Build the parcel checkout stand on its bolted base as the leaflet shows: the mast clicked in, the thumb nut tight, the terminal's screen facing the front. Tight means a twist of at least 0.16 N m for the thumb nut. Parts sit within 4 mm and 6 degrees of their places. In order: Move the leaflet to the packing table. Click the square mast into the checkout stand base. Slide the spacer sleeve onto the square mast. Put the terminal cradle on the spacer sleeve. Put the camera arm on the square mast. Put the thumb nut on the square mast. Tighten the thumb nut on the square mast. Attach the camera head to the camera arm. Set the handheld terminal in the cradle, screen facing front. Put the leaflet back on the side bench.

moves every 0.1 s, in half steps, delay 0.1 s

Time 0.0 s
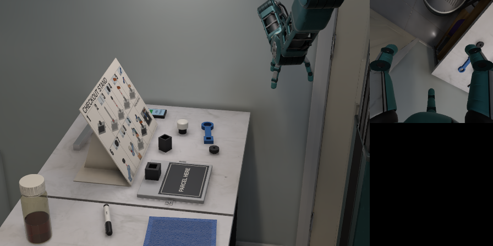C528 R587713738500600500401500511148t500416653i573542653m427542653e576664675

hold
R488506499500502502500t500506500i495497500m505497500
R472516496500508504500t500512500i490494500m510494500
R446528494500514506500t500511500i490494500m510494500
R423540490499520508500t500509500i491495500m509495500
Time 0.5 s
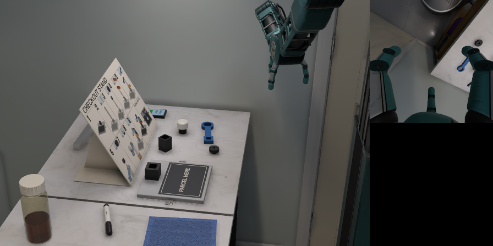C528 R583715737498600500401498514133t500425653i565538653m435538653e575664675

R407548487499524510500t500506500i491495500m509495500
R401548480499526512500t500505500i491495500m509495500
R398546476499528512500t500505500i491495500m509495500
R398540474499528512500t500507500i491495500m509495500
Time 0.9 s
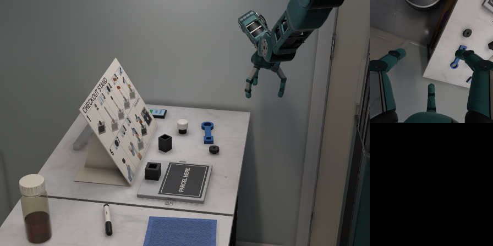C528 R563725734491600500405491531111t500433653i554531653m446531653e568662676

R398534470499528512500t500508500i490494500m510494500
R398530466497528512500t500508500i490494500m510494500
R397524462497530510500t500508500i490494500m510494500
R395518458497530510500t500508500i490494500m510494500
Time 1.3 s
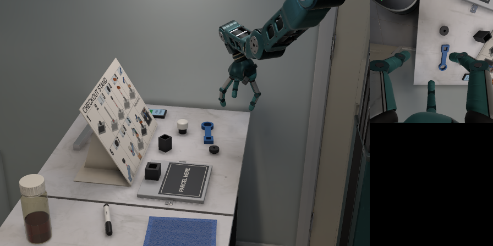C528 R541732728484599502415485550087t500443653i543525653m457525653e560659676

R397514452497530510500t500508500i495497500m505497500
R397510450495530510500t500509500i496498500m504498500
R400504448495532510500t500508500
R400498446495532508500t500512498i482490495m518490495
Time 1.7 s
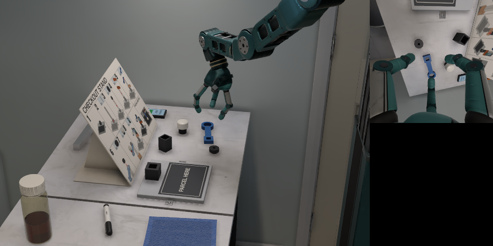C528 R519735718478598503429482568069t500454653i535520653m465520653e551658673

R404494445493530508500t500502500i499499500m501499500
R404488443493530508500t500506499i496498499m504498499
R406482439493530508500t500500501i508504502m492504502
R409478435491530507500
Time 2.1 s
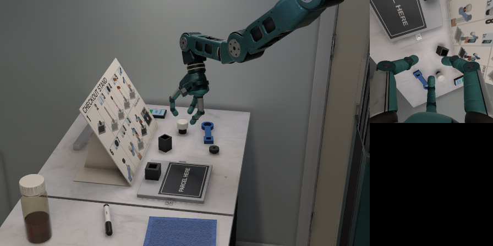C528 R498733706475597505447482583054t500461652i529517652m471517652e544658668

R413472433491530507500t500499500
R415468431492530505500i502501500m498501500
R417466429490530505500
R419462430490530505500
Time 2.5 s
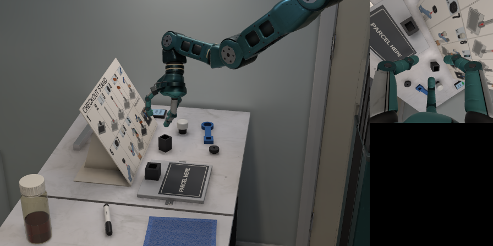C528 R479727691472596505468485593061t500461652i534520653m466520653e538659661

R423458428490530505500
R427456428492530505500
R429454426491530507500
R432452423489530507500
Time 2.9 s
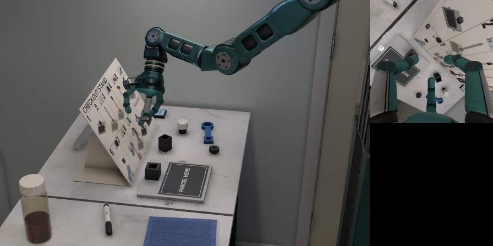C528 R463718676470595506489491599062t500461652i534520653m466520653e533660653

R434450421487528507500
R434448423490528505500
R436446423490530505500
R440444421489530507500
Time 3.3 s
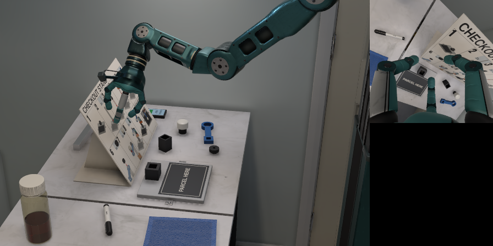C528 R448708660467594505511498599062t500461652i534520653m466520653e528661646

R444444420487530507500
R444444420487528507500
R446442420487528509500
R446440418489530509500
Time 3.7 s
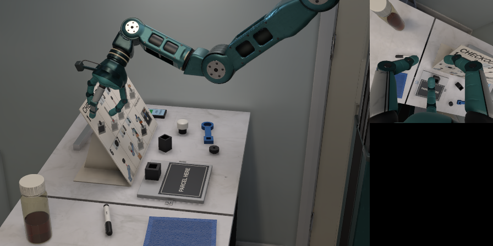C528 R436696643464593504532508595062t500461652i534520653m466520653e524660638

R450442420489530509500
R454442422487528509500
R463452435489522507500
R473466454492516505500
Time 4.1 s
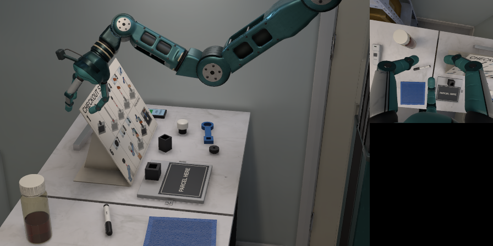C528 R426683626459591505550518585062t500461652i534520653m466520653e519658629

R486482475496510504500
R497494492
R500498500
hold
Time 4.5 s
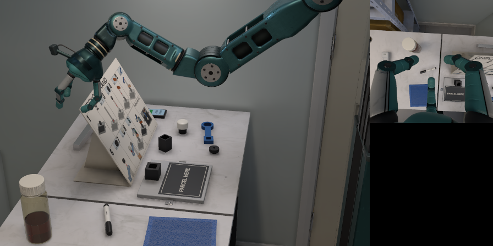C528 R423680621458591505555521581062t500461652i534520653m466520653e518656625

R500500500
B500500502
B499500509
B498500519
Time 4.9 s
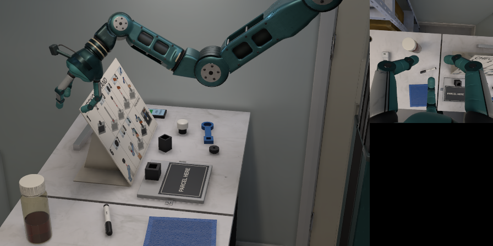C528 R423680621458591505554521581062t500461652i534520653m466520653e518656625

B498500529
R502500496 B498500538
R500500496 B497500546
B495500554
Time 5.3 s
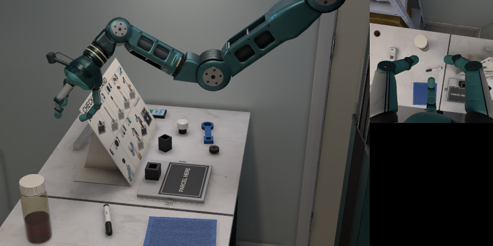C528 R424680604458591501547521586062t500461652i534520653m466520653e518656619

R500500498 B495500560
B495500567
R502498498500498500500 B494500572
B494500577
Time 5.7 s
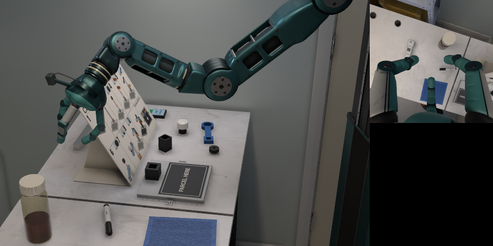C528 R431680572458591493530521593062t500461652i534520653m466520653e520656604

B494500581
B494499583
B493499585
B493499585
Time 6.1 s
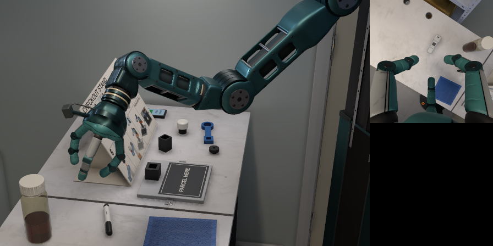C528 R449680533461591483507521598062t500461652i534520653m466520653e528656585

R502498500 B493500584
B493500582
B494500579
B494500576
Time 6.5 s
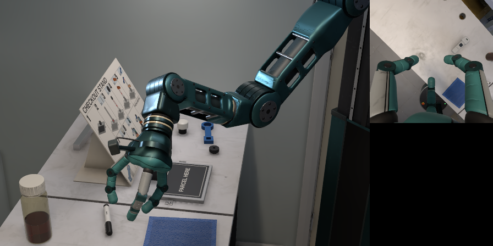C528 R476680498466591474483521596062t500461652i534520653m466520653e540656568

B495500571
B495500565
R500500502 B495500558
B496500551
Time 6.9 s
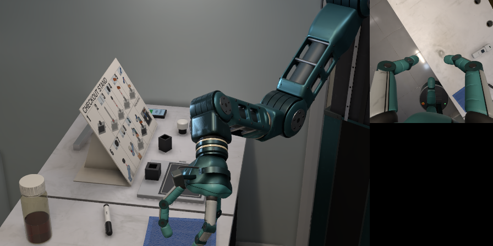C528 R505680475472591468464521591062t500461652i534520653m466520653e554656556

R498500502 B497500543
B497500534
R496500500 B497500524
R498500502 B499500515
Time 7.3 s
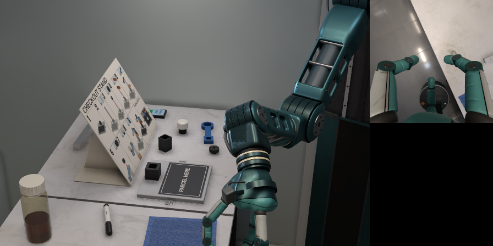C528 R523680465476591465453521586062t500461652i534520653m466520653e563656550

R496500504500502500500 B499500506
B494500501
R498500500 B484500499
B473500500
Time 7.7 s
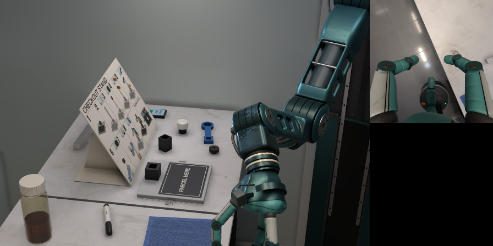C528 R526681464477591465453521586062t500461652i534520653m466520653e566656550

B462500500
B452500501
B444500501
B438500501
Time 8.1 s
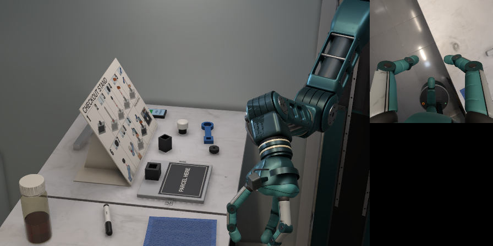C528 R535680479477591465453521586062t500461652i534520653m466520653e574656562

B434500500
B432500500
B432500500
B434500500
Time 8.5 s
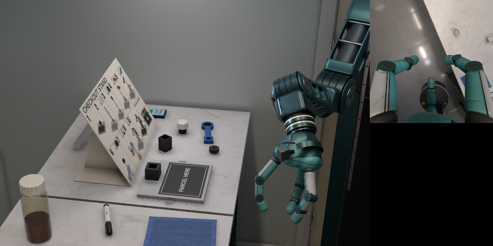C528 R551680502477591465453521586062t500461652i534520653m466520653e589656585

B437500500
B443500500
B450500500
B459500499
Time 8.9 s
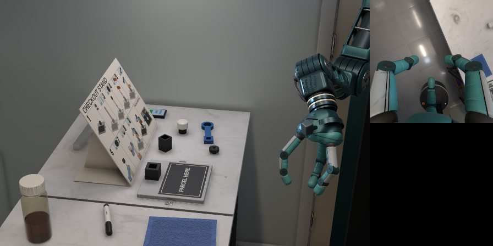C528 R565679524476591465453521586062t500461652i534520653m466520653e603656608

B470500499
B481500500
B492500500
B499500495
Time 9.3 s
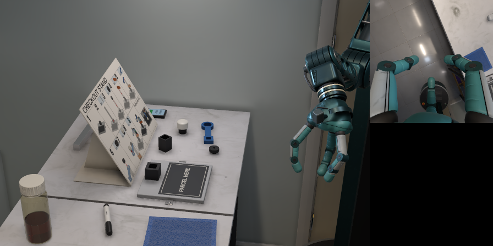C528 R572679534476590465453521586062t500461652i534520653m466520653e611656619

B501500487
B500500477
R498498504 B500500468
B500500459
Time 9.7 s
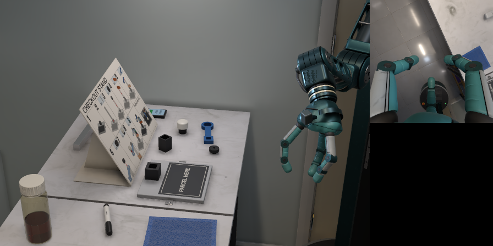C528 R564680537475591466456521588062t500461652i534520653m466520653e609656621

B500500452
R498500502 B500500445
B500500439
R498502500 B500500433
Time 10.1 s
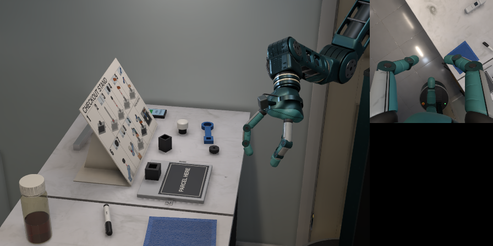C528 R543680553470591470470521593062t500461652i534520653m466520653e600656628

B500500427
B500500423
R500498502 B500500419
B500500417
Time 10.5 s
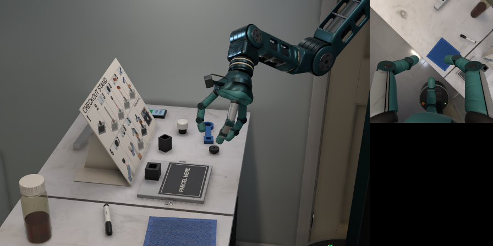C528 R516680581465591477490521597062t500461652i534520653m466520653e588656642

B500500415
R500500500 B500500415
B500500415
B500500417
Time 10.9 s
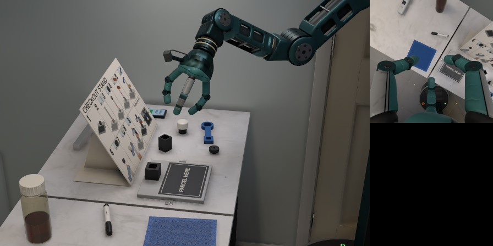C528 R494680620460591487515521597062t500461652i534520653m466520653e578656661

B500500420
B500500423
B500500427
B500500432
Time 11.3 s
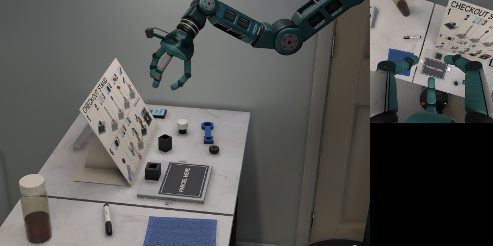C528 R482680660458591496537521591062t500461652i534520653m466520653e574656681

B500500439
R500500498 B500500446
B500500454
B500500461
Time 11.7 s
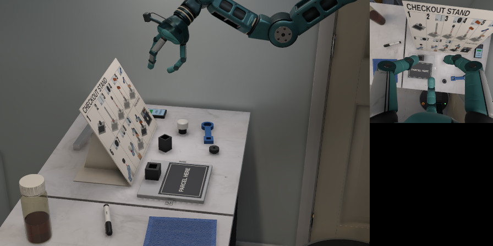C528 R479680691458591503552521583062t500461652i534520653m466520653e574656696

R500500498 B500500470
B501500479
R500500496 B501500488
hold
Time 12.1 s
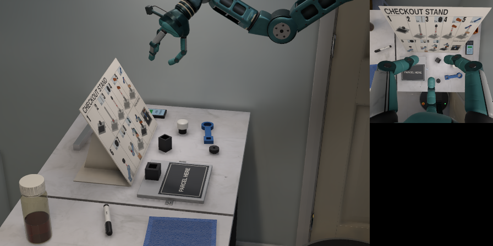C528 R480680705458591507558521578062t500461652i534520653m466520653e575656704

hold
hold
hold
hold
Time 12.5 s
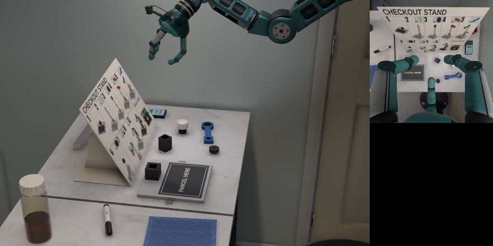C528 R480680706458591507559521578062t500461652i534520653m466520653e575656705

R500500500
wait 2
B502500500
B511500500
B525500500
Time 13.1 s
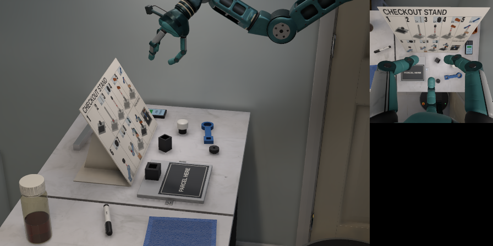C528 R480680705458591507559521578062t500461652i534520653m466520653e574656705

B539500500
B551500500
B559500500
B562500500
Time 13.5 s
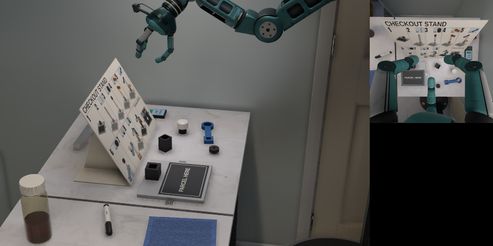C528 R466679707458590507558521578062t500461652i534520653m466520653e560656707

B561500501
B557500501
B549500501
B538500500
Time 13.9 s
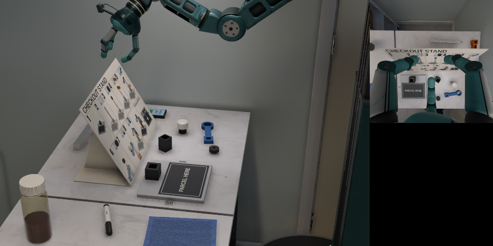C528 R439680711459591507558521578062t500461652i534520653m466520653e534656711

B524500500
hold
hold
hold
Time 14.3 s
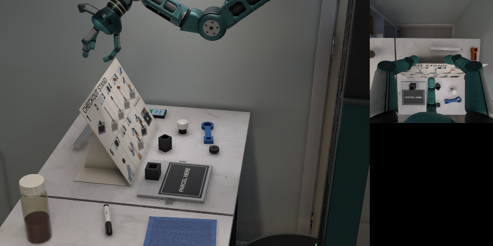C528 R427681713459591507559520578062t500461652i534520653m466520653e523656712

hold
hold
hold
hold
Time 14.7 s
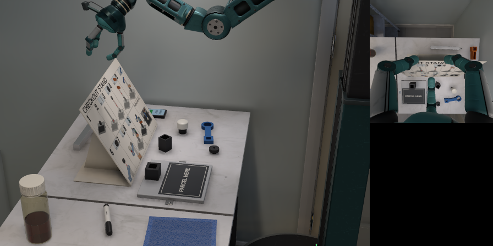C528 R430679713458591507558521578062t500461652i534520653m466520653e524656712

hold
hold
hold
hold
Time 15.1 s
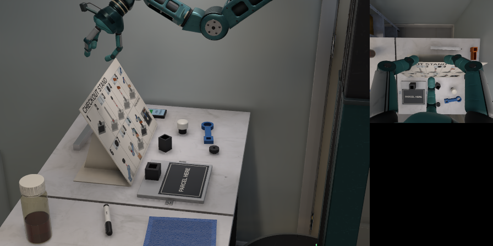C528 R429680713458591507558521578062t500461652i534520653m466520653e524656712

R498508500
R498520500e500518500
R500534500e500534500
R502546500e500544500
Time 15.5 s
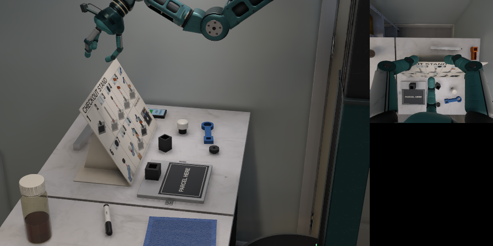C528 R429682713458591507558521578062t500461652i534520653m466520653e524657712

R500550500e502544500
R500548500e502544500
R500544500e500542500
R500540500e500540500
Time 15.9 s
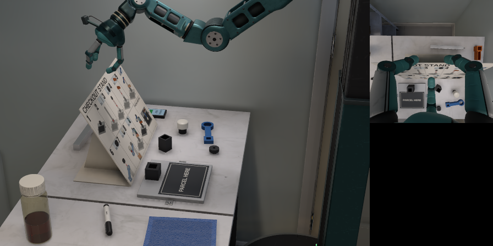C528 R429692713458591507558521578062t500461652i534520653m466520653e524667712

R500538500e500540500
R500528500e496538500
Re496524502
hold
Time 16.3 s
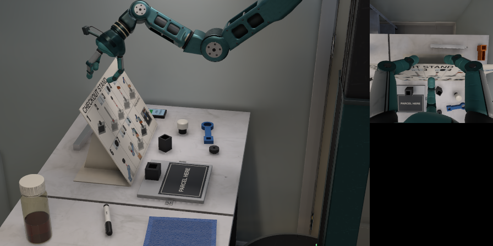C528 R429700713458591507558521578062t500461652i534520653m466520653e524675712

hold
hold
hold
R501502508
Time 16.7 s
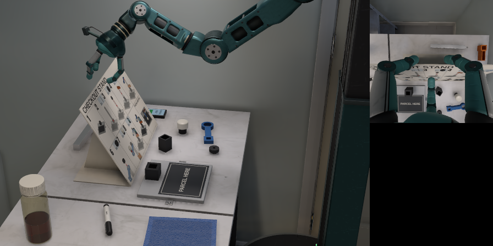C528 R429700713458591507558521578062t500461652i534520653m466520653e524676712

R503502516500502500500
R505502518
R503502514
R501502508
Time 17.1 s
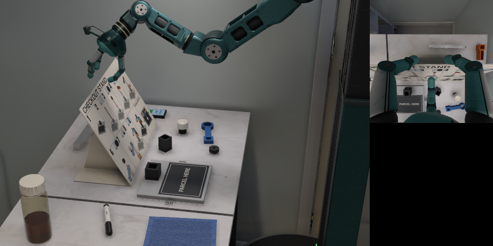C528 R430700716458591507559521578062t500461652i534520653m466520653e524676713

hold
hold
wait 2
R503500514
R504502528
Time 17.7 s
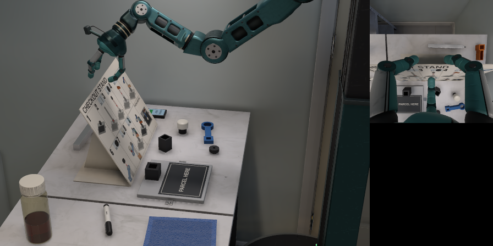C528 R430700716458591507559521578062t500461652i534520653m466520653e524676714

R504506546
R506506555
R506504549
R506502533
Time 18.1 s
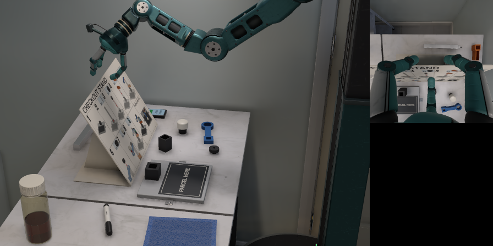C528 R431701725458591507559521578062t500461652i534520653m466520653e525676718

R503502514
R500500504500500500500
R500500500
hold
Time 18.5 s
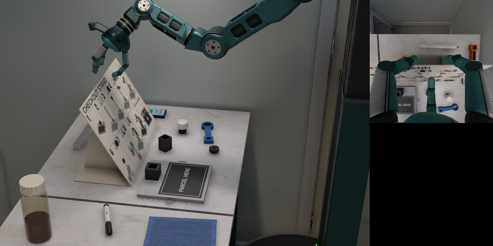C528 R431702729458591507559521578062t500461652i534520653m466520653e525676720

hold
R500508500498500496500t500505500i495497500m505497500
R500518500499500490500t500511500i490494500m510494500
R500530500497500484500t500503500i498499499m502499499
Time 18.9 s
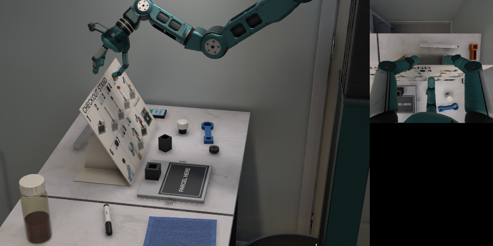C528 R432703729460592506559520578056t500464652i532518653m468518653e525675721

R500542498496500478500t500506498i491495497m509495497
R502546498496500476500t500502500i498499500m502499500
R504542498496500478500t500503501i497498501m503498501
R508532499497500486500t500502501
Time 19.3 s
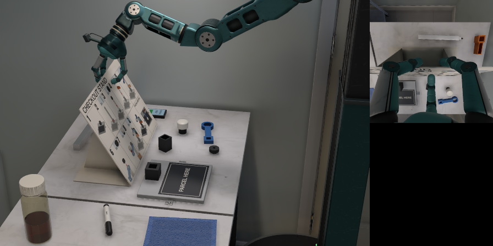C528 R432711729475597504562513577042t500470652i525514652m475514652e521670721

R512520499t500506498i492496497m508496497
R510510499t500515494i481489491m519489491
R508502499t500520492i475486487m525486487
R512494499500500496500t500513496i487492494m518489492
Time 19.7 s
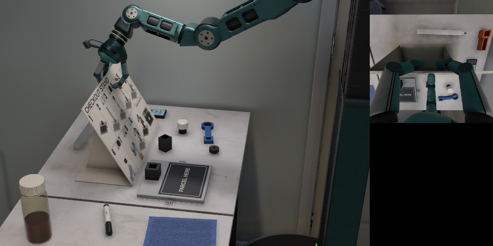C528 R434715729480598503563511577027t500477650i514508648m478513651e520668722

R518492497500500494500t500503499i498499500m513492495
R520488496500500496500t500495502i507504504m507496497
R524486496498498496500t500493503i509505505m504498499
R526486496498498494500
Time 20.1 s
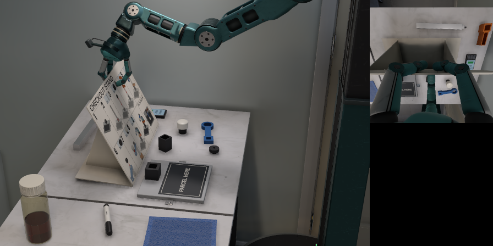C528 R438713728485599503563507577020t500481649i512507648m482510650e520669721

R528486496498500494500t500498501m501500501
R529486494498500494500t500495502i508505503m493504503
R529488494499500492500t500494502
R526488496499500492500t500494502
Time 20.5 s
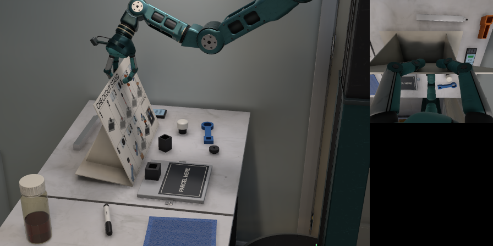C528 R444710727489599502563506577031t500475652i520512651m480512652e522672721

R528490496499500492500
R530490496499500492500
R531490494499500492500
R529490494499500492500
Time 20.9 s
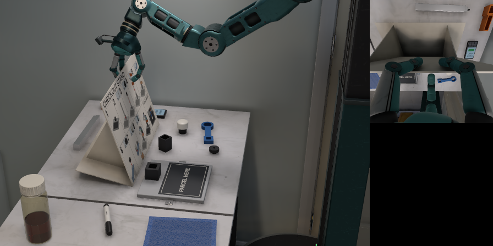C528 R451708726495600501563502577040t500470653i524514653m476514653e523673721

R526492496499500492500t500501500
R516496497498500494500
Rt500502500
hold
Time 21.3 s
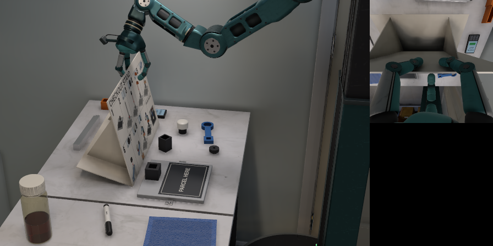C528 R455707725500600500564500577039t500471653i524514653m476514653e524675721

Rt500502499
Rt500505499i497498500m503498500
Rt500506500i495497500m505497500
Rt500505500
Rt500505500i495497500m505497500
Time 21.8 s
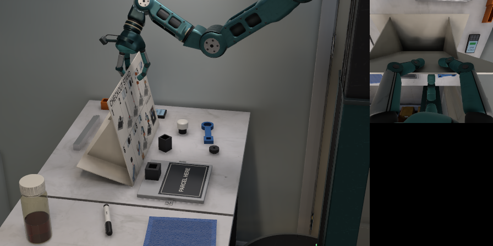C528 R455707725500600500564500577033t500476653i522512653m478512653e524674721

Rt500506500i495497500m505497500
Rt500506500i495497500m505497500
Rt500506500i495497500m505497500
Rt500506500i495497500m505497500
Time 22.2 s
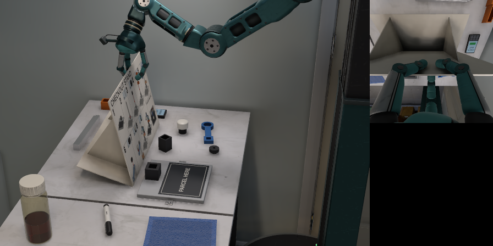C528 R455707725500600500564500577020t500482653i516509653m484509653e524674721

Rt500506499i495497499m505497499
Rt500506499i494497499m506497499
Rt500506500i495497500m505497500
Rt500505500i495497500m501500500
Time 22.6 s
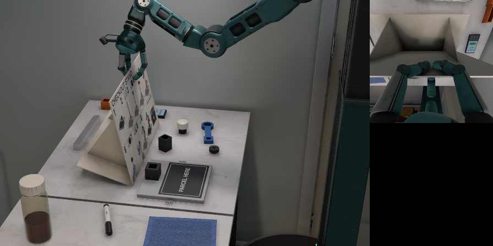C528 R455707725500600500564500577007t500489653i511506653m490506653e524674721

R502500500t500506499i495497499m500500499
Rt500506497i494496496m508495496
Rt500513492i485491489m519489489
Rt500519487i477486481m527484481
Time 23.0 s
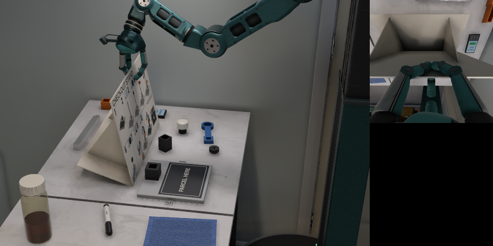C528 R455707725500600500564500577003t500492653i507504653m489506653e524675721

Rt500521486i475485479m529483478
Ri476486480
R500498500m528484479
R500494500
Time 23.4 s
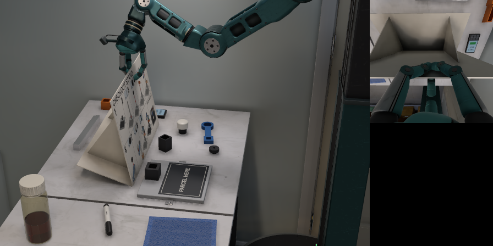C528 R455707725500600500564500577000t500494652i506503651m491505653e524675721

R500488500
R498482500
R500478500
R500474500
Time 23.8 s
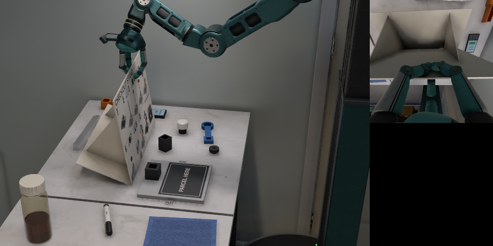C528 R455705725500600500563500577000t500494652i506503651m491505653e524674721

R500476500
R500486500
hold
hold
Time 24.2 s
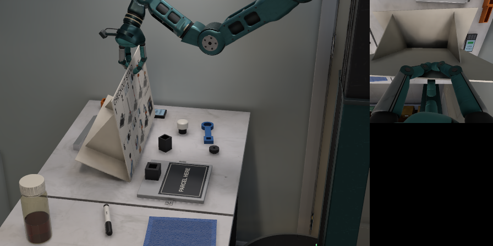C528 R455701725500600500564500577000t500494652i506503651m491505653e523672721

R500486494
R499470484
R497456464
R496450444500498500500
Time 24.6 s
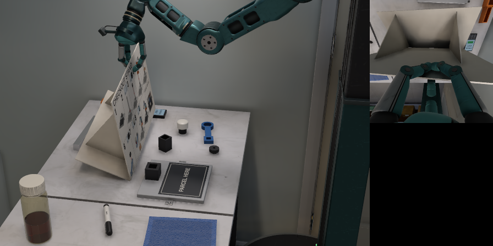C528 R455697723500600500564500577000t500494652i506503651m491505653e522672721

R498448422
R501450410500498500500
R503456402500496500500
R508460400498494500500
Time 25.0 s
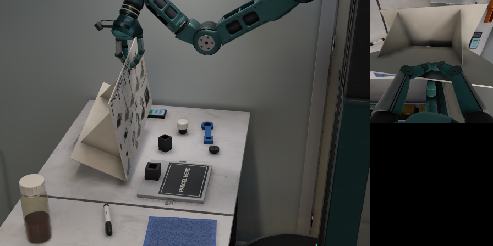C528 R454687706500600500562500578000t500494652i506503651m491505653e518669713

R514466399498494500500
R518472399
R520478397500494500500
R522484397500492500500
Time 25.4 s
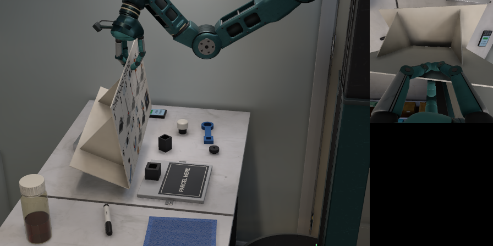C528 R457681685500600500559500580000t500494652i506503651m491505653e516668702

R526488396498492500500
R530492398498494502500
R532496398498494502500
R534500400498494500500
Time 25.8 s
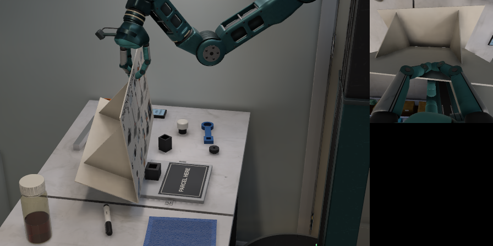C528 R462679663500600500555500584000t500494652i506503651m491505653e518668689

R538502401500492500500
R538506403500492500500
R540508401498492500500
R540510401498494500500
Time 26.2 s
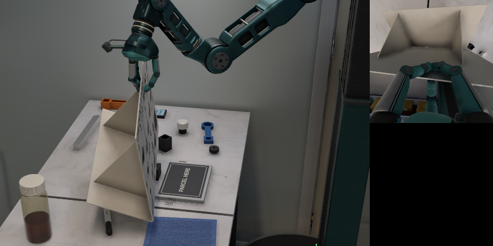C528 R470680642500600500550500586000t500494652i506503651m491505653e522669676

R542512403500494500500
R542514403500494502500
R541514405498494502500
R541516405498494500500
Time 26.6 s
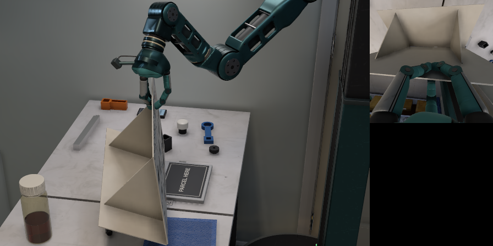C528 R479684621500600500546500589000t500494652i506503651m491505653e528669665

R541518405498494500500
R541520405498494500500
R541520405498494502500
R539522405500494502500
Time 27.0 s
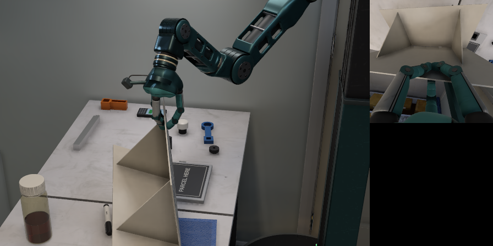C528 R487688601501600500542500591000t500494652i506503651m491505653e534668654

R539524405
R537526407498496500500
R532528416
R525530432498498502500
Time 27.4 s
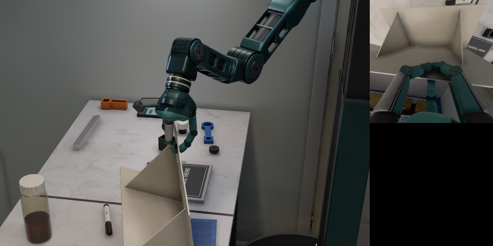C528 R495694581501600500539499592000t500494652i505503651m491505653e540663645

R515530455
R508532477
R503528492
R502524500
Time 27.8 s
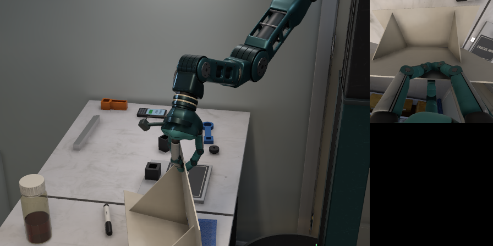C528 R498701572500600500539500592000t500494652i506503651m491505653e543660640

R500512502
hold
hold
hold
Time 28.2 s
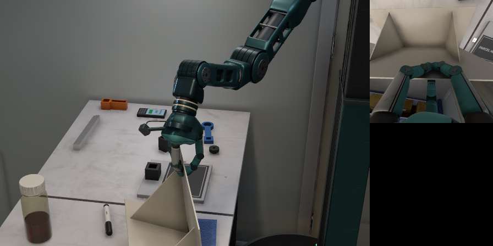C528 R498703572500600500539500592000t500494652i506503651m491505653e543661640

R500500504
R500502506
R499504510
R501506514
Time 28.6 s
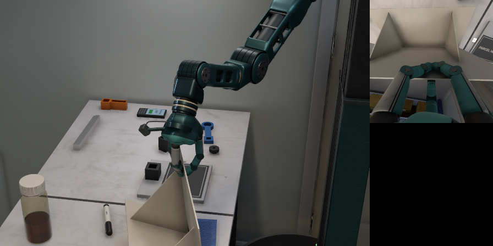C528 R498704573500600500539500592000t500494652i506503651m491505653e543662641

R501506514
R499502510
R500500506
hold
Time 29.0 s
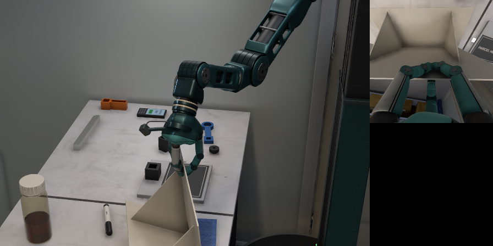C528 R498705575500600499539501592000t500494652i506503651m491505653e543665642

hold
hold
R490502499500500504500t500514490i481489485m523486483
R482502499499498510500t500494498i500500496m504498494
R478502498499498514500t500472501i524514501m480512499
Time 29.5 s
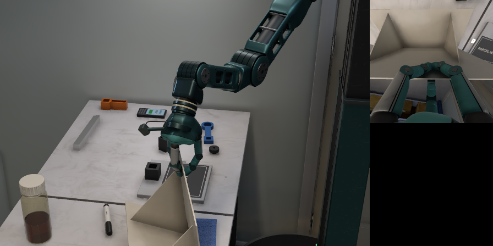C528 R497705575498600499539501592000t500493651i506503651m491505653e543665643

R478500496499500514500t500467502i532519502m471516500
R476500496499500514500t500469502i534519502m471517502
R476502496499500514500m484509501
R476504498499500514500t500491499i506504500m495503500
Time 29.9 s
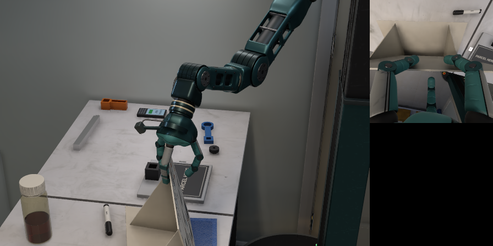C528 R491706574488599498538506592068t500458653i538522653m464521653e544665643

R476506498497500514500t500496499i499499500
R472506496497500514500
R472506496499500514500i498499500
R472508496499500514500t500501500
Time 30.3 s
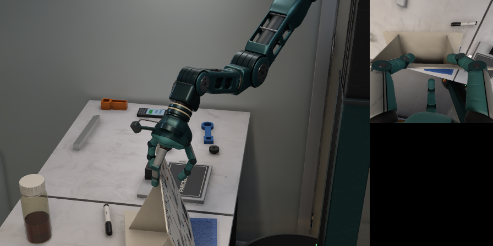C528 R485707573479598497537511592076t500452652i540523652m461522652e544666643

R470510498497500514500t500502500
R468510498497500514500
R470512496497500512500t500503500
R470512496499500512500
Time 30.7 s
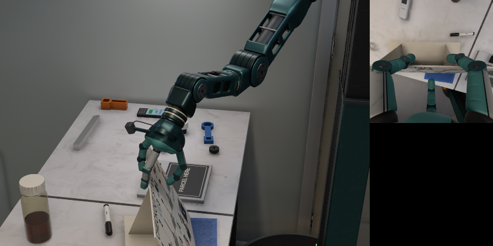C528 R479709573469595496536516592074t500453652i539523652m461522652e543665643

R468514496499500514500
R468514496497500514500t500502500
R470516498497500514500t500502501
R482510499
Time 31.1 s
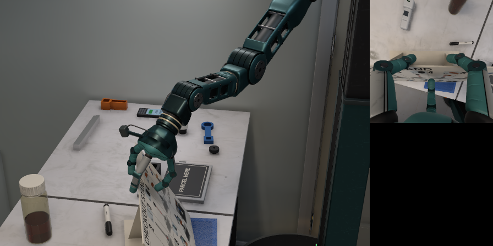C528 R472712572461592495535520592073t500456652i539523652m461522652e542663643

Rt500500501
Rt500499500
hold
R500496500
R500480500
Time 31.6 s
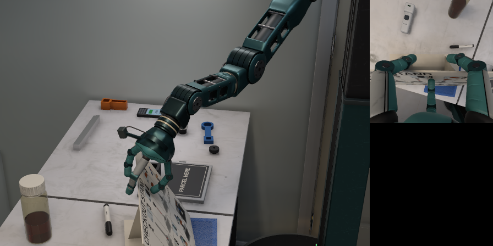C528 R470713572458591494534521591073t500456653i539523652m461522652e541663643

R498460500
R498440502
R495428508
R482422529500506498500
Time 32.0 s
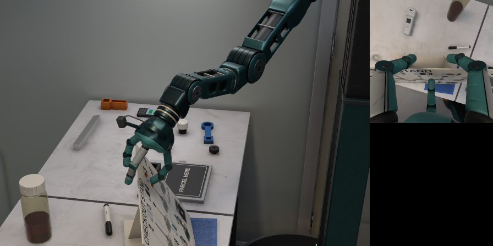C528 R470703572458591494534521592073t500455653i539523652m461522652e541662643

R466426554498512496500
R450444576496518496500
R443466590496520494500
R440480598496522494500
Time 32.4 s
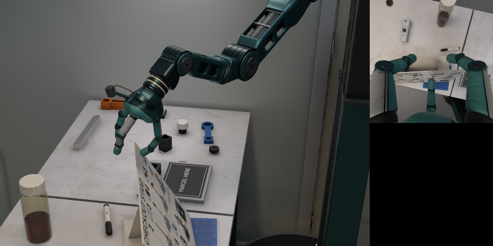C528 R462690584460592496543522587073t500455653i539523652m461522652e537662646

R442486600496522494500
R444494600496522496500
R446498600494522496500
R448500600494522496500
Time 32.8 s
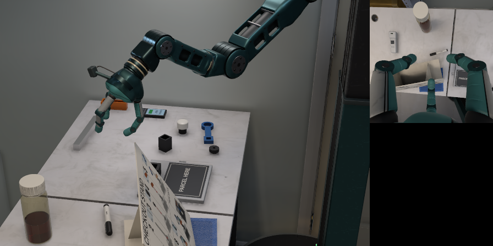C528 R450688605463593499557523579073t500455653i539523652m461522652e530664655

R448500602496522496500
R450502604496522496500
R452502605494522496500
R454502605494522496500
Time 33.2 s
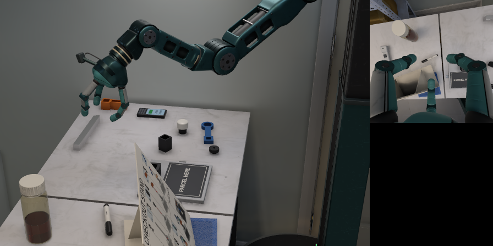C528 R440688627467594501570524568073t500455653i539523652m461522652e524666665

R456502607494522496500
R458502607494522496500
R460502607496522498500
R462502609496522498500
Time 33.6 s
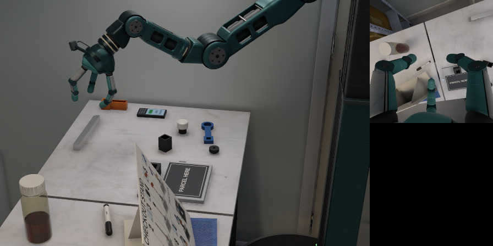C528 R430688649470595502580524554073t500455653i539523652m461522652e519665676

R464502610494522498500
R466500608494522498500
R468500608494522500500
R470502610494522500500
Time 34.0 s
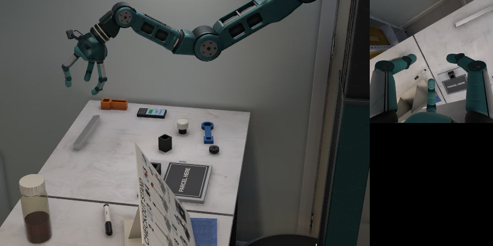C528 R423689672472596503589524540073t500455653i539523652m461522652e515664687

R471502612494520500500
R473500612494520500500
R477500613494522500500
R481500615494522500500
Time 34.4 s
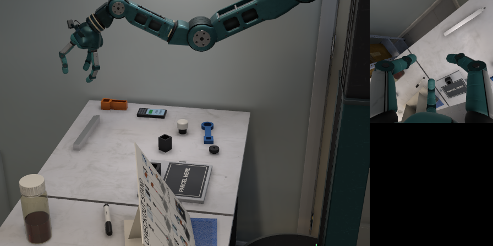C528 R417689696473596502594525524073t500455653i539523652m461522652e512660699

R483498613494522500500
R485498613494522502500
R487498613494522502500
R492498610496522502500
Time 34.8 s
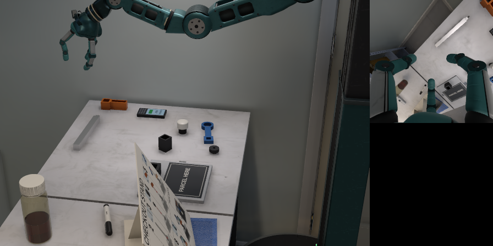C528 R414689720474596502596526508073t500455653i539523652m461522652e510655710

R496498602496520504500
R500500578496516504500
R500498552498512502500
R500498526
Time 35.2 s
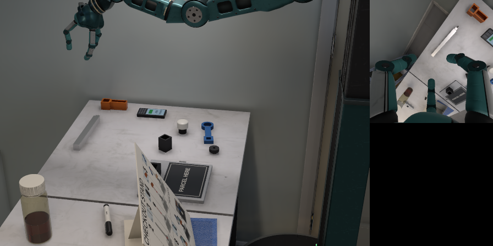C528 R413689739472596501596528494073t500455653i539523652m461522652e509649721

hold
R498500498500500500500
hold
R500500500
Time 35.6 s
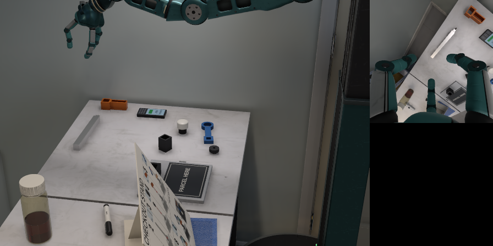C528 R413689741473596502596528492073t500455653i539523652m461522652e509647722

hold
R502504500
R500510500e500512500
R500520500e500522500
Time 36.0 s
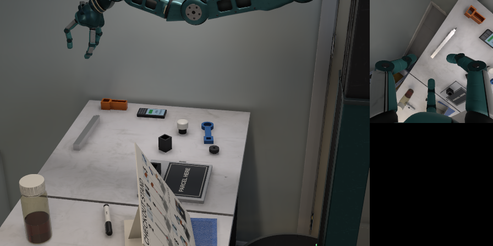C528 R413689741473596502596528492073t500455653i539523652m461522652e509647722

R500528500e500530500
R500536500e500536500
R500544500e500540500
R500550500e500542500
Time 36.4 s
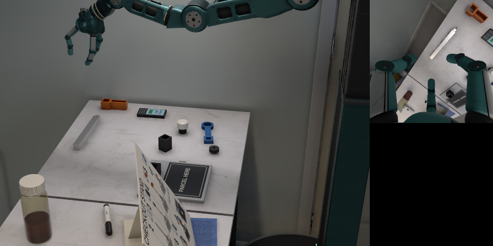C528 R413696741473596502596528492073t500455653i539523652m461522652e509653722

R500548500e500542500
R500544500e500542500
R500542500e500542500
R500538500e500540500
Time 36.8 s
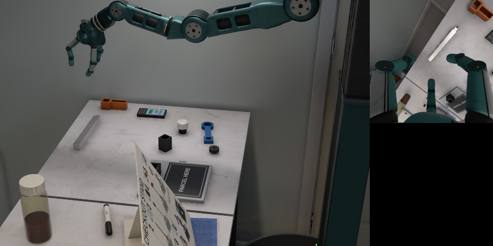C528 R413706741473596502596528492073t500455653i539523652m461522652e509662722

R500540500e500540500
R500542500e500542500
R500542500e500542500
R500542500e500542500
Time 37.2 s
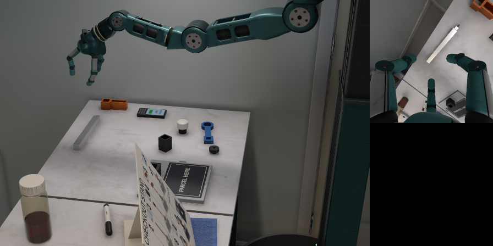C528 R413715741473596502596528492073t500455653i539523652m461522652e509671722

R500540500e500542500
R500540500e500542500
R500542500e500542500
R500542500e500542500
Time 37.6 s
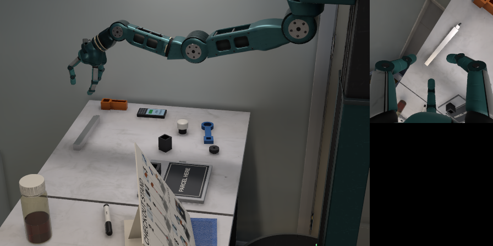C528 R413724742472596502596528492073t500455653i539523652m461522652e509680722

R500544500e500544500
R500544500e500546500
R500542500e500544500
R500542500e500544500
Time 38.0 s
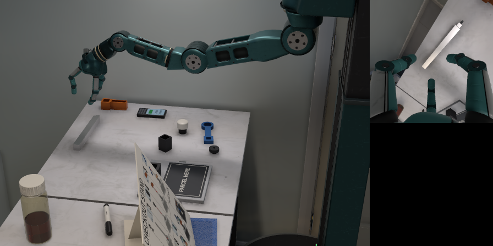C528 R413733742472596502596528492073t500455653i539523652m461522652e509689722

R500544500e500544500
R500544500e500544500
R500544500e500544500
R500544500e500544500
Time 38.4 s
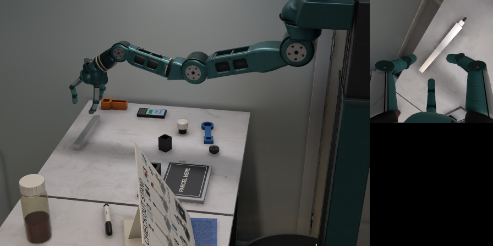C528 R413742742473596502596528492073t500455653i539523652m461522652e509698722

R500546500e500546500
R500544500e500546500
R500546500e500546500
R500544500e500546500
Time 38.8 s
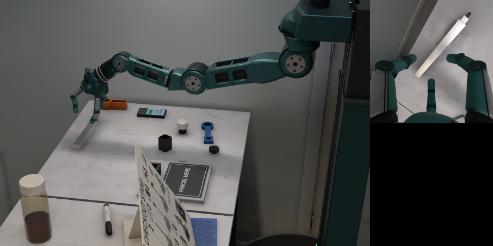C528 R413752742473596502596528492073t500455653i539523652m461522652e509708722

R500544498e500546500
R500538500e500544500
R500532500e500542500
R500524500e500530500
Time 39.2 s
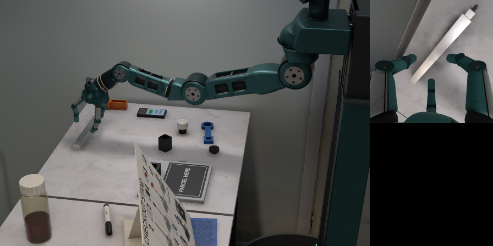C528 R413761741472596502596528492073t500455653i539523652m461522652e509718722

R500516500e500518500
hold
hold
R500502500
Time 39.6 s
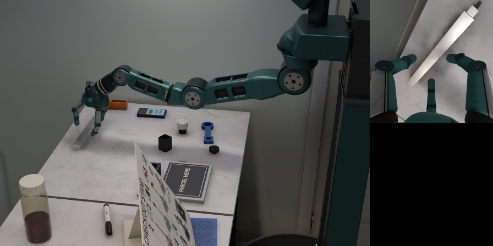C528 R413763741473596502596528492073t500455653i539523652m461522652e509722722

hold
hold
hold
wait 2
R500508496
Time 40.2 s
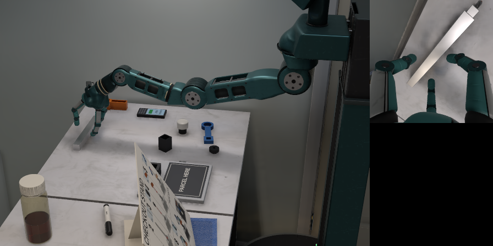C528 R413764741472596502596528492073t500455653i539523652m461522652e509722722

R501516492
R499524492
R498526496
R500522498
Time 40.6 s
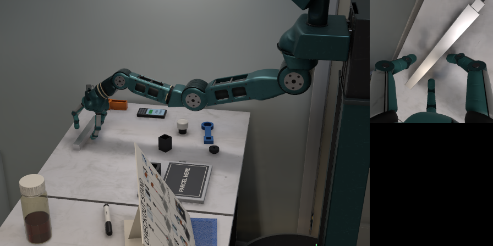C528 R413767740473596502596527492073t500455653i539523652m461522652e509723721

R500514500
R500508500
hold
Ri499500500
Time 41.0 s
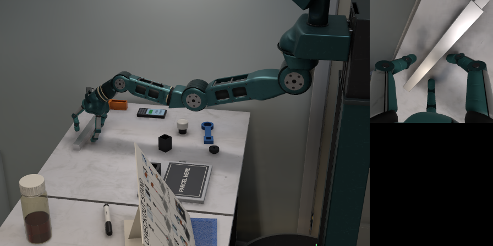C528 R413769740472596502596528492073t500455653i539522652m462522652e509723721

hold
Rt500504499i498499500m502499500
R504508500500500498500t500509499i493496500m507496500
R508508499500500496500t500512500i490494500m510494500
R516508497500500494500t500511500i490494500m510494500
R525508494499500490500t500511500i490494500m510494500
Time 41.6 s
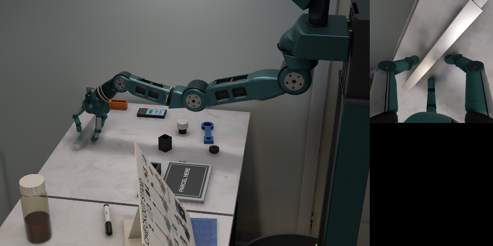C528 R414769740473596502596527492059t500464652i533519652m467519652e509724721

R529506494499500488500t500497500i490494501m510494501
R529506494499500488500i491495501m509495501
R522506496t500494500i490494500m510494500
R514504497500500494500t500507499i496498498m504498498
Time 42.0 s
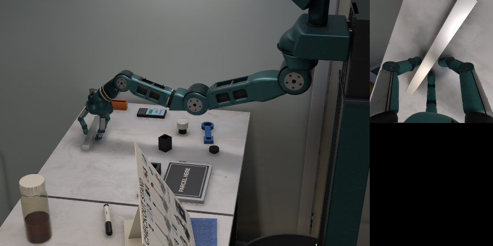C528 R419770739480598502598520492038t500465653i521512653m480512653e511727721

R508504499t500524492i482490488m518490488
Rt500537483i469482473m531482473
R500500500t500541474i463479461m539477459
Rt500542473i468481467m535480464
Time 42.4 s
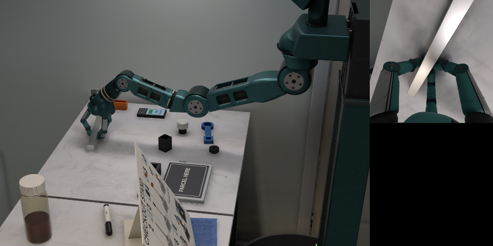C528 R421770739483599502598517492019t500470652i509505647m489506648e511729720

Rt500544472i472484472m529483471
Rt500543473i473484474m527483473
Ri474483474m527483473
Ri474483474m527483473
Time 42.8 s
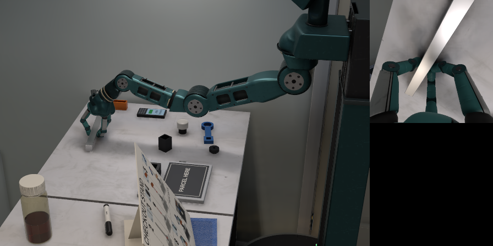C528 R421770739483598502598517492013t500469652i506503645m494504646e511728720

Ri474483473m527482473
Ri474482473m526482473
Ri475482474m526482473
Rt500544472i475482473m526482473
Ri475481473m526481473
Ri475481473m525481473
R500498500i476481474m525481474
R500482500i476481474m525481474
R500462500i476480474m524481474
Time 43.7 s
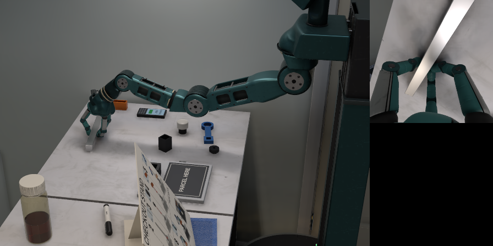C528 R421770739483599502598517492013t500469652i506503645m494504646e511728720

R500436498502498502500i476480474m524480474
R501418492504494504500t500544471i477480474m524480474
R501404482511488509500i477480474m524480475
R502400472517482513500i477480474m523480475
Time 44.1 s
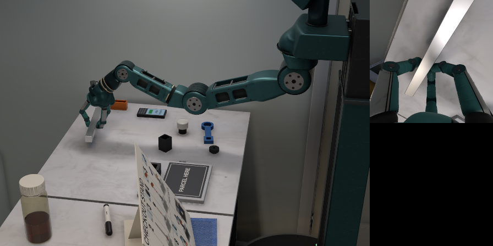C528 R421759738482598503598519494013t500469652i506503645m494504646e510726720

R505410464521478518500i477480475m523480476
R505422460523478518500i478480475m523480476
R509432461525478518500i478479475m522480476
R509436461525476520500i478479475m522480476
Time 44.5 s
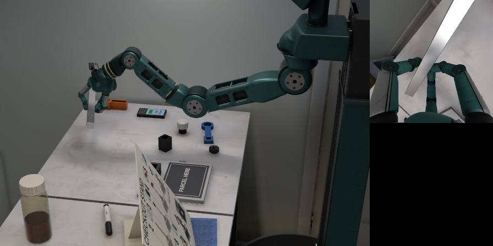C528 R421740731469594513595529512013t500469651i506503645m494504646e510728716

R513442461525476520500i478479475m522480476
R513446459523478520500t500544471i479479476m521480477
R515448459523478520500i479479476m521480477
R515450459525478520500i479479476m521479477
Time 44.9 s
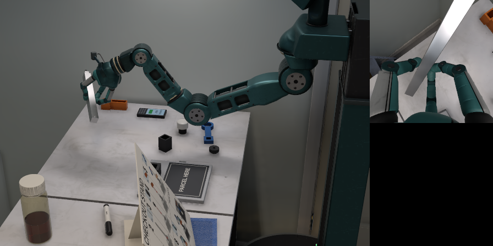C528 R423727723453585523586539533013t500469651i506503645m494504646e511732711

R517450459525478520500i479479476m520479478
R519450459525478520500i480478476m520479478
R519450459525478520500i480478477m520479478
R521454457525478520500i480478477m519479479
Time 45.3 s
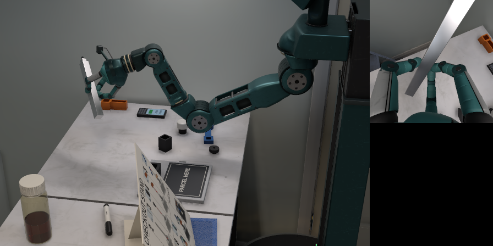C528 R426716715437572528573543554013t500469651i506503645m494504646e513736706

R521454457523478520500t500544471i480478477m519479479
R521452457523478520500i481478477m519479479
R523452458525478520500i481478478m518479480
R523454458524480522500i481478478m518479480
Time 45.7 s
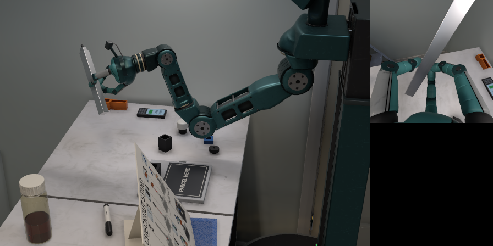C528 R430706706423557528556541572013t500469651i506503646m494504646e514739702

R523454458524480522500i481478478m518479480
R525454458525480520500t500544471i482477478m517479481
R525456458525478520500i482477478m517478481
R525456456522478522500i482477478m517478481
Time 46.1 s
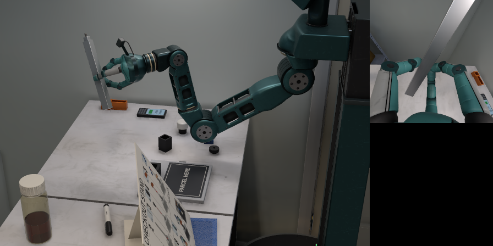C528 R435696697411539524539534586013t500469651i506503646m494504646e515741699

R525456458522480522500i482477478m516478481
R527456458524480522500t500544470i483477478m516478481
R527456456524480522500i483477478m516478481
R527456456524480522500i483477479m516478482
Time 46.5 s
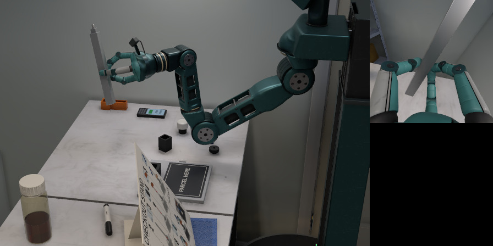C528 R440686687403521515520522595013t500469650i506503646m494504646e516742696

R525458458522480522500i483477479m516478482
R523462462521482520500t500544471i483477479m516478482
R518472471515486515500i483477478m516478481
R513480481511490511500i483477479m516478481
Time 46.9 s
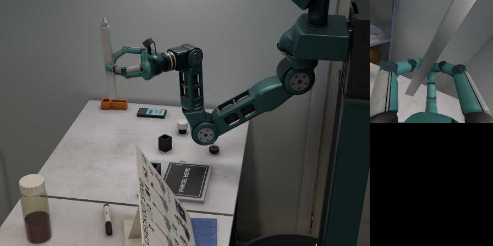C528 R445677678400504504504508600013t500469650i506503646m494504646e515741695

R507490492i483477479m516478482
R502496498i483477479m516478482
Ri483477479m516478482
Ri483477479m516478482
Ri483477479m516478482 B499500500
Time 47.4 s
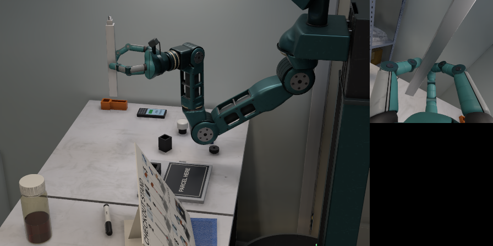C528 R447674675400499499499503600013t500469650i506503646m494504646e515740694

Ri483477479m515478482 B491500500
Ri483477479m515478482 B476500500
Ri483477479m515478482 B461500500
Ri483477479m515478482 B450500500
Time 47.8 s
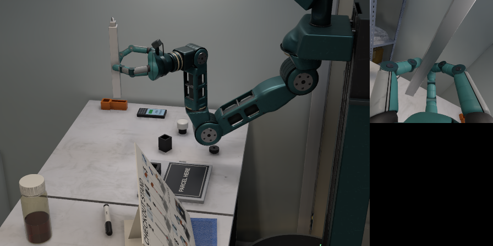C528 R449675675400500499499503600013t500469650i506503646m494504646e519740694

Ri483477479m515478482 B447500501
Ri483477479m515478482 B452500501
Ri483477479m515478482 B463500500
Ri483477479m515478482 B478500500
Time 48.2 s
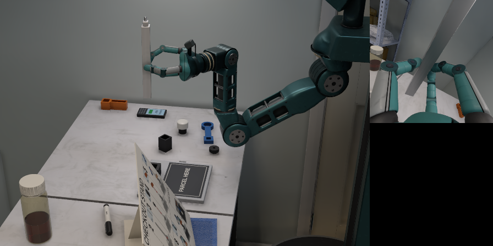C528 R475674671400499499499503600013t500469650i506503646m494504646e540740690

Ri483477479m515478482
Ri483477479m515478482
Ri483477479m515478482
Ri483477479m515478482
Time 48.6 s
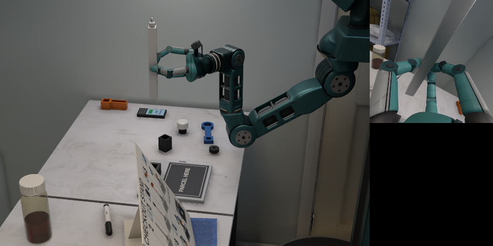C528 R477674670400499499499503600013t500469650i506503646m494504646e545740690

Rt500544470i483477479m515478482
Ri483477479m515478482
Ri483477479m515478482
Ri483477479m515478482
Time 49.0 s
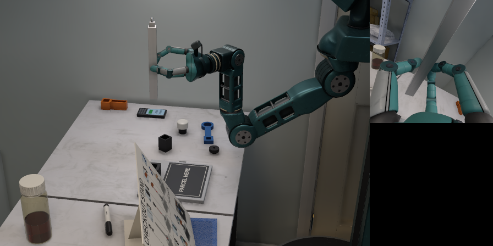C528 R477674670400499499499503600013t500469649i506503646m494504646e545740690

Rt500544471i483477479m515478482
Ri483477479m515478482
R502502500i483477479m515478482
R498518494i483477479m515478482
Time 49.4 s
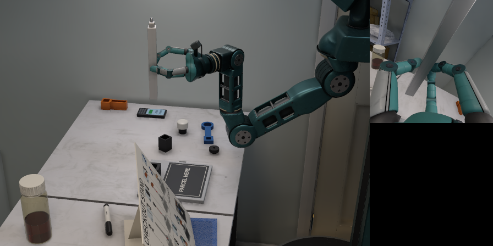C528 R477674670400499499499503600013t500469649i506503646m494504646e545740690

R497540488500502500500i483477479m515478482
R498570478i483477479m515478482
R500592474500504502500i483477479m515478482
R500606478i483477479m515478482
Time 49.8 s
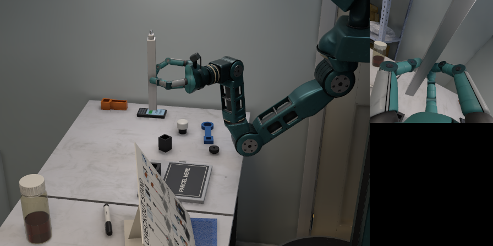C528 R477685667400499500500503600013t500469649i506503646m494504646e550747688

R501610488i483477479m515478482
R502612502i483477479m515478482
R501612516500498500500i483477479m515478482
R500606524i483477479m515478482
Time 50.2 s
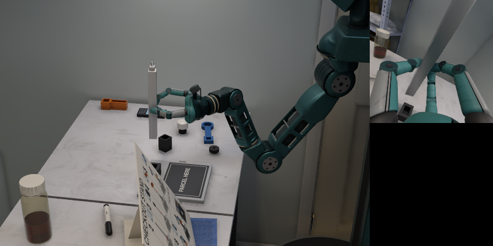C528 R477708666400498501501503600013t500469649i506503646m494504646e567764688

R502598524500498498500i483477479m515478482
R502576520500498498500i483477479m515478482
R501550512i482477479m515478482
R500524506i482477479m515478482
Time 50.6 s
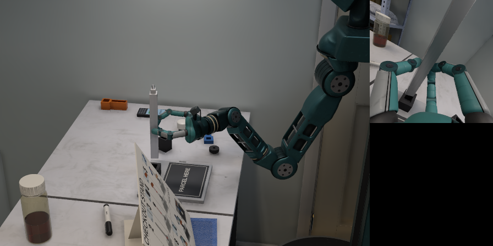C528 R477727670400499500500503600013t500469649i506503646m494504646e582773693

Ri482477479m515478482
Ri482477478m515478482
Ri482477478m515477482
Ri482477478m515477482
Ri482477478m515477482
Ri482477478m515477482
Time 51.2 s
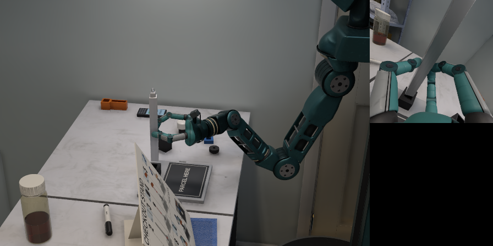C528 R477729671400499500500503600013t500469649i506503646m494504646e584774693

Ri482477478m515477482
R500500500i482477478m515477482
R500506502500504500500i482477478m515477482
R500512502498506502500i482477478m515477482
R500516500i482477478m515477482
R500516500500502500500i482477478m515477482
Ri482477478m515477482
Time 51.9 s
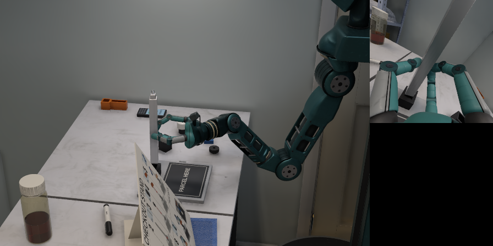C528 R477731671400498503503503600013t500469649i506503646m494504646e585775693

Ri482477478m515477482
Ri482477478m515477482
Ri482477478m515477482
Ri482477478m515477482
Ri482477478m515477482
R502500500i482477478m515477482
R502502500i482477478m515477482
R504506500498502500500i482477478m515477482
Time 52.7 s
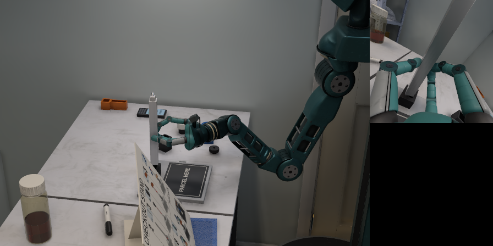C528 R477732671400499503503503600013t500469649i506503646m494504646e586775693

R504512500i482477478m515477482
R502514500i482477478m515477482
R500512500i482477478m515477482
R500508500i482477478m515477482
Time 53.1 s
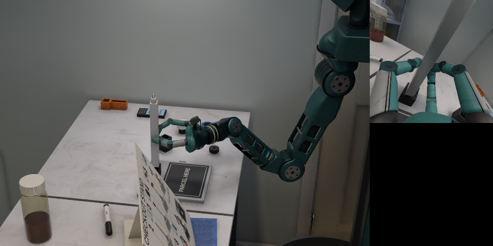C528 R477735671400499504504504600013t500469649i506503646m494504646e588776693

Ri482477478m515477482
Ri482477478m515477482
Ri482477478m515477482
Ri482477478m515477482
Ri482477478m515477482
R500496500i482477478m515477482
R500492500500502500500i482477478m515477482
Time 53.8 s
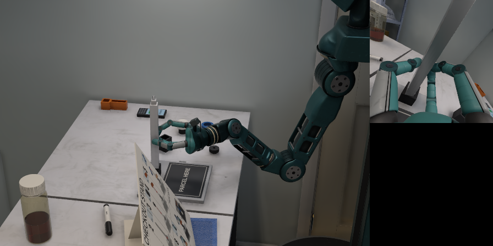C528 R477736671400499504504504600013t500469649i506503646m494504646e589776693

R496492500500510500500i482477478m515477482
R494496500500520500500i482477478m515477482
R494498500500520500500i482477478m515477482
R496498500500514500500i482477478m515477482
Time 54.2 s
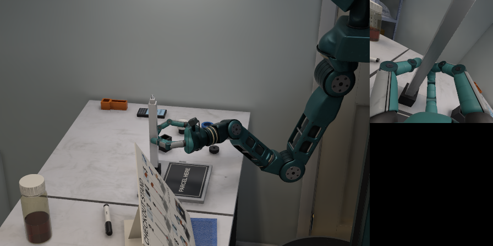C528 R477735671401499511511504599013t500469649i506503646m494504646e588776691

Ri482477478m515477482
R500498502500502502500i482477478m515477482
Ri482477478m515477482
Ri482477478m515477482
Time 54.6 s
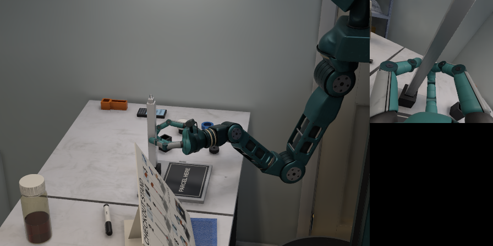C528 R476735671402499517517504598013t500469649i506503646m494504646e588775690

Ri482477478m515477482
Ri482477478m515477482
Ri482477478m515477482
Ri482477478m515477482
Ri482477478m515477482
R502500500i482477478m515477482
R502504500i482477478m515477482
R500508500500502500500i482477478m515477482
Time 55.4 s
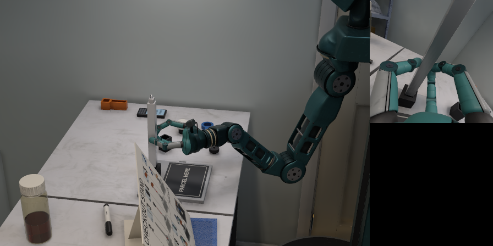C528 R476735672402499517517504598013t500469649i506503646m494504646e588775690

R500512500i482477478m515477482
R500516498i482477478m515477482
R500516500i482477478m515477482
R500512500i482477478m515477482
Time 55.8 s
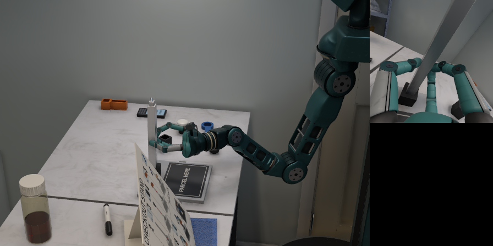C528 R476738671402499518518504598013t500469649i506503646m494504646e589776690

Ri482477478m515477482
Ri482477478m515477482
R500500500i482477478m515477482
Ri482477478m515477482
Ri482477478m515477482
R502500500i482477478m515477482
R502508500i482477478m515477482
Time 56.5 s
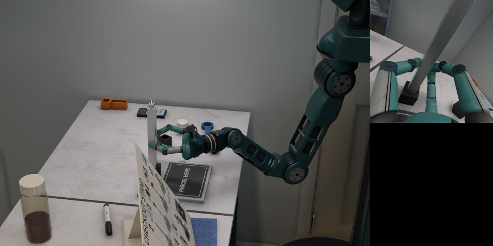C528 R476739671402499518518504598013t500469649i506503646m494504646e590776690

R500518500i482477478m515477482
R500532500500500498500i482477478m515477482
R500542500i482477478m515477482
R502544500i482477478m515477482
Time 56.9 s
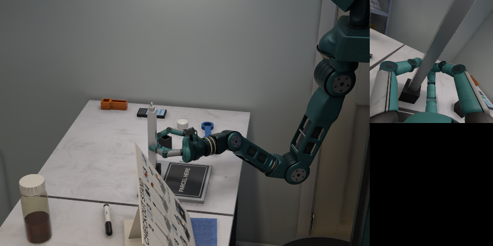C528 R476743671402499518518503598013t500469649i506503646m494504646e592777691

R502538500i482477478m515477482
R500548498i482477477m514477481
R498556498t500542477i471483468m530483466
R500558500
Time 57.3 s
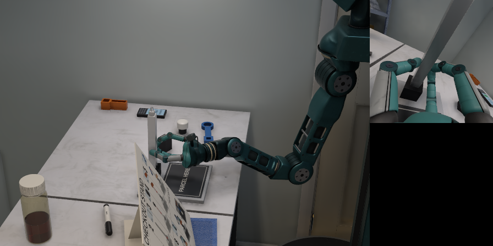C528 R476746672402495519519505598013t500469650i505503645m494503646e594777691

R500560500
R500558498
Ri472484471m528484469
hold
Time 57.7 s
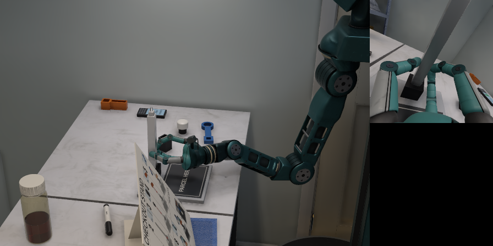C528 R476747672402494519519505598012t500468650i505503644m495503645e595778691

hold
R498542498
R498534498
R498520498
R500504500
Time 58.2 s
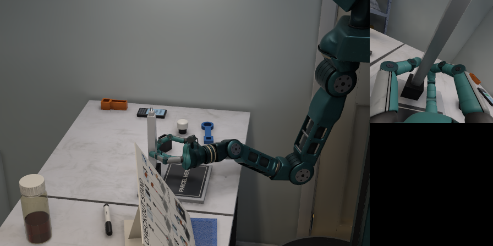C528 R476747672402496519519505598012t500468650i505503644m495503645e595778691

R500496500
R500492500t500543475
R500490500
hold
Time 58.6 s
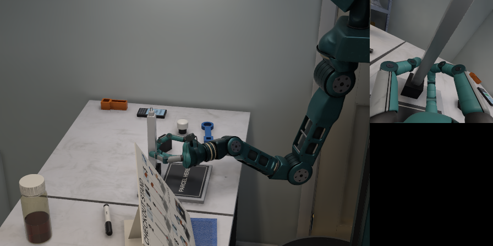C528 R476747672402500518518504598012t500468650i505503644m495503645e594778691

hold
R500492500t500524490i484491487m517490486
Rt500500501i499500500m501500500
Rt500499500i501500500m499500500
Rt500498500i501501500
Rt500499499i501500499m500500499
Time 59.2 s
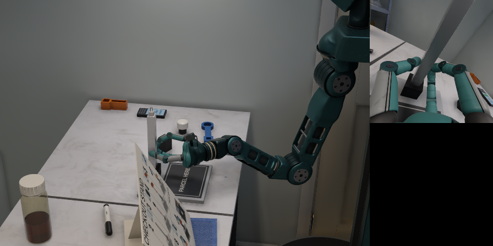C528 R476746672402499518518504598016t500466651i506504645m493504647e594777691

Rt500498499i501501499m499500499
Rt500490501i514508504m486508503
Rt500488501i522512506m477513505
Rt500492501i521512506m478513505
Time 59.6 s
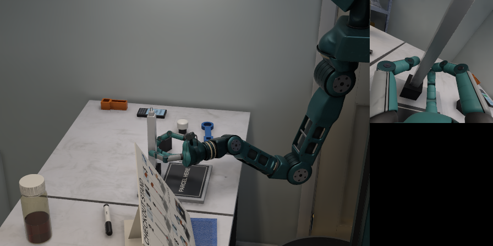C528 R476746672402499518518503598025t500462651i510506646m489506647e593777691

Rt500499501i514508504m486508503
Rt500503501i508504502
Rt500504501
Rt500504500
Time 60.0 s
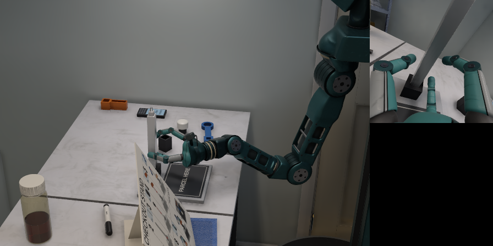C528 R476746672402499518518503598062t500455652i531518652m468518652e593777691

Rt500504500m499501500
Rt500503500i501501500
R510500497
R529500494
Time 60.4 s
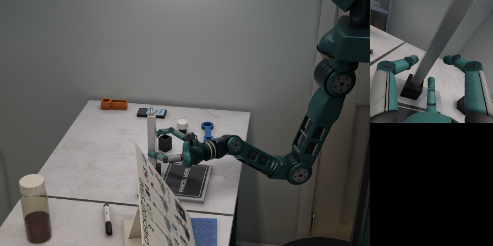C528 R476746672402499518518503598060t500460653i533519652m467519652e593777691

R549500490
R565500489
R564500497494502496500
R551500514483502489500
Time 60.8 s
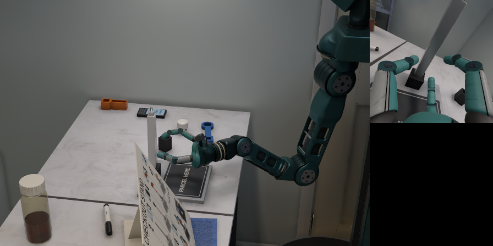C528 R485746670402500518518503598061t500461653i533519652m467519652e601779692

R528498530475502482500
R501500542470504478500
R482500549468504477500
R474502550468504475500
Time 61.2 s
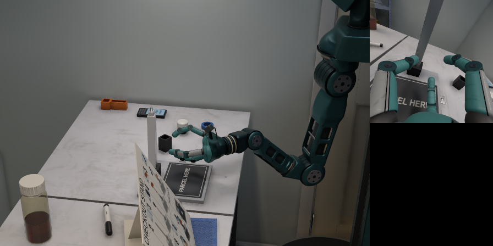C528 R492746675403514519521517596061t500461653i533519652m467519652e604780693

R474500550468502475500
R474500550468502477500
R474502550468502477500
R476502550468502477500
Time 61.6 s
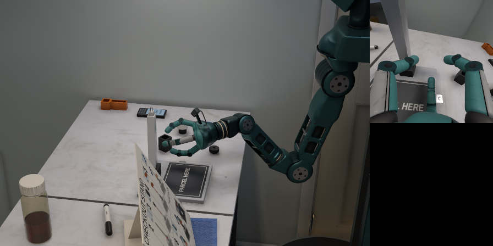C528 R487747685407534515527535590061t500461653i533519652m467519652e594778695

R476502548468502477500
R478502546468502477500
R482502547468500477500
R484502547468500477500
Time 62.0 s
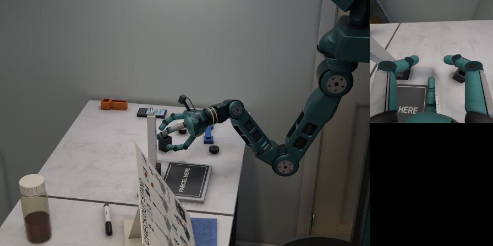C528 R482748695415552505535550579061t500461653i533519652m467519652e584774701

R487502545468502477500
R491502543468502477500
R495504544468502477500
R497504544468502477500
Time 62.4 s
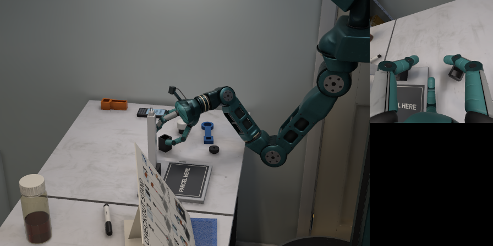C528 R480749704424565491545561565061t500461653i533519652m467519652e576769708

R501504544467502479500
R505504542467502479500
R509504543468504477500
R511506541468504477500
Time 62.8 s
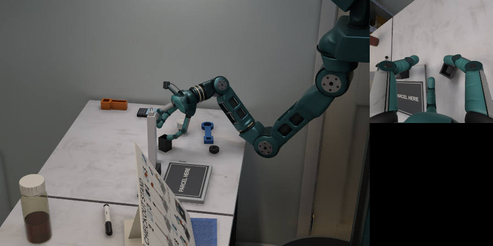C528 R480751713435572475556567549061t500461653i533519652m467519652e572765716

R513508541468504477500
R515510541468504477500
R517514539467504479500
R517516537469504480500
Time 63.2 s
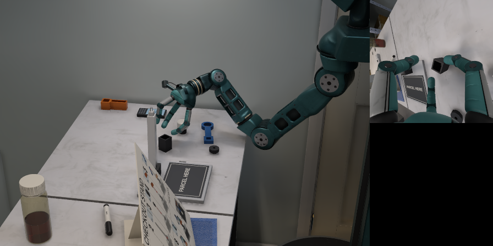C528 R483752721446574459568566531061t500461653i533519652m467519652e571762724

R514516531475504482500
R510512523483504489500
R505508512488502493500
hold
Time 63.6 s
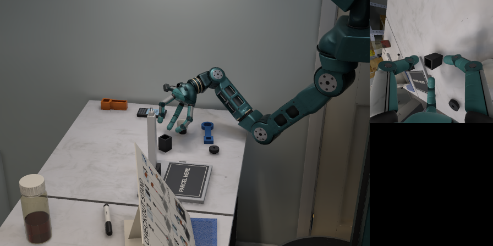C528 R487755728454571447577562517061t500461653i533519652m467519652e572760729

R500500500
hold
hold
Rt500510500i492495500m492505500
hold
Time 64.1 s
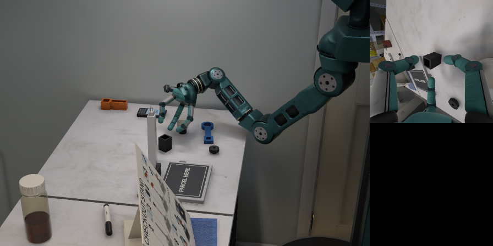C528 R487756728455571445577561515061t500461653i533519652m466519652e572760729

hold
hold
hold
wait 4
R496506496
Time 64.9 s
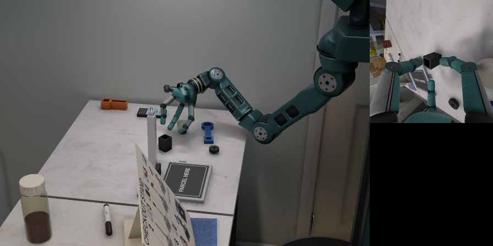C528 R487756728455571446577561515054t500471653i525515652m459524652e572760729

R493512491
R487522483
R482528477
R478534472
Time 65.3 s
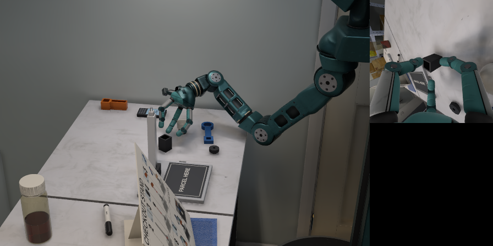C528 R485759726455571446577561515054t500471653i525515652m459524652e572761728

R478532474
R483526481
R491516487
hold
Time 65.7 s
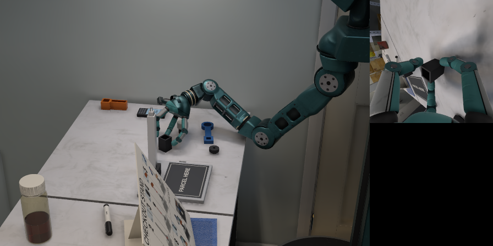C528 R481765721455571445577561515054t500471653i525515652m459524652e572762724

R498502498
hold
R500500500
Rt500510500i491495500m509495500
Rt500511500i490494500m517490501
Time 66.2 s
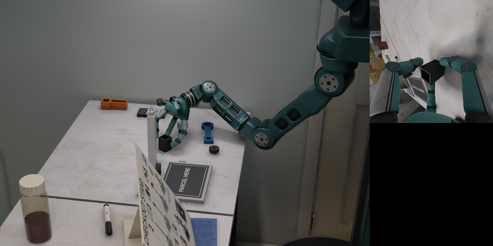C528 R480765720455571446577561515053t500471653i525515652m459524652e572763724

Rm517490501
Rm513492500
Rt500505499i495497500m519489497
Rt500508497i492496498m520488495
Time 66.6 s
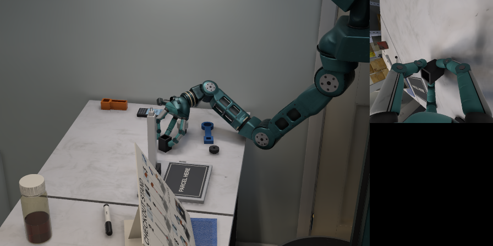C528 R481765721455570445577561515035t500479653i518511653m469518655e572762724

Rt500510496i490494497
Rt500512495i488493495
Rt500514494i487492493
Rt500514494i487492492
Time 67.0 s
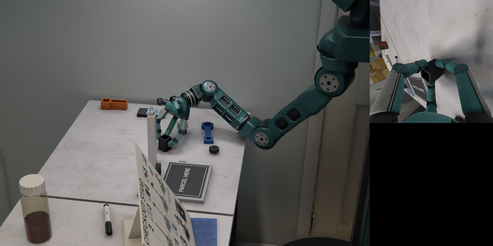C528 R481765721455571445577561515032t500482653i516509654m469518656e572762724

hold
hold
R500484500
R498462498
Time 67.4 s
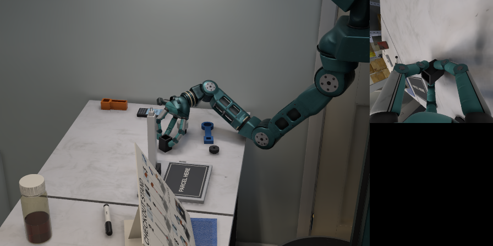C528 R481765721455570445577561515028t500485652i513507651m467519656e572762724

R495436492500496500500
R493418483500492500500
R488406469500486500500
R483402455500482500500
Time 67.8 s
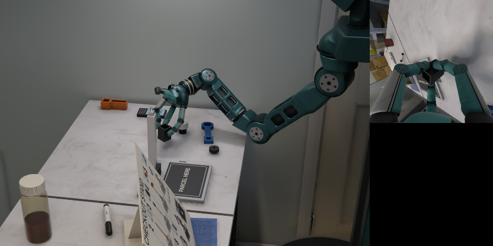C528 R480751718457571444577561518027t500486651i512507650m467519657e567758726

R480400446500478500500
R480400442498478500500
R482402440498478500500
R485404437498478500500
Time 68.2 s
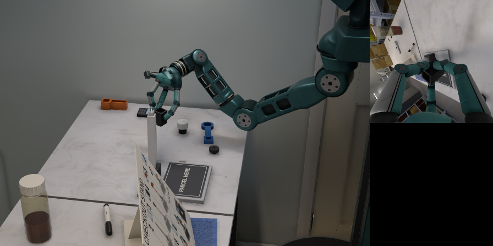C528 R476730707466570437573561529027t500486651i512507650m467519657e555745727

R485406435500476500500
R487408433500476500500
R489408429500478500500
R490416425498478500500
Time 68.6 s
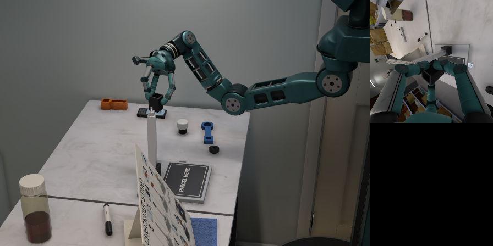C528 R473710693478570433568561542027t500486651i512507650m467519657e544728724

R490434417498478500500
R491454413500480498500
R494478425500486498500
R496494450500492500500
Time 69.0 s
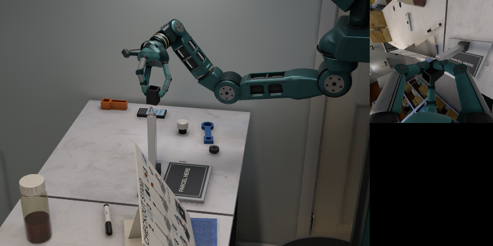C528 R472698675490571430561560551027t500486651i512507650m467519657e536714716

R498502476500496502500
hold
hold
hold
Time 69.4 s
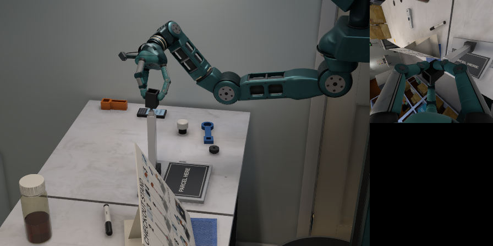C528 R471698670491571430559561553027t500486651i512507650m467519657e535712711

hold
R498500500498496496500
R496504498498492494500
R494510498498488494500
R492520497498486494500
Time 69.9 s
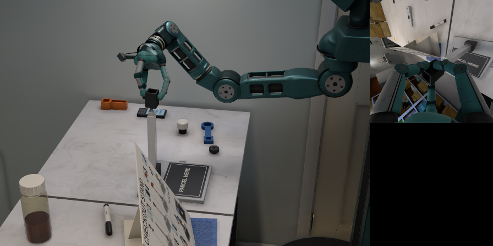C528 R471698670495570429559560554027t500486651i512507650m467519657e535710712

R496530498
R500538500
R500534500
R500526500
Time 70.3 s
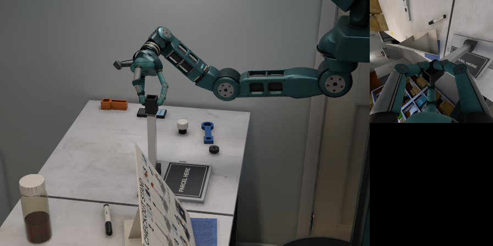C528 R470704670501570428557558558027t500486651i512507650m467519657e535710711

R500516500
R500512500
Rt500492502i507504504
Rt500488503i511506505
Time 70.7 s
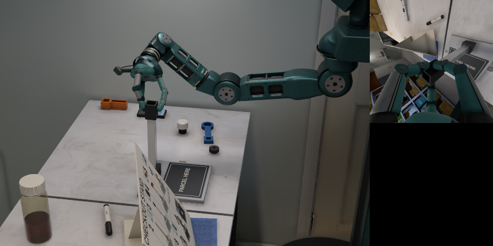C528 R470708670501570428557558557027t500487651i512507650m467519657e535713711

Rt500486503i514508506
Rt500490502i511506504
R498500500500500500500t500499501i503502501
R496508502t500510499i494496498
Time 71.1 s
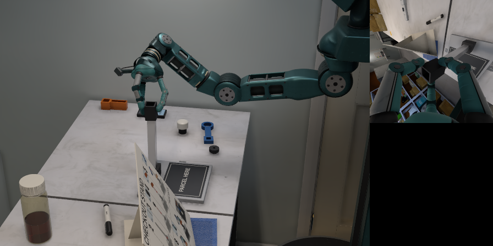C528 R471708669501570428557558558043t500472654i524514656m471517656e535713711

R496520502t500517496i490494496
R494542502t500525492i485491493
R494568504t500532486i480489490
R494596506t500538480i477487487
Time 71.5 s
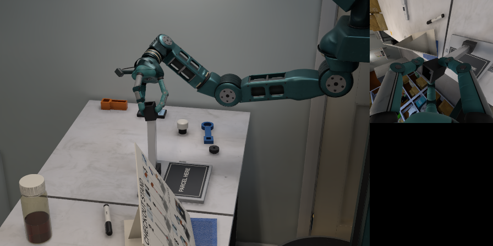C528 R471709669501569428556560557038t500473656i522513655m475515655e536715711

R496608506t500536477i478487487
R502600506t500528479i482489490
R508590505
R508592505t500478508i508505505
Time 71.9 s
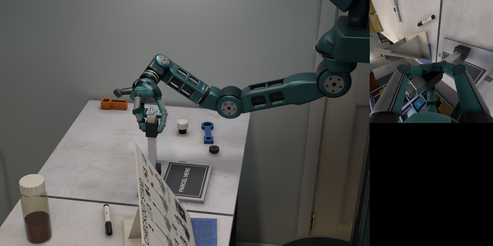C528 R469728669501569428558558557020t500494647i507504648m464521657e539725710

R508594505t500465510
R506584504t500457510i513508506
R502564504t500477504i513508505
R498544506t500511498i511506504
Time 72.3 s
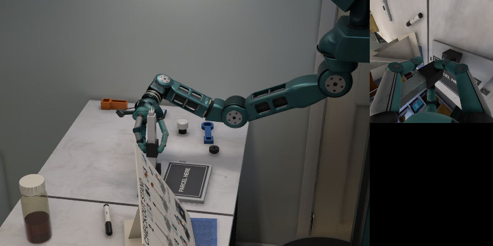C528 R471746669501569428557558557045t500462657i516509653m469518657e542734710

R496528506t500525496i504502502
Rt500523495i489494496
hold
Rt500513495i491495496
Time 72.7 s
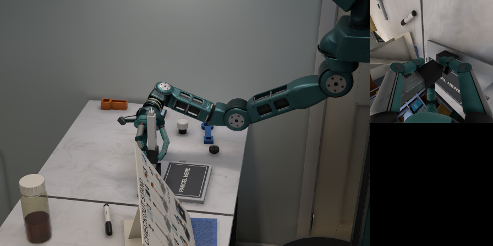C528 R471751669502569428557558557039t500475655i523513656m472516656e544736709

Rt500518493i493496497
R493506508t500522490i494497498m518489494
R495508508t500525488i496498499m518489494
R495512508t500526486i498499500m518488494
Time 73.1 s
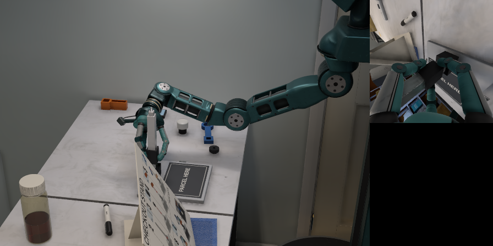C528 R471752669502569428557558558036t500479654i520512654m471517656e543736709

R497518510t500527484i500501500m518487493
R497524510
R497524510
R499518512t500501499i499499499
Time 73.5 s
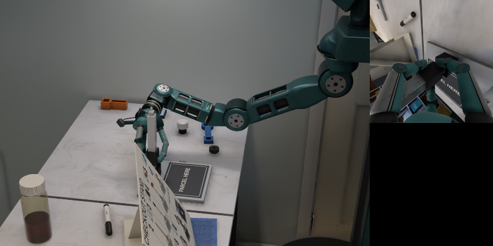C528 R470753668502569428557558558034t500482653i520511654m469518656e543736709

Rt500501500i498499499
R499514512
Rt500507499i501501501
Rt500510497i502501501m519489493
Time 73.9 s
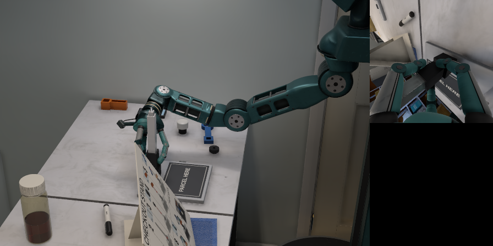C528 R471754668501569428557559558034t500479654i517510653m470517656e544736709

Rt500496499i508504500m497502500
Rt500482497i514508499m480512499
Rt500485495i514508499m479512499
Rt500485498i518510501m482510498
Rt500499501i512507502m499500499
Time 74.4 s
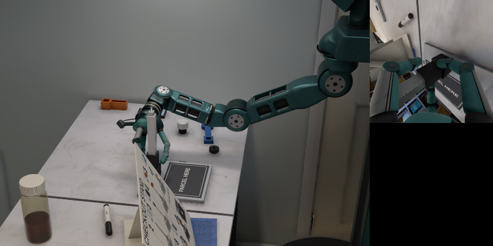C528 R470755670501570428557559557059t500466651i524514651m455526656e544736710

R500500498t500505503i499499502m507496499
Rt500508502i493496501m508495499
Rt500506501i492495500
Rt500503500m502499499
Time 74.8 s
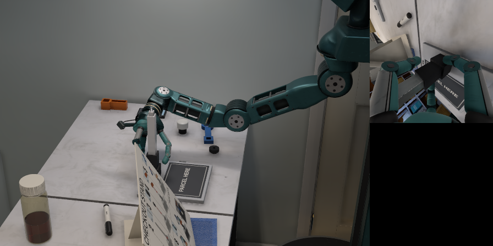C528 R470756670501570428557558557063t500467653i530518653m456525654e544737710

hold
hold
R501484516t500493500i506503500m510494500
R500470532t500488500i511506500m505497500
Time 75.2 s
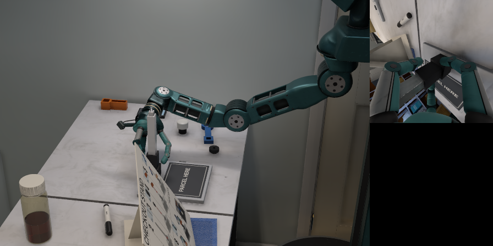C528 R470756670501570428557558558056t500470653i526515653m458524653e544737710

R499456544t500484500i514508500m499500500
R498450552502498500500m496503499
R499442564506494504500
R501438572511490509500
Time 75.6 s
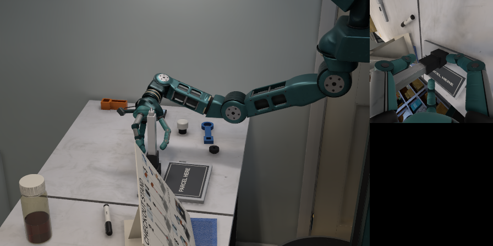C528 R470746680502570429557558559075t500454653i539523653m460523653e542731714

R503448570519486515500
R503462562525482520500
R500478548527478520500
R499490536527478520500
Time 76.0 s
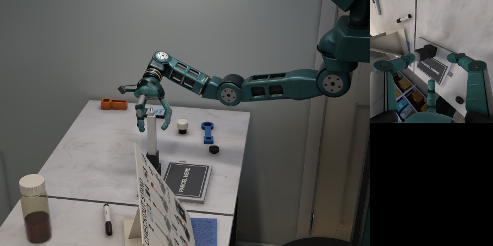C528 R470737694500580440543555572077t500453653i541523653m459524652e539718721

R498500528525478520500
R496506524525478520500
R494510520527476520500
R493514517527476520500
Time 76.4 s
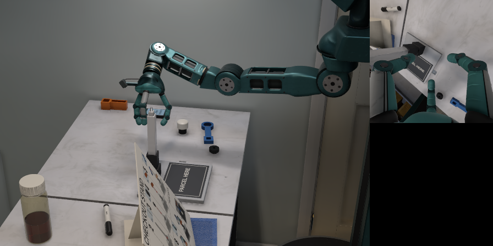C528 R470737701496589455522545587078t500453653i541523653m459524652e537709722

R491516515525476520500
R491516515525476518500
R489518513525474518500
R489520513525474518500
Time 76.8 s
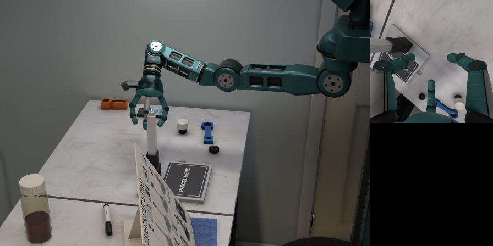C528 R468741704490595471500529596078t500453653i541523653m459524652e536705720

R487520513525474518500
R487522513525474518500
R487522515525474518500
R485522513523474518500
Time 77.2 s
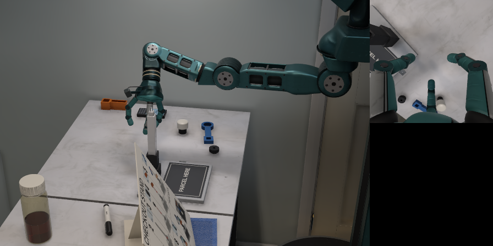C528 R465745708481597485479511597078t500453653i541523653m459524652e535702718

R485520513523472516500
R485520515523472516500
R485520517523472516500
R485520515523472514500
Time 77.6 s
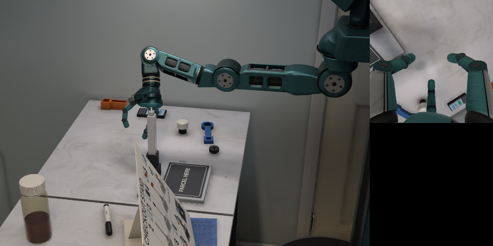C528 R462749711472596495462494592078t500453653i541523653m459524652e535702715

R487518515523470512500
R487514517523470512500
R487512519523470512500
R489512519523468512500
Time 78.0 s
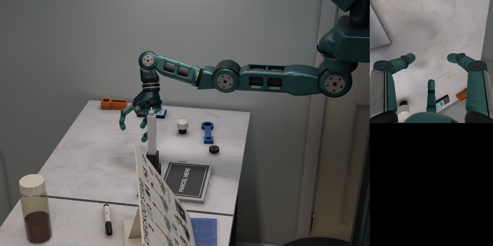C528 R458753715462592505443472577078t500453653i541523653m459524652e534702713

R489510519523468510500
R490510521521468508500
R490506521521468508500
R490504521521468508500
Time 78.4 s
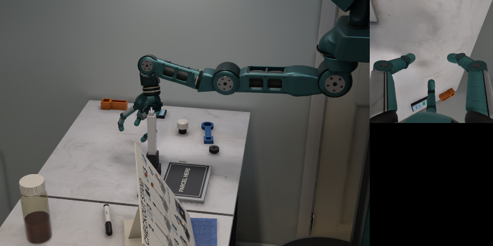C528 R455755719454588509429457556078t500453653i541523653m459524652e534703712

R490504521522468506500
R490504523522468506500
R490502523522468506500
R492500523522468506500
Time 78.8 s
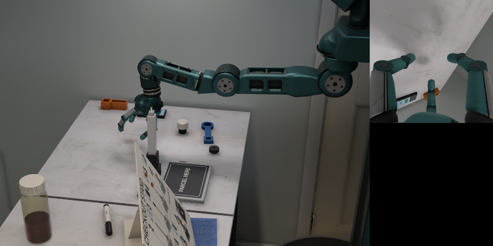C528 R454756724448585511422448534078t500453653i541523653m459524652e534705712

R492500523524468506500
R492502523524468504500
R490500521522468504500
R490498521522468504500
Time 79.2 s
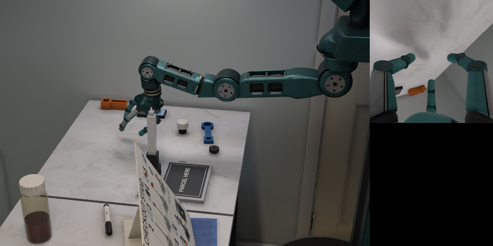C528 R451756729442581511419442502078t500453653i541523653m459524652e535709711

R492498523522468504500
R492498523522468502500
R492496523522466504500
R492496523524466504500
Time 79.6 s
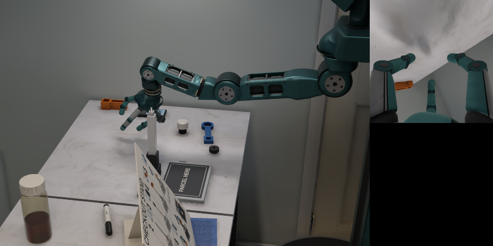C528 R449755734438578509423442473078t500453653i541523653m459524652e535712712

R492496523524468502500
R492494523522468502500
R494496524522468502500
R494498524524468502500
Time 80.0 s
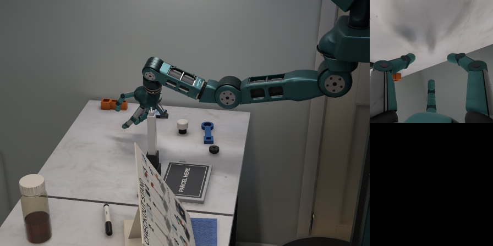C528 R448754739435576506434447446078t500453653i541523653m459524652e536716713

R494494522524468504500
R494494522522468504500
R496494522522470502500
R496494522524470502500
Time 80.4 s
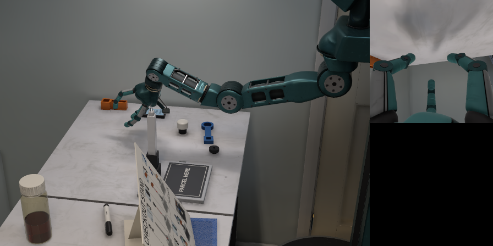C528 R446753744432574503451457424078t500453653i541523653m459524652e538722714

R496492520524468502500
R496492520524468502500
R498492520524468502500
R499494518524470502500
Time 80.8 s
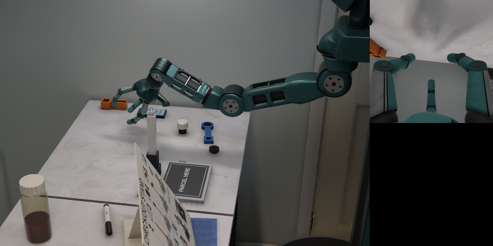C528 R446752748431573500470472409078t500453653i541523653m459524652e540726716

R499494518524470502500
R499494518522472504500
R501496512514482503500
R500498504506492500500
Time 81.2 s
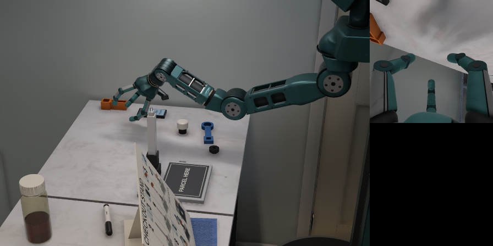C528 R446751752431572497491487401078t500453653i541523653m459524652e543730718

hold
R500500498
hold
hold
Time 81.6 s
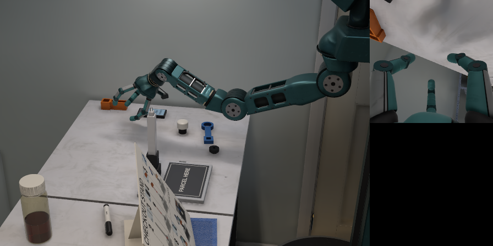C528 R446750752431572497493488401078t500453653i541523653m459524652e543731719

R500496506510490501500
R499494512518480501500
R501496512516480501500
R501498508512486501500
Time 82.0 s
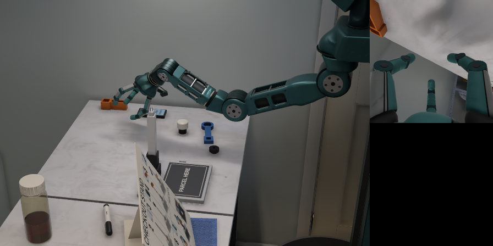C528 R446750753431572496501496400078t500453653i541523653m459524652e544732719

R500498504506492502500
hold
R500500500500500500500
hold
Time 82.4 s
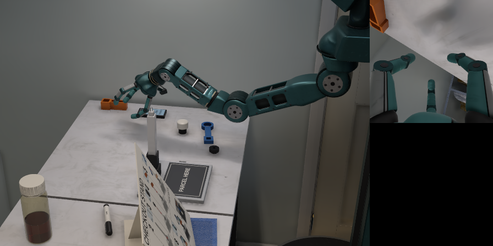C528 R446749754431572496507500400078t500453653i541523653m459524652e545733720

B501500500
B509500500
B524500500
B540500500
B550500500
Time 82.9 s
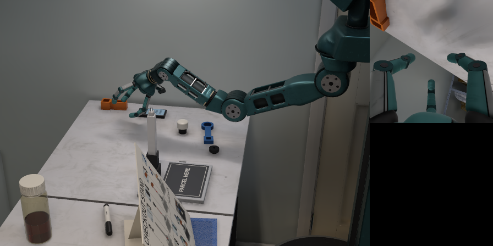C528 R443748754430571496506500400078t500453653i541523653m459524652e541733721

B553500500
B549500500
B538500500
B521500500
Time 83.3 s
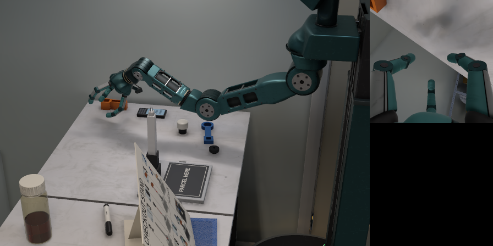C528 R420750758431572496506500400078t500453653i541523653m459524652e520733724

hold
hold
hold
hold
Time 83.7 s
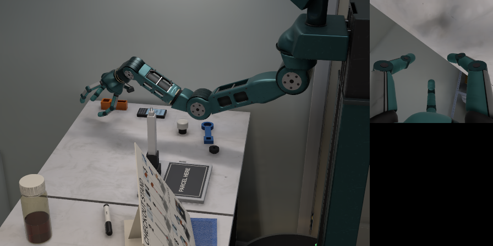C528 R415749758431572496506500400078t500453653i541523653m459524652e514733725

hold
hold
hold
hold
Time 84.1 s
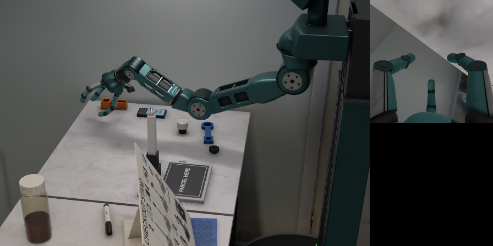C528 R415750759431572496506500400078t500453653i541523653m459524652e514733725

hold
hold
R505504516500502500500
R513508535500506500500
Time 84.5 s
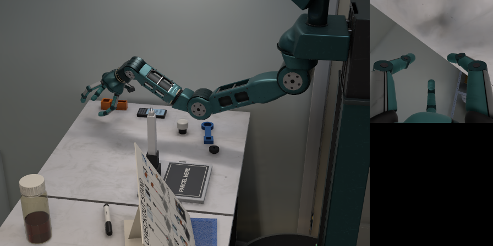C528 R415749758431572496506500400078t500453653i541523653m459524652e514733725

R524516558500510500500
R532522577500514500500
R537526587500514500500
R539526591500516500500
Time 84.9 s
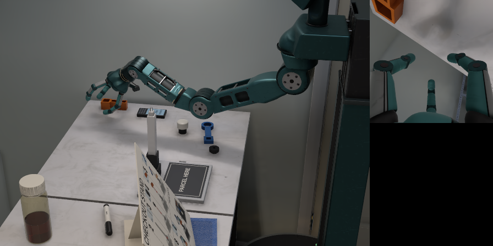C528 R420752770431572500500500400078t500453653i541523653m459524652e517735729

R539526587500516500500
R538522577500514500500
R532520559500510500500
R521514538500506500500
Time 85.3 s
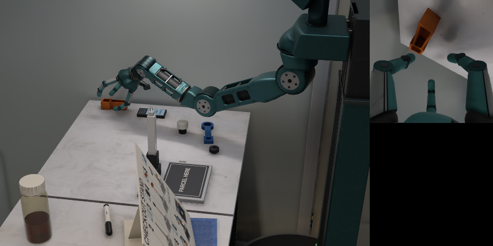C528 R428758788431572507489500401078t500453653i541523653m459524652e521737736

R509506517502504500500
hold
R500500500
R500500500
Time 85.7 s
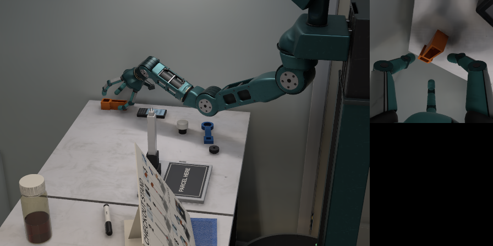C528 R431760793431572510486500401078t500453653i541523653m459524652e523737738

Rt500495500i491495500m509495500
Ri482490500m517490501
Ri482490500m517490501
Ri487493500m513492500
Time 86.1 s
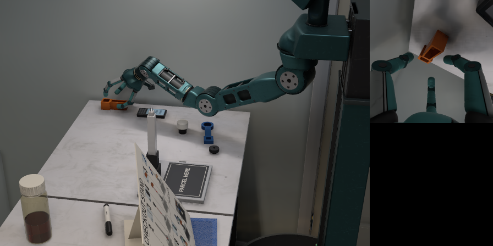C528 R431760793431572510486500401064t500448653i529517653m470517653e523737738

Ri494496499m507496499
hold
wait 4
R496504500
R490510499
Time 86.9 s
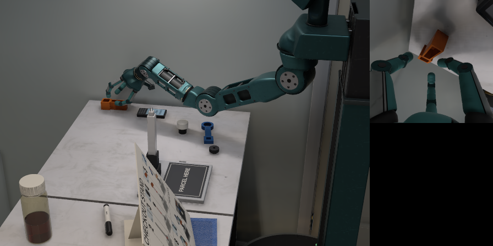C528 R431760793431572510486500401050t500448653i520512652m479512653e523737738

R480518500
R474524502
R470528502
R470528502
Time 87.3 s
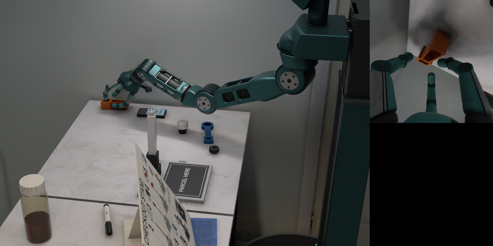C528 R428762793431572510486500401050t500448653i520512652m479512653e521734738

R478522500
R488514499
R494506500
Ri501501501
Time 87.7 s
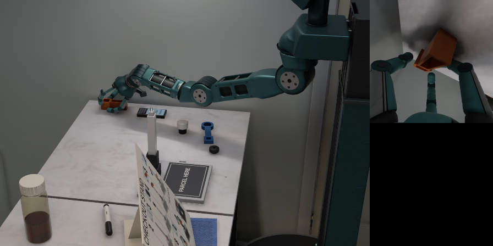C528 R422768794431572510486500401049t500448653i520511652m479512653e518727739

Ri502501502
Ri503502503
Rt500511500i502501502m509495500
Rt500521500i492495500
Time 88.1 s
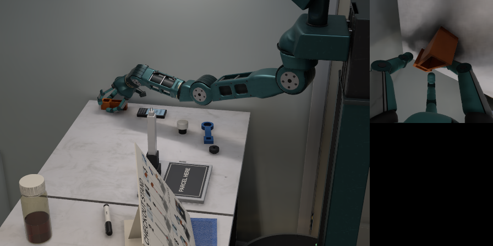C528 R422767794431572510486500401049t500448653i519511653m480512653e517727739

Ri486492499
Rt500514499i487492499
Rt500519497i483490495m507496498
Rt500526493i482490491m510494496
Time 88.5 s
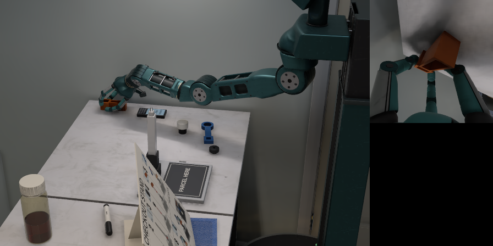C528 R422768794431572510486501401032t500460654i514508656m485509654e517727739

Rt500533489i484491490m511493495
Rt500538484i488493492m513493493
Rt500541481i492495493m514492491
Rt500542480i493496494m515492490
hold
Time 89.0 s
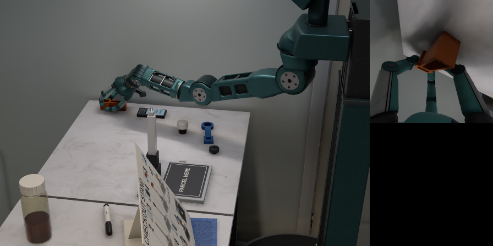C528 R422768794431572510486501401030t500462654i515508655m486508653e517727739

Rt500511496i495497496m503498499
Rt500517494i492496495m505497499
Rt500522492i490494495m506497499
R500496500t500529489i488493494m508496498
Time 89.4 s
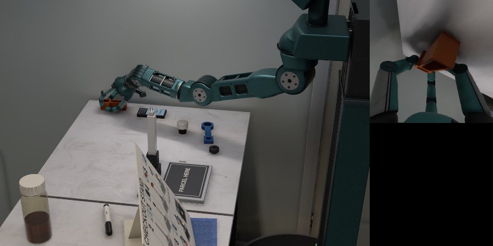C528 R422768793431572510486501401031t500461654i515508653m486508653e517727739

R502488500t500535486i486492493m509495497e500484502
R500476500t500540482i484491492m510494495e500470502
R500462502e498460502
R500456500e498458500
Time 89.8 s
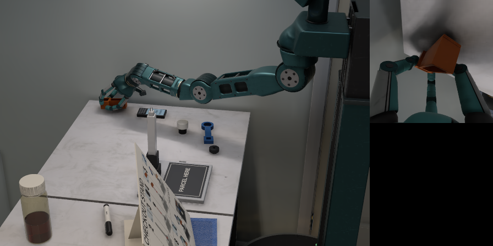C528 R422765794431572510486500401030t500462653i514508653m486508654e517724739

R500448500t500512498i496498498m503498497e500454500
R500444500t500518497i494497497m504497496e500452500
R500444500t500524495i492495496m506497495e500452500
R500448500t500531491i490494495m508496495e500452500
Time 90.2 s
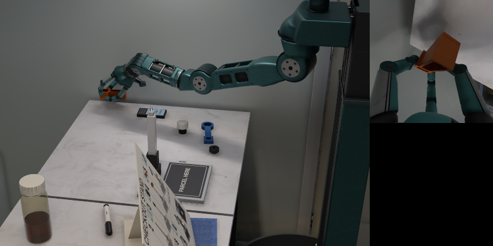C528 R422755794431572510486500401031t500461654i515508653m486508653e517715739

R500452498t500536486i488493494m509495496e500454500
R500454498t500541481i486492492m511494496e500454500
R500454500e500454500
R500454500e500454500
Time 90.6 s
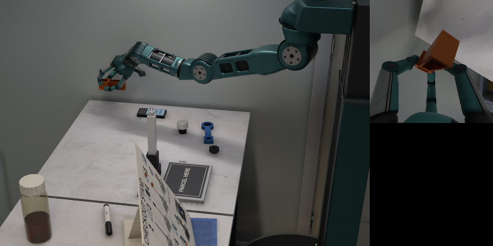C528 R422744794431572510486500401031t500462655i515508653m486508652e517705739

R500454500t500512495i496498498m503498499e500454500
R500454500t500517493i494496497m505497499e500454500
R500454500t500523490i492495496m507496498e500454500
R500454500t500529488i489494495m509495497e500454500
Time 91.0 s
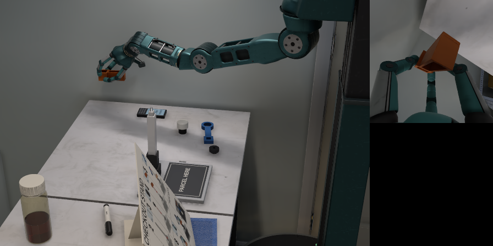C528 R422735794431572510486500401031t500461654i515508653m486508653e517695739

R502454500t500535486i487493494m510494496e500454500
R502456500t500539484i485492493m511493494e500454500
R500454500e500454500
R500456500e500454500
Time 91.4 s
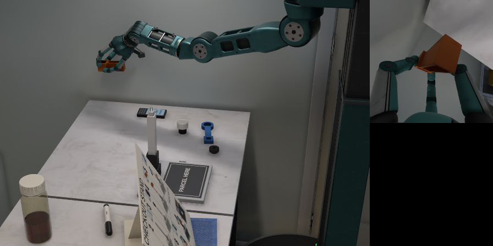C528 R422725794431572510486500401030t500462653i514508654m486508654e517685739

R500452500t500509499i497498498m502499498e500454500
R500454500t500515499i495497497m504498497e500454500
R500456500t500521497i493496496m506497496e500454500
R500456498t500529493i491495494m507496495e500454500
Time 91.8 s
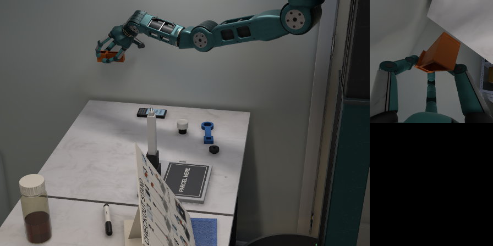C528 R422715794431572510486500401032t500461654i515508654m486508653e517676739

R500458498t500535488i489494493m509495495e500454500
R500466500t500539483i487493493m510494495e500456500
R500478500e500468500
R500488500e500484500
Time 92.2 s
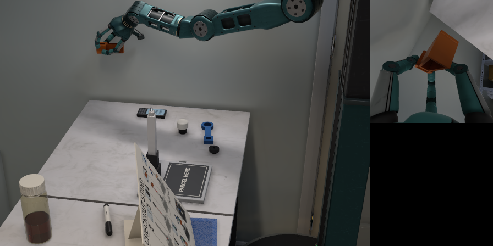C528 R422707794431572510486500401031t500462655i515508653m486508652e517666739

hold
R500498500t500512495i496497499m504498500
Rt500517492i493496499m505497500
Rt500523488i491495498m507496499
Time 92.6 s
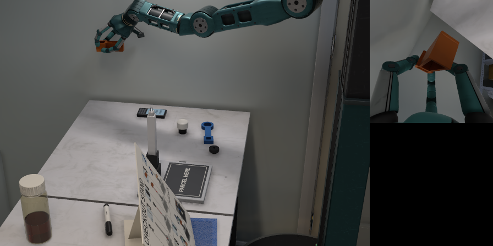C528 R422706794431572510486500401031t500462655i515508653m486508653e517664739

Rt500529486i489494497m509495498
R499498492498498500500t500534484i487493494m511494495
R498500472498492498500t500537484i485492491m512493492
R496502446498484498500
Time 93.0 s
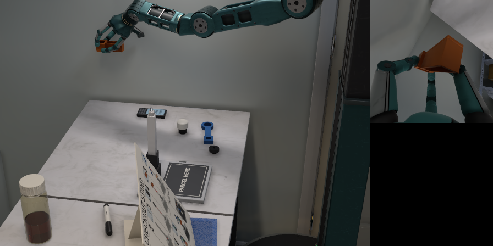C528 R422706793431572510486500401031t500462651i515508655m486508655e517664739

R496502417498474498500
R500502400498468496500i497498497m503498498
R508500390498466496500i495497496m504497497
R514498389496464498500i493496494m507496496
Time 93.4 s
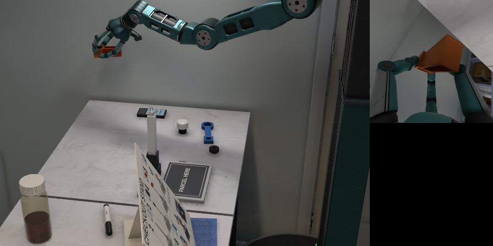C528 R421706777432574497503499400031t500463651i515509654m485508654e520674733

R520498389496464498500i490494492m509495494
R526498392496464498500i487492492m512493493
R532496392498462500500i484491492m513492493
R536494394498462500500
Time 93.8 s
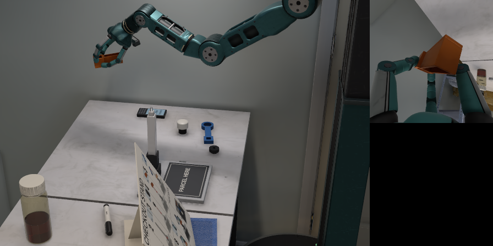C528 R426706753437575479528497404031t500463651i515509652m486508652e525686726

R540494397498462500500
R544492397496464500500
R548492399496464500500
R552492400498462500500
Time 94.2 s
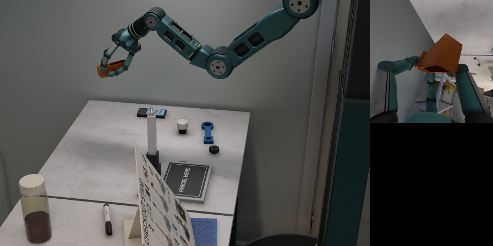C528 R434705731444574463552496415030t500463651i515508652m486508653e530694720

R553492404498462502500
R555492404498462502500
R559492406498462502500
R561492406498462502500
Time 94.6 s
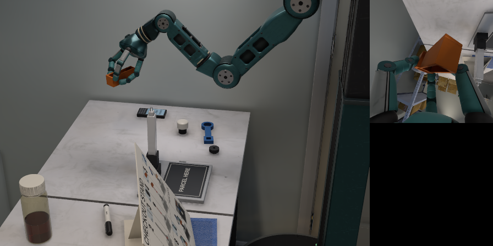C528 R446703710456573449573496432030t500463651i515508652m486508653e536700714

R563492409498462502500
R565492409498462502500
R567492411500462502500
R567492415500462502500
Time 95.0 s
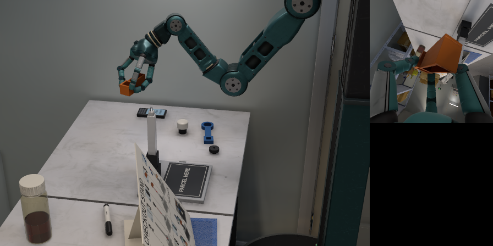C528 R460701690470572438589498454030t500463651i515508652m486508653e541704709

R568494419500462502500
R559494430498468502500
R544496449498478502500
R526496470498486502500
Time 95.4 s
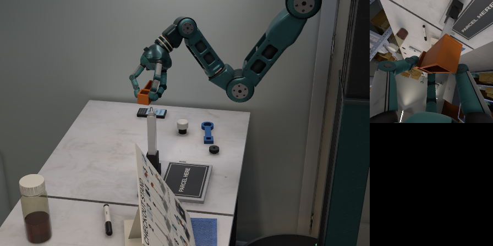C528 R474700672485572432598500479030t500463651i515508652m486508653e545707704

hold
R502500498500498500500
hold
hold
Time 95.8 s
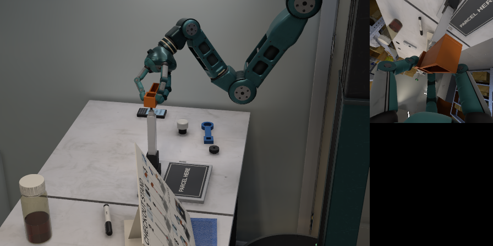C528 R478700668489572431599501485030t500463651i515508652m486508653e546708703

hold
R500510504496498498500
R500522506492496495500
R500536506494496496500
R500542504
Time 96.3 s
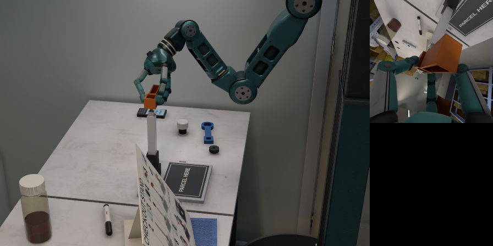C528 R478702669491570429599499486030t500463651i515508652m486508653e547708704

R500538500
R502528498
R500518500
R500512502
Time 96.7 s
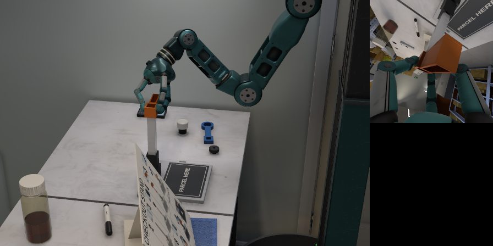C528 R478709669492570429599498487030t500463651i515508652m486508653e551710704

R500506502
hold
hold
hold
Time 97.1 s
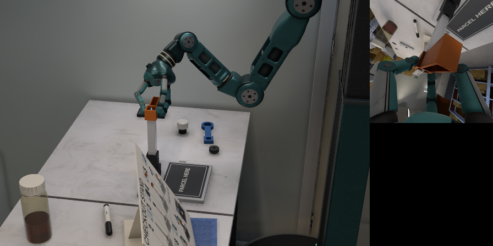C528 R478711669492570429599498487030t500463651i515508653m486508653e552711704

R500508502
R500518502
R500536500
R500552500
R500568502
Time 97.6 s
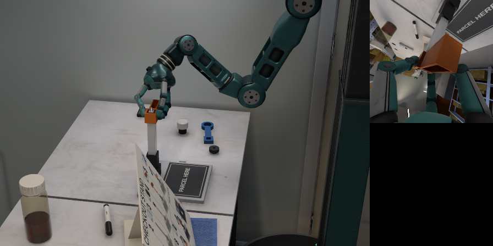C528 R478715669492570429599498487030t500463651i515508653m486508653e554712704

R500580502
R500586502
R500584502
R500566502
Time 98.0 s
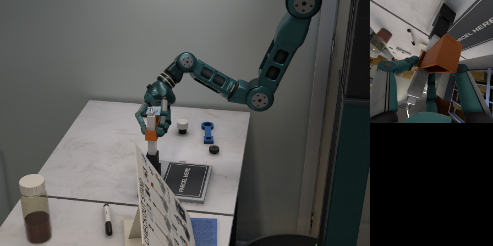C528 R478731669493570429599498487030t500463651i515508653m486508653e561714703

R500546502
R502528502
R500516502
R500506502
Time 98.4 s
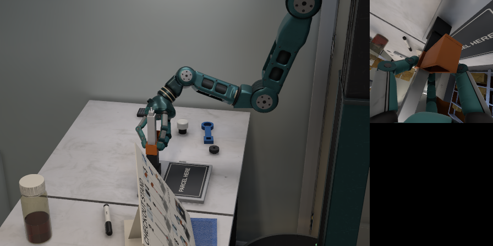C528 R478742669492569428599498487030t500463651i514508653m486508653e564715703

hold
hold
Rt500494500i508505500m492505500
Rt500469498i512507500m487507500
Rt500465497i514508499m486508499
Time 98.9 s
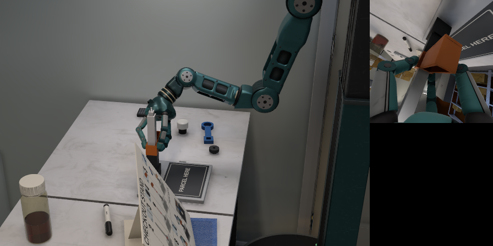C528 R478742669492569428599498487032t500462651i515508652m485509652e564715703

R498500500t500476497i509505500m492505500
Rt500505501i499500501m502499501
Rt500516503i495497501m506497501
Rt500515502i494496500
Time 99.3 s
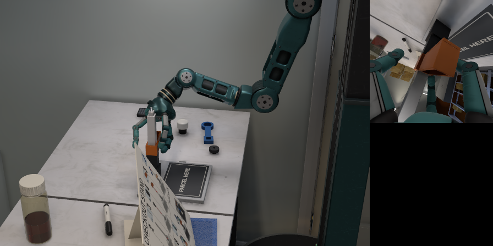C528 R478743669492570429599498487069t500432650i527515652m473515652e564715703

Rt500508501
Rm502499500
hold
hold
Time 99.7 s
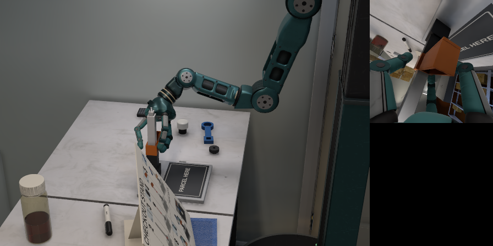C528 R478743669492570429599498487050t500448652i521512652m479512653e564715703

hold
R503490508t500509500i517510500m483510499
R504480520t500503500i522513500m478513499
R508470531t500499500i521512500m479512500
R509464535m488507500
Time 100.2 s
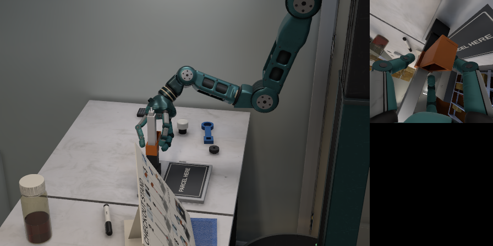C528 R478741671492570429599498487065t500453652i533519653m467519653e564715703

R508468531i505503500
R506478523
R503488512
hold
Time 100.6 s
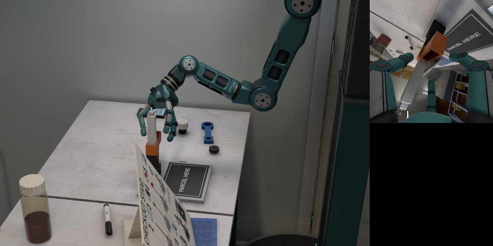C528 R480735677492570429599498487085t500449652i544526653m456525653e564715705

hold
hold
R500498500
R500488500e500490500
R500474500e500474500
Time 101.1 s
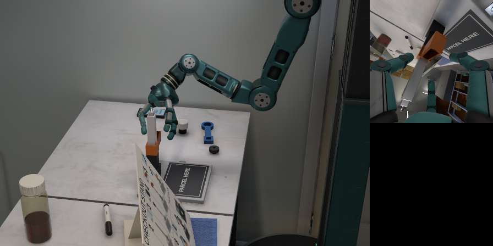C528 R480734678492570429599498487085t500449652i544526653m456526653e564715706

R500462500e500460500
R500452500e498456500
R500446500e496456500
R500450500e498458500
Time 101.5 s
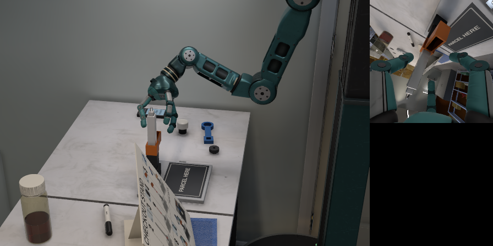C528 R480726678492570429599498487085t500449652i544526653m456526653e563708706

R500458500e500458500
R500460500e500458500
R500458500e500458500
R500458500e500458500
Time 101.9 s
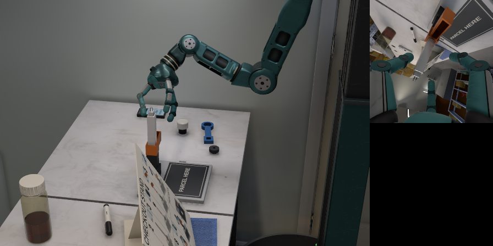C528 R480717678492570429599498487085t500449652i544526653m456526653e563699706

R500458500e500458500
R500460500e500458500
R500460498e500458500
R500458498e500458500
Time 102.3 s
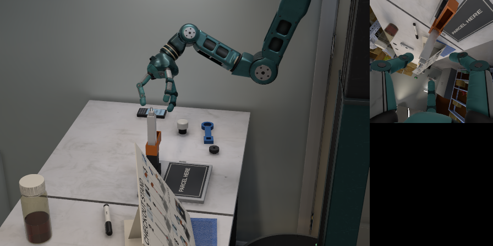C528 R480708678492570429599498487085t500449652i544526653m456526653e563690706

R500460500e500458500
R500462500e502458500
R500470500e504458500
R500482500e504472500
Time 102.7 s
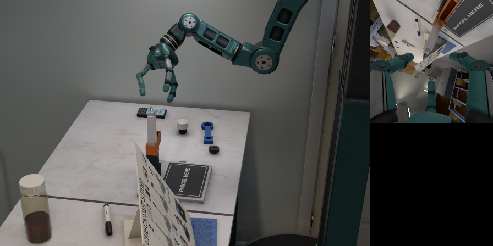C528 R480699678492570429599498487085t500449652i544526653m456526653e563681706

hold
hold
hold
hold
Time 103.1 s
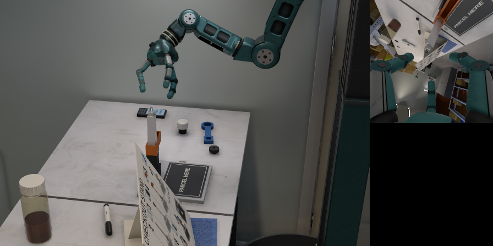C528 R480697678492570429599498487085t500449652i544526653m456526653e564678705

R502502504496506496500
R503506508493512491500
R507512513489520487500
R509516517487526485500
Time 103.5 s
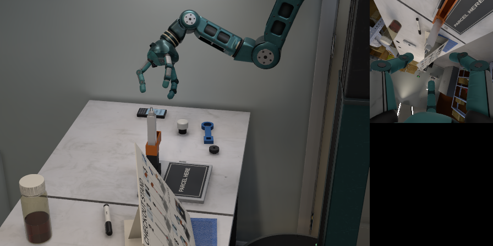C528 R480697678492569428599496484085t500449652i544526653m456526653e564678706

R509520519485530483500
R509520519485530481500
R509520519485530481500
R510522521485530481500
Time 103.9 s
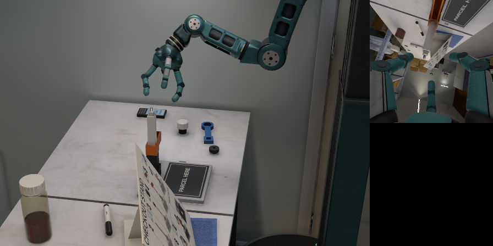C528 R482701682484562423592480465085t500449652i544526653m456526653e569679705

R511522519483532481500
R511522519483532481500
R511520519485530481500
R511522519485530481500
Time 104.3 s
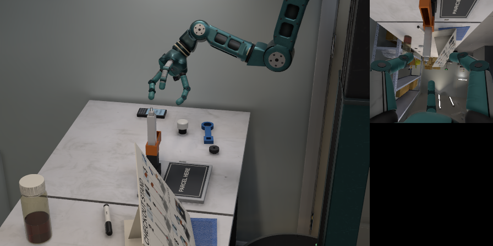C528 R484706686474555421578463449085t500449652i544526653m456526653e574680705

R509522519485530481500
R511524519485532481500
R511522519485532481500
R511522519485530483500
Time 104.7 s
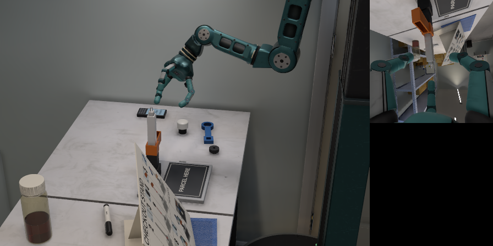C528 R486710690464551422558447438085t500449652i544526653m456526653e579681704

R511522519485530481500
R511522517483532481500
R511522517485532481500
R513524517485532483500
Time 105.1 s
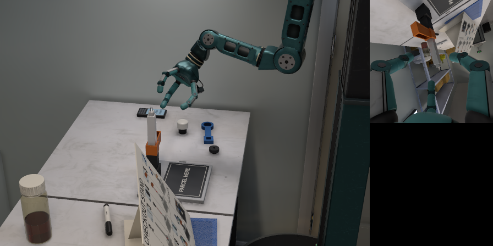C528 R487715694453548426535433435085t500449652i544526653m456526653e583681703

R511524519485532483500
R513524517485532483500
R511522517485530481500
R511522517485530481500
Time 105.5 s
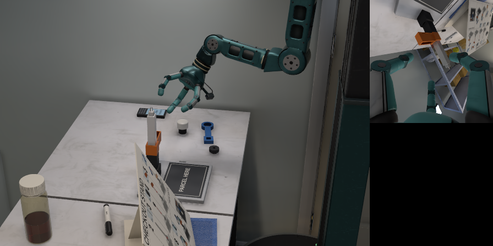C528 R490720698442546433511423437085t500449652i544526653m456526653e586681702

R513524517485532481500
R513524517485532483500
R513524517485532483500
R511524517485532483500
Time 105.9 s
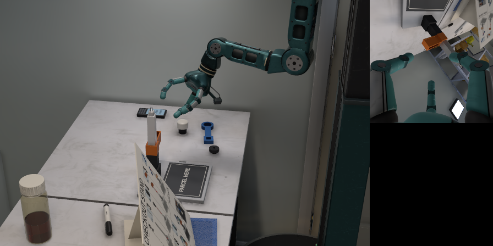C528 R492725702434548442486417447085t500449652i544526653m456526653e589681701

R513524515487532481500
R513522515487532481500
R513522515485532483500
R513524517485532483500
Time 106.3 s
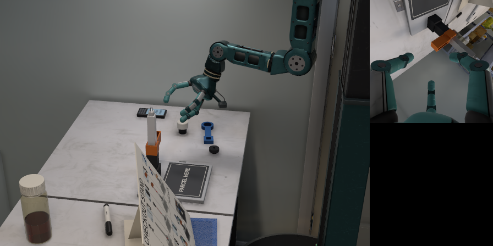C528 R494730706428552454464415461085t500449652i544526653m456526653e590681700

R513524517487532483500
R511522515487532481500
R511522515487532481500
R511522515487532483500
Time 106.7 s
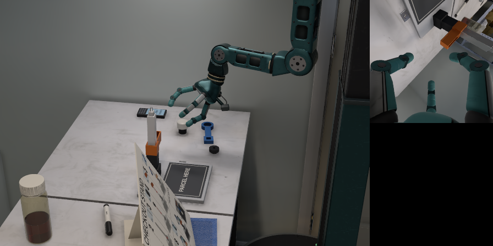C528 R497735710425557466446418481086t500449652i544526653m456526653e591681700

R513522515487532483500
R513522515487532481500
R513522515487532481500
R513520515487534483500
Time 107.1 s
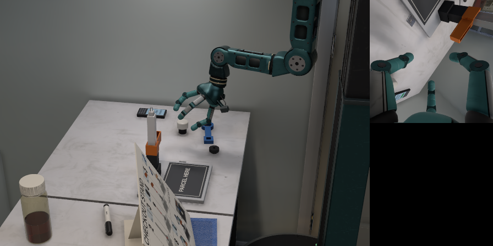C528 R500740713427564478434425502086t500449652i544526653m456526653e590681700

R513520513487534483500
R513522513487532481500
R513520513487532481500
R513520513489532481500
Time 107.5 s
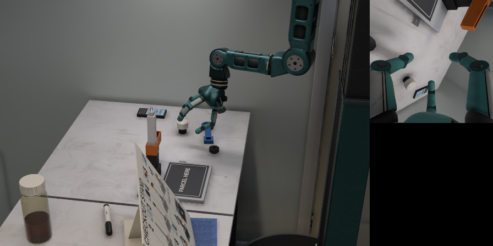C528 R503745717431572489428435526086t500449652i544526653m456526653e589681701

R513520513489532481500
R513518513489532481500
R515518513487532481500
R513518513489534481500
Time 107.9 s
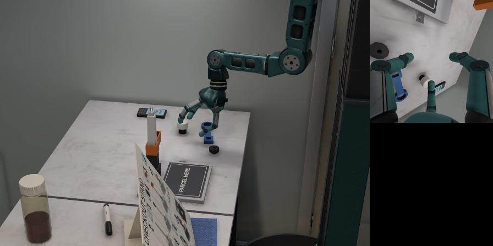C528 R506749720440580498429448548086t500449652i544526653m456526653e586681702

R513518513489534481500
R515518513489532481500
R515516513489532481500
R513514511489532481500
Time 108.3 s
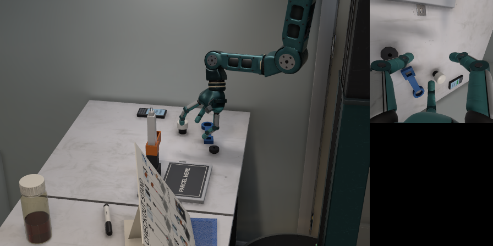C528 R509753723452588504437463568086t500449652i544526653m456526653e583681703

R515516511489534481500
R515514511489534481500
R515514511489532481500
R515514511489532481500
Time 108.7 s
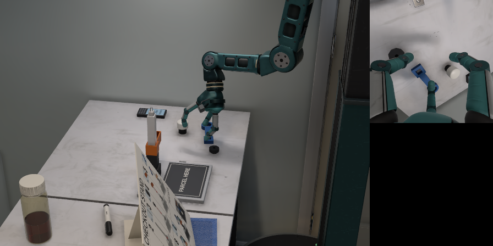C528 R513757725466594507452476584086t500449652i544526653m456526653e579681705

R513514511489532481500
R515512511489532481500
R515510511491534481500
R515510509491532481500
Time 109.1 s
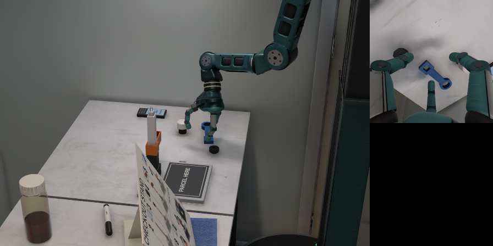C528 R516760727481598506471489595086t500449652i544526653m456526653e575680708

R510506507495520490500
hold
R502502500500500500500
R500500498
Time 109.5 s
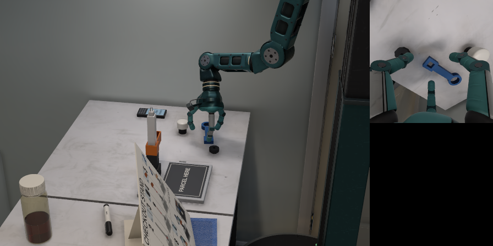C528 R519761729491599504485494599086t500449652i544526653m456526653e573679710

hold
hold
R506504504497512492500
R512508507493522485500
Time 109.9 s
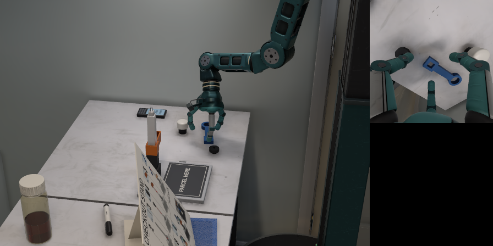C528 R519761729491600504486495599086t500449652i544526653m456526653e573679710

R510506507493522487500
R508504505495516492500
hold
hold
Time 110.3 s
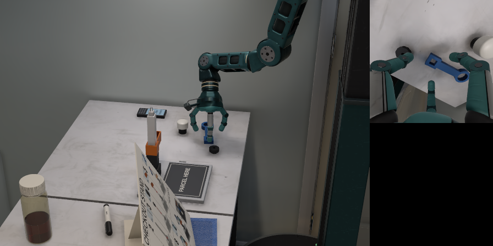C528 R521763730500600500500500600086t500449652i544526653m456526653e571679713

R500500500500500500500
hold
hold
R500514502t500506500i495497500m505497500
R500528504t500511500i490494500m510494500
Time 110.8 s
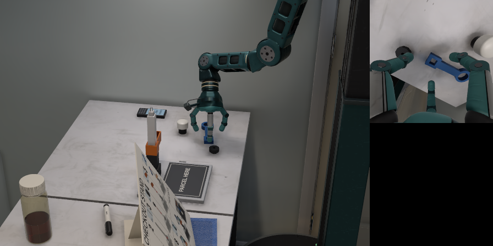C528 R521763730500600500500500600085t500449652i544526653m456526653e571679713

R498536504t500512500i490494500m510494500
R500534502t500512500i489494500m511494500
R500520502t500512500i489494500m511494500
Rt500512500i489494500m511494500
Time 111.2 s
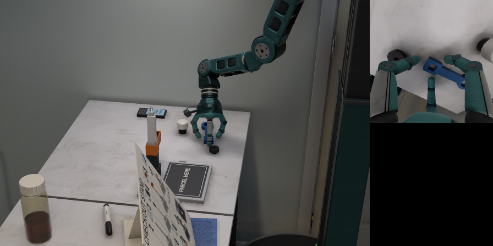C528 R521770730500600500500500600057t500464652i532519653m468519653e567677716

R500500500t500512500i489494500m511494500
Rt500512500i489494500m511494500
Rt500503500i496498499m503498499
Rt500505497i489494494m511494494
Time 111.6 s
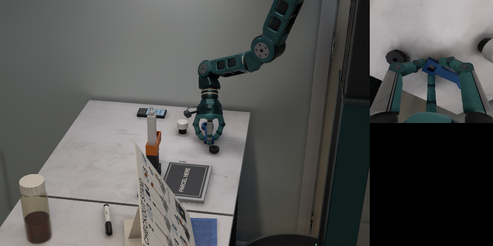C528 R521770731500600500500500600034t500478653i523514654m477513654e567677716

Rt500514491i477487486m523487486
Rt500523486i467481477m533481477
Rt500521488i468482479m532482479
hold
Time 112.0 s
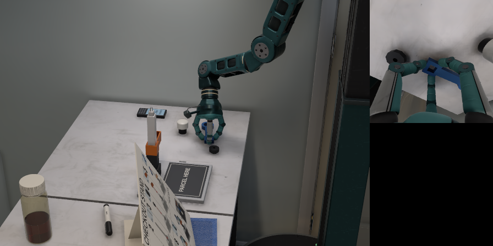C528 R521770731500600500500500600031t500480650i522513652m478513652e567677716

Rt500519490
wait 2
R500482500
R498462500
R496440496502494502500
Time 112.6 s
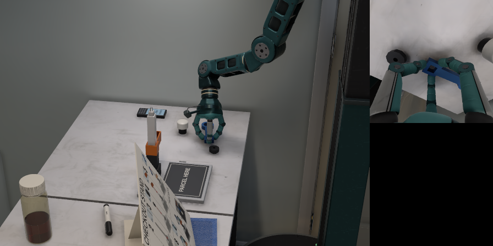C528 R521769731500600500500500600031t500480650i522513652m478513652e567678715

R493426491504488504500
R487426485505478508500
R479438480507468511500
R476454478509464511500i468483479m532483479
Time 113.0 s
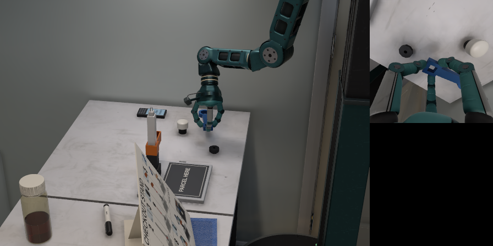C528 R520757730497600502494498600031t500480650i522513652m478513652e573679710

R476468478509464513500i468483479m532483479
R474478478509462513500i468483479m532483479
R474484478509462513500i468483479m532483479
R474488478509464511500i468483479m532483479
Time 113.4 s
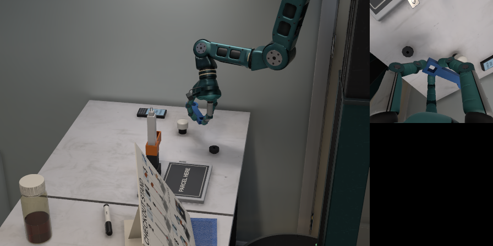C528 R514747725486599507466489593031t500480650i522513652m478513652e574680708

R474490478507464511500i468483479m532483479
R471490480507464513500i467483479m532483479
R471492480507462513500i467483479m532483479
R471492480509462511500i467484479m533483479
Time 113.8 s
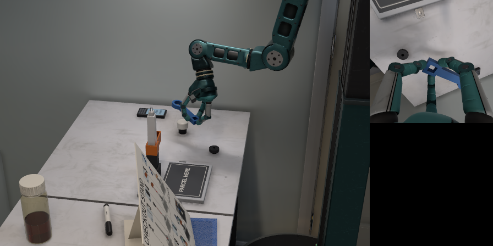C528 R508745720476597508444480580031t500480650i522513652m478513652e573680706

R471492480509464511500i467484479m533484479
R473490480507464511500i467484479m533484479
R473490480507462511500i467484479m533484479
R473490480507462509500i467484479m533484479
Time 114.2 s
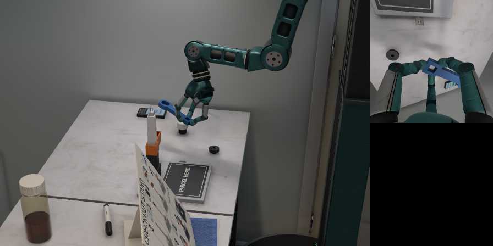C528 R502743716467594506426470561031t500480650i522513652m478513652e572680706

R471490480507462509500i467484479m533484479
R471488480507462509500i467484479m533484479
R473486480507462509500i467484479m533484479
R473486482507464509500t500518491i467484479m533484479
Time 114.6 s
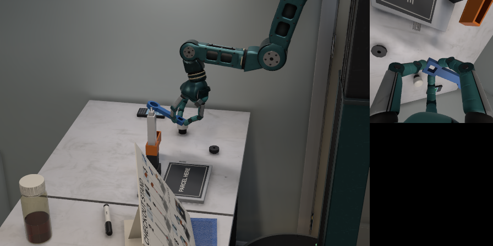C528 R496741711460591500415462536031t500480650i522513652m478513652e569679705

R473484482507464509500i467484479m533484479
R473484482508462507500i467484479m533484479
R473482480508462507500i467484479m533484479
R473480480508462507500i467484479m533484479
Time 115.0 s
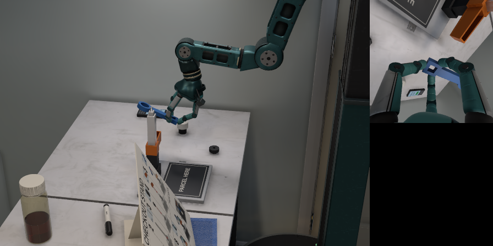C528 R490738707455589493411456510031t500480650i522513652m478513652e565678704

R473478482508462507500i467485479m533484479
R473478482508462505500i466485479m533485479
R473478482508462505500i466485479m533485479
R475476482508462507500i466485479m533485479
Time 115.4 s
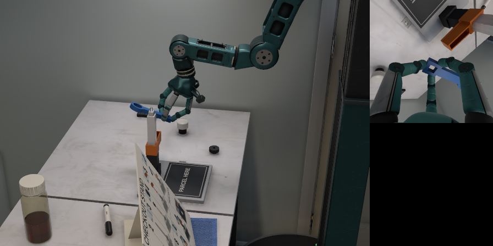C528 R484733703455588485414453482031t500480650i522513652m478513652e561677703

R477474484508462507500i466485479m533485479
R475472484508462505500i466485479m534485479
R477470482508462503500i466485479m534485479
R477470482508462505500i466485479m534485479
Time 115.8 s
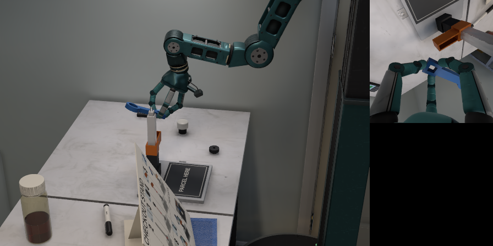C528 R479728699457587478424451456031t500480650i522513652m478513652e556675702

R479470484508462505500i466485479m534485479
R479468484510462505500i466485478m534485478
R479466482510462503500i466485478m534485478
R481466485508462503500i466485478m534485478
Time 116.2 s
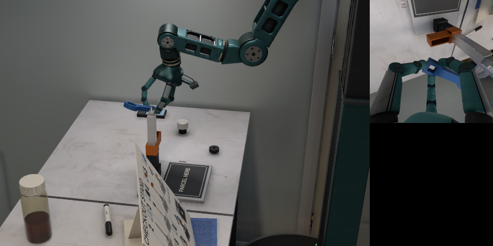C528 R475721695462588472441453434031t500480650i522513652m478513652e552673701

R483468487508462503500i466485478m534485478
R483468485510462505500i466485478m534485478
R485466485510462503500i466485478m534485478
R487466487510462503500t500517491i466485478m534485478
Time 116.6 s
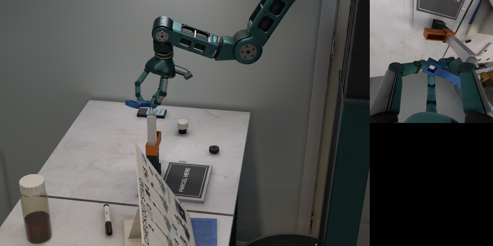C528 R471715692468589467463457418031t500480650i522513652m478513652e547671699

R489468487508462503500i466485478m534485478
R489470485508462503500i466485478m534485478
R491470485510462503500i465485478m534485478
R493474485510462503500t500517492i465485478m534485478
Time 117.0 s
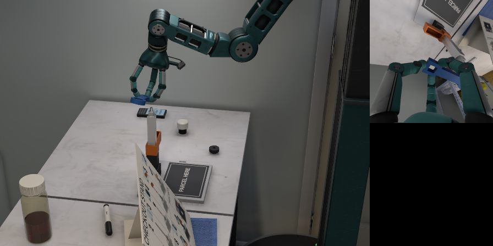C528 R469708689476591466489462408031t500480650i522513652m478513652e543668698

R495474486510462503500i465485478m534485478
R497478486510464503500i465485478m534485478
R499480488512464505500i465485478m535485478
R501482486512462503500i465485478m535485478
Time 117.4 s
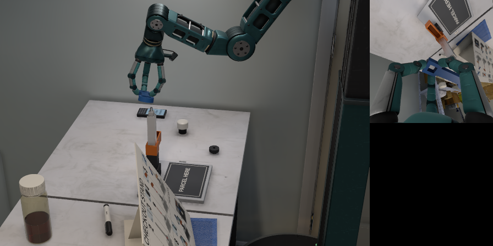C528 R468703686484593467515469406031t500480650i522513652m478513652e541667696

R503484486510462503500i465485478m535485478
R501486486510462503500i465485478m535485478
R503488486510462503500i465485478m535485478
R503488484512462503500i465485478m535485478
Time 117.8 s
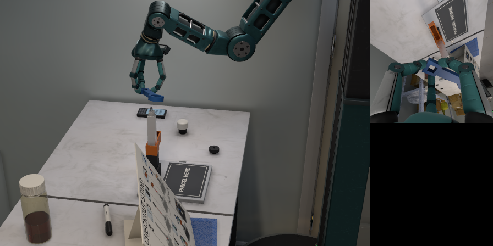C528 R468699683491595471542478412031t500480650i522513652m478513652e541667694

R505490484512464503500i465485478m535485478
R507494485512464501500i465485478m535485478
R507496483510462501500i465485478m535485478
R507496483510462503500i465485477m535485477
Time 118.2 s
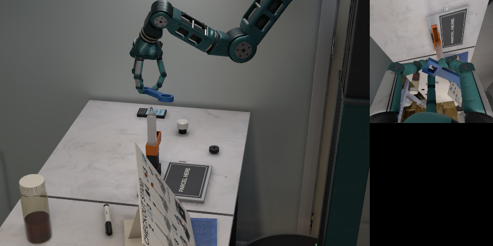C528 R469697680496598478564486425031t500480650i522513652m478513652e541667692

R505496482510466503500i465485477m535485477
R505498488508478501500i465485477m535485477
Rt500516492i465486477m535485477
Ri465486477m535485477
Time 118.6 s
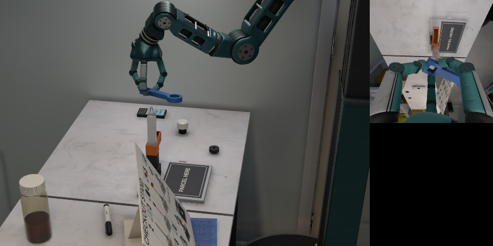C528 R470697677500599485580491441031t500480650i522513652m478513652e542667690

Ri465486477m535485477
R500500500500498500500i465486478m535486478
R503502492504486500500i465486478m535486478
R507504483508470501500i465486477m535485477
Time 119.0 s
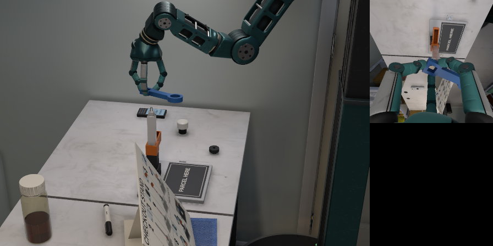C528 R471697677500599485582492443031t500480650i522513652m478513652e542667690

R510508477512462501500i465486477m535485477
R508510475512462501500i465486477m535486477
R506514474512464503500i465486478m535486478
R508516477510468503500i465486478m535486478
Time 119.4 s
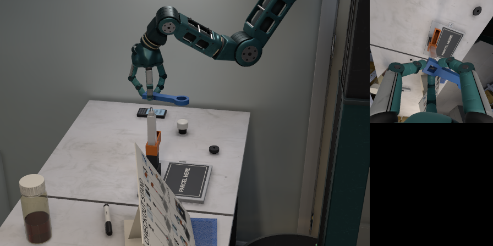C528 R472699672502600494594496466031t500480650i522513652m478513652e544668688

R508516481508476501500i465486478m535486478
R505512486504482500500i465486478m535486478
R501506492i465486478m535486478
R500502498500498500500i465486478m535486478
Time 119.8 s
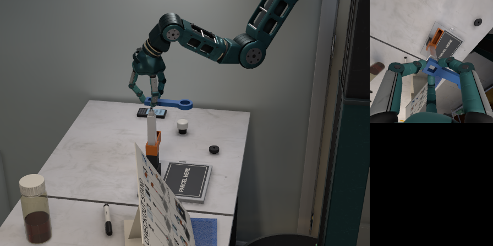C528 R473702669501600499598498482031t500480650i522513652m478513652e547669686

Rt500516493i465486478m535486478
Ri465486478m535486478
Ri465486478m535486478
Ri465486478m535486478
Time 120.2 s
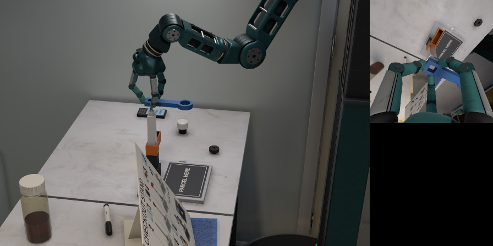C528 R473702669502600500598498482031t500480651i522513652m478513652e547670686

Ri465486477m535486477
Ri465486477m535486477
R500502500i465486478m535486478
R500512498i465487478m535486478
R502526496500500498500i465487477m535486478
R502530498i465486477m535486478
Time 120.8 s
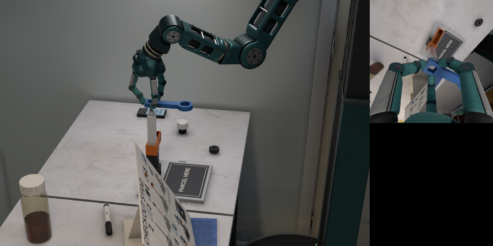C528 R473703669502600499598498482031t500480651i522513652m478513652e547670686

R500526500i465486477m535486478
R500522500i465487478m535487478
R500520500t500515492i465487478m535487478
R500514500i465487478m535486478
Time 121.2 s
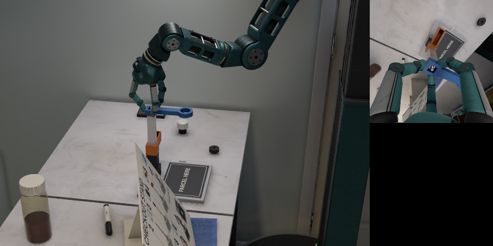C528 R474709668502600500598498482031t500480651i522513652m478513652e549670687

R500508500i465487478m535486477
Rt500515493i465487478m535486478
Ri465487478m535487478
Ri465487478m535487478
Ri465487478m535487478
Rt500511495i473488485m527488485
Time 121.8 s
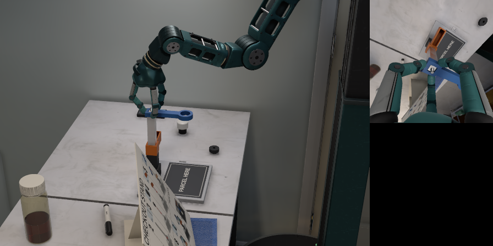C528 R473711668502600500598498482031t500480651i522513652m478513652e549671687

Rt500504498i490496496m510496496
Rt500499500i500500501m499500500
Rt500499500i501500500
Rt500498500i501500500m499500500
Rt500498500i501501499m499501500
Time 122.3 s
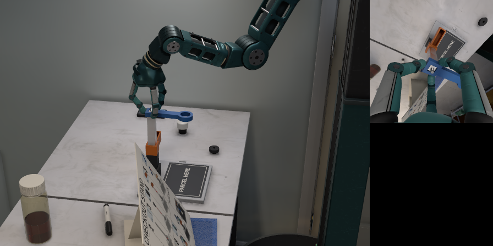C528 R473711668502600500598498482035t500478651i524514653m476514652e549671687

Rt500493501i504502500m496502500
Rt500489501i508505500m492505500
Rt500490501i506504500m494503500
Ri503502500
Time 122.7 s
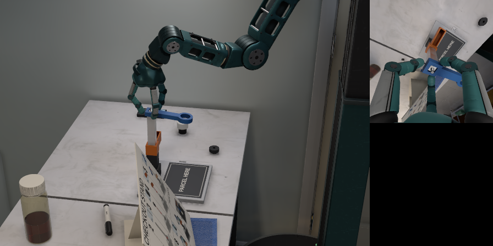C528 R473711668502600500598498482046t500471651i528516652m472516652e549671687

Rt500497501
hold
hold
R500482500t500497500i502501500m498501500
R500462502
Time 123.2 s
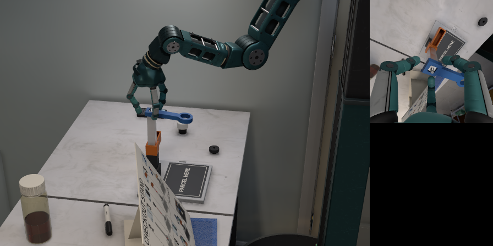C528 R473711668502600500598498482055t500464653i531518652m469518652e549671687

R502444506i502501500m498501500
R507442515500504500500
R523472542502514500500
R539512569504524498500
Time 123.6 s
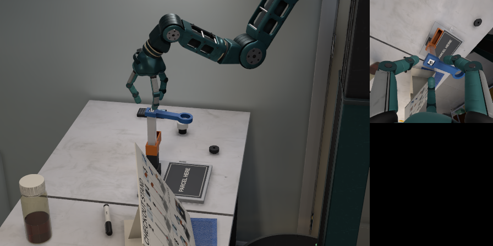C528 R474701669502600499598498481060t500462653i533519652m467519652e547670687

R548544582504528498500
R550560576502530498500
R551572564502532498500
R552580554502534500500
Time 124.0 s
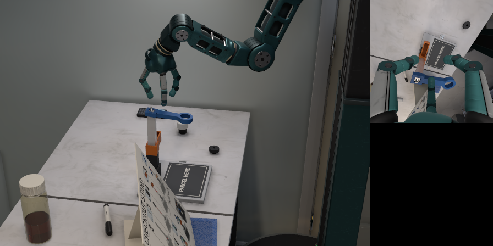C528 R482706683502600501594498465060t500461653i533519652m467519652e557675693

R555584546502534500500
R557584540502536500500
R559584539500536500500
R559582539500536502500
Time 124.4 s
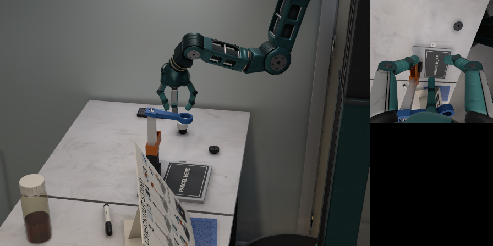C528 R495725695503600501580498440060t500461653i533519652m467519652e570679697

R563582539500536502500
R563580537502536502500
R566580535502536502500
R566578533500536502500
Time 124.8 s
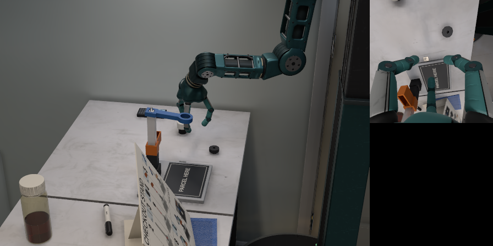C528 R508742703502600500562499421060t500461653i533519652m467519652e582681700

R566574533500536502500
R562568531500532502500
R546552524502524502500
R531534514500516502500
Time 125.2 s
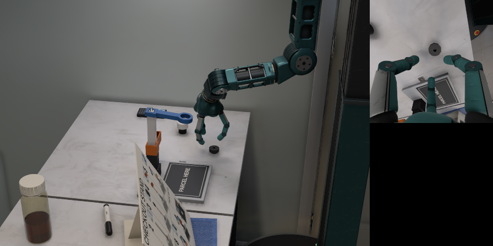C528 R521758710500600500540499408060t500461653i533519652m467519652e591681701

R514514507500508500500
R506504502
R500500500
hold
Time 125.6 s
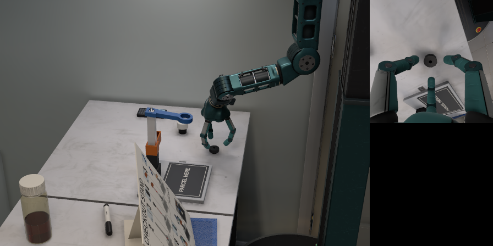C528 R525762712500600500533500405060t500461653i533519652m467519652e593681702

hold
hold
R500516500t500506500i495497500m505497500
R498530500t500511500i490494500m509495500
R498538502t500512500i490494500m510494500
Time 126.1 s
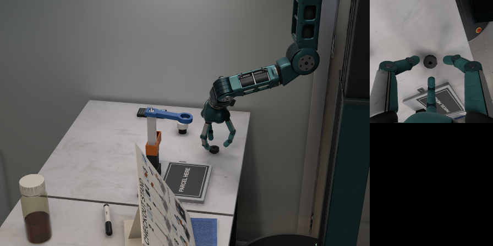C528 R526765712500600500533500406055t500465653i531518652m469518652e592681701

R498534502t500512500i490494500m510494500
R500522500t500502500i496498500m505497500
Rt500505498i493496498m506496498
Rt500511496i487492494m513493494
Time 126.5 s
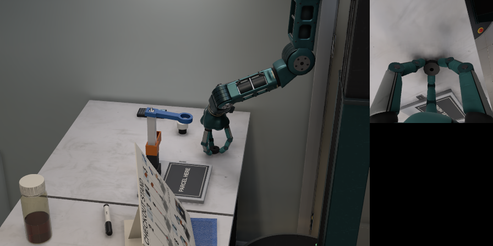C528 R525770712500600500533500406033t500475653i522512653m478513653e589681701

Rt500517492i480489489m519489489
Rt500516493m519489490
hold
hold
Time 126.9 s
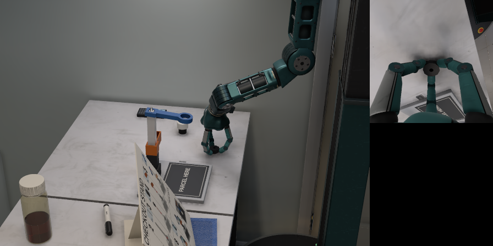C528 R525770712500600500533500406029t500477652i519511651m479512652e589681701

R498482500t500510496i489493495m512492495
R498462500
R494442498500496500500m512492494
R489428491500492500500m513492494
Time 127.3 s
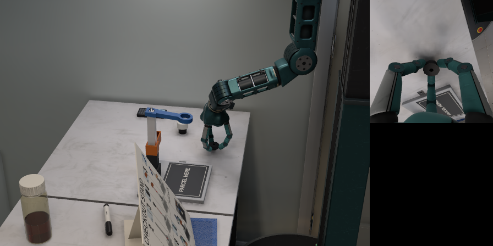C528 R525765712500600500533500406030t500477652i520511652m479512652e590681701

R471416480500482500500t500511495i487492494m514491493
R458412473498472498500t500513494i485491492m516490492
R448416466498464498500t500514493i483490491m518489490
R447422464498462498500t500515493i482489490m518488490
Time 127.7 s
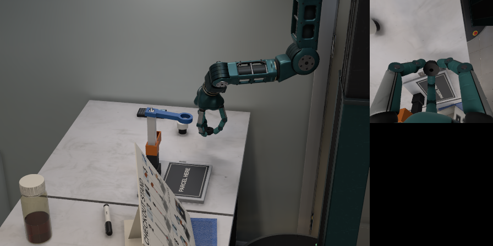C528 R518747708501600499547499412029t500477652i519511652m479512652e592681702

R445426462498462498500t500513495i486491493m515490492
R445430462500462498500t500510496i489493494m512492494
R447432462500462500500i489493495m512492494
R447432460498462500500i489493495m512492495
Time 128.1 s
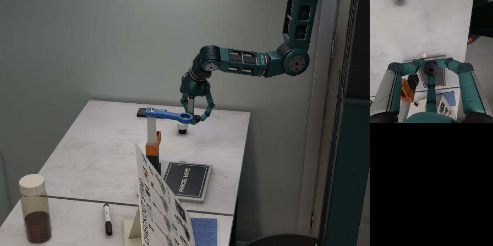C528 R507732699502600500570498429030t500477652i520511652m479512652e584681700

R449434460498464500500i489493495m512491495
R449434460500462500500i488493494m512491494
R451436460500462500500m512491494
R451436460498462500500m512491494
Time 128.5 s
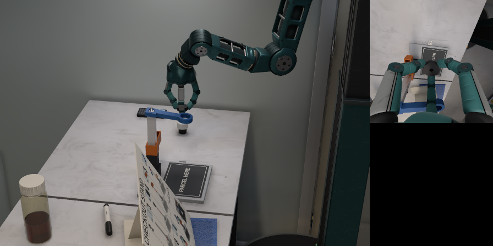C528 R496718691502600500587498450030t500477652i520511652m479512652e573680698

R451438460498462500500m512491494
R451442458500462500500m512491494
R453450454500464500500i489492495m512491494
R452456450498464502500i489492495m512491494
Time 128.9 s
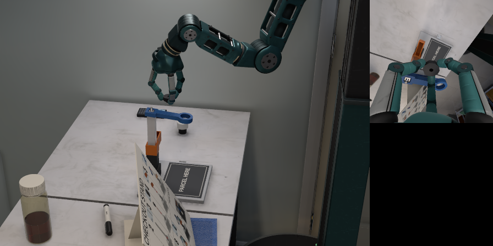C528 R486705682502600500597498476030t500477652i520511652m479512652e561676694

R452470448498464502500i489492495m512491494
R456484446498466502500i489492495m512491494
R465496455498474500500i489492495m512490494
R476502468498484500500i489492495m512490494
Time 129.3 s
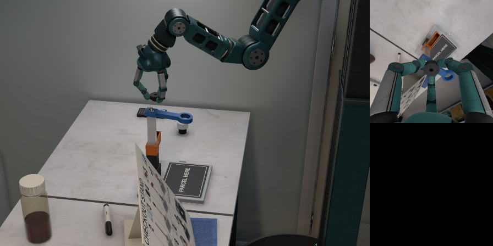C528 R476700671502600500600498501030t500477652i520511652m479512652e550672690

R489504483t500511495i488492494m513490493
R498502494500498502500i488492494m513490493
Ri488491494m513490493
Ri488491494m513490493
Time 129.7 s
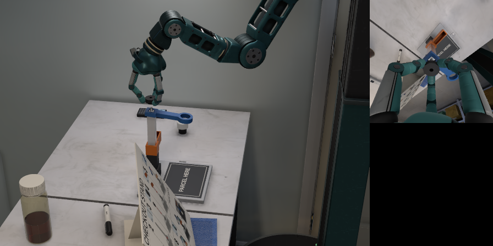C528 R474701668502600500600498506030t500477652i520511652m479512652e548670688

Ri488491494m513490493
Ri488491493m512490493
Ri488491494m512489494
Ri488491494m512489494
R500502500i488491494m512489493
R500512500t500510496i489492495m511490494
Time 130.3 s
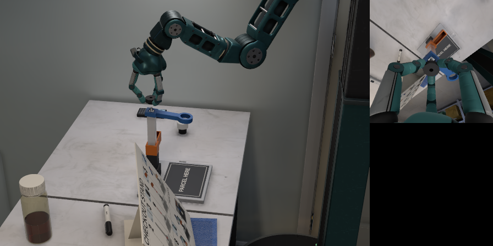C528 R474701668501600500600499506030t500477652i519511652m479512652e548670688

R500522500i489492495m511490494
R500524500i489492495m511490494
R500518500i489492494m511490494
R500512500i489492494m511489494
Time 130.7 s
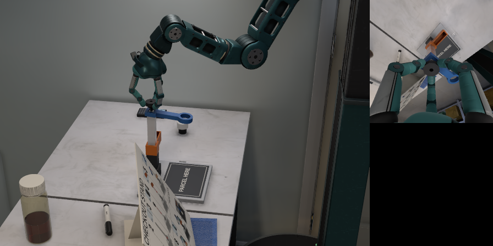C528 R474704668502600500600498506030t500477652i520511652m479512652e549671688

R500508500i489492494m511489494
Rt500511496i488491494m512489493
Ri488491494m512489493
Ri488491494m512489493
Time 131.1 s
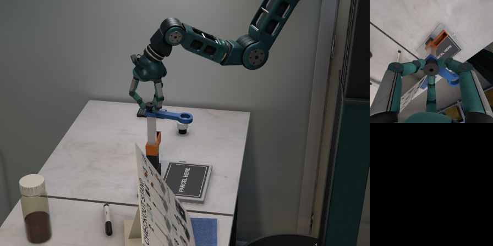C528 R474706668501600500600499506030t500477652i520511652m479512652e549671689

Ri488491494m512489493
R500500500500502500500i488491494m512489493
R502500500500510502500i488491494m512489493
R504498498500524502500i488491494m512489493
R504498498500552500500i488491494m512488493
R502498498500580500500t500513495i487490494m512488493
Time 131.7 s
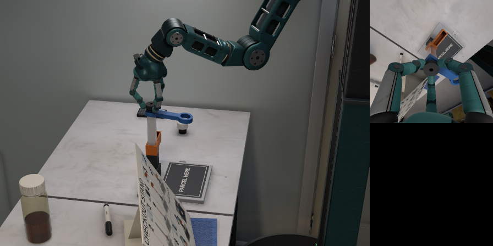C528 R474706668500600499600500494030t500477652i520511652m480512652e550671688

R502498498502594500500t500514493i486489492m514487491
R502498498502598500500t500516493i484488491m516485490
R502498498500598500500i484488491m516485490
R502498498500598500500i484488491m516485490
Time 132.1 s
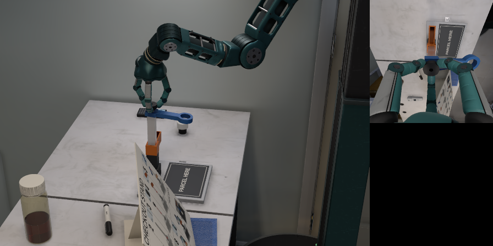C528 R474706668500600500575500434029t500477652i519511652m480512651e546668683

R502498498500598498500i484488491m516485490
R500496498500590498500i484488491m516485490
R500496500502558500500i485488491m516485490
R502496500502524500500i485488491m516485490
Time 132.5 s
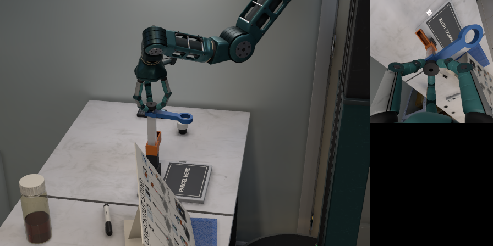C528 R474706668500600500519500402029t500477652i519511652m480512651e538661678

Ri484488491m516485490
Ri485488491m516485490
Rt500512495i488491494m513489493
Rt500504498i496497498m504496498
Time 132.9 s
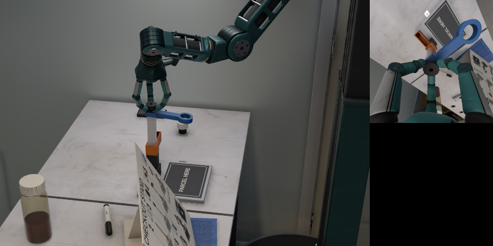C528 R474706668500600500514500401029t500477652i519511652m479512652e536660677

Rt500499500i501500500m499500500
Rt500499500
Rt500499500i501501500m499501500
Rt500498500i502501500m499501500
R500500500t500495500i505503500m496502500
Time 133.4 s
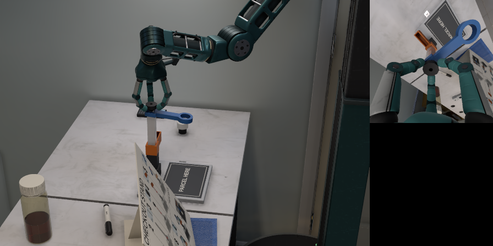C528 R474706668500600500515500401034t500475652i521512652m477513652e536660677

Rt500495500i505503500m496503500
Rm497502500
Ri503502500
R500500500498492500500t500499500
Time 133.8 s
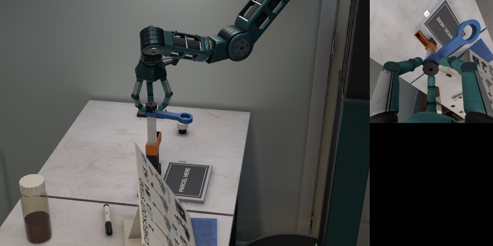C528 R474706668500600500515500401044t500469652i526515652m473515652e536660677

R500500500498458500500
R500500500500420500500
R502500500500400500500
R502500500500396500500
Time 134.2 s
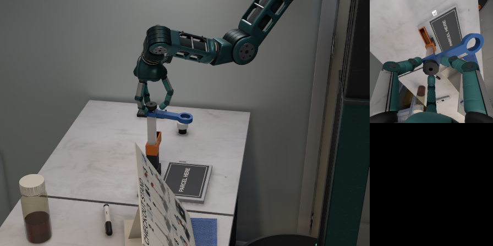C528 R474706668500600500551500414046t500469652i527516652m473516652e540663679

R502500502500394500500
R500500502500394502500
R500500502500396502500
R500500502500404500500
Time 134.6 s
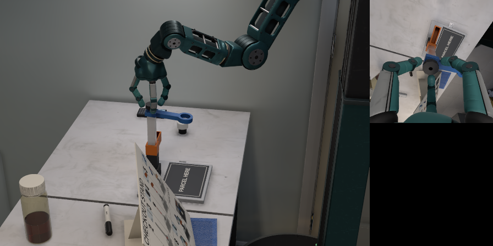C528 R474706668500600500596500473046t500469652i527516652m473516652e548670685

R500500502500438500500
R500500500500476502500
hold
R500500500500500500500
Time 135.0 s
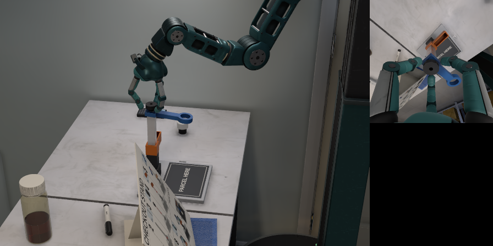C528 R474706668500600500599500510046t500469652i527516652m473516652e550672689

hold
Rt500502500i499499500m502499500
Rt500508500i494496500m507496500
Rt500501500i499499500m501499500
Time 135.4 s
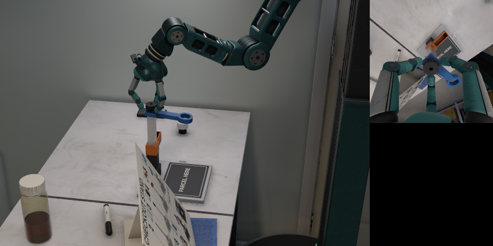C528 R474705668500600500599500510044t500470652i527515652m474515652e550672689

Rt500506498i492495497m508495497
Rt500504500i498499500m503498500
Rt500504501i498499501
Rt500501500i499499500m501500500
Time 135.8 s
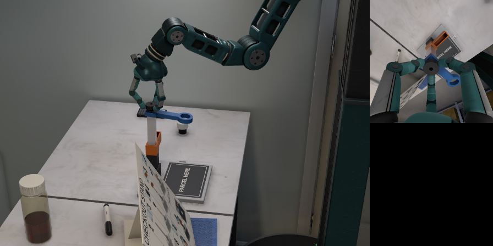C528 R474705668500600500599500510033t500475652i522513651m479512652e550672689

Rt500506497i490494496m509495496
R502502500t500513493i483490491m517491491
Rt500514493i482490490m518490490
Ri483490491m516491491
hold
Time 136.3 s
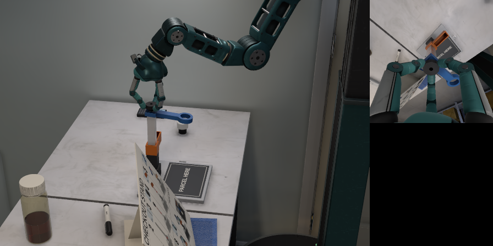C528 R474706668500600500599500510029t500476651i520512651m481511651e551672689

R500500500500506500500i484491492
R500500500500542500500
R502500500500580498500
R502500500500602500500
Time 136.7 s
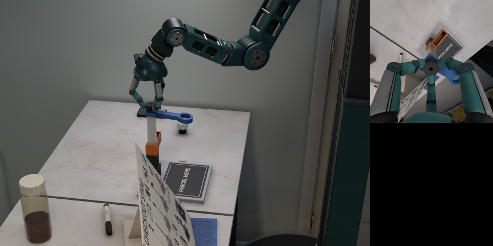C528 R474706668500600500600500490029t500476651i520512651m481511651e550671688

R500500500500606500500
R502500500500606500500
R502500500500606500500
R502500500500604500500
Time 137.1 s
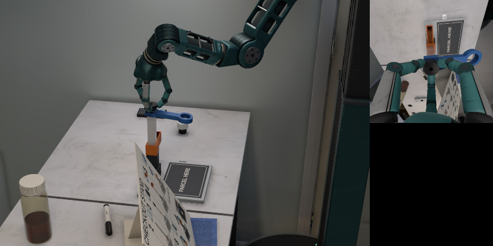C528 R474706668500600499565500424029t500476651i520511651m481511651e545667682

R502498500500598498500
R502498500500562498500
R502498502502524500500
R504498502500504500500
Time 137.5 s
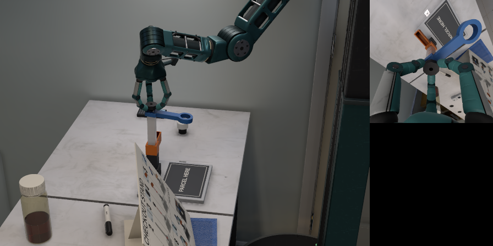C528 R474706668500600500515500401029t500476651i520511651m481511651e536660678

hold
hold
Rt500510496i488493494m512493494
R502498500t500503499i496497498m504498498
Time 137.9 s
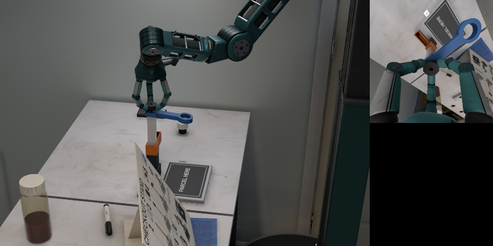C528 R474706668500600500514500401029t500476651i520511651m481511651e536660678

Rt500499500i501500500m499500500
Rt500499500
Rt500498500i501501500m499501500
Rt500498500i502501500m499501500
Rt500497500i503502500m498501500
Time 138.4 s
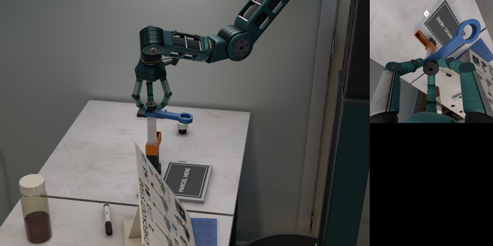C528 R474706668500600500514500401034t500473652i522512651m478513651e536660677

Rt500499500i502501500
hold
R500500500t500499500i501501500m498501500
R500500500500498500500t500498501i502501501m497502501
R500500500500490500500i503502501
R500500500500476500500t500498501m498501501
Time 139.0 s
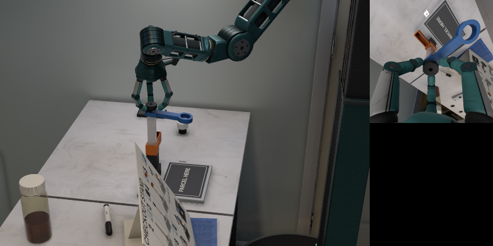C528 R474706668500600500515500401040t500471652i524514651m476514651e536660678

R500502500500448500500t500499500
R500500500500420500500t500499500
R502500500500404500500m499501500
R502500500500400502500
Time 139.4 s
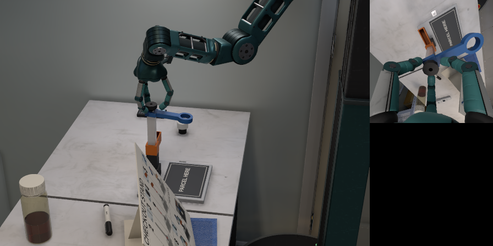C528 R474706668501600500549500413044t500469653i527515652m474515652e541664679

R500500502500402502500
R500500502500402500500
R500500502500400500500
R500500502500408500500
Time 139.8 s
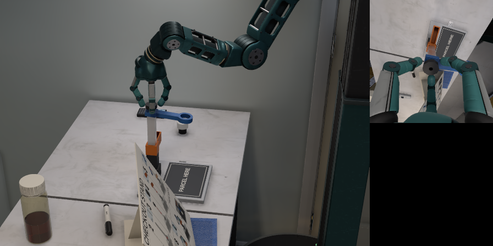C528 R474706668500600500594500467045t500469653i527515652m473516652e548670685

R500500502500442500500
R500500500498478500500
hold
R500500500500500500500
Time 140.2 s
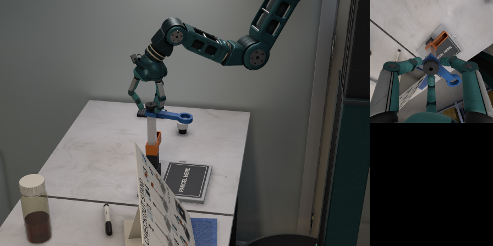C528 R474706668500600500599500510046t500469653i527515652m473516652e550672689

hold
Rt500503500i499499500m502499500
Rt500505500i494496500m507496500
Rt500505500i492495500m506497500
Rt500505500i497498500
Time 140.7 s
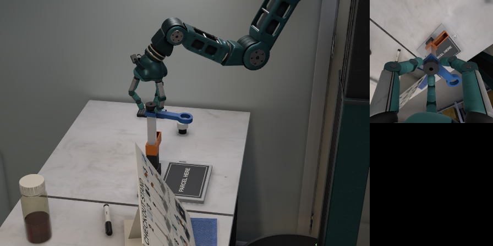C528 R474706668500600500599500510041t500472653i525515652m475514652e550672689

Rt500505500i496498500m504498500
Rt500503499i496498499m504498499
Rt500506497i491495496m509495496
Rt500510495i486492493m513492493
Rt500511495i486492493m514492493
Ri486492493
R502500500500508500500m514492493
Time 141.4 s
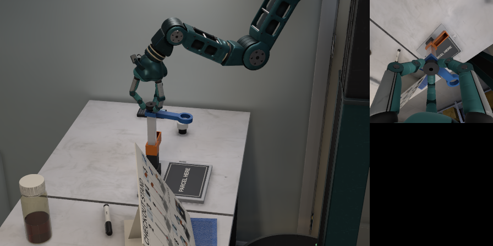C528 R474706668500600500599500510030t500476652i520512652m480512652e550672689

R502500500500542500500i485492493
R502500500500580500500t500511496m515492493
R500500500500602500500t500512495i484491492m516491492
R500500498500606500500t500514494i483490491m518490491
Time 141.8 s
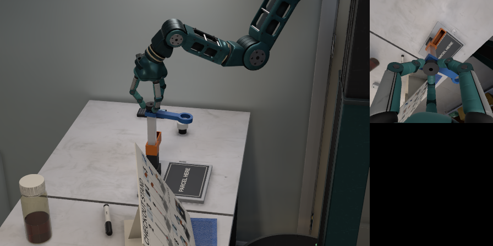C528 R474706668500600499598500481030t500476652i520511652m480511652e550671687

R500500500502606500500t500515493i482490490m519489490
R500498500502606500500
R500498500500604500500
R502498500500596500500
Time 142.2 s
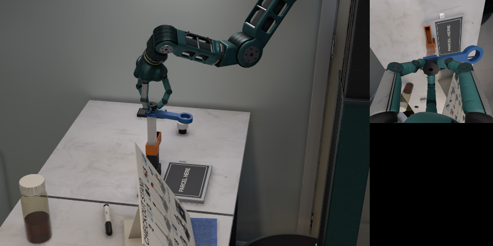C528 R474706668500600500557500418029t500476652i519511651m480511652e542665680

R502498500500562500500
hold
R502498502500504498500
hold
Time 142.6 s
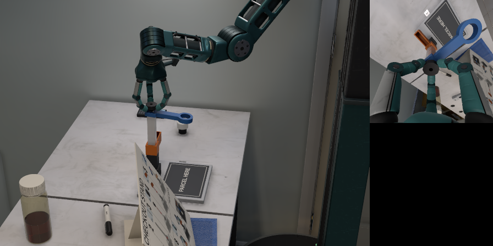C528 R474706668499600500515500401029t500476652i519511651m480511652e536660678

R502498500500500500500
hold
Rt500511496i486492494m515492493
Rt500504499i495497498m505497498
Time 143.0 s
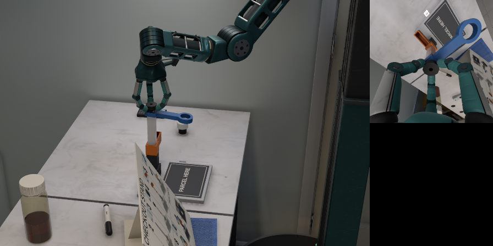C528 R474706668500600500514500401029t500476652i519511651m480512652e536660677

Rt500499500i501500500m499500500
Rt500499500
Rt500498500i501501500m499501500
Ri502501500m499501500
Rt500495500i506503500m495503500
Rt500492500i508505500m491505500
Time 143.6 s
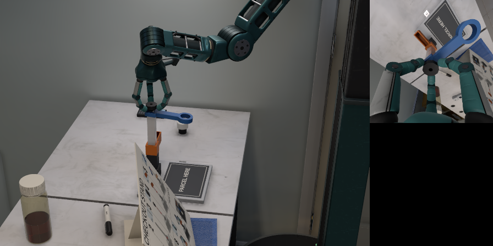C528 R474706668500600500514500401036t500473652i522513652m477513652e536660677

Rm493504500
Rt500496500i505503501
Rt500498500
hold
R500500500500492500500
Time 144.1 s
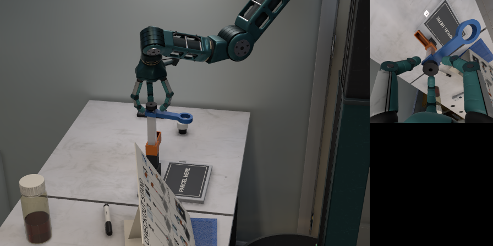C528 R474706668500600500514500401053t500465652i530517653m469518652e536660677

R500500500500458500500
R500500500500420500500
R502500500500400500500
R502500502500394500500
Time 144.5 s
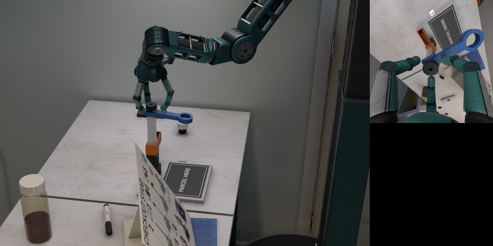C528 R474706668500600500542500409054t500465652i530517653m469518652e540663679

R502500502500394500500
R500500502500396500500
R500500500500396500500
R498500502500402500500
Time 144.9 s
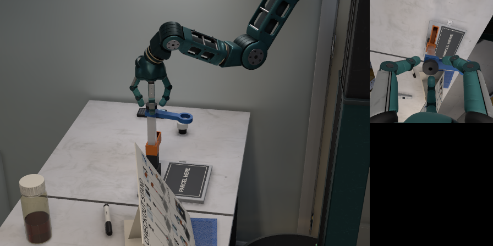C528 R475706668501600500593499464054t500465652i530517653m469518652e548670685

R500500502498438502500
R500500502498476502500
hold
hold
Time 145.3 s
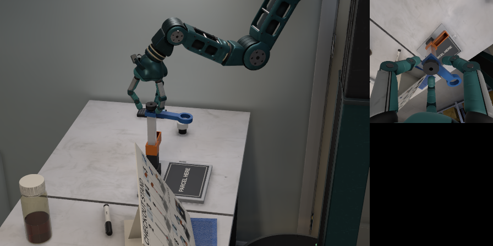C528 R474706668500600500599500510054t500465652i530517653m469518652e551672689

R495498488
R494498477
R507498464
R521500457
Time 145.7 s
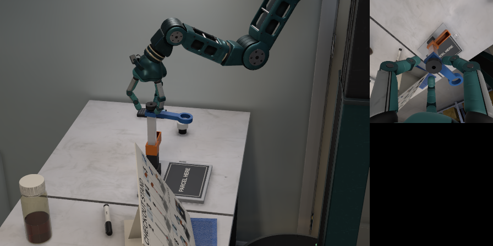C528 R473705666500600500599500510054t500465652i530517653m469518652e550671688

R512500449
R488500447i496498499
R463498463i496498499
R447500486i496497498
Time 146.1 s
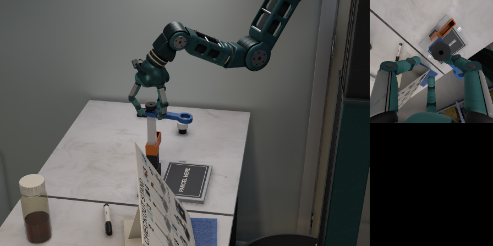C528 R475706656500600500599500510056t500465652i533519653m469518652e549670684

R444500518
R456502545
R483504559i503502501
R514504559i506503502
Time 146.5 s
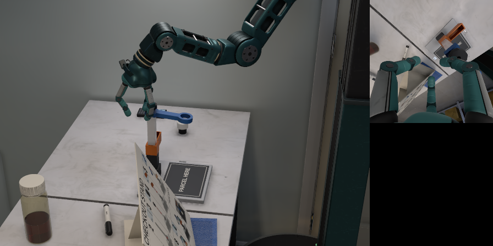C528 R466705657500600500599500510049t500465652i524514650m469518652e542666683

R543504543i508504503
R559504519i510506504
R565506485i510506503
R549502460i504502501
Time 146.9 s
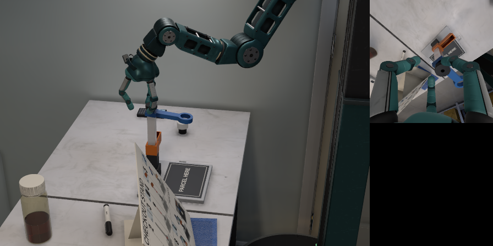C528 R470705666500600500599500511054t500465652i531518653m469518652e547670687

R518500445
R486502449i498499500
R458502467i497498499
R446500492i496498499
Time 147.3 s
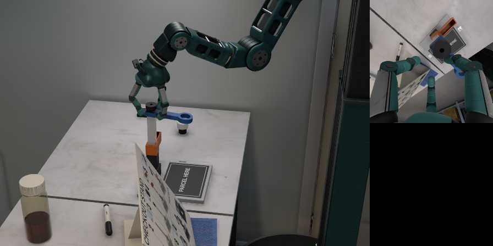C528 R475705656500600500599501510057t500465652i534520653m469518652e549670684

R444498522i496498499
R456504547
R483506559
R514504559i506504502
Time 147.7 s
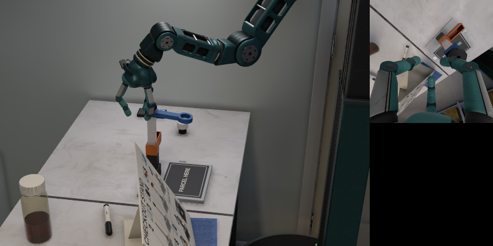C528 R466705657500600500600500510050t500465652i525514651m469518652e542666683

R541504543i508505503
R561504519i511506503
R565504487i511506503
R549500460
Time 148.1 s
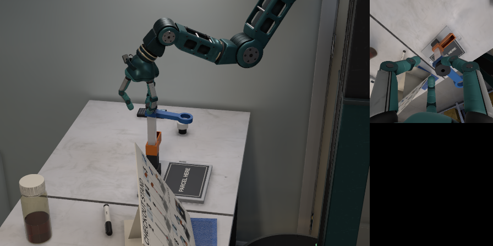C528 R470705666500600500599500510055t500465652i532518653m469518652e547670687

R516500445i499500500
R484504449i497498499
R458502469i496498499
R448500492
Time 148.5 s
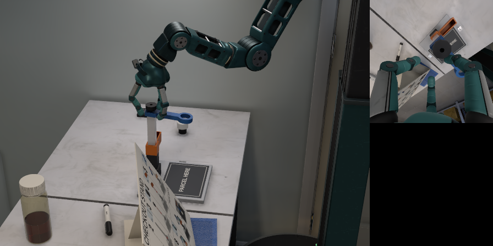C528 R475705655500600500599500510057t500465652i534520653m469518652e549670684

R446498522i497499499
R458504545
R483504559i503502501
R512504559i506504502
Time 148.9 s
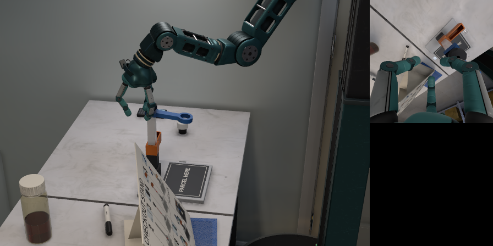C528 R466705657500600500600500510050t500465652i525514650m469518652e542666683

R541504543i509505503
R561504519i511506503
R565506487i511507503
R549502460i505503501
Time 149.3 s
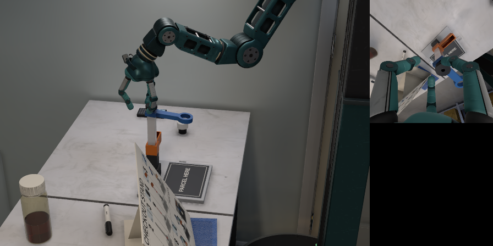C528 R470705666500600500599500510055t500465652i531518653m469518652e547670687

R518500447i502501500
R486502449i498499499
R458502469i495497499
R446500492
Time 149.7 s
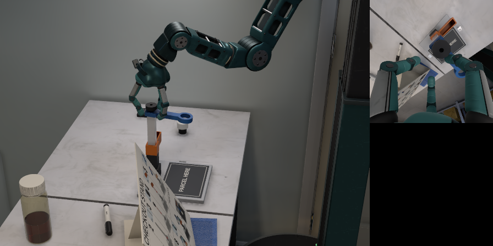C528 R475705656500600500599500510058t500465652i535520653m469518652e549670684

R444498522i496498500
R458504545
R484504557i503502501
R512504557i506503502
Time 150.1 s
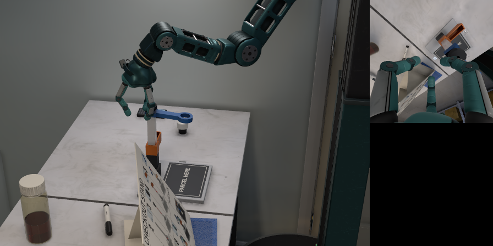C528 R466705657500600500600500510050t500465652i525515651m469518652e542666683

R541504543i508505502
R558506525i511506503
R557506518i512507503
R539504515i507504502
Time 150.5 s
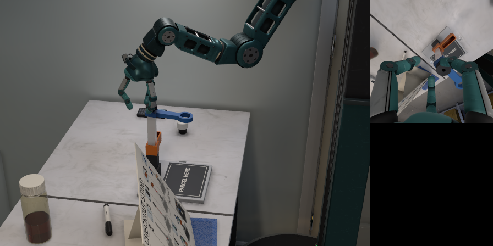C528 R469705666499600500599501510053t500465652i529517652m469518652e547670687

R515498511i501500500
R502502506i497498499
hold
Ri497498499
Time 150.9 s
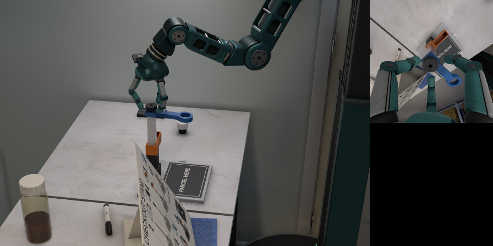C528 R475705667499600500599501510056t500465652i534519653m469518652e551672689

hold
hold
hold
R502498500
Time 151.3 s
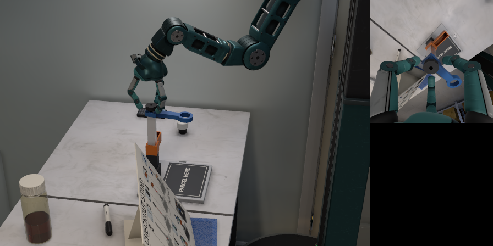C528 R474705668500600500599500510054t500465652i531518652m469518652e551672689

hold
hold
hold
hold
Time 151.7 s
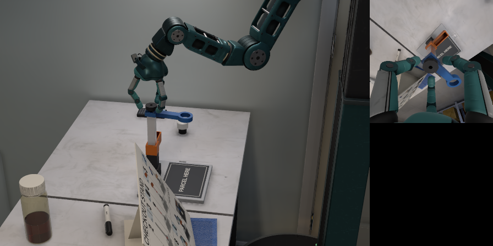C528 R475705668500600500599500510054t500465652i531518652m469518652e551672689

R497502488
R494504475
R507502464
R519502457
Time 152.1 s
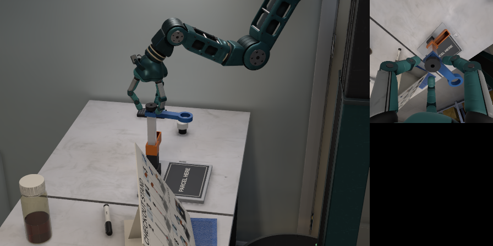C528 R474706666500600500599500510054t500465652i531518652m469518652e550671688

R510500451
R488500449
R463500465i498499500
R449500486
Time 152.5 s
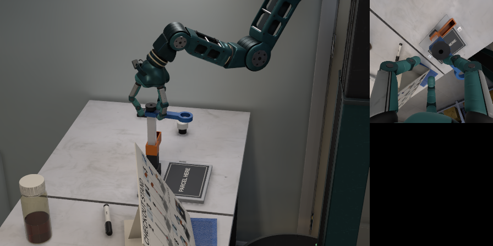C528 R475706656500600500599500510055t500465652i532519652m469518652e549670684

R446500518i498499500
R456502545
R483504559i504502501
R514504559i507504502
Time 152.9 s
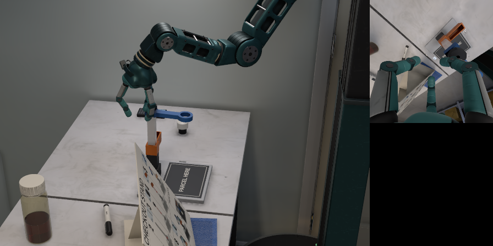C528 R466705657500600500599500510049t500465652i525514651m469518652e542666683

R543504543i509505503
R560506525i513507504
R561508517i515509504
R547510514i512507503
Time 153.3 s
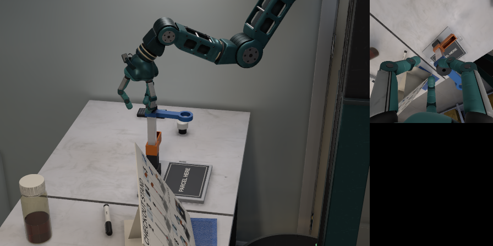C528 R469705666498600500599502511050t500465652i526515651m469518652e547670687

R517498511i502501500
Ri497498499
Ri495497499
hold
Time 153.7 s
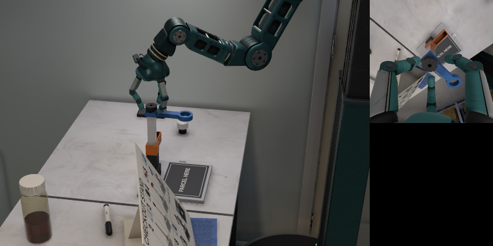C528 R475705667499600500599501510057t500465652i535520653m469518652e551672689

R500500502
hold
Rt500505500i495497500m505497500
Rt500511500i490494500m510494500
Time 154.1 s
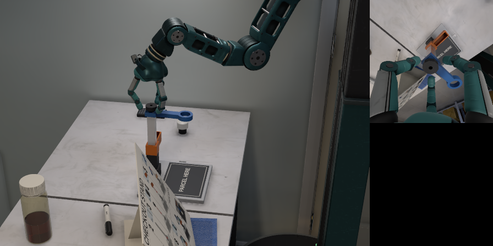C528 R475706668500600500599500510055t500465652i531518653m469518652e551672689

Rt500512500i489494500m510494500
Rt500502500i496498499m503498499
Rt500506496i491495495m509495495
Rt500513493i483490490m517490490
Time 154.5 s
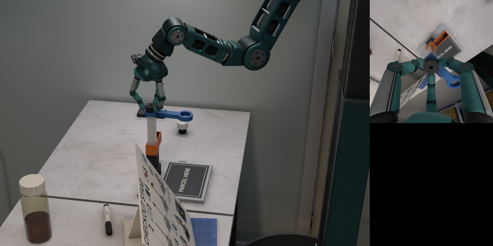C528 R474706668500600500599500510034t500474653i522513653m478512652e551672689

Rm515491492
Rt500513495i486492493
Rt500515494i484490491m515491492
Rt500516493i482489490m516490491
R502500500500506500500i482489490
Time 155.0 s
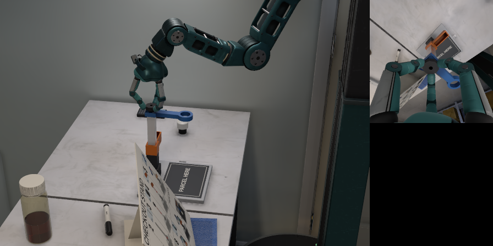C528 R475706668500600500599500510029t500475651i519511650m482511650e551672689

R502502500500514500500i483489490
R502504500500538500500
R502504500500570498500
R502504500500592498500t500518492i481488489m519489489
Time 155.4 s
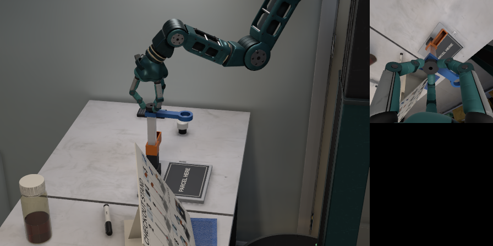C528 R475706668500600499600500491029t500475651i519511650m482511650e551672688

R502504500502598498500i481488489
R502502500502600498500i481488489
R502502500500600498500i482488489m519488489
R502502500500600500500
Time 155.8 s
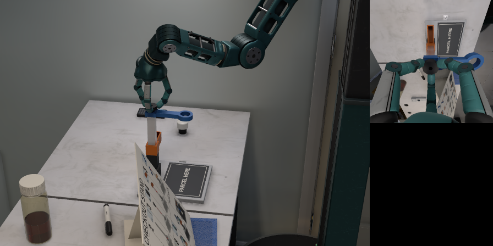C528 R474706668500600499570500428029t500475651i519511650m482511650e546668682

R502502502502600498500
R504502502502578498500i482488490m519488489
R504502502500540498500i483489490m519487489
R502502504500514500500i484490491m520487489
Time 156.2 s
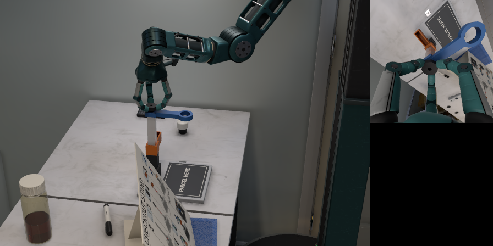C528 R475706667499600500517500402029t500474651i517510649m480511650e537661678

Ri485490491m520487488
Ri485490491m520487488
Rt500510496i492495496m510493495
Rt500499500i499500500m500500501
Ri501500500m499500500
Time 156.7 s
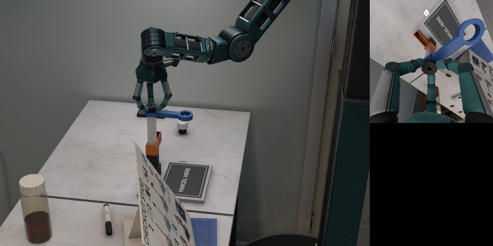C528 R475706667499600500515500401030t500473651i518510649m480511650e537660677

Rt500499500i501501500m499501500
Rt500498500i502501500m500500499
hold
R498500502t500500499
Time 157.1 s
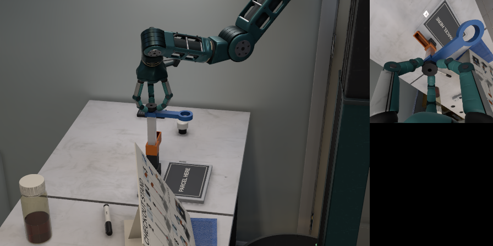C528 R475707668500600500514500401035t500471651i519511650m477514651e537660678

Rt500501500
hold
Rm502499499
hold
Rm503498499
hold
R498500500
Rm503498499
R498500502
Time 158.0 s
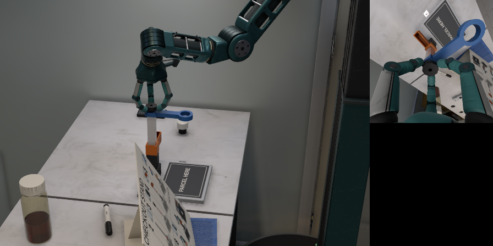C528 R475707668500600500514500401035t500472651i520512650m477513650e536660678

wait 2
Rt500498500i501500500m501499500
Rt500492500i511506501m493504501
Rt500488501i517510502m486508502
Rt500490501i514508502m486508502
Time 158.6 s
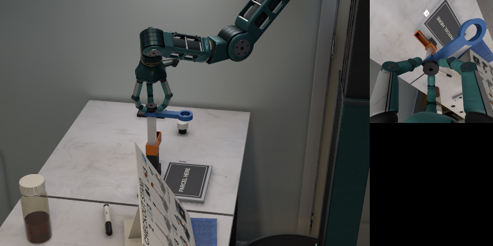C528 R474707668500600500514500401045t500467652i526515651m475514651e536660678

Ri507504501m492505501
hold
R500498498t500499500
R500490500500496500500t500499500
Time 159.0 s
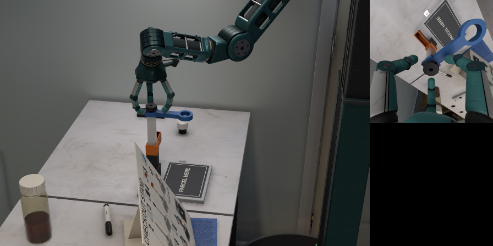C528 R474707668500600500514500401066t500459652i536521652m464521652e536660678

R500478500500490500500
R500474500500480500500
R500474502500470500500
R493478514500464500500
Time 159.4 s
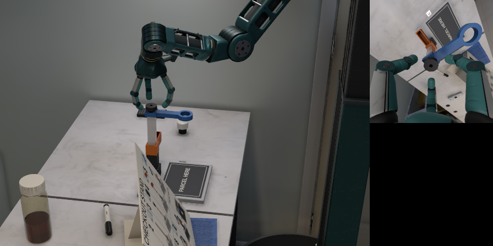C528 R474703668500600500524500403066t500458652i536521652m464521652e537660678

R486486531500464500500
R475504562500468500500
R471522588498474502500
R484542601498480502500
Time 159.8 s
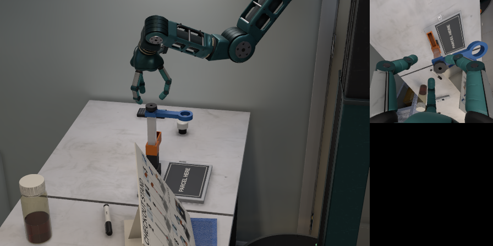C528 R470701677500600500547500412066t500458652i536521652m464521652e538663682

R502556600498482500500
R517564596500482500500
R525566590500484500500
R532568585500484500500
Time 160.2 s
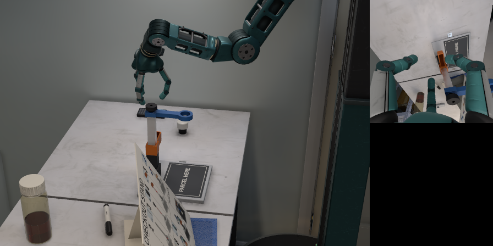C528 R471713698500600498559499419066t500458652i536521652m464521652e544669693

R534568585500484500500
R536570585500484500500
R538570583500486500500
R542568581500486500500
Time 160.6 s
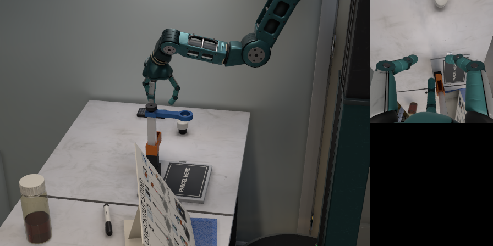C528 R478728716501600498568498427066t500458652i536521652m464521652e554674701

R546566582500486500500
R548568580502486502500
R548568578502486502500
R548564576502486502500
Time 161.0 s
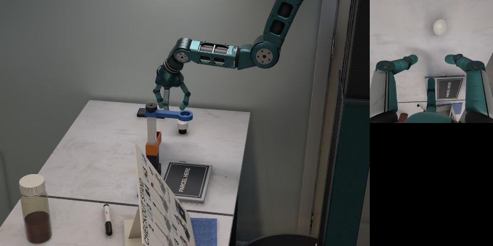C528 R488742733501600498575498434066t500458652i536521652m464521652e563678706

R545560570502488502500
R536546553504492502500
R525530534504494502500
R513514517
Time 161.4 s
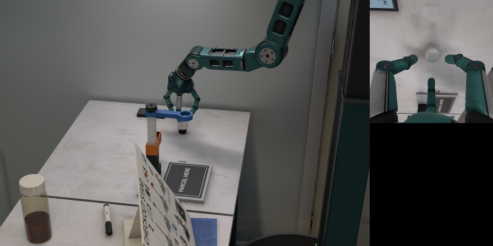C528 R497753746500600499580500440066t500458652i536521652m464521652e569679709

hold
hold
hold
hold
R500510500t500506500i496498500m505497500
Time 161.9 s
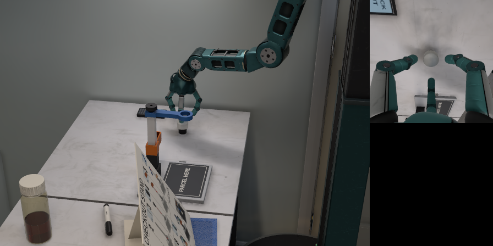C528 R498754747500600500581500441066t500458652i536521652m464521652e570679710

R500520502t500511500i491495500m509495500
R500532504t500512500i490494500m510494500
R500540504t500512500i490494500m510494500
R500538500t500511500i490494500m510494500
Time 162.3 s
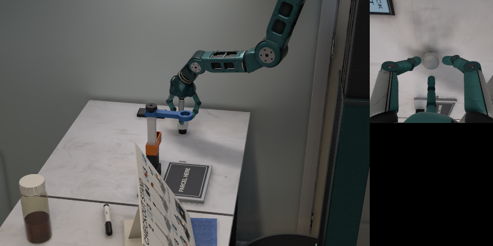C528 R498758748500600500581500441049t500468653i529517652m472516652e568678710

R500526500t500505500i491495500m504498500
R500514500t500502499i498499499m502499499
Rt500506497i492495496m509495496
Rt500511495i487493493m515491493
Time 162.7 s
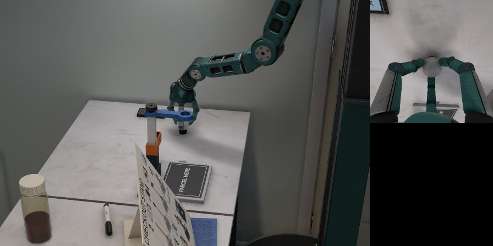C528 R497764748500600500581500441037t500475653i524514653m476514653e565678712

Rt500512495i485492493m517490492
R502500498
R502482498
R500462498m516491493
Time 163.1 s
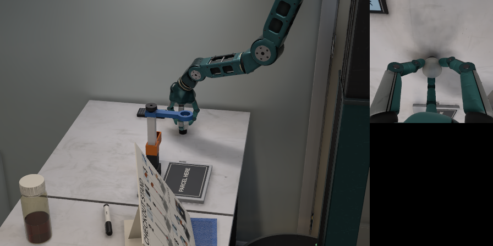C528 R497764748500600500581500441035t500476652i523513652m477514652e566678712

R497438488
R496422474500500498500
R494414451
R491412435
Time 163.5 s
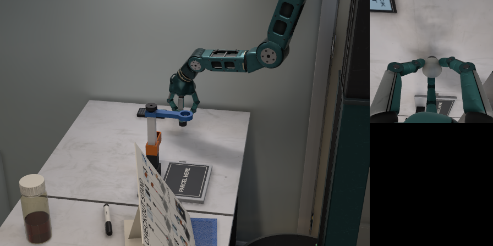C528 R497752745500600500581500441035t500476652i523513652m477514652e570679709

R490416423498502498500
R490420417
R491422413500502498500
R493424411500502498500
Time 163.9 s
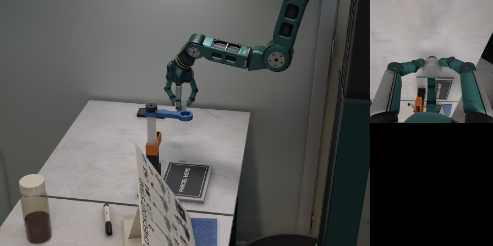C528 R495735730501600500580500440035t500476652i523513652m477514652e573680704

R495424411
R497424411500502498500t500511496i485493494
R497426410500502500500i485493494
R499426408500504500500i485493494
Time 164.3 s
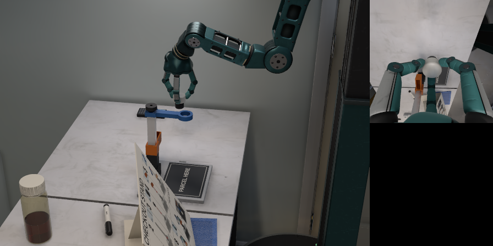C528 R494719711501600501579500439035t500476652i523513652m477514652e571680701

R501428408i485493494
R503432406498502500500i485493494
R505438402498504502500i485493494
R510446398i485493494
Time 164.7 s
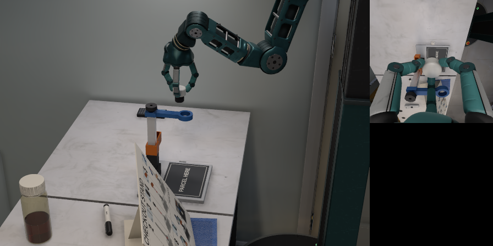C528 R495704692500600501578500438035t500476652i523513652m477514652e564678695

R516466397498502500500i485493494
R520484401498502500500i485493494
R518500423i485494494m517491493
R512506449i485494494m517491493
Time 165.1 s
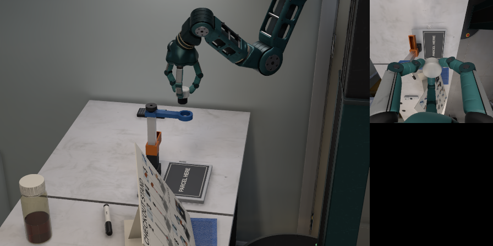C528 R498696671499600500577501436035t500476652i523513652m477514652e560675686

R506506476i484494494m517491493
Ri484494494m517491493
Ri484494494m517491493
Ri484494494m517491493
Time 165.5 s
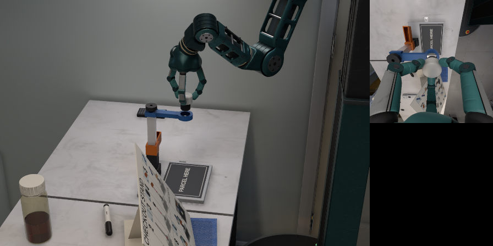C528 R500697664499600500576501436035t500476652i523513652m477514652e560675683

Ri484494494m517491493
Ri484494494m517491493
Ri484494493m517491492
Ri484494493m517491492
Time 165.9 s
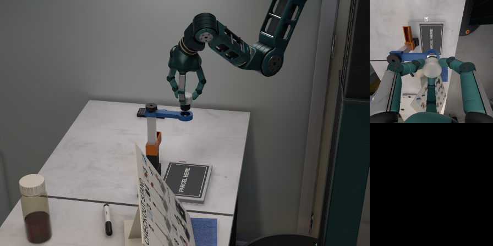C528 R500697664499600500576500436035t500476652i523513652m477514652e560675683

R500502500i484494493m517492492
R500512500i484494494m516492493
R502524500500500502500i484494494m516492493
R502526500i484494494m516492493
R502522500500500502500i484494493m516492493
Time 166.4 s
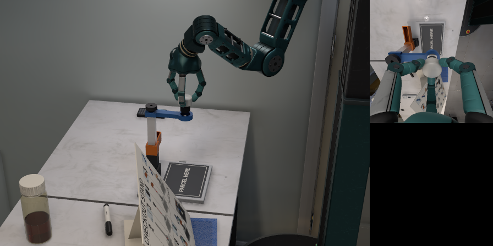C528 R499699664499600500576501436035t500476652i523513652m477513652e561675684

R500516500i484495493m516492493
R500512500i484495493m517492493
Ri484495494m516492493
Ri484495494m516492493
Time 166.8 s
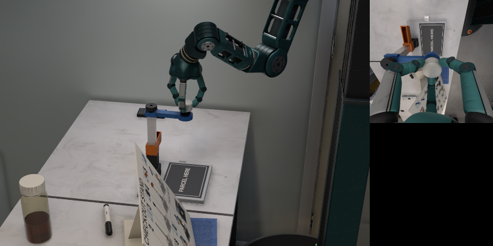C528 R500703664498600500576501436035t500476652i523513652m477513652e563676685

Ri484495494m516492493
Ri484495494m517492493
Ri484495494m517492493
R500502500i484495494m516492493
R500506500i484495494m516492493
R500512500t500510496i484495494m517492493
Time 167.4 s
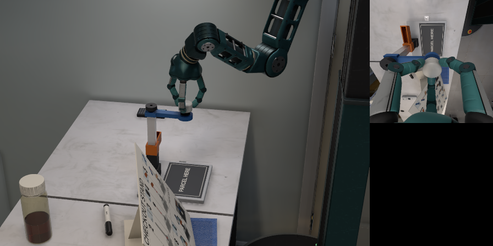C528 R500704664498600500576501436035t500476652i523513652m477513652e563676685

R500516500i484495494m517492493
R500514500i484495494m517492493
R500510500i484495494m517492493
Ri484495494m517492493
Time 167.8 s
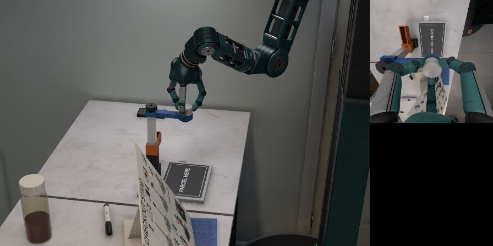C528 R500707664498600500576501436035t500476652i523513652m477513652e564676686

Ri484495494m517492493
Ri484495494m517492493
Ri484495493m517492492
Rt500508497i487496495m513494495
Rt500503499i496499499m504498499
Rt500499500i501500500m499500500
Rt500499500i501501500
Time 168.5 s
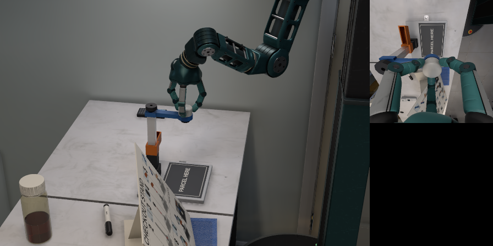C528 R500707664498600500576501436037t500475652i524514652m476514653e564677686

Rt500498500i501501500m499501500
Rt500498500i502501500m498501500
Rt500493500i505503500m495503500
Rt500492500i505503500m495503500
Ri503502500m497502500
hold
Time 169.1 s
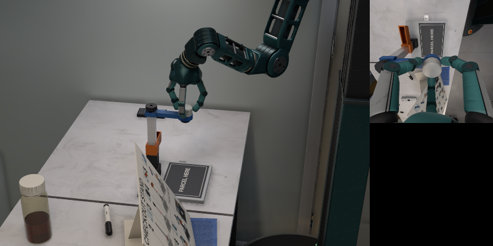C528 R500707664498600500576501436049t500468652i529517652m471517653e564677686

hold
hold
R500480500t500495500i505503500m495503500
R500460502t500489500i510506500m491505500
R497440510500502500500t500485500i514508500m487508500
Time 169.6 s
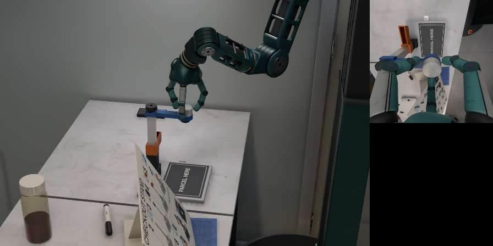C528 R500706664498600500576501436055t500464652i531518652m469518653e564676685

R492436525502506500500t500485500i513508500m487508500
R482454557502510502500
R469480588504514504500
R464504606504518504500
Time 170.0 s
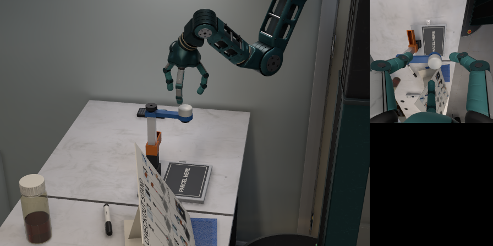C528 R498694669497600500574502433089t500447653i545526653m455526653e559675685

R464516608504518504500
R468526606504518504500
R468528604504518506500
R470528602504518506500
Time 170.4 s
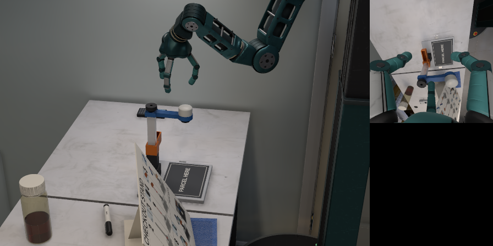C528 R490697692495600503564506424092t500445653i547527652m453527653e558675692

R472530604504518506500
R472530604504516506500
R472530606504516506500
R474530606504518506500
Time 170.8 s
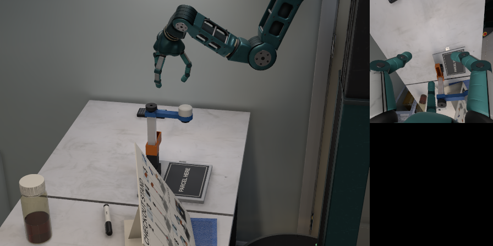C528 R484703714491599506554509416092t500445653i547527652m453527653e558676699

R476530604503518508500
R478528605503516508500
R478526607503516508500
R480526607503516508500
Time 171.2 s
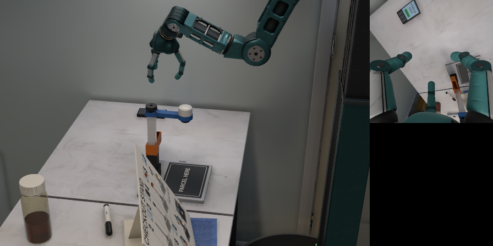C528 R479709737488599508543513411092t500445653i547527652m453527653e555675706

R482526607503516508500
R484526609503516508500
R486524609503514508500
R488522605503514508500
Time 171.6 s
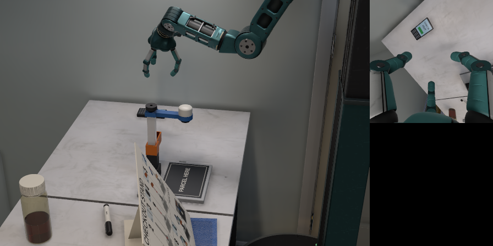C528 R475715760484598511531516406092t500445653i547527652m453527653e551672714

R489520597503514508500
R492514576501510508500
R496508550502506506500
R498504524
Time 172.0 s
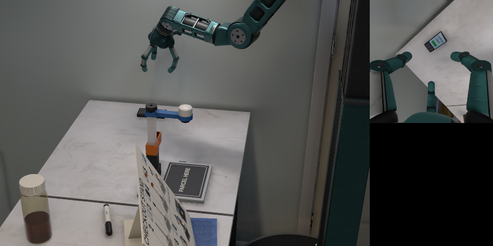C528 R473719780480597514522518404092t500445653i547527652m453527653e546667723

R500500506
hold
hold
hold
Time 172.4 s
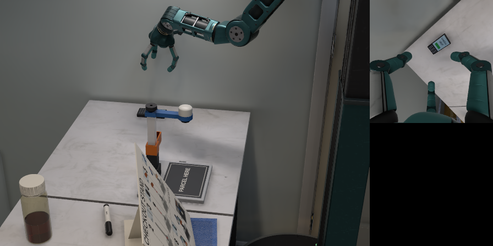C528 R473720783479597515520519404092t500445653i547527652m453527653e546667725

R500506500e498506500
R500518500e498516500
R500530500e498530500
R500540500e498540500
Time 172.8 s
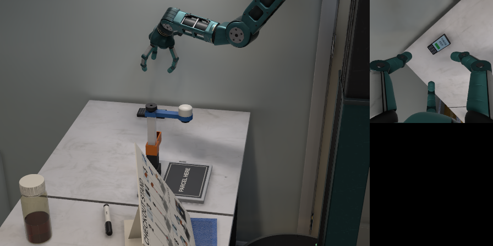C528 R473721783479597515520519404092t500445653i547527652m453527653e546668725

R500550500e498544500
R500552500e498542500
R500548500e498540500
R500540500e498540500
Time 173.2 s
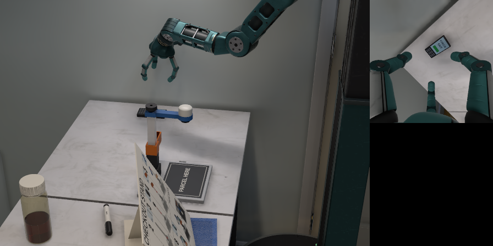C528 R473731783479597515520519404092t500445653i547527652m453527653e546677725

R500538500e500542500
R500540498e500542500
R500540498e500540500
R500538500e498540500
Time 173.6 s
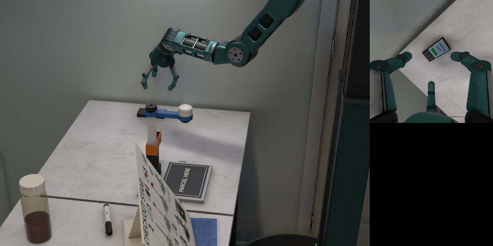C528 R473740783479597515520519404092t500445653i547527652m453527653e546685725

R500538500e498540500
R500540500e498540500
R500540500e498540500
R500542500e498540500
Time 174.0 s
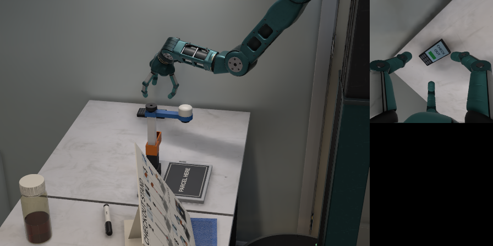C528 R473748783479597515520519404092t500445653i547527652m453527653e546694725

R500538500e498540500
R500538500e498540500
R500538500e500540500
R500536500e500540500
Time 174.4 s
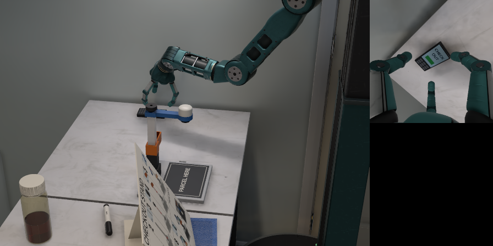C528 R473757783479597515520519404092t500445653i547527652m453527653e546702725

R500526500e500540500
R500514500e500526500
hold
hold
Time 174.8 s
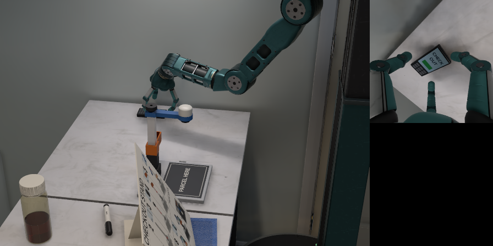C528 R473763783479597515520519404092t500445653i547527652m453527653e546710725

hold
hold
R500498500498502496500
R500498498495502492500
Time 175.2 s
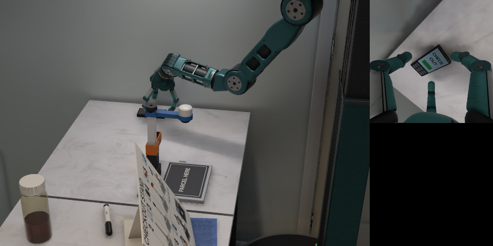C528 R473763783479597515520519404092t500445653i547527652m453527653e546710725

R496500498491500485500
R494504498488500479500
R494502500486500479500
R496502502485500481500
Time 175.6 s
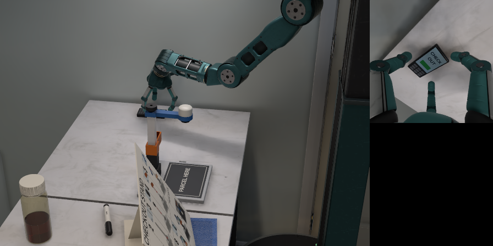C528 R472763782491599508521510403092t500445653i547527652m453527653e540705728

R502500504487500485500
R504498504493500489500
R504500502496500496500
R500500500
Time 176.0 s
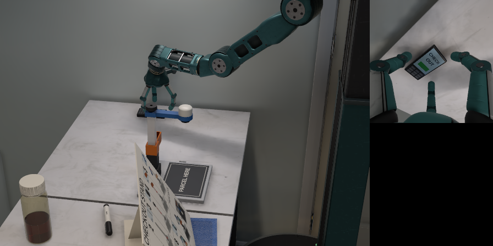C528 R473763783500600500522500402092t500445653i547527652m453527653e533697732

hold
hold
hold
R500516500t500506500i495497500m504498500
R498530500t500511500i490494500m509495500
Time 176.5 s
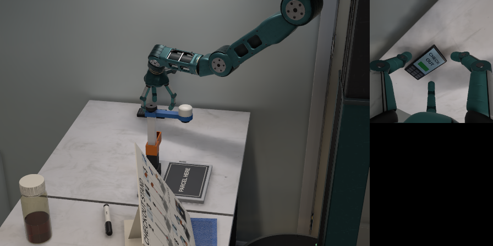C528 R473763783500600500522500402092t500445653i547527652m453527653e533697733

R498538500t500512500i490494500m510494500
R498534500t500512500i490494500m510494500
R500522500t500512500i490494500m511494500
Rt500502499i496498499m504498499
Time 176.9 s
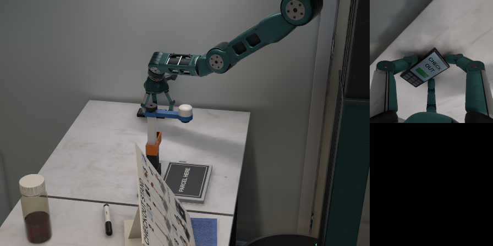C528 R472770783500600500522500402066t500460653i536521653m463521653e531694734

Rt500509497i487493496m513492496
Rt500518494i477487491m524486491
R500502500t500522493i475485490m526485490
Ri477487491m524486490
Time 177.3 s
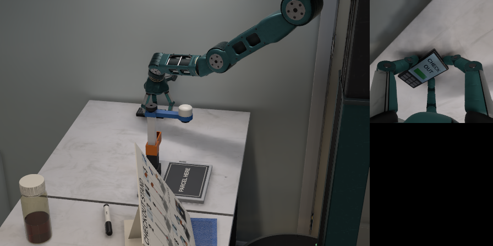C528 R472771783500600500522500402059t500460652i532518652m467519652e531694734

hold
Rt500522493i479487491m523486491
R500498500i479487491m522486491
R500482500i479487491m522486491
R500464498498502500500i479487491m522485491
R503448488494506502500i480487492m522485491
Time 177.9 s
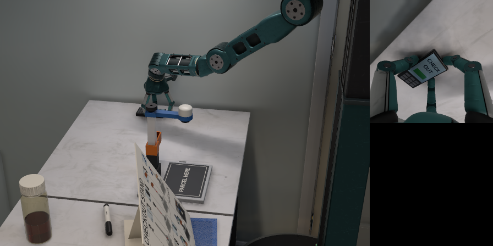C528 R472770783500600500522500402059t500460652i531518651m467519652e531695733

R510446479490512505500i480486492m522485491
R514466471481518509500i480486492m522485491
R516492469475524510500i480486492m521485491
R516510471471526510500i480486492m521484491
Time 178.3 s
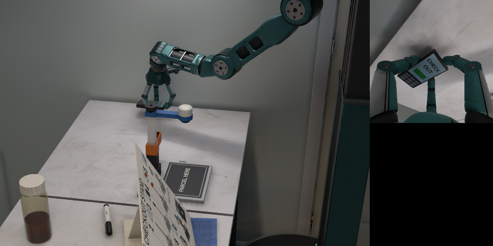C528 R474760778496600493514493401059t500460652i531518651m468519652e535699732

R514516475471526510500i480486492m521484491
R514514477473528510500i481485492m521484491
R512508477473528510500i481485492m521484491
R509500481473526510500i481485492m521483491
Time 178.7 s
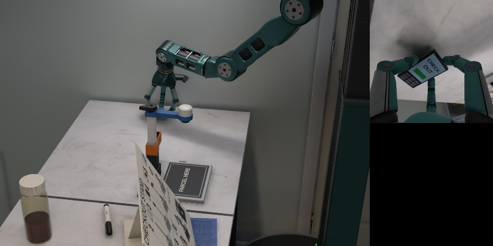C528 R477763772486596474496474404059t500460652i531518651m468519652e539702733

R508494481471526508500i481485492m520483491
R505492482471526508500i481485492m520483491
R503492484471526508500i481484492m520483491
R505490484473526508500i481484492m520482491
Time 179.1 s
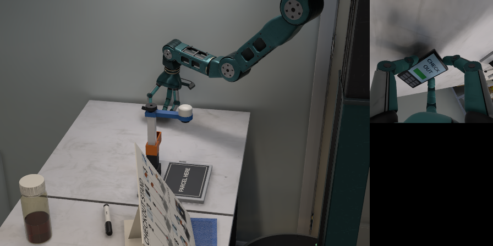C528 R478762767473587460480454413059t500460652i531518651m468519652e543703735

R505488482473528508500i481484491m520482491
R505488484471528508500t500522492i482484491m520482491
R503490484471526508500i482484492m519482491
R503490484471526508500t500523492i482484492m519482491
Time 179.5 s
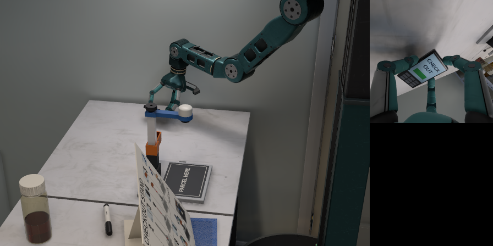C528 R478759764459576450468436430058t500460652i531518651m468519652e546704737

R503490484471526508500i483484492m519482491
R505488486471526508500i483484492m519482491
R505488484471526508500i483484492m519482491
R503488484471526508500i483484492m518482491
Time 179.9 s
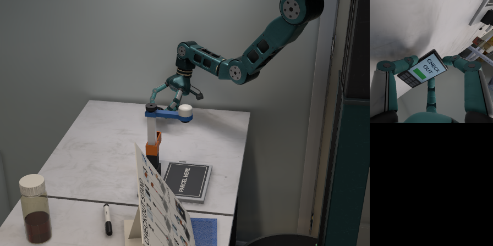C528 R479757760445562445460422452058t500460652i531518651m468519652e551707737

R503490484471526506500i483484492m518482491
R503490486471526506500i484484492m518481491
R503492486471526506500i484484493m518481492
R503490486471526508500i484484493m518481492
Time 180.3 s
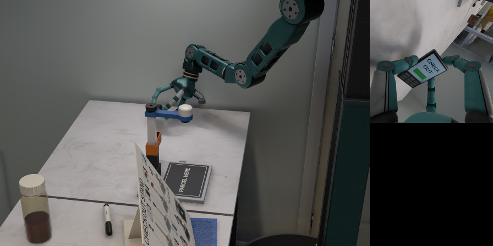C528 R479754757431548445457413478058t500460652i531518651m468519651e556710736

R505490484469524508500i484484493m517481492
R505490484469524506500i484483493m517481492
R503492486469524506500i484483493m517481492
R503492486471526506500i485483493m517481492
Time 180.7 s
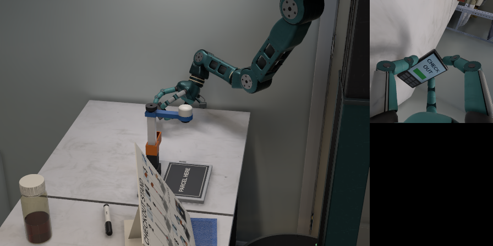C528 R479752754419533451460409505058t500460652i531518651m468519651e561713733

R503492486471526506500i485483493m517481492
R505494486469524506500i485483493m517481492
R505494486469524506500i485483493m517481492
R505494486469524506500i485483493m516481492
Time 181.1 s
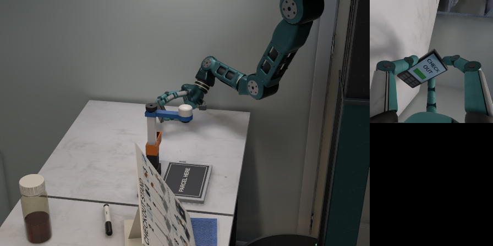C528 R480750752410520461467411532058t500460652i531518651m468519651e566717728

R505496486469524506500i486483493m516480492
R505496488469524506500i486483493m516480492
R505496486470524504500i486483493m516480492
R505498486470524504500i486483493m516480492
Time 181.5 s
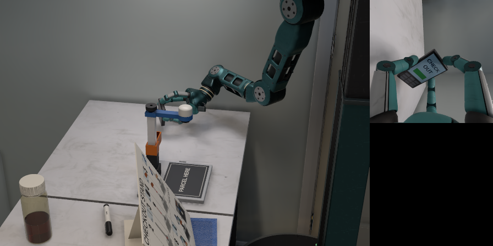C528 R480749749404509475478420556058t500460652i531518651m468519651e572720722

R505498486469524506500i486483493m516480492
R507500488469524506500i487483493m515480492
R507500488468524504500i487483493m515480492
R507500488468524504500i487483493m515480492
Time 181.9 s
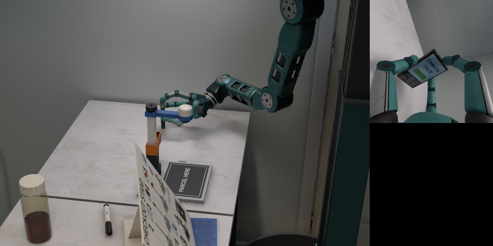C528 R481748747400502491492435575058t500460652i531518651m468519651e577722715

R507500488470524504500i487483493m515480492
R509498489470522504500t500524492i487483494m515480493
R509498491472520504500i488483494m515479493
R507498492480516504500i488483494m515479492
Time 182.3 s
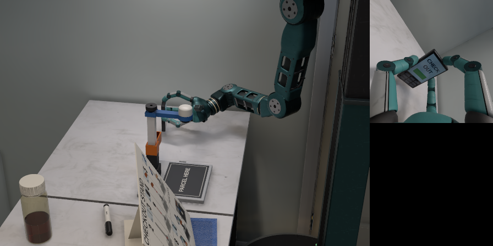C528 R483748745400500508507454588058t500460652i531518651m468519651e583724707

R504500496486510503500i488483494m515479492
Ri488482494m514479492
R500500500498502500500i488482494m514479492
Ri488482494m514479493
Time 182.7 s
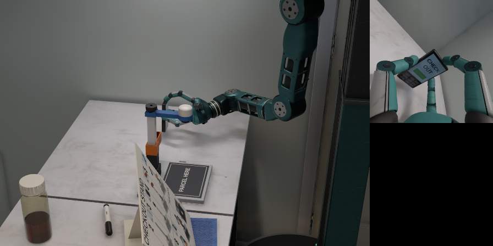C528 R484748745401500516515465592058t500460652i531518651m468519652e585724704

Ri489482494m514479493
Ri489482494m514479493
Ri489482494m514479493
Ri489482494m514479493
Ri489482494m514479493
R500500500i489481494m514480493
R500510502506498498500i489481494m514480493
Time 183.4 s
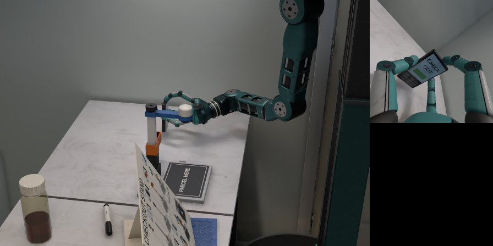C528 R484748745401500517516464592058t500460652i531518651m468519651e585724704

R500520502512498497500i489481494m514480493
R500528502i489481494m514480493
R500528502i490481494m514480493
R500520502i490481494m514480493
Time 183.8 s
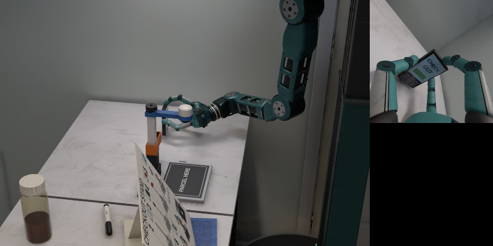C528 R484753745401500516515459590058t500460652i531518651m468519651e585724705

R500510500i490481494m514480493
Rt500523492i489481494m514480493
Ri489481494m514480493
Ri489481494m514480493
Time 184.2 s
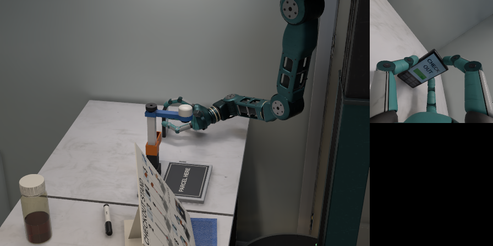C528 R484754745401500516515459590059t500460652i531518651m468519651e584724705

Ri489481494m514480493
Rt500517495i489489496m513489496
Rt500506499i497495499m504495499
Rt500499500i501500500m499500500
Rt500499500
Rt500499500i501501500m499501500
Rt500498500i501501500m498501500
Rt500495500i506503500m494503500
Rt500493500i508505500m492504500
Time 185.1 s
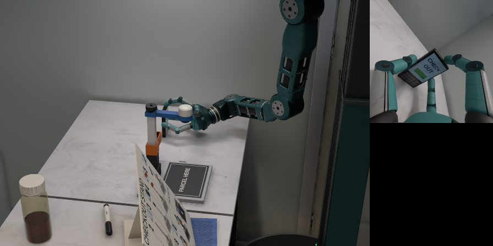C528 R484755745401500516515459590066t500457652i534520652m465520652e584724705

Rt500496500
Ri504502501m497502501
hold
hold
R518500497
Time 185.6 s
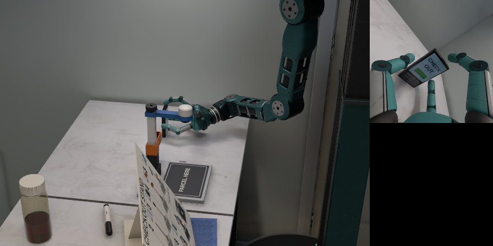C528 R484755745401500516515459590080t500452652i542524652m458524653e584724705

R538500495
R559500490
R567498489
R569494493492502493500
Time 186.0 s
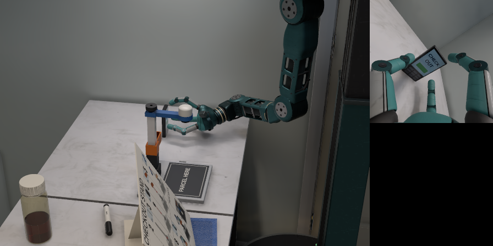C528 R491755744401500516514459590080t500452652i542524653m458524653e587724701

R562490503485502487500
R535486513477502482500
R508484523474502478500
R488482527472502476500
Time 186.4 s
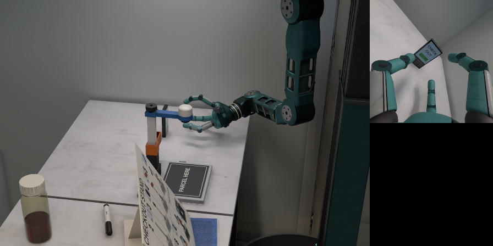C528 R503753744402510517513467594080t500452652i542524653m458524653e591724695

R480480529470502476500
R474478526470502474500
R474478524472502474500
R474478522472504474500
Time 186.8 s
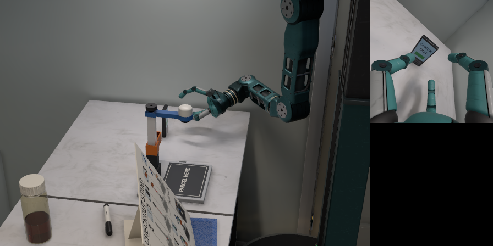C528 R500750750406531514510486599080t500452652i542524653m458524653e587724702

R474478520472504474500
R477480518474504474500
R477480516474506472500
R479480514474506470500
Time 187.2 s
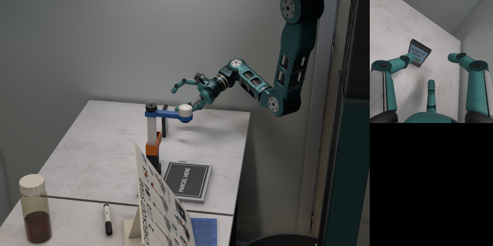C528 R495746754414551508511504599080t500452652i542524653m458524653e581723711

R479482512474506470500
R479486510476506470500
R479490508476508470500
R480490504476508470500
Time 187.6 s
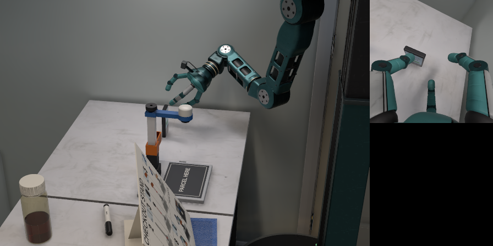C528 R490743756427569500518518597080t500452652i542524653m458524653e573721721

R480492502478508470500
R480494502480508470500
R482496501480510468500
R482496499480510468500
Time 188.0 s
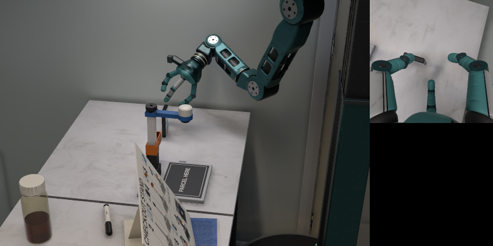C528 R487742757444582492529528591080t500452652i542524653m458524653e565716729

R482494497480510468500
R482494495480510468500
R485494493480510468500
R487494491482510469500
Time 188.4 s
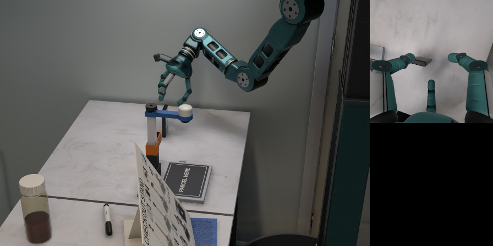C528 R483741756464592483543533584080t500452652i542524653m458524653e556711735

R487492491482510469500
R489490489484510469500
R491492489484510471500
R493494491488508479500
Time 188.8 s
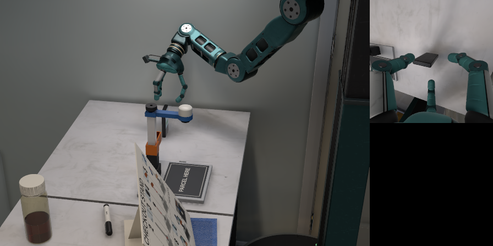C528 R481739754484595472556532576080t500452652i542524653m458524653e547704739

R494496494493506485500
hold
hold
hold
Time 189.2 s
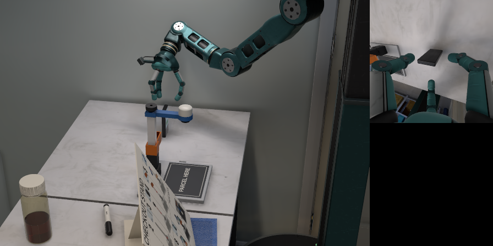C528 R480739752494594467563529572080t500452652i542524653m458524653e543700741

hold
hold
R500510496t500505501i496497500m504497500
R499524490
R499540484t500505500i496497500m505497500
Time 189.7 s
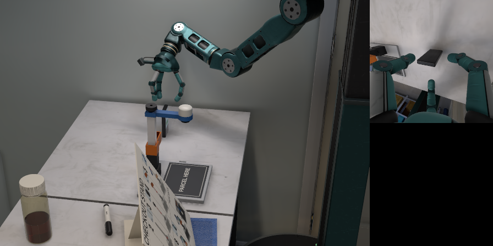C528 R481740752494594467563529572076t500454653i540523653m460523653e544701740

R497546482t500506500i496497500m505497500
R497542484t500506500i496497500m505497500
R497532488t500505500i495497500m505497500
R498516494t500506500i495497500m505497500
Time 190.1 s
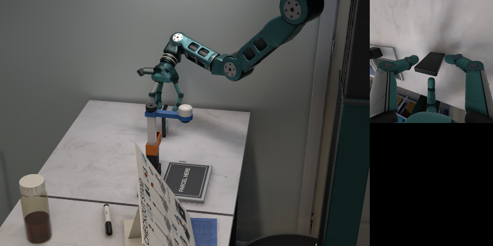C528 R480749748494594467563529572063t500461653i535520653m466520653e545703738

Rt500506500i495497500m505497500
Rt500506500i495497500m505497500
Rt500506500i495497500m505497500
Rt500506500i495497500m505497500
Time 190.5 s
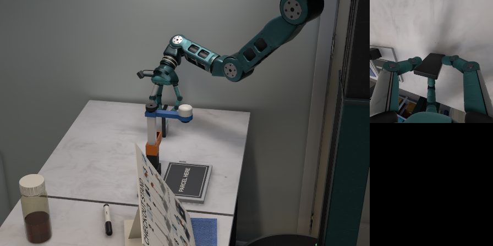C528 R480750748494594467563529572049t500469653i529517653m472516653e545704737

Rt500506500i495497500m505497500
Rt500505500i495497500m505497500
Rt500505500i495497500m505497500
Rt500505500i495497500m505497500
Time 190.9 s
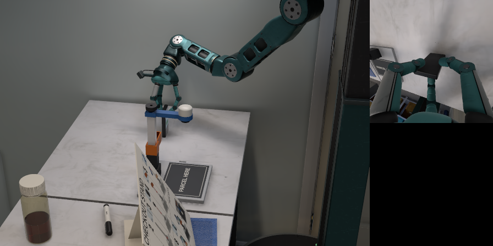C528 R480750748494594467563529572035t500476653i523513653m477513653e545704737

Rt500505500i495497500m505497500
Rt500505500i495497500m505497500
Rt500505500i495497500m505497500
Rt500506500i495497500m506497500
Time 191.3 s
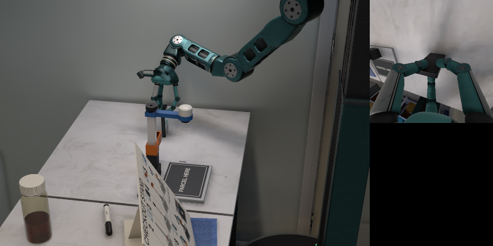C528 R480750748494594467563529572022t500482653i517510653m483510653e545704737

Rt500506500i495497500m501499499
Rt500506499i497498499
R500502500t500510494i488493492m516491491
Rt500518489i477487484m529483482
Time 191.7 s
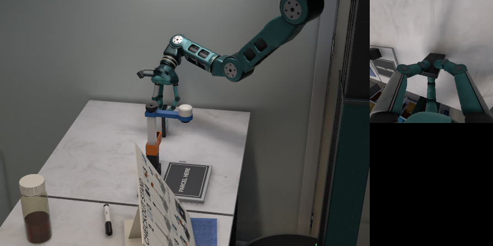C528 R480750748494594467563529572016t500487653i513507653m482510654e545704737

Rt500523484i471484477m537479472
Rm536479474
Rt500518488i477486481m537479473
hold
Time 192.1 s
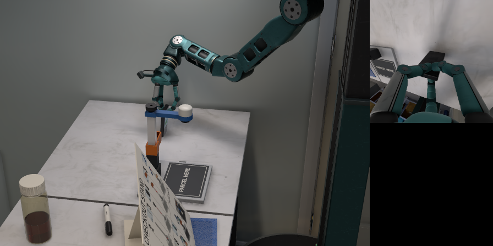C528 R480750748494594467563529572007t500494649i507504649m482510654e545704737

hold
R500482500
R500462498
R497444490
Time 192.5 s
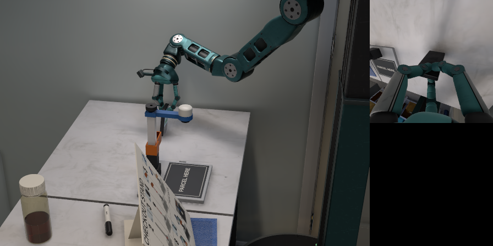C528 R480748748494594467563529572007t500494649i507504649m482510654e545704737

R492434475498500498500
R486428451498498498500
R481428430500498496500
R480434416500498496500
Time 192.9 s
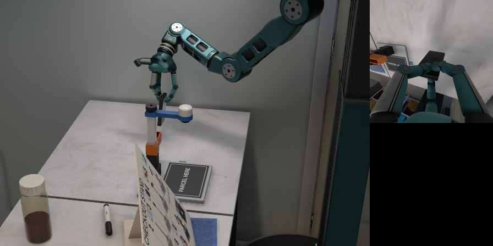C528 R478734741495594467563529572007t500494649i507504649m482510654e543703735

R479438412500498496500
R483440408498496498500
R485442409498498498500
R487444409498498498500
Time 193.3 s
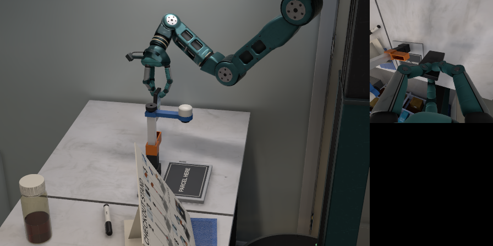C528 R474721722498594467562527573007t500494649i507504649m482510654e538703728

R489448407500498498500
R493460401500498498500
R498474398498498496500
R506492400498498496500
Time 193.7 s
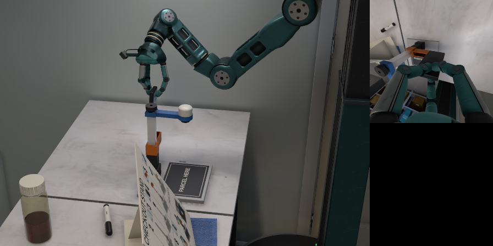C528 R472712702500595467562526574007t500494649i507504649m482510654e533702719

R509506406
R511512429500500498500
R507510454500500498500
R504506480
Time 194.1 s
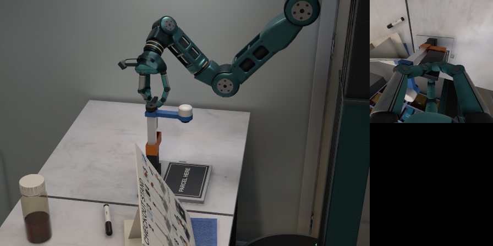C528 R474713684502595468562524575007t500494649i507504649m482510654e533704710

hold
R500498502498500500500
hold
hold
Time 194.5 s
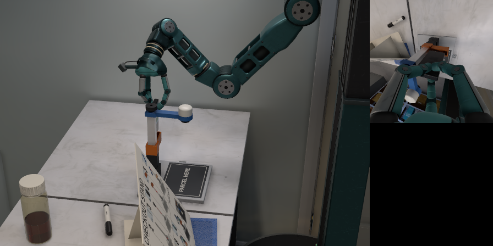C528 R474713683503594467562524575007t500494649i507504649m482510654e534705708

hold
R500502504498498498500
R499506508496496496500
R499508508498496496500
R500508504
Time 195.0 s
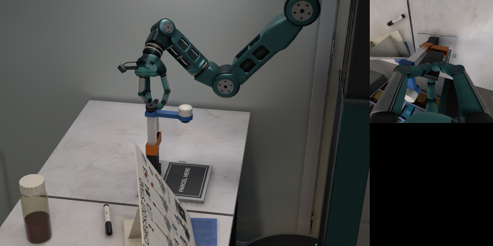C528 R474714684505594466561524575007t500494649i507504649m482510654e534705709

R500506500500498498500
hold
hold
hold
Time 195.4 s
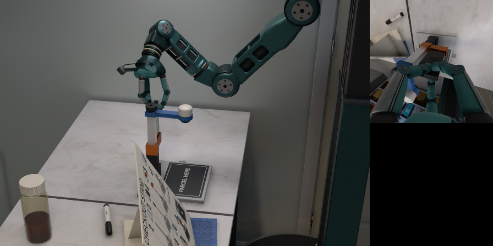C528 R474715684507594466561523576007t500494649i507504649m482510654e533704709

R500504500
R500510500
R500514500
R500516500
R500512500
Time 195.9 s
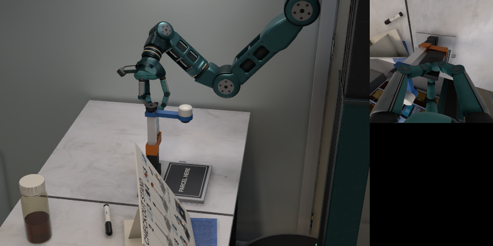C528 R474717684507594466561523576007t500494649i507504649m482510654e534705709

R500508500
hold
hold
R502500500
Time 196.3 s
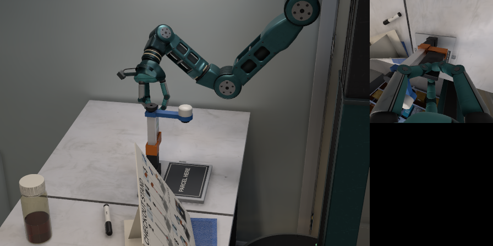C528 R474719684507594466561523576007t500494649i507504649m482510654e535706709

hold
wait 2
R500506500
R500516500
R500520500500500498500
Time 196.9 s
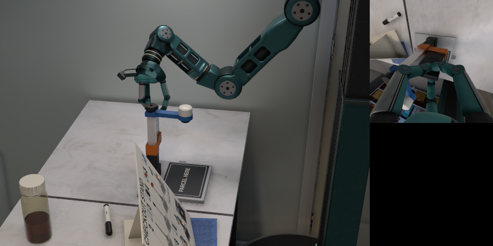C528 R474720684507594466561523576007t500494649i507504649m482510654e535706709

R500518500
R500514500
R500508500
R500504500
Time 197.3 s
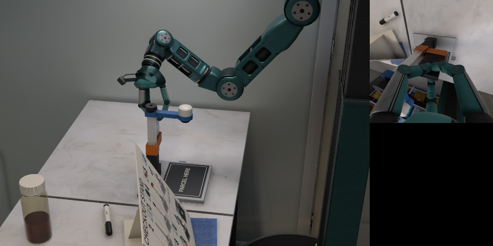C528 R474724684507594466561523576007t500494649i507504649m482510654e537707709

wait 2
Rt500513491i480489484m533481477
Rt500499498i495497495m518490489
Rt500482503i513508502m499501497
Rt500476504i520512504m492505499
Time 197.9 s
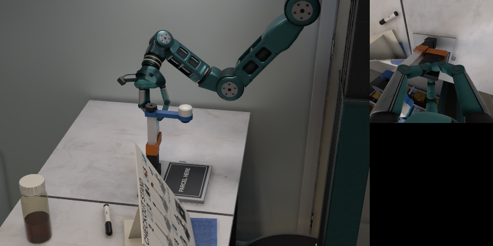C528 R474724684507594466561523576007t500493648i507504648m482511654e537707709

Rt500476504i522513505m490506500
Rt500488502i514508503
Rt500498500i504502500m497502500
Rt500502500i499500500
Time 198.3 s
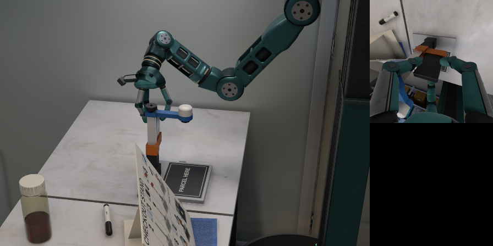C528 R474724684508594466561523576047t500467653i528516653m473515652e537707709

hold
hold
hold
hold
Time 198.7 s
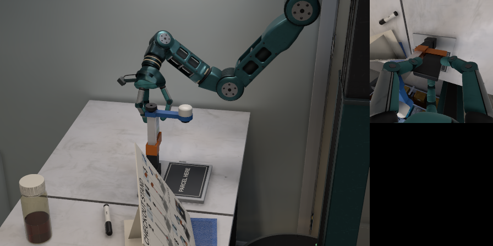C528 R474724684507594466561523576046t500469653i527516652m473516652e537707709

hold
R500496502t500499500i501500500
R499482508t500494500i505503500m495503500
R497462514t500492500i507504500m493504500
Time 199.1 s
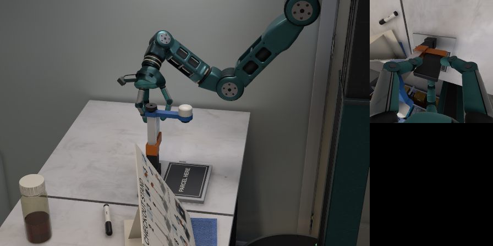C528 R474724684508594466561523576046t500469653i527516652m473516652e537707709

R494444520
R494434522
R489424511502500502500
R485420489504498504500
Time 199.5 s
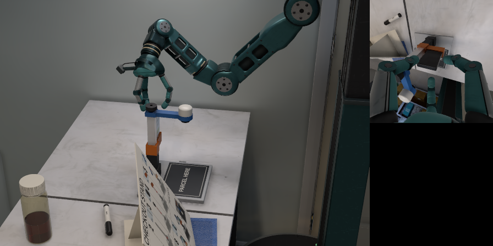C528 R473714688507594466561523576061t500461653i533519653m466519652e532703711

R480430450508496507500
R476448416509496511500
R478466394509496513500
R481482386509496513500
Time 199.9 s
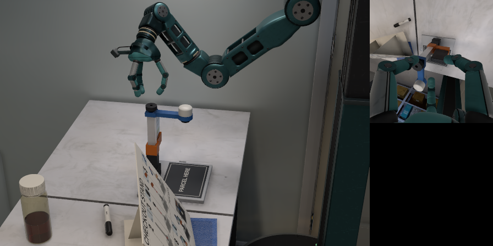C528 R469699679503595470558522578062t500461653i534520653m466520652e524695706

R485492385509496513500
R487498387509496515500
R491502387509496515500
R495502385507496513500
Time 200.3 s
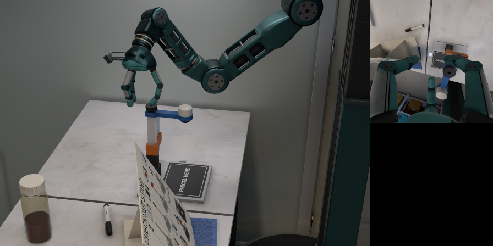C528 R465697655495597477554522581062t500461653i534520653m466520652e522693690

R499502384507496513500
R501502386507498515500
R503502386507498515500
R505502386507498513500
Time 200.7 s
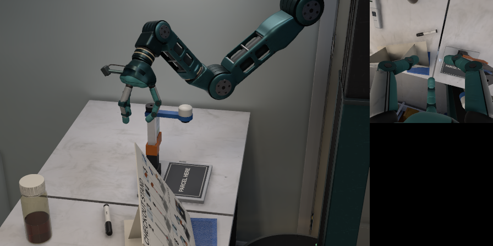C528 R464698631487598483550522584062t500461653i534520653m466520652e525690675

R507502384507496513500
R507502384509496515500
R509502384509498517500
R513502385507498517500
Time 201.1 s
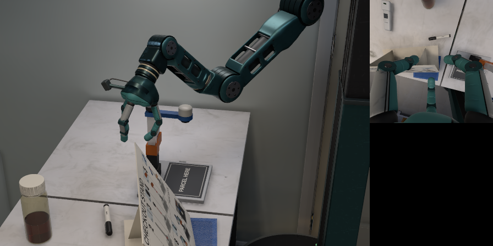C528 R465698607478597488546521587062t500461653i534520653m466520652e529685659

R515502387507496517500
R517502387507494517500
R518502391507494517500
R520500399505496516500
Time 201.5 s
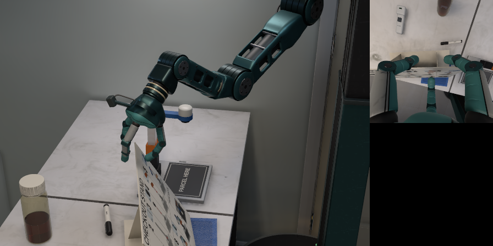C528 R467699583467594494541520589062t500461653i534520653m466520652e535676645

R518500423503498514500
R514500449501498510500
R506500476
hold
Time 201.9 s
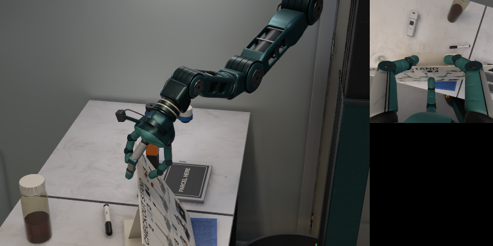C528 R471699566458591496537520591062t500461653i534520653m466520652e539666636

hold
hold
hold
hold
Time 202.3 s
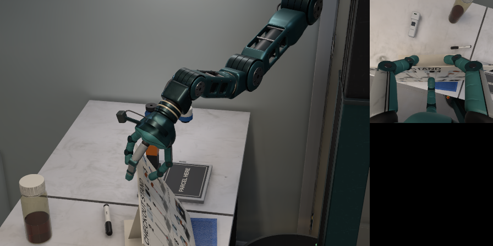C528 R471699565458591496537521591062t500461653i534520653m466520652e540665635

R502506500t500506500i495497500m505497500
R502516500t500511500i490494500m509495500
R504530498502498500500t500505500i496498500m504498500
R506538496t500506498i492495497m508495498
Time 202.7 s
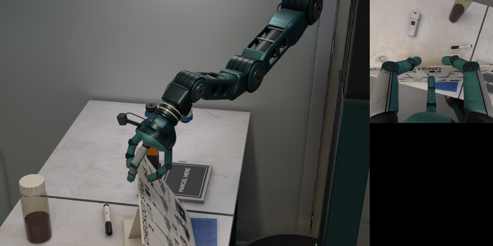C528 R471701565458591496537521591048t500469653i528516653m471517652e540666635

R510544497502500500500t500502500i498499500m502499500
R510542497t500503500i497498500m503498500
R512530499t500505499i494497498m506497498
R512518501t500514495i483490493m517490493
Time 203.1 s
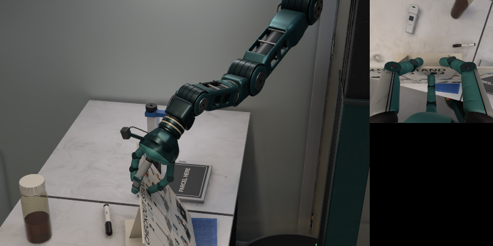C528 R473710564458591497536520591040t500472652i524514652m475514652e541669636

Rt500519492i478487488m523487488
R506504502t500513495i487492494m517490493
R510500501502500494500t500506498i495497498m512493496
R516496501503500490500t500500501i502501501m506497498
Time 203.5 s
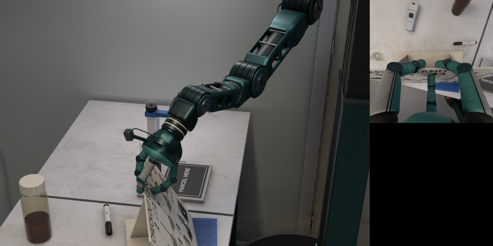C528 R475710565459591497536520591028t500478650i515509648m477514651e542671636

R522492502503500486500t500499501i503502502m505497499
R526488502503500484500
R528484502503500484500m502499500
R528484504501500484500t500495502i506503503m495503503
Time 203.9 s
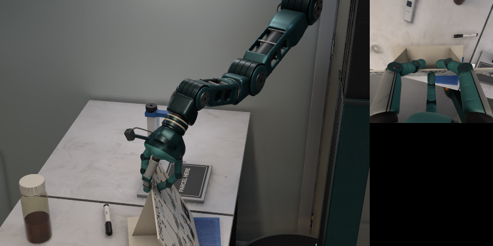C528 R480708565470595499538513591027t500477651i518510650m481511650e542668635

R528484504501500484500t500494502
R526486504501500484500
R526486502501500484500t500497500i502501500
R528488502503500482500t500499500
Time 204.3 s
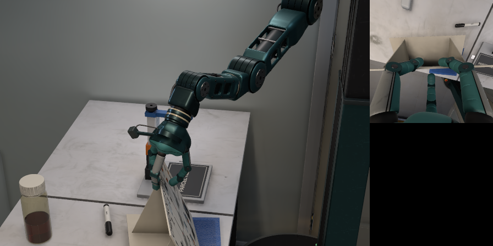C528 R486705565481598500539508592038t500471653i523513653m477513653e541666634

R528488504503500482500t500501500
R528490504501502482500t500502500
R528490504501502482500
R528492504501500484500
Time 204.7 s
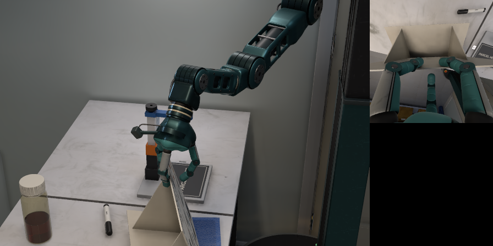C528 R492703566494600501541502591039t500472653i524514653m476514653e540663634

R518496503501500490500
hold
hold
hold
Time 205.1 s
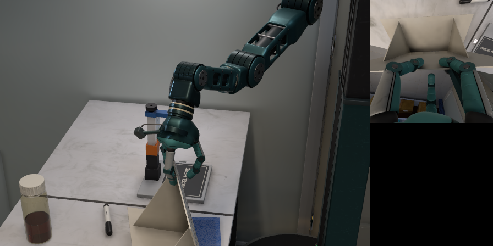C528 R496702566500600502541499591038t500472653i524514652m476514653e540662634

Rt500506500i496498500m505497500
hold
Rt500506500i496497500m505497500
Rt500506500i495497500m505497500
Rt500506500i495497500m505497500
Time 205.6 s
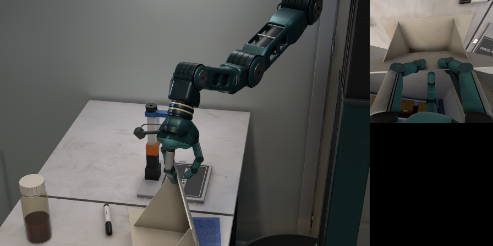C528 R495702566500600502541499591028t500479653i521512653m481511653e540661634

Rt500506500i495497500m505497500
Rt500506499i495497499m506497499
Rt500506499i494497499m506497499
Rt500506500i495497500m505497500
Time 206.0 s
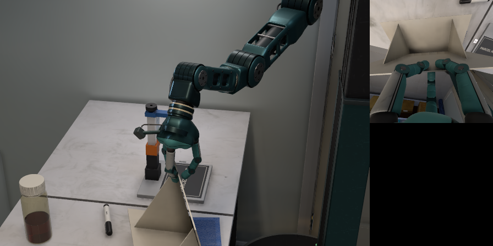C528 R495702566500600502541499591014t500486653i515509653m488507653e540661634

Ri495497500m504498500
R500498500t500499500i495497500m500500499
Ri494497499m500500499
Ri494496499
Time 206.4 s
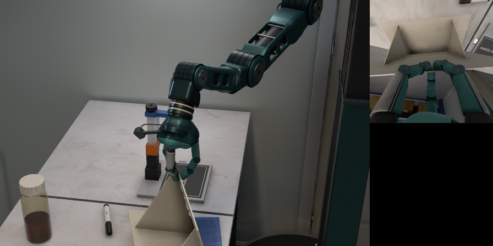C528 R495702566500600502541499591008t500489653i511506654m489506653e540661634

Ri494496499
Rt500505498i493496496m506497497
Rt500513494i484491489m516491491
Rt500519489i477486481m525486483
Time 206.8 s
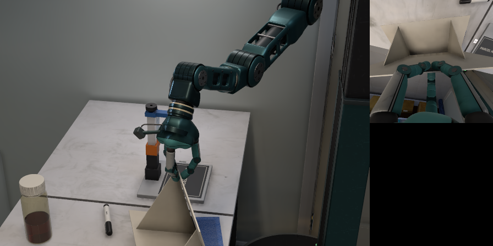C528 R495702566500600502541499591004t500491652i507504653m489506653e540661634

Rt500518489i475486479m526485480
Rm526485480
hold
R500496500m526485481
R500490500
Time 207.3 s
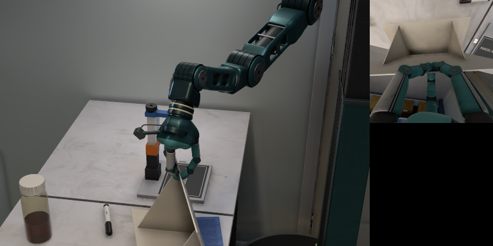C528 R496703566500600502541498591000t500494650i506503652m490506652e540661634

R500484500
R500478500
R500478502
R502478502i476486481
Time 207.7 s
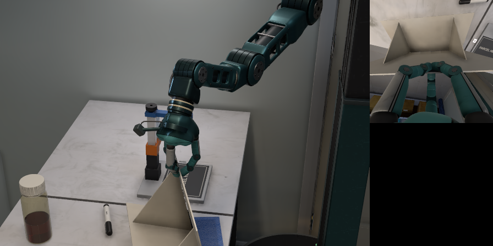C528 R495700566500600502541499591000t500494650i506503652m491505652e540660633

R502482502
hold
R500494500
hold
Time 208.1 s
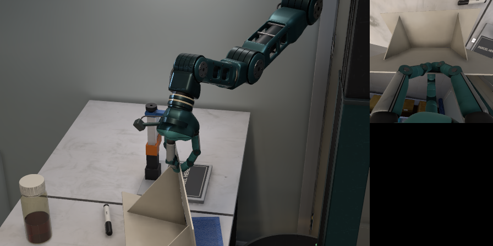C528 R496697566500600502541499591000t500494650i506503652m491505652e539659633

hold
R495488510500498500500
R489476519500494500500
R477470538498490500500
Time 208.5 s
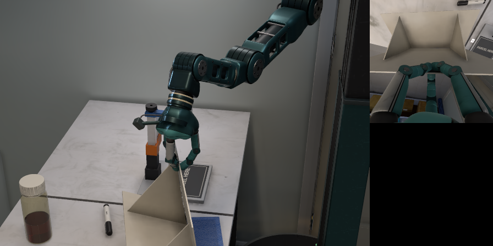C528 R495696567500600502540498592000t500494650i506503652m491505652e539658633

R464470557498488500500
R450476576500486500500
R443480586500484500500
R439486590500486500500
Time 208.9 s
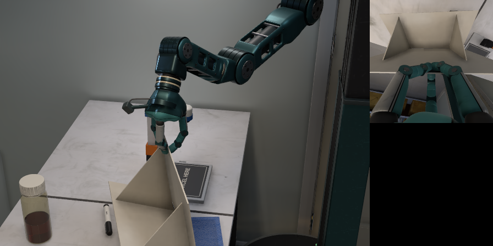C528 R487690580499600501531499595000t500494650i506503652m491505652e533661639

R439490590500488500500
R439492588498490500500
R439494588498492498500
R441496590500494498500
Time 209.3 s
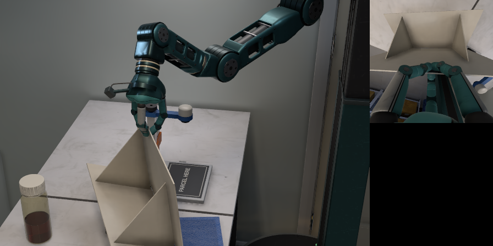C528 R474689599499600500523500597000t500494650i506503651m491505652e524664649

R441496590
R441500590
R443500592
R447500592500502500500
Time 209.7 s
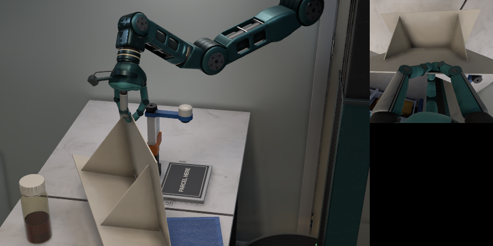C528 R461689617500600500521500598000t500494650i506503651m491505652e516663661

R449500594498506500500
R453502595498508500500
R454502599500510500500
R460502599500510500500
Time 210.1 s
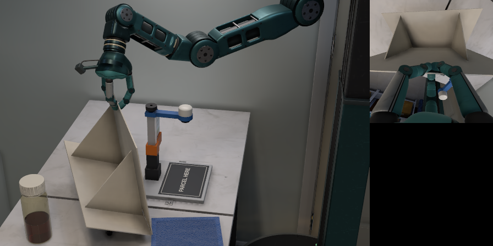C528 R450690637500600499525501597000t500494650i506503651m491505652e510663673

R464504602500512502500
R472506602500514502500
R478504605500518500500
R486504605498518500500
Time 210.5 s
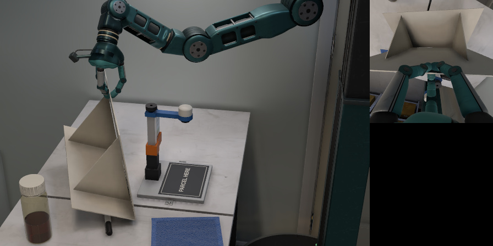C528 R443691659500600499534501594000t500494650i506503651m491505652e507664685

R494504606498520500500
R502504606500520500500
R510502605500520500500
R520504604500520500500
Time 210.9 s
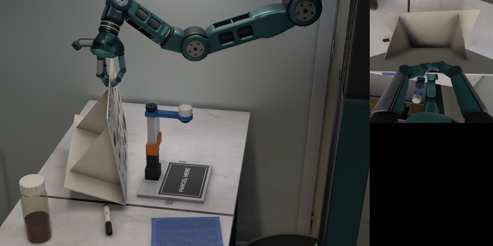C528 R442692681500600498547502588000t500494650i506503651m491505652e507668698

R528504602500520500500
R536506601500518500500
R543508598500516500500
R546512586498514500500
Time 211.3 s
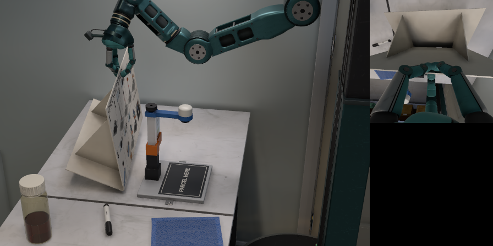C528 R448694703499600498559502581000t500494650i505503651m491505652e511675710

R543516571498512500500
R531522546
R516528525500502498500
R505528508
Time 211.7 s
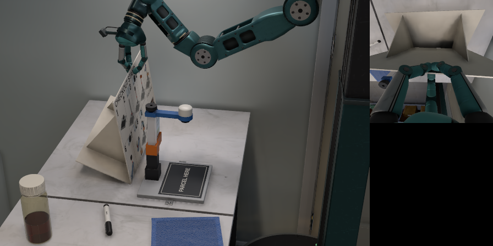C528 R456698716499600497564503577000t500493650i505503651m491505652e517683719

R502524500
R500512498
R500502500
hold
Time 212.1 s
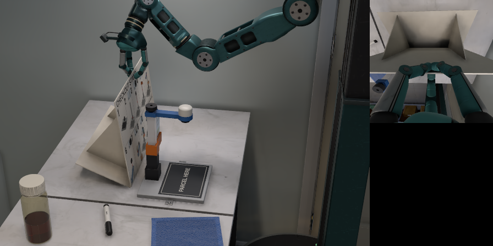C528 R456702717499600497564503576000t500494650i506503651m491505652e518686719

hold
R492504501502500506500t500509495i487493491m514492491
R484504503501500512500t500499500i499500500m501500500
R480506502503500512500i501500500m499500500
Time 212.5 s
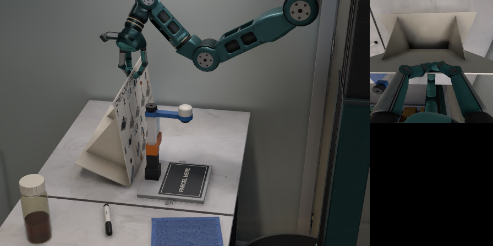C528 R455702717496600498564504577000t500493651i506503652m490506652e518686719

R478508504503500512500t500499500i501501500m499500500
R478510504503500512500t500498499i501501499m499501499
R476510504505500512500i502501499m499501499
R476508502505500514500t500490501i510506500m493504500
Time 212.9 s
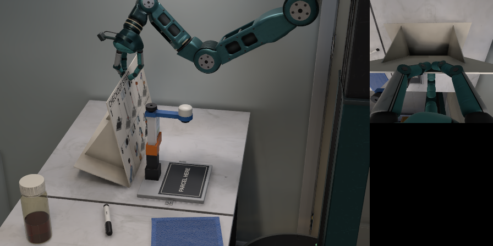C528 R450703718488599500564508577005t500490650i508505652m488507652e519687719

R476508502505500514500t500481502i517510500m487508500
R476510504503500514500t500474501i518511501m483510500
R474512504503500512500t500472499i517510501m484509500
R474512504503500512500t500472497i515509500m485509500
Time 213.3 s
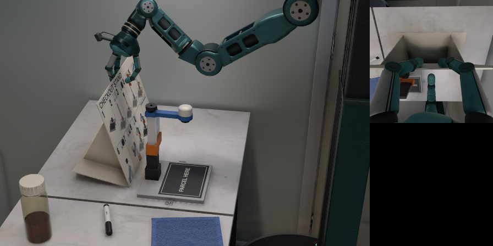C528 R445705719478598502563512577044t500467652i525514652m474515652e521689718

R472512504505500512500t500479497i512507500
R471514506505500514500t500498501i509505500
R471514506503500514500t500509502i506504500
R471516506503500514500t500510503
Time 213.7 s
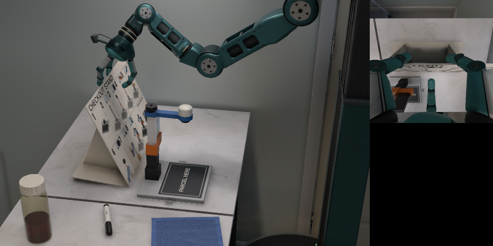C528 R438708720469595505561516577078t500447651i539522652m462522652e521690717

R471518506503502514500t500502501i498499500m503498500
R472518504503500514500t500509499i484491497m515492497
R474516504501500512500t500518496i473484492m525486492
R484512503501500508500t500501501i502501501m496502501
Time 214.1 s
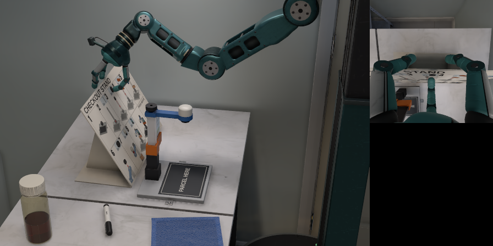C528 R432712721460591507560520578059t500458652i532518651m470517651e523692717

Rt500494502i512507503m487507503
Rt500489502i517510504m482511505
Rt500496500i507504501m493504501
R500496500t500499500i502501500
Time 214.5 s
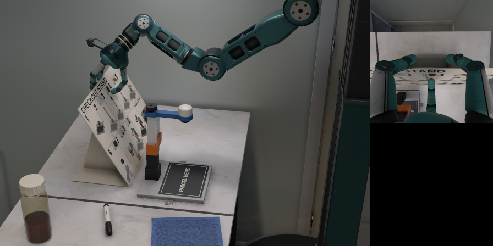C528 R430713721458590508560521578072t500455653i538522653m461522653e523693716

R500484500
R500468500
R500452500
R500438498
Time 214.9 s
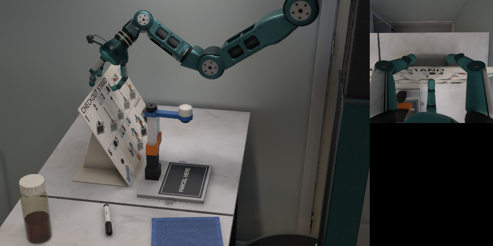C528 R430709721458590508560521577073t500455653i539522653m461522653e522692717

R503428492502496506500
R507422485505494512500
R512422479507492517500
R512424477507492519500
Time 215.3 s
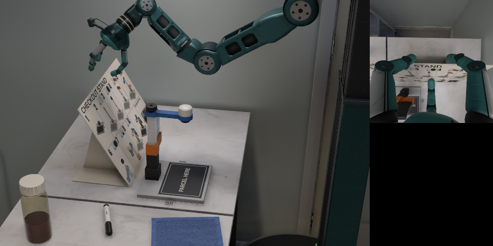C528 R431693719452587509556523580073t500455653i539522653m461522653e519688717

R509442481505492514500
R507464486503494510500
R502484494
R500496498502500502500
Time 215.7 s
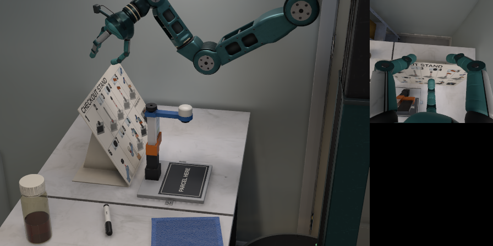C528 R433682715443582509550525583073t500455653i539522653m461522653e519687716

hold
R500500500
hold
hold
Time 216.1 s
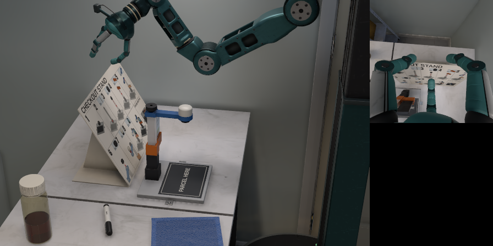C528 R433682715443582510550525583073t500455653i539522653m461522653e519687715

hold
hold
hold
hold
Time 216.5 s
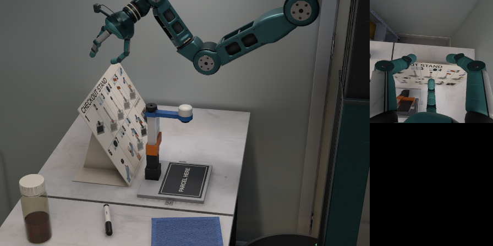C528 R433682715443582510550525583073t500455653i539522653m461522653e519687715

hold
hold
hold
hold
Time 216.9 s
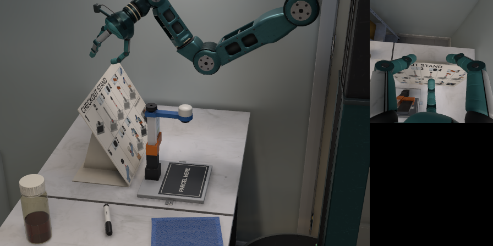C528 R433682715443582510550525583073t500455653i539522653m461522653e519687715

done
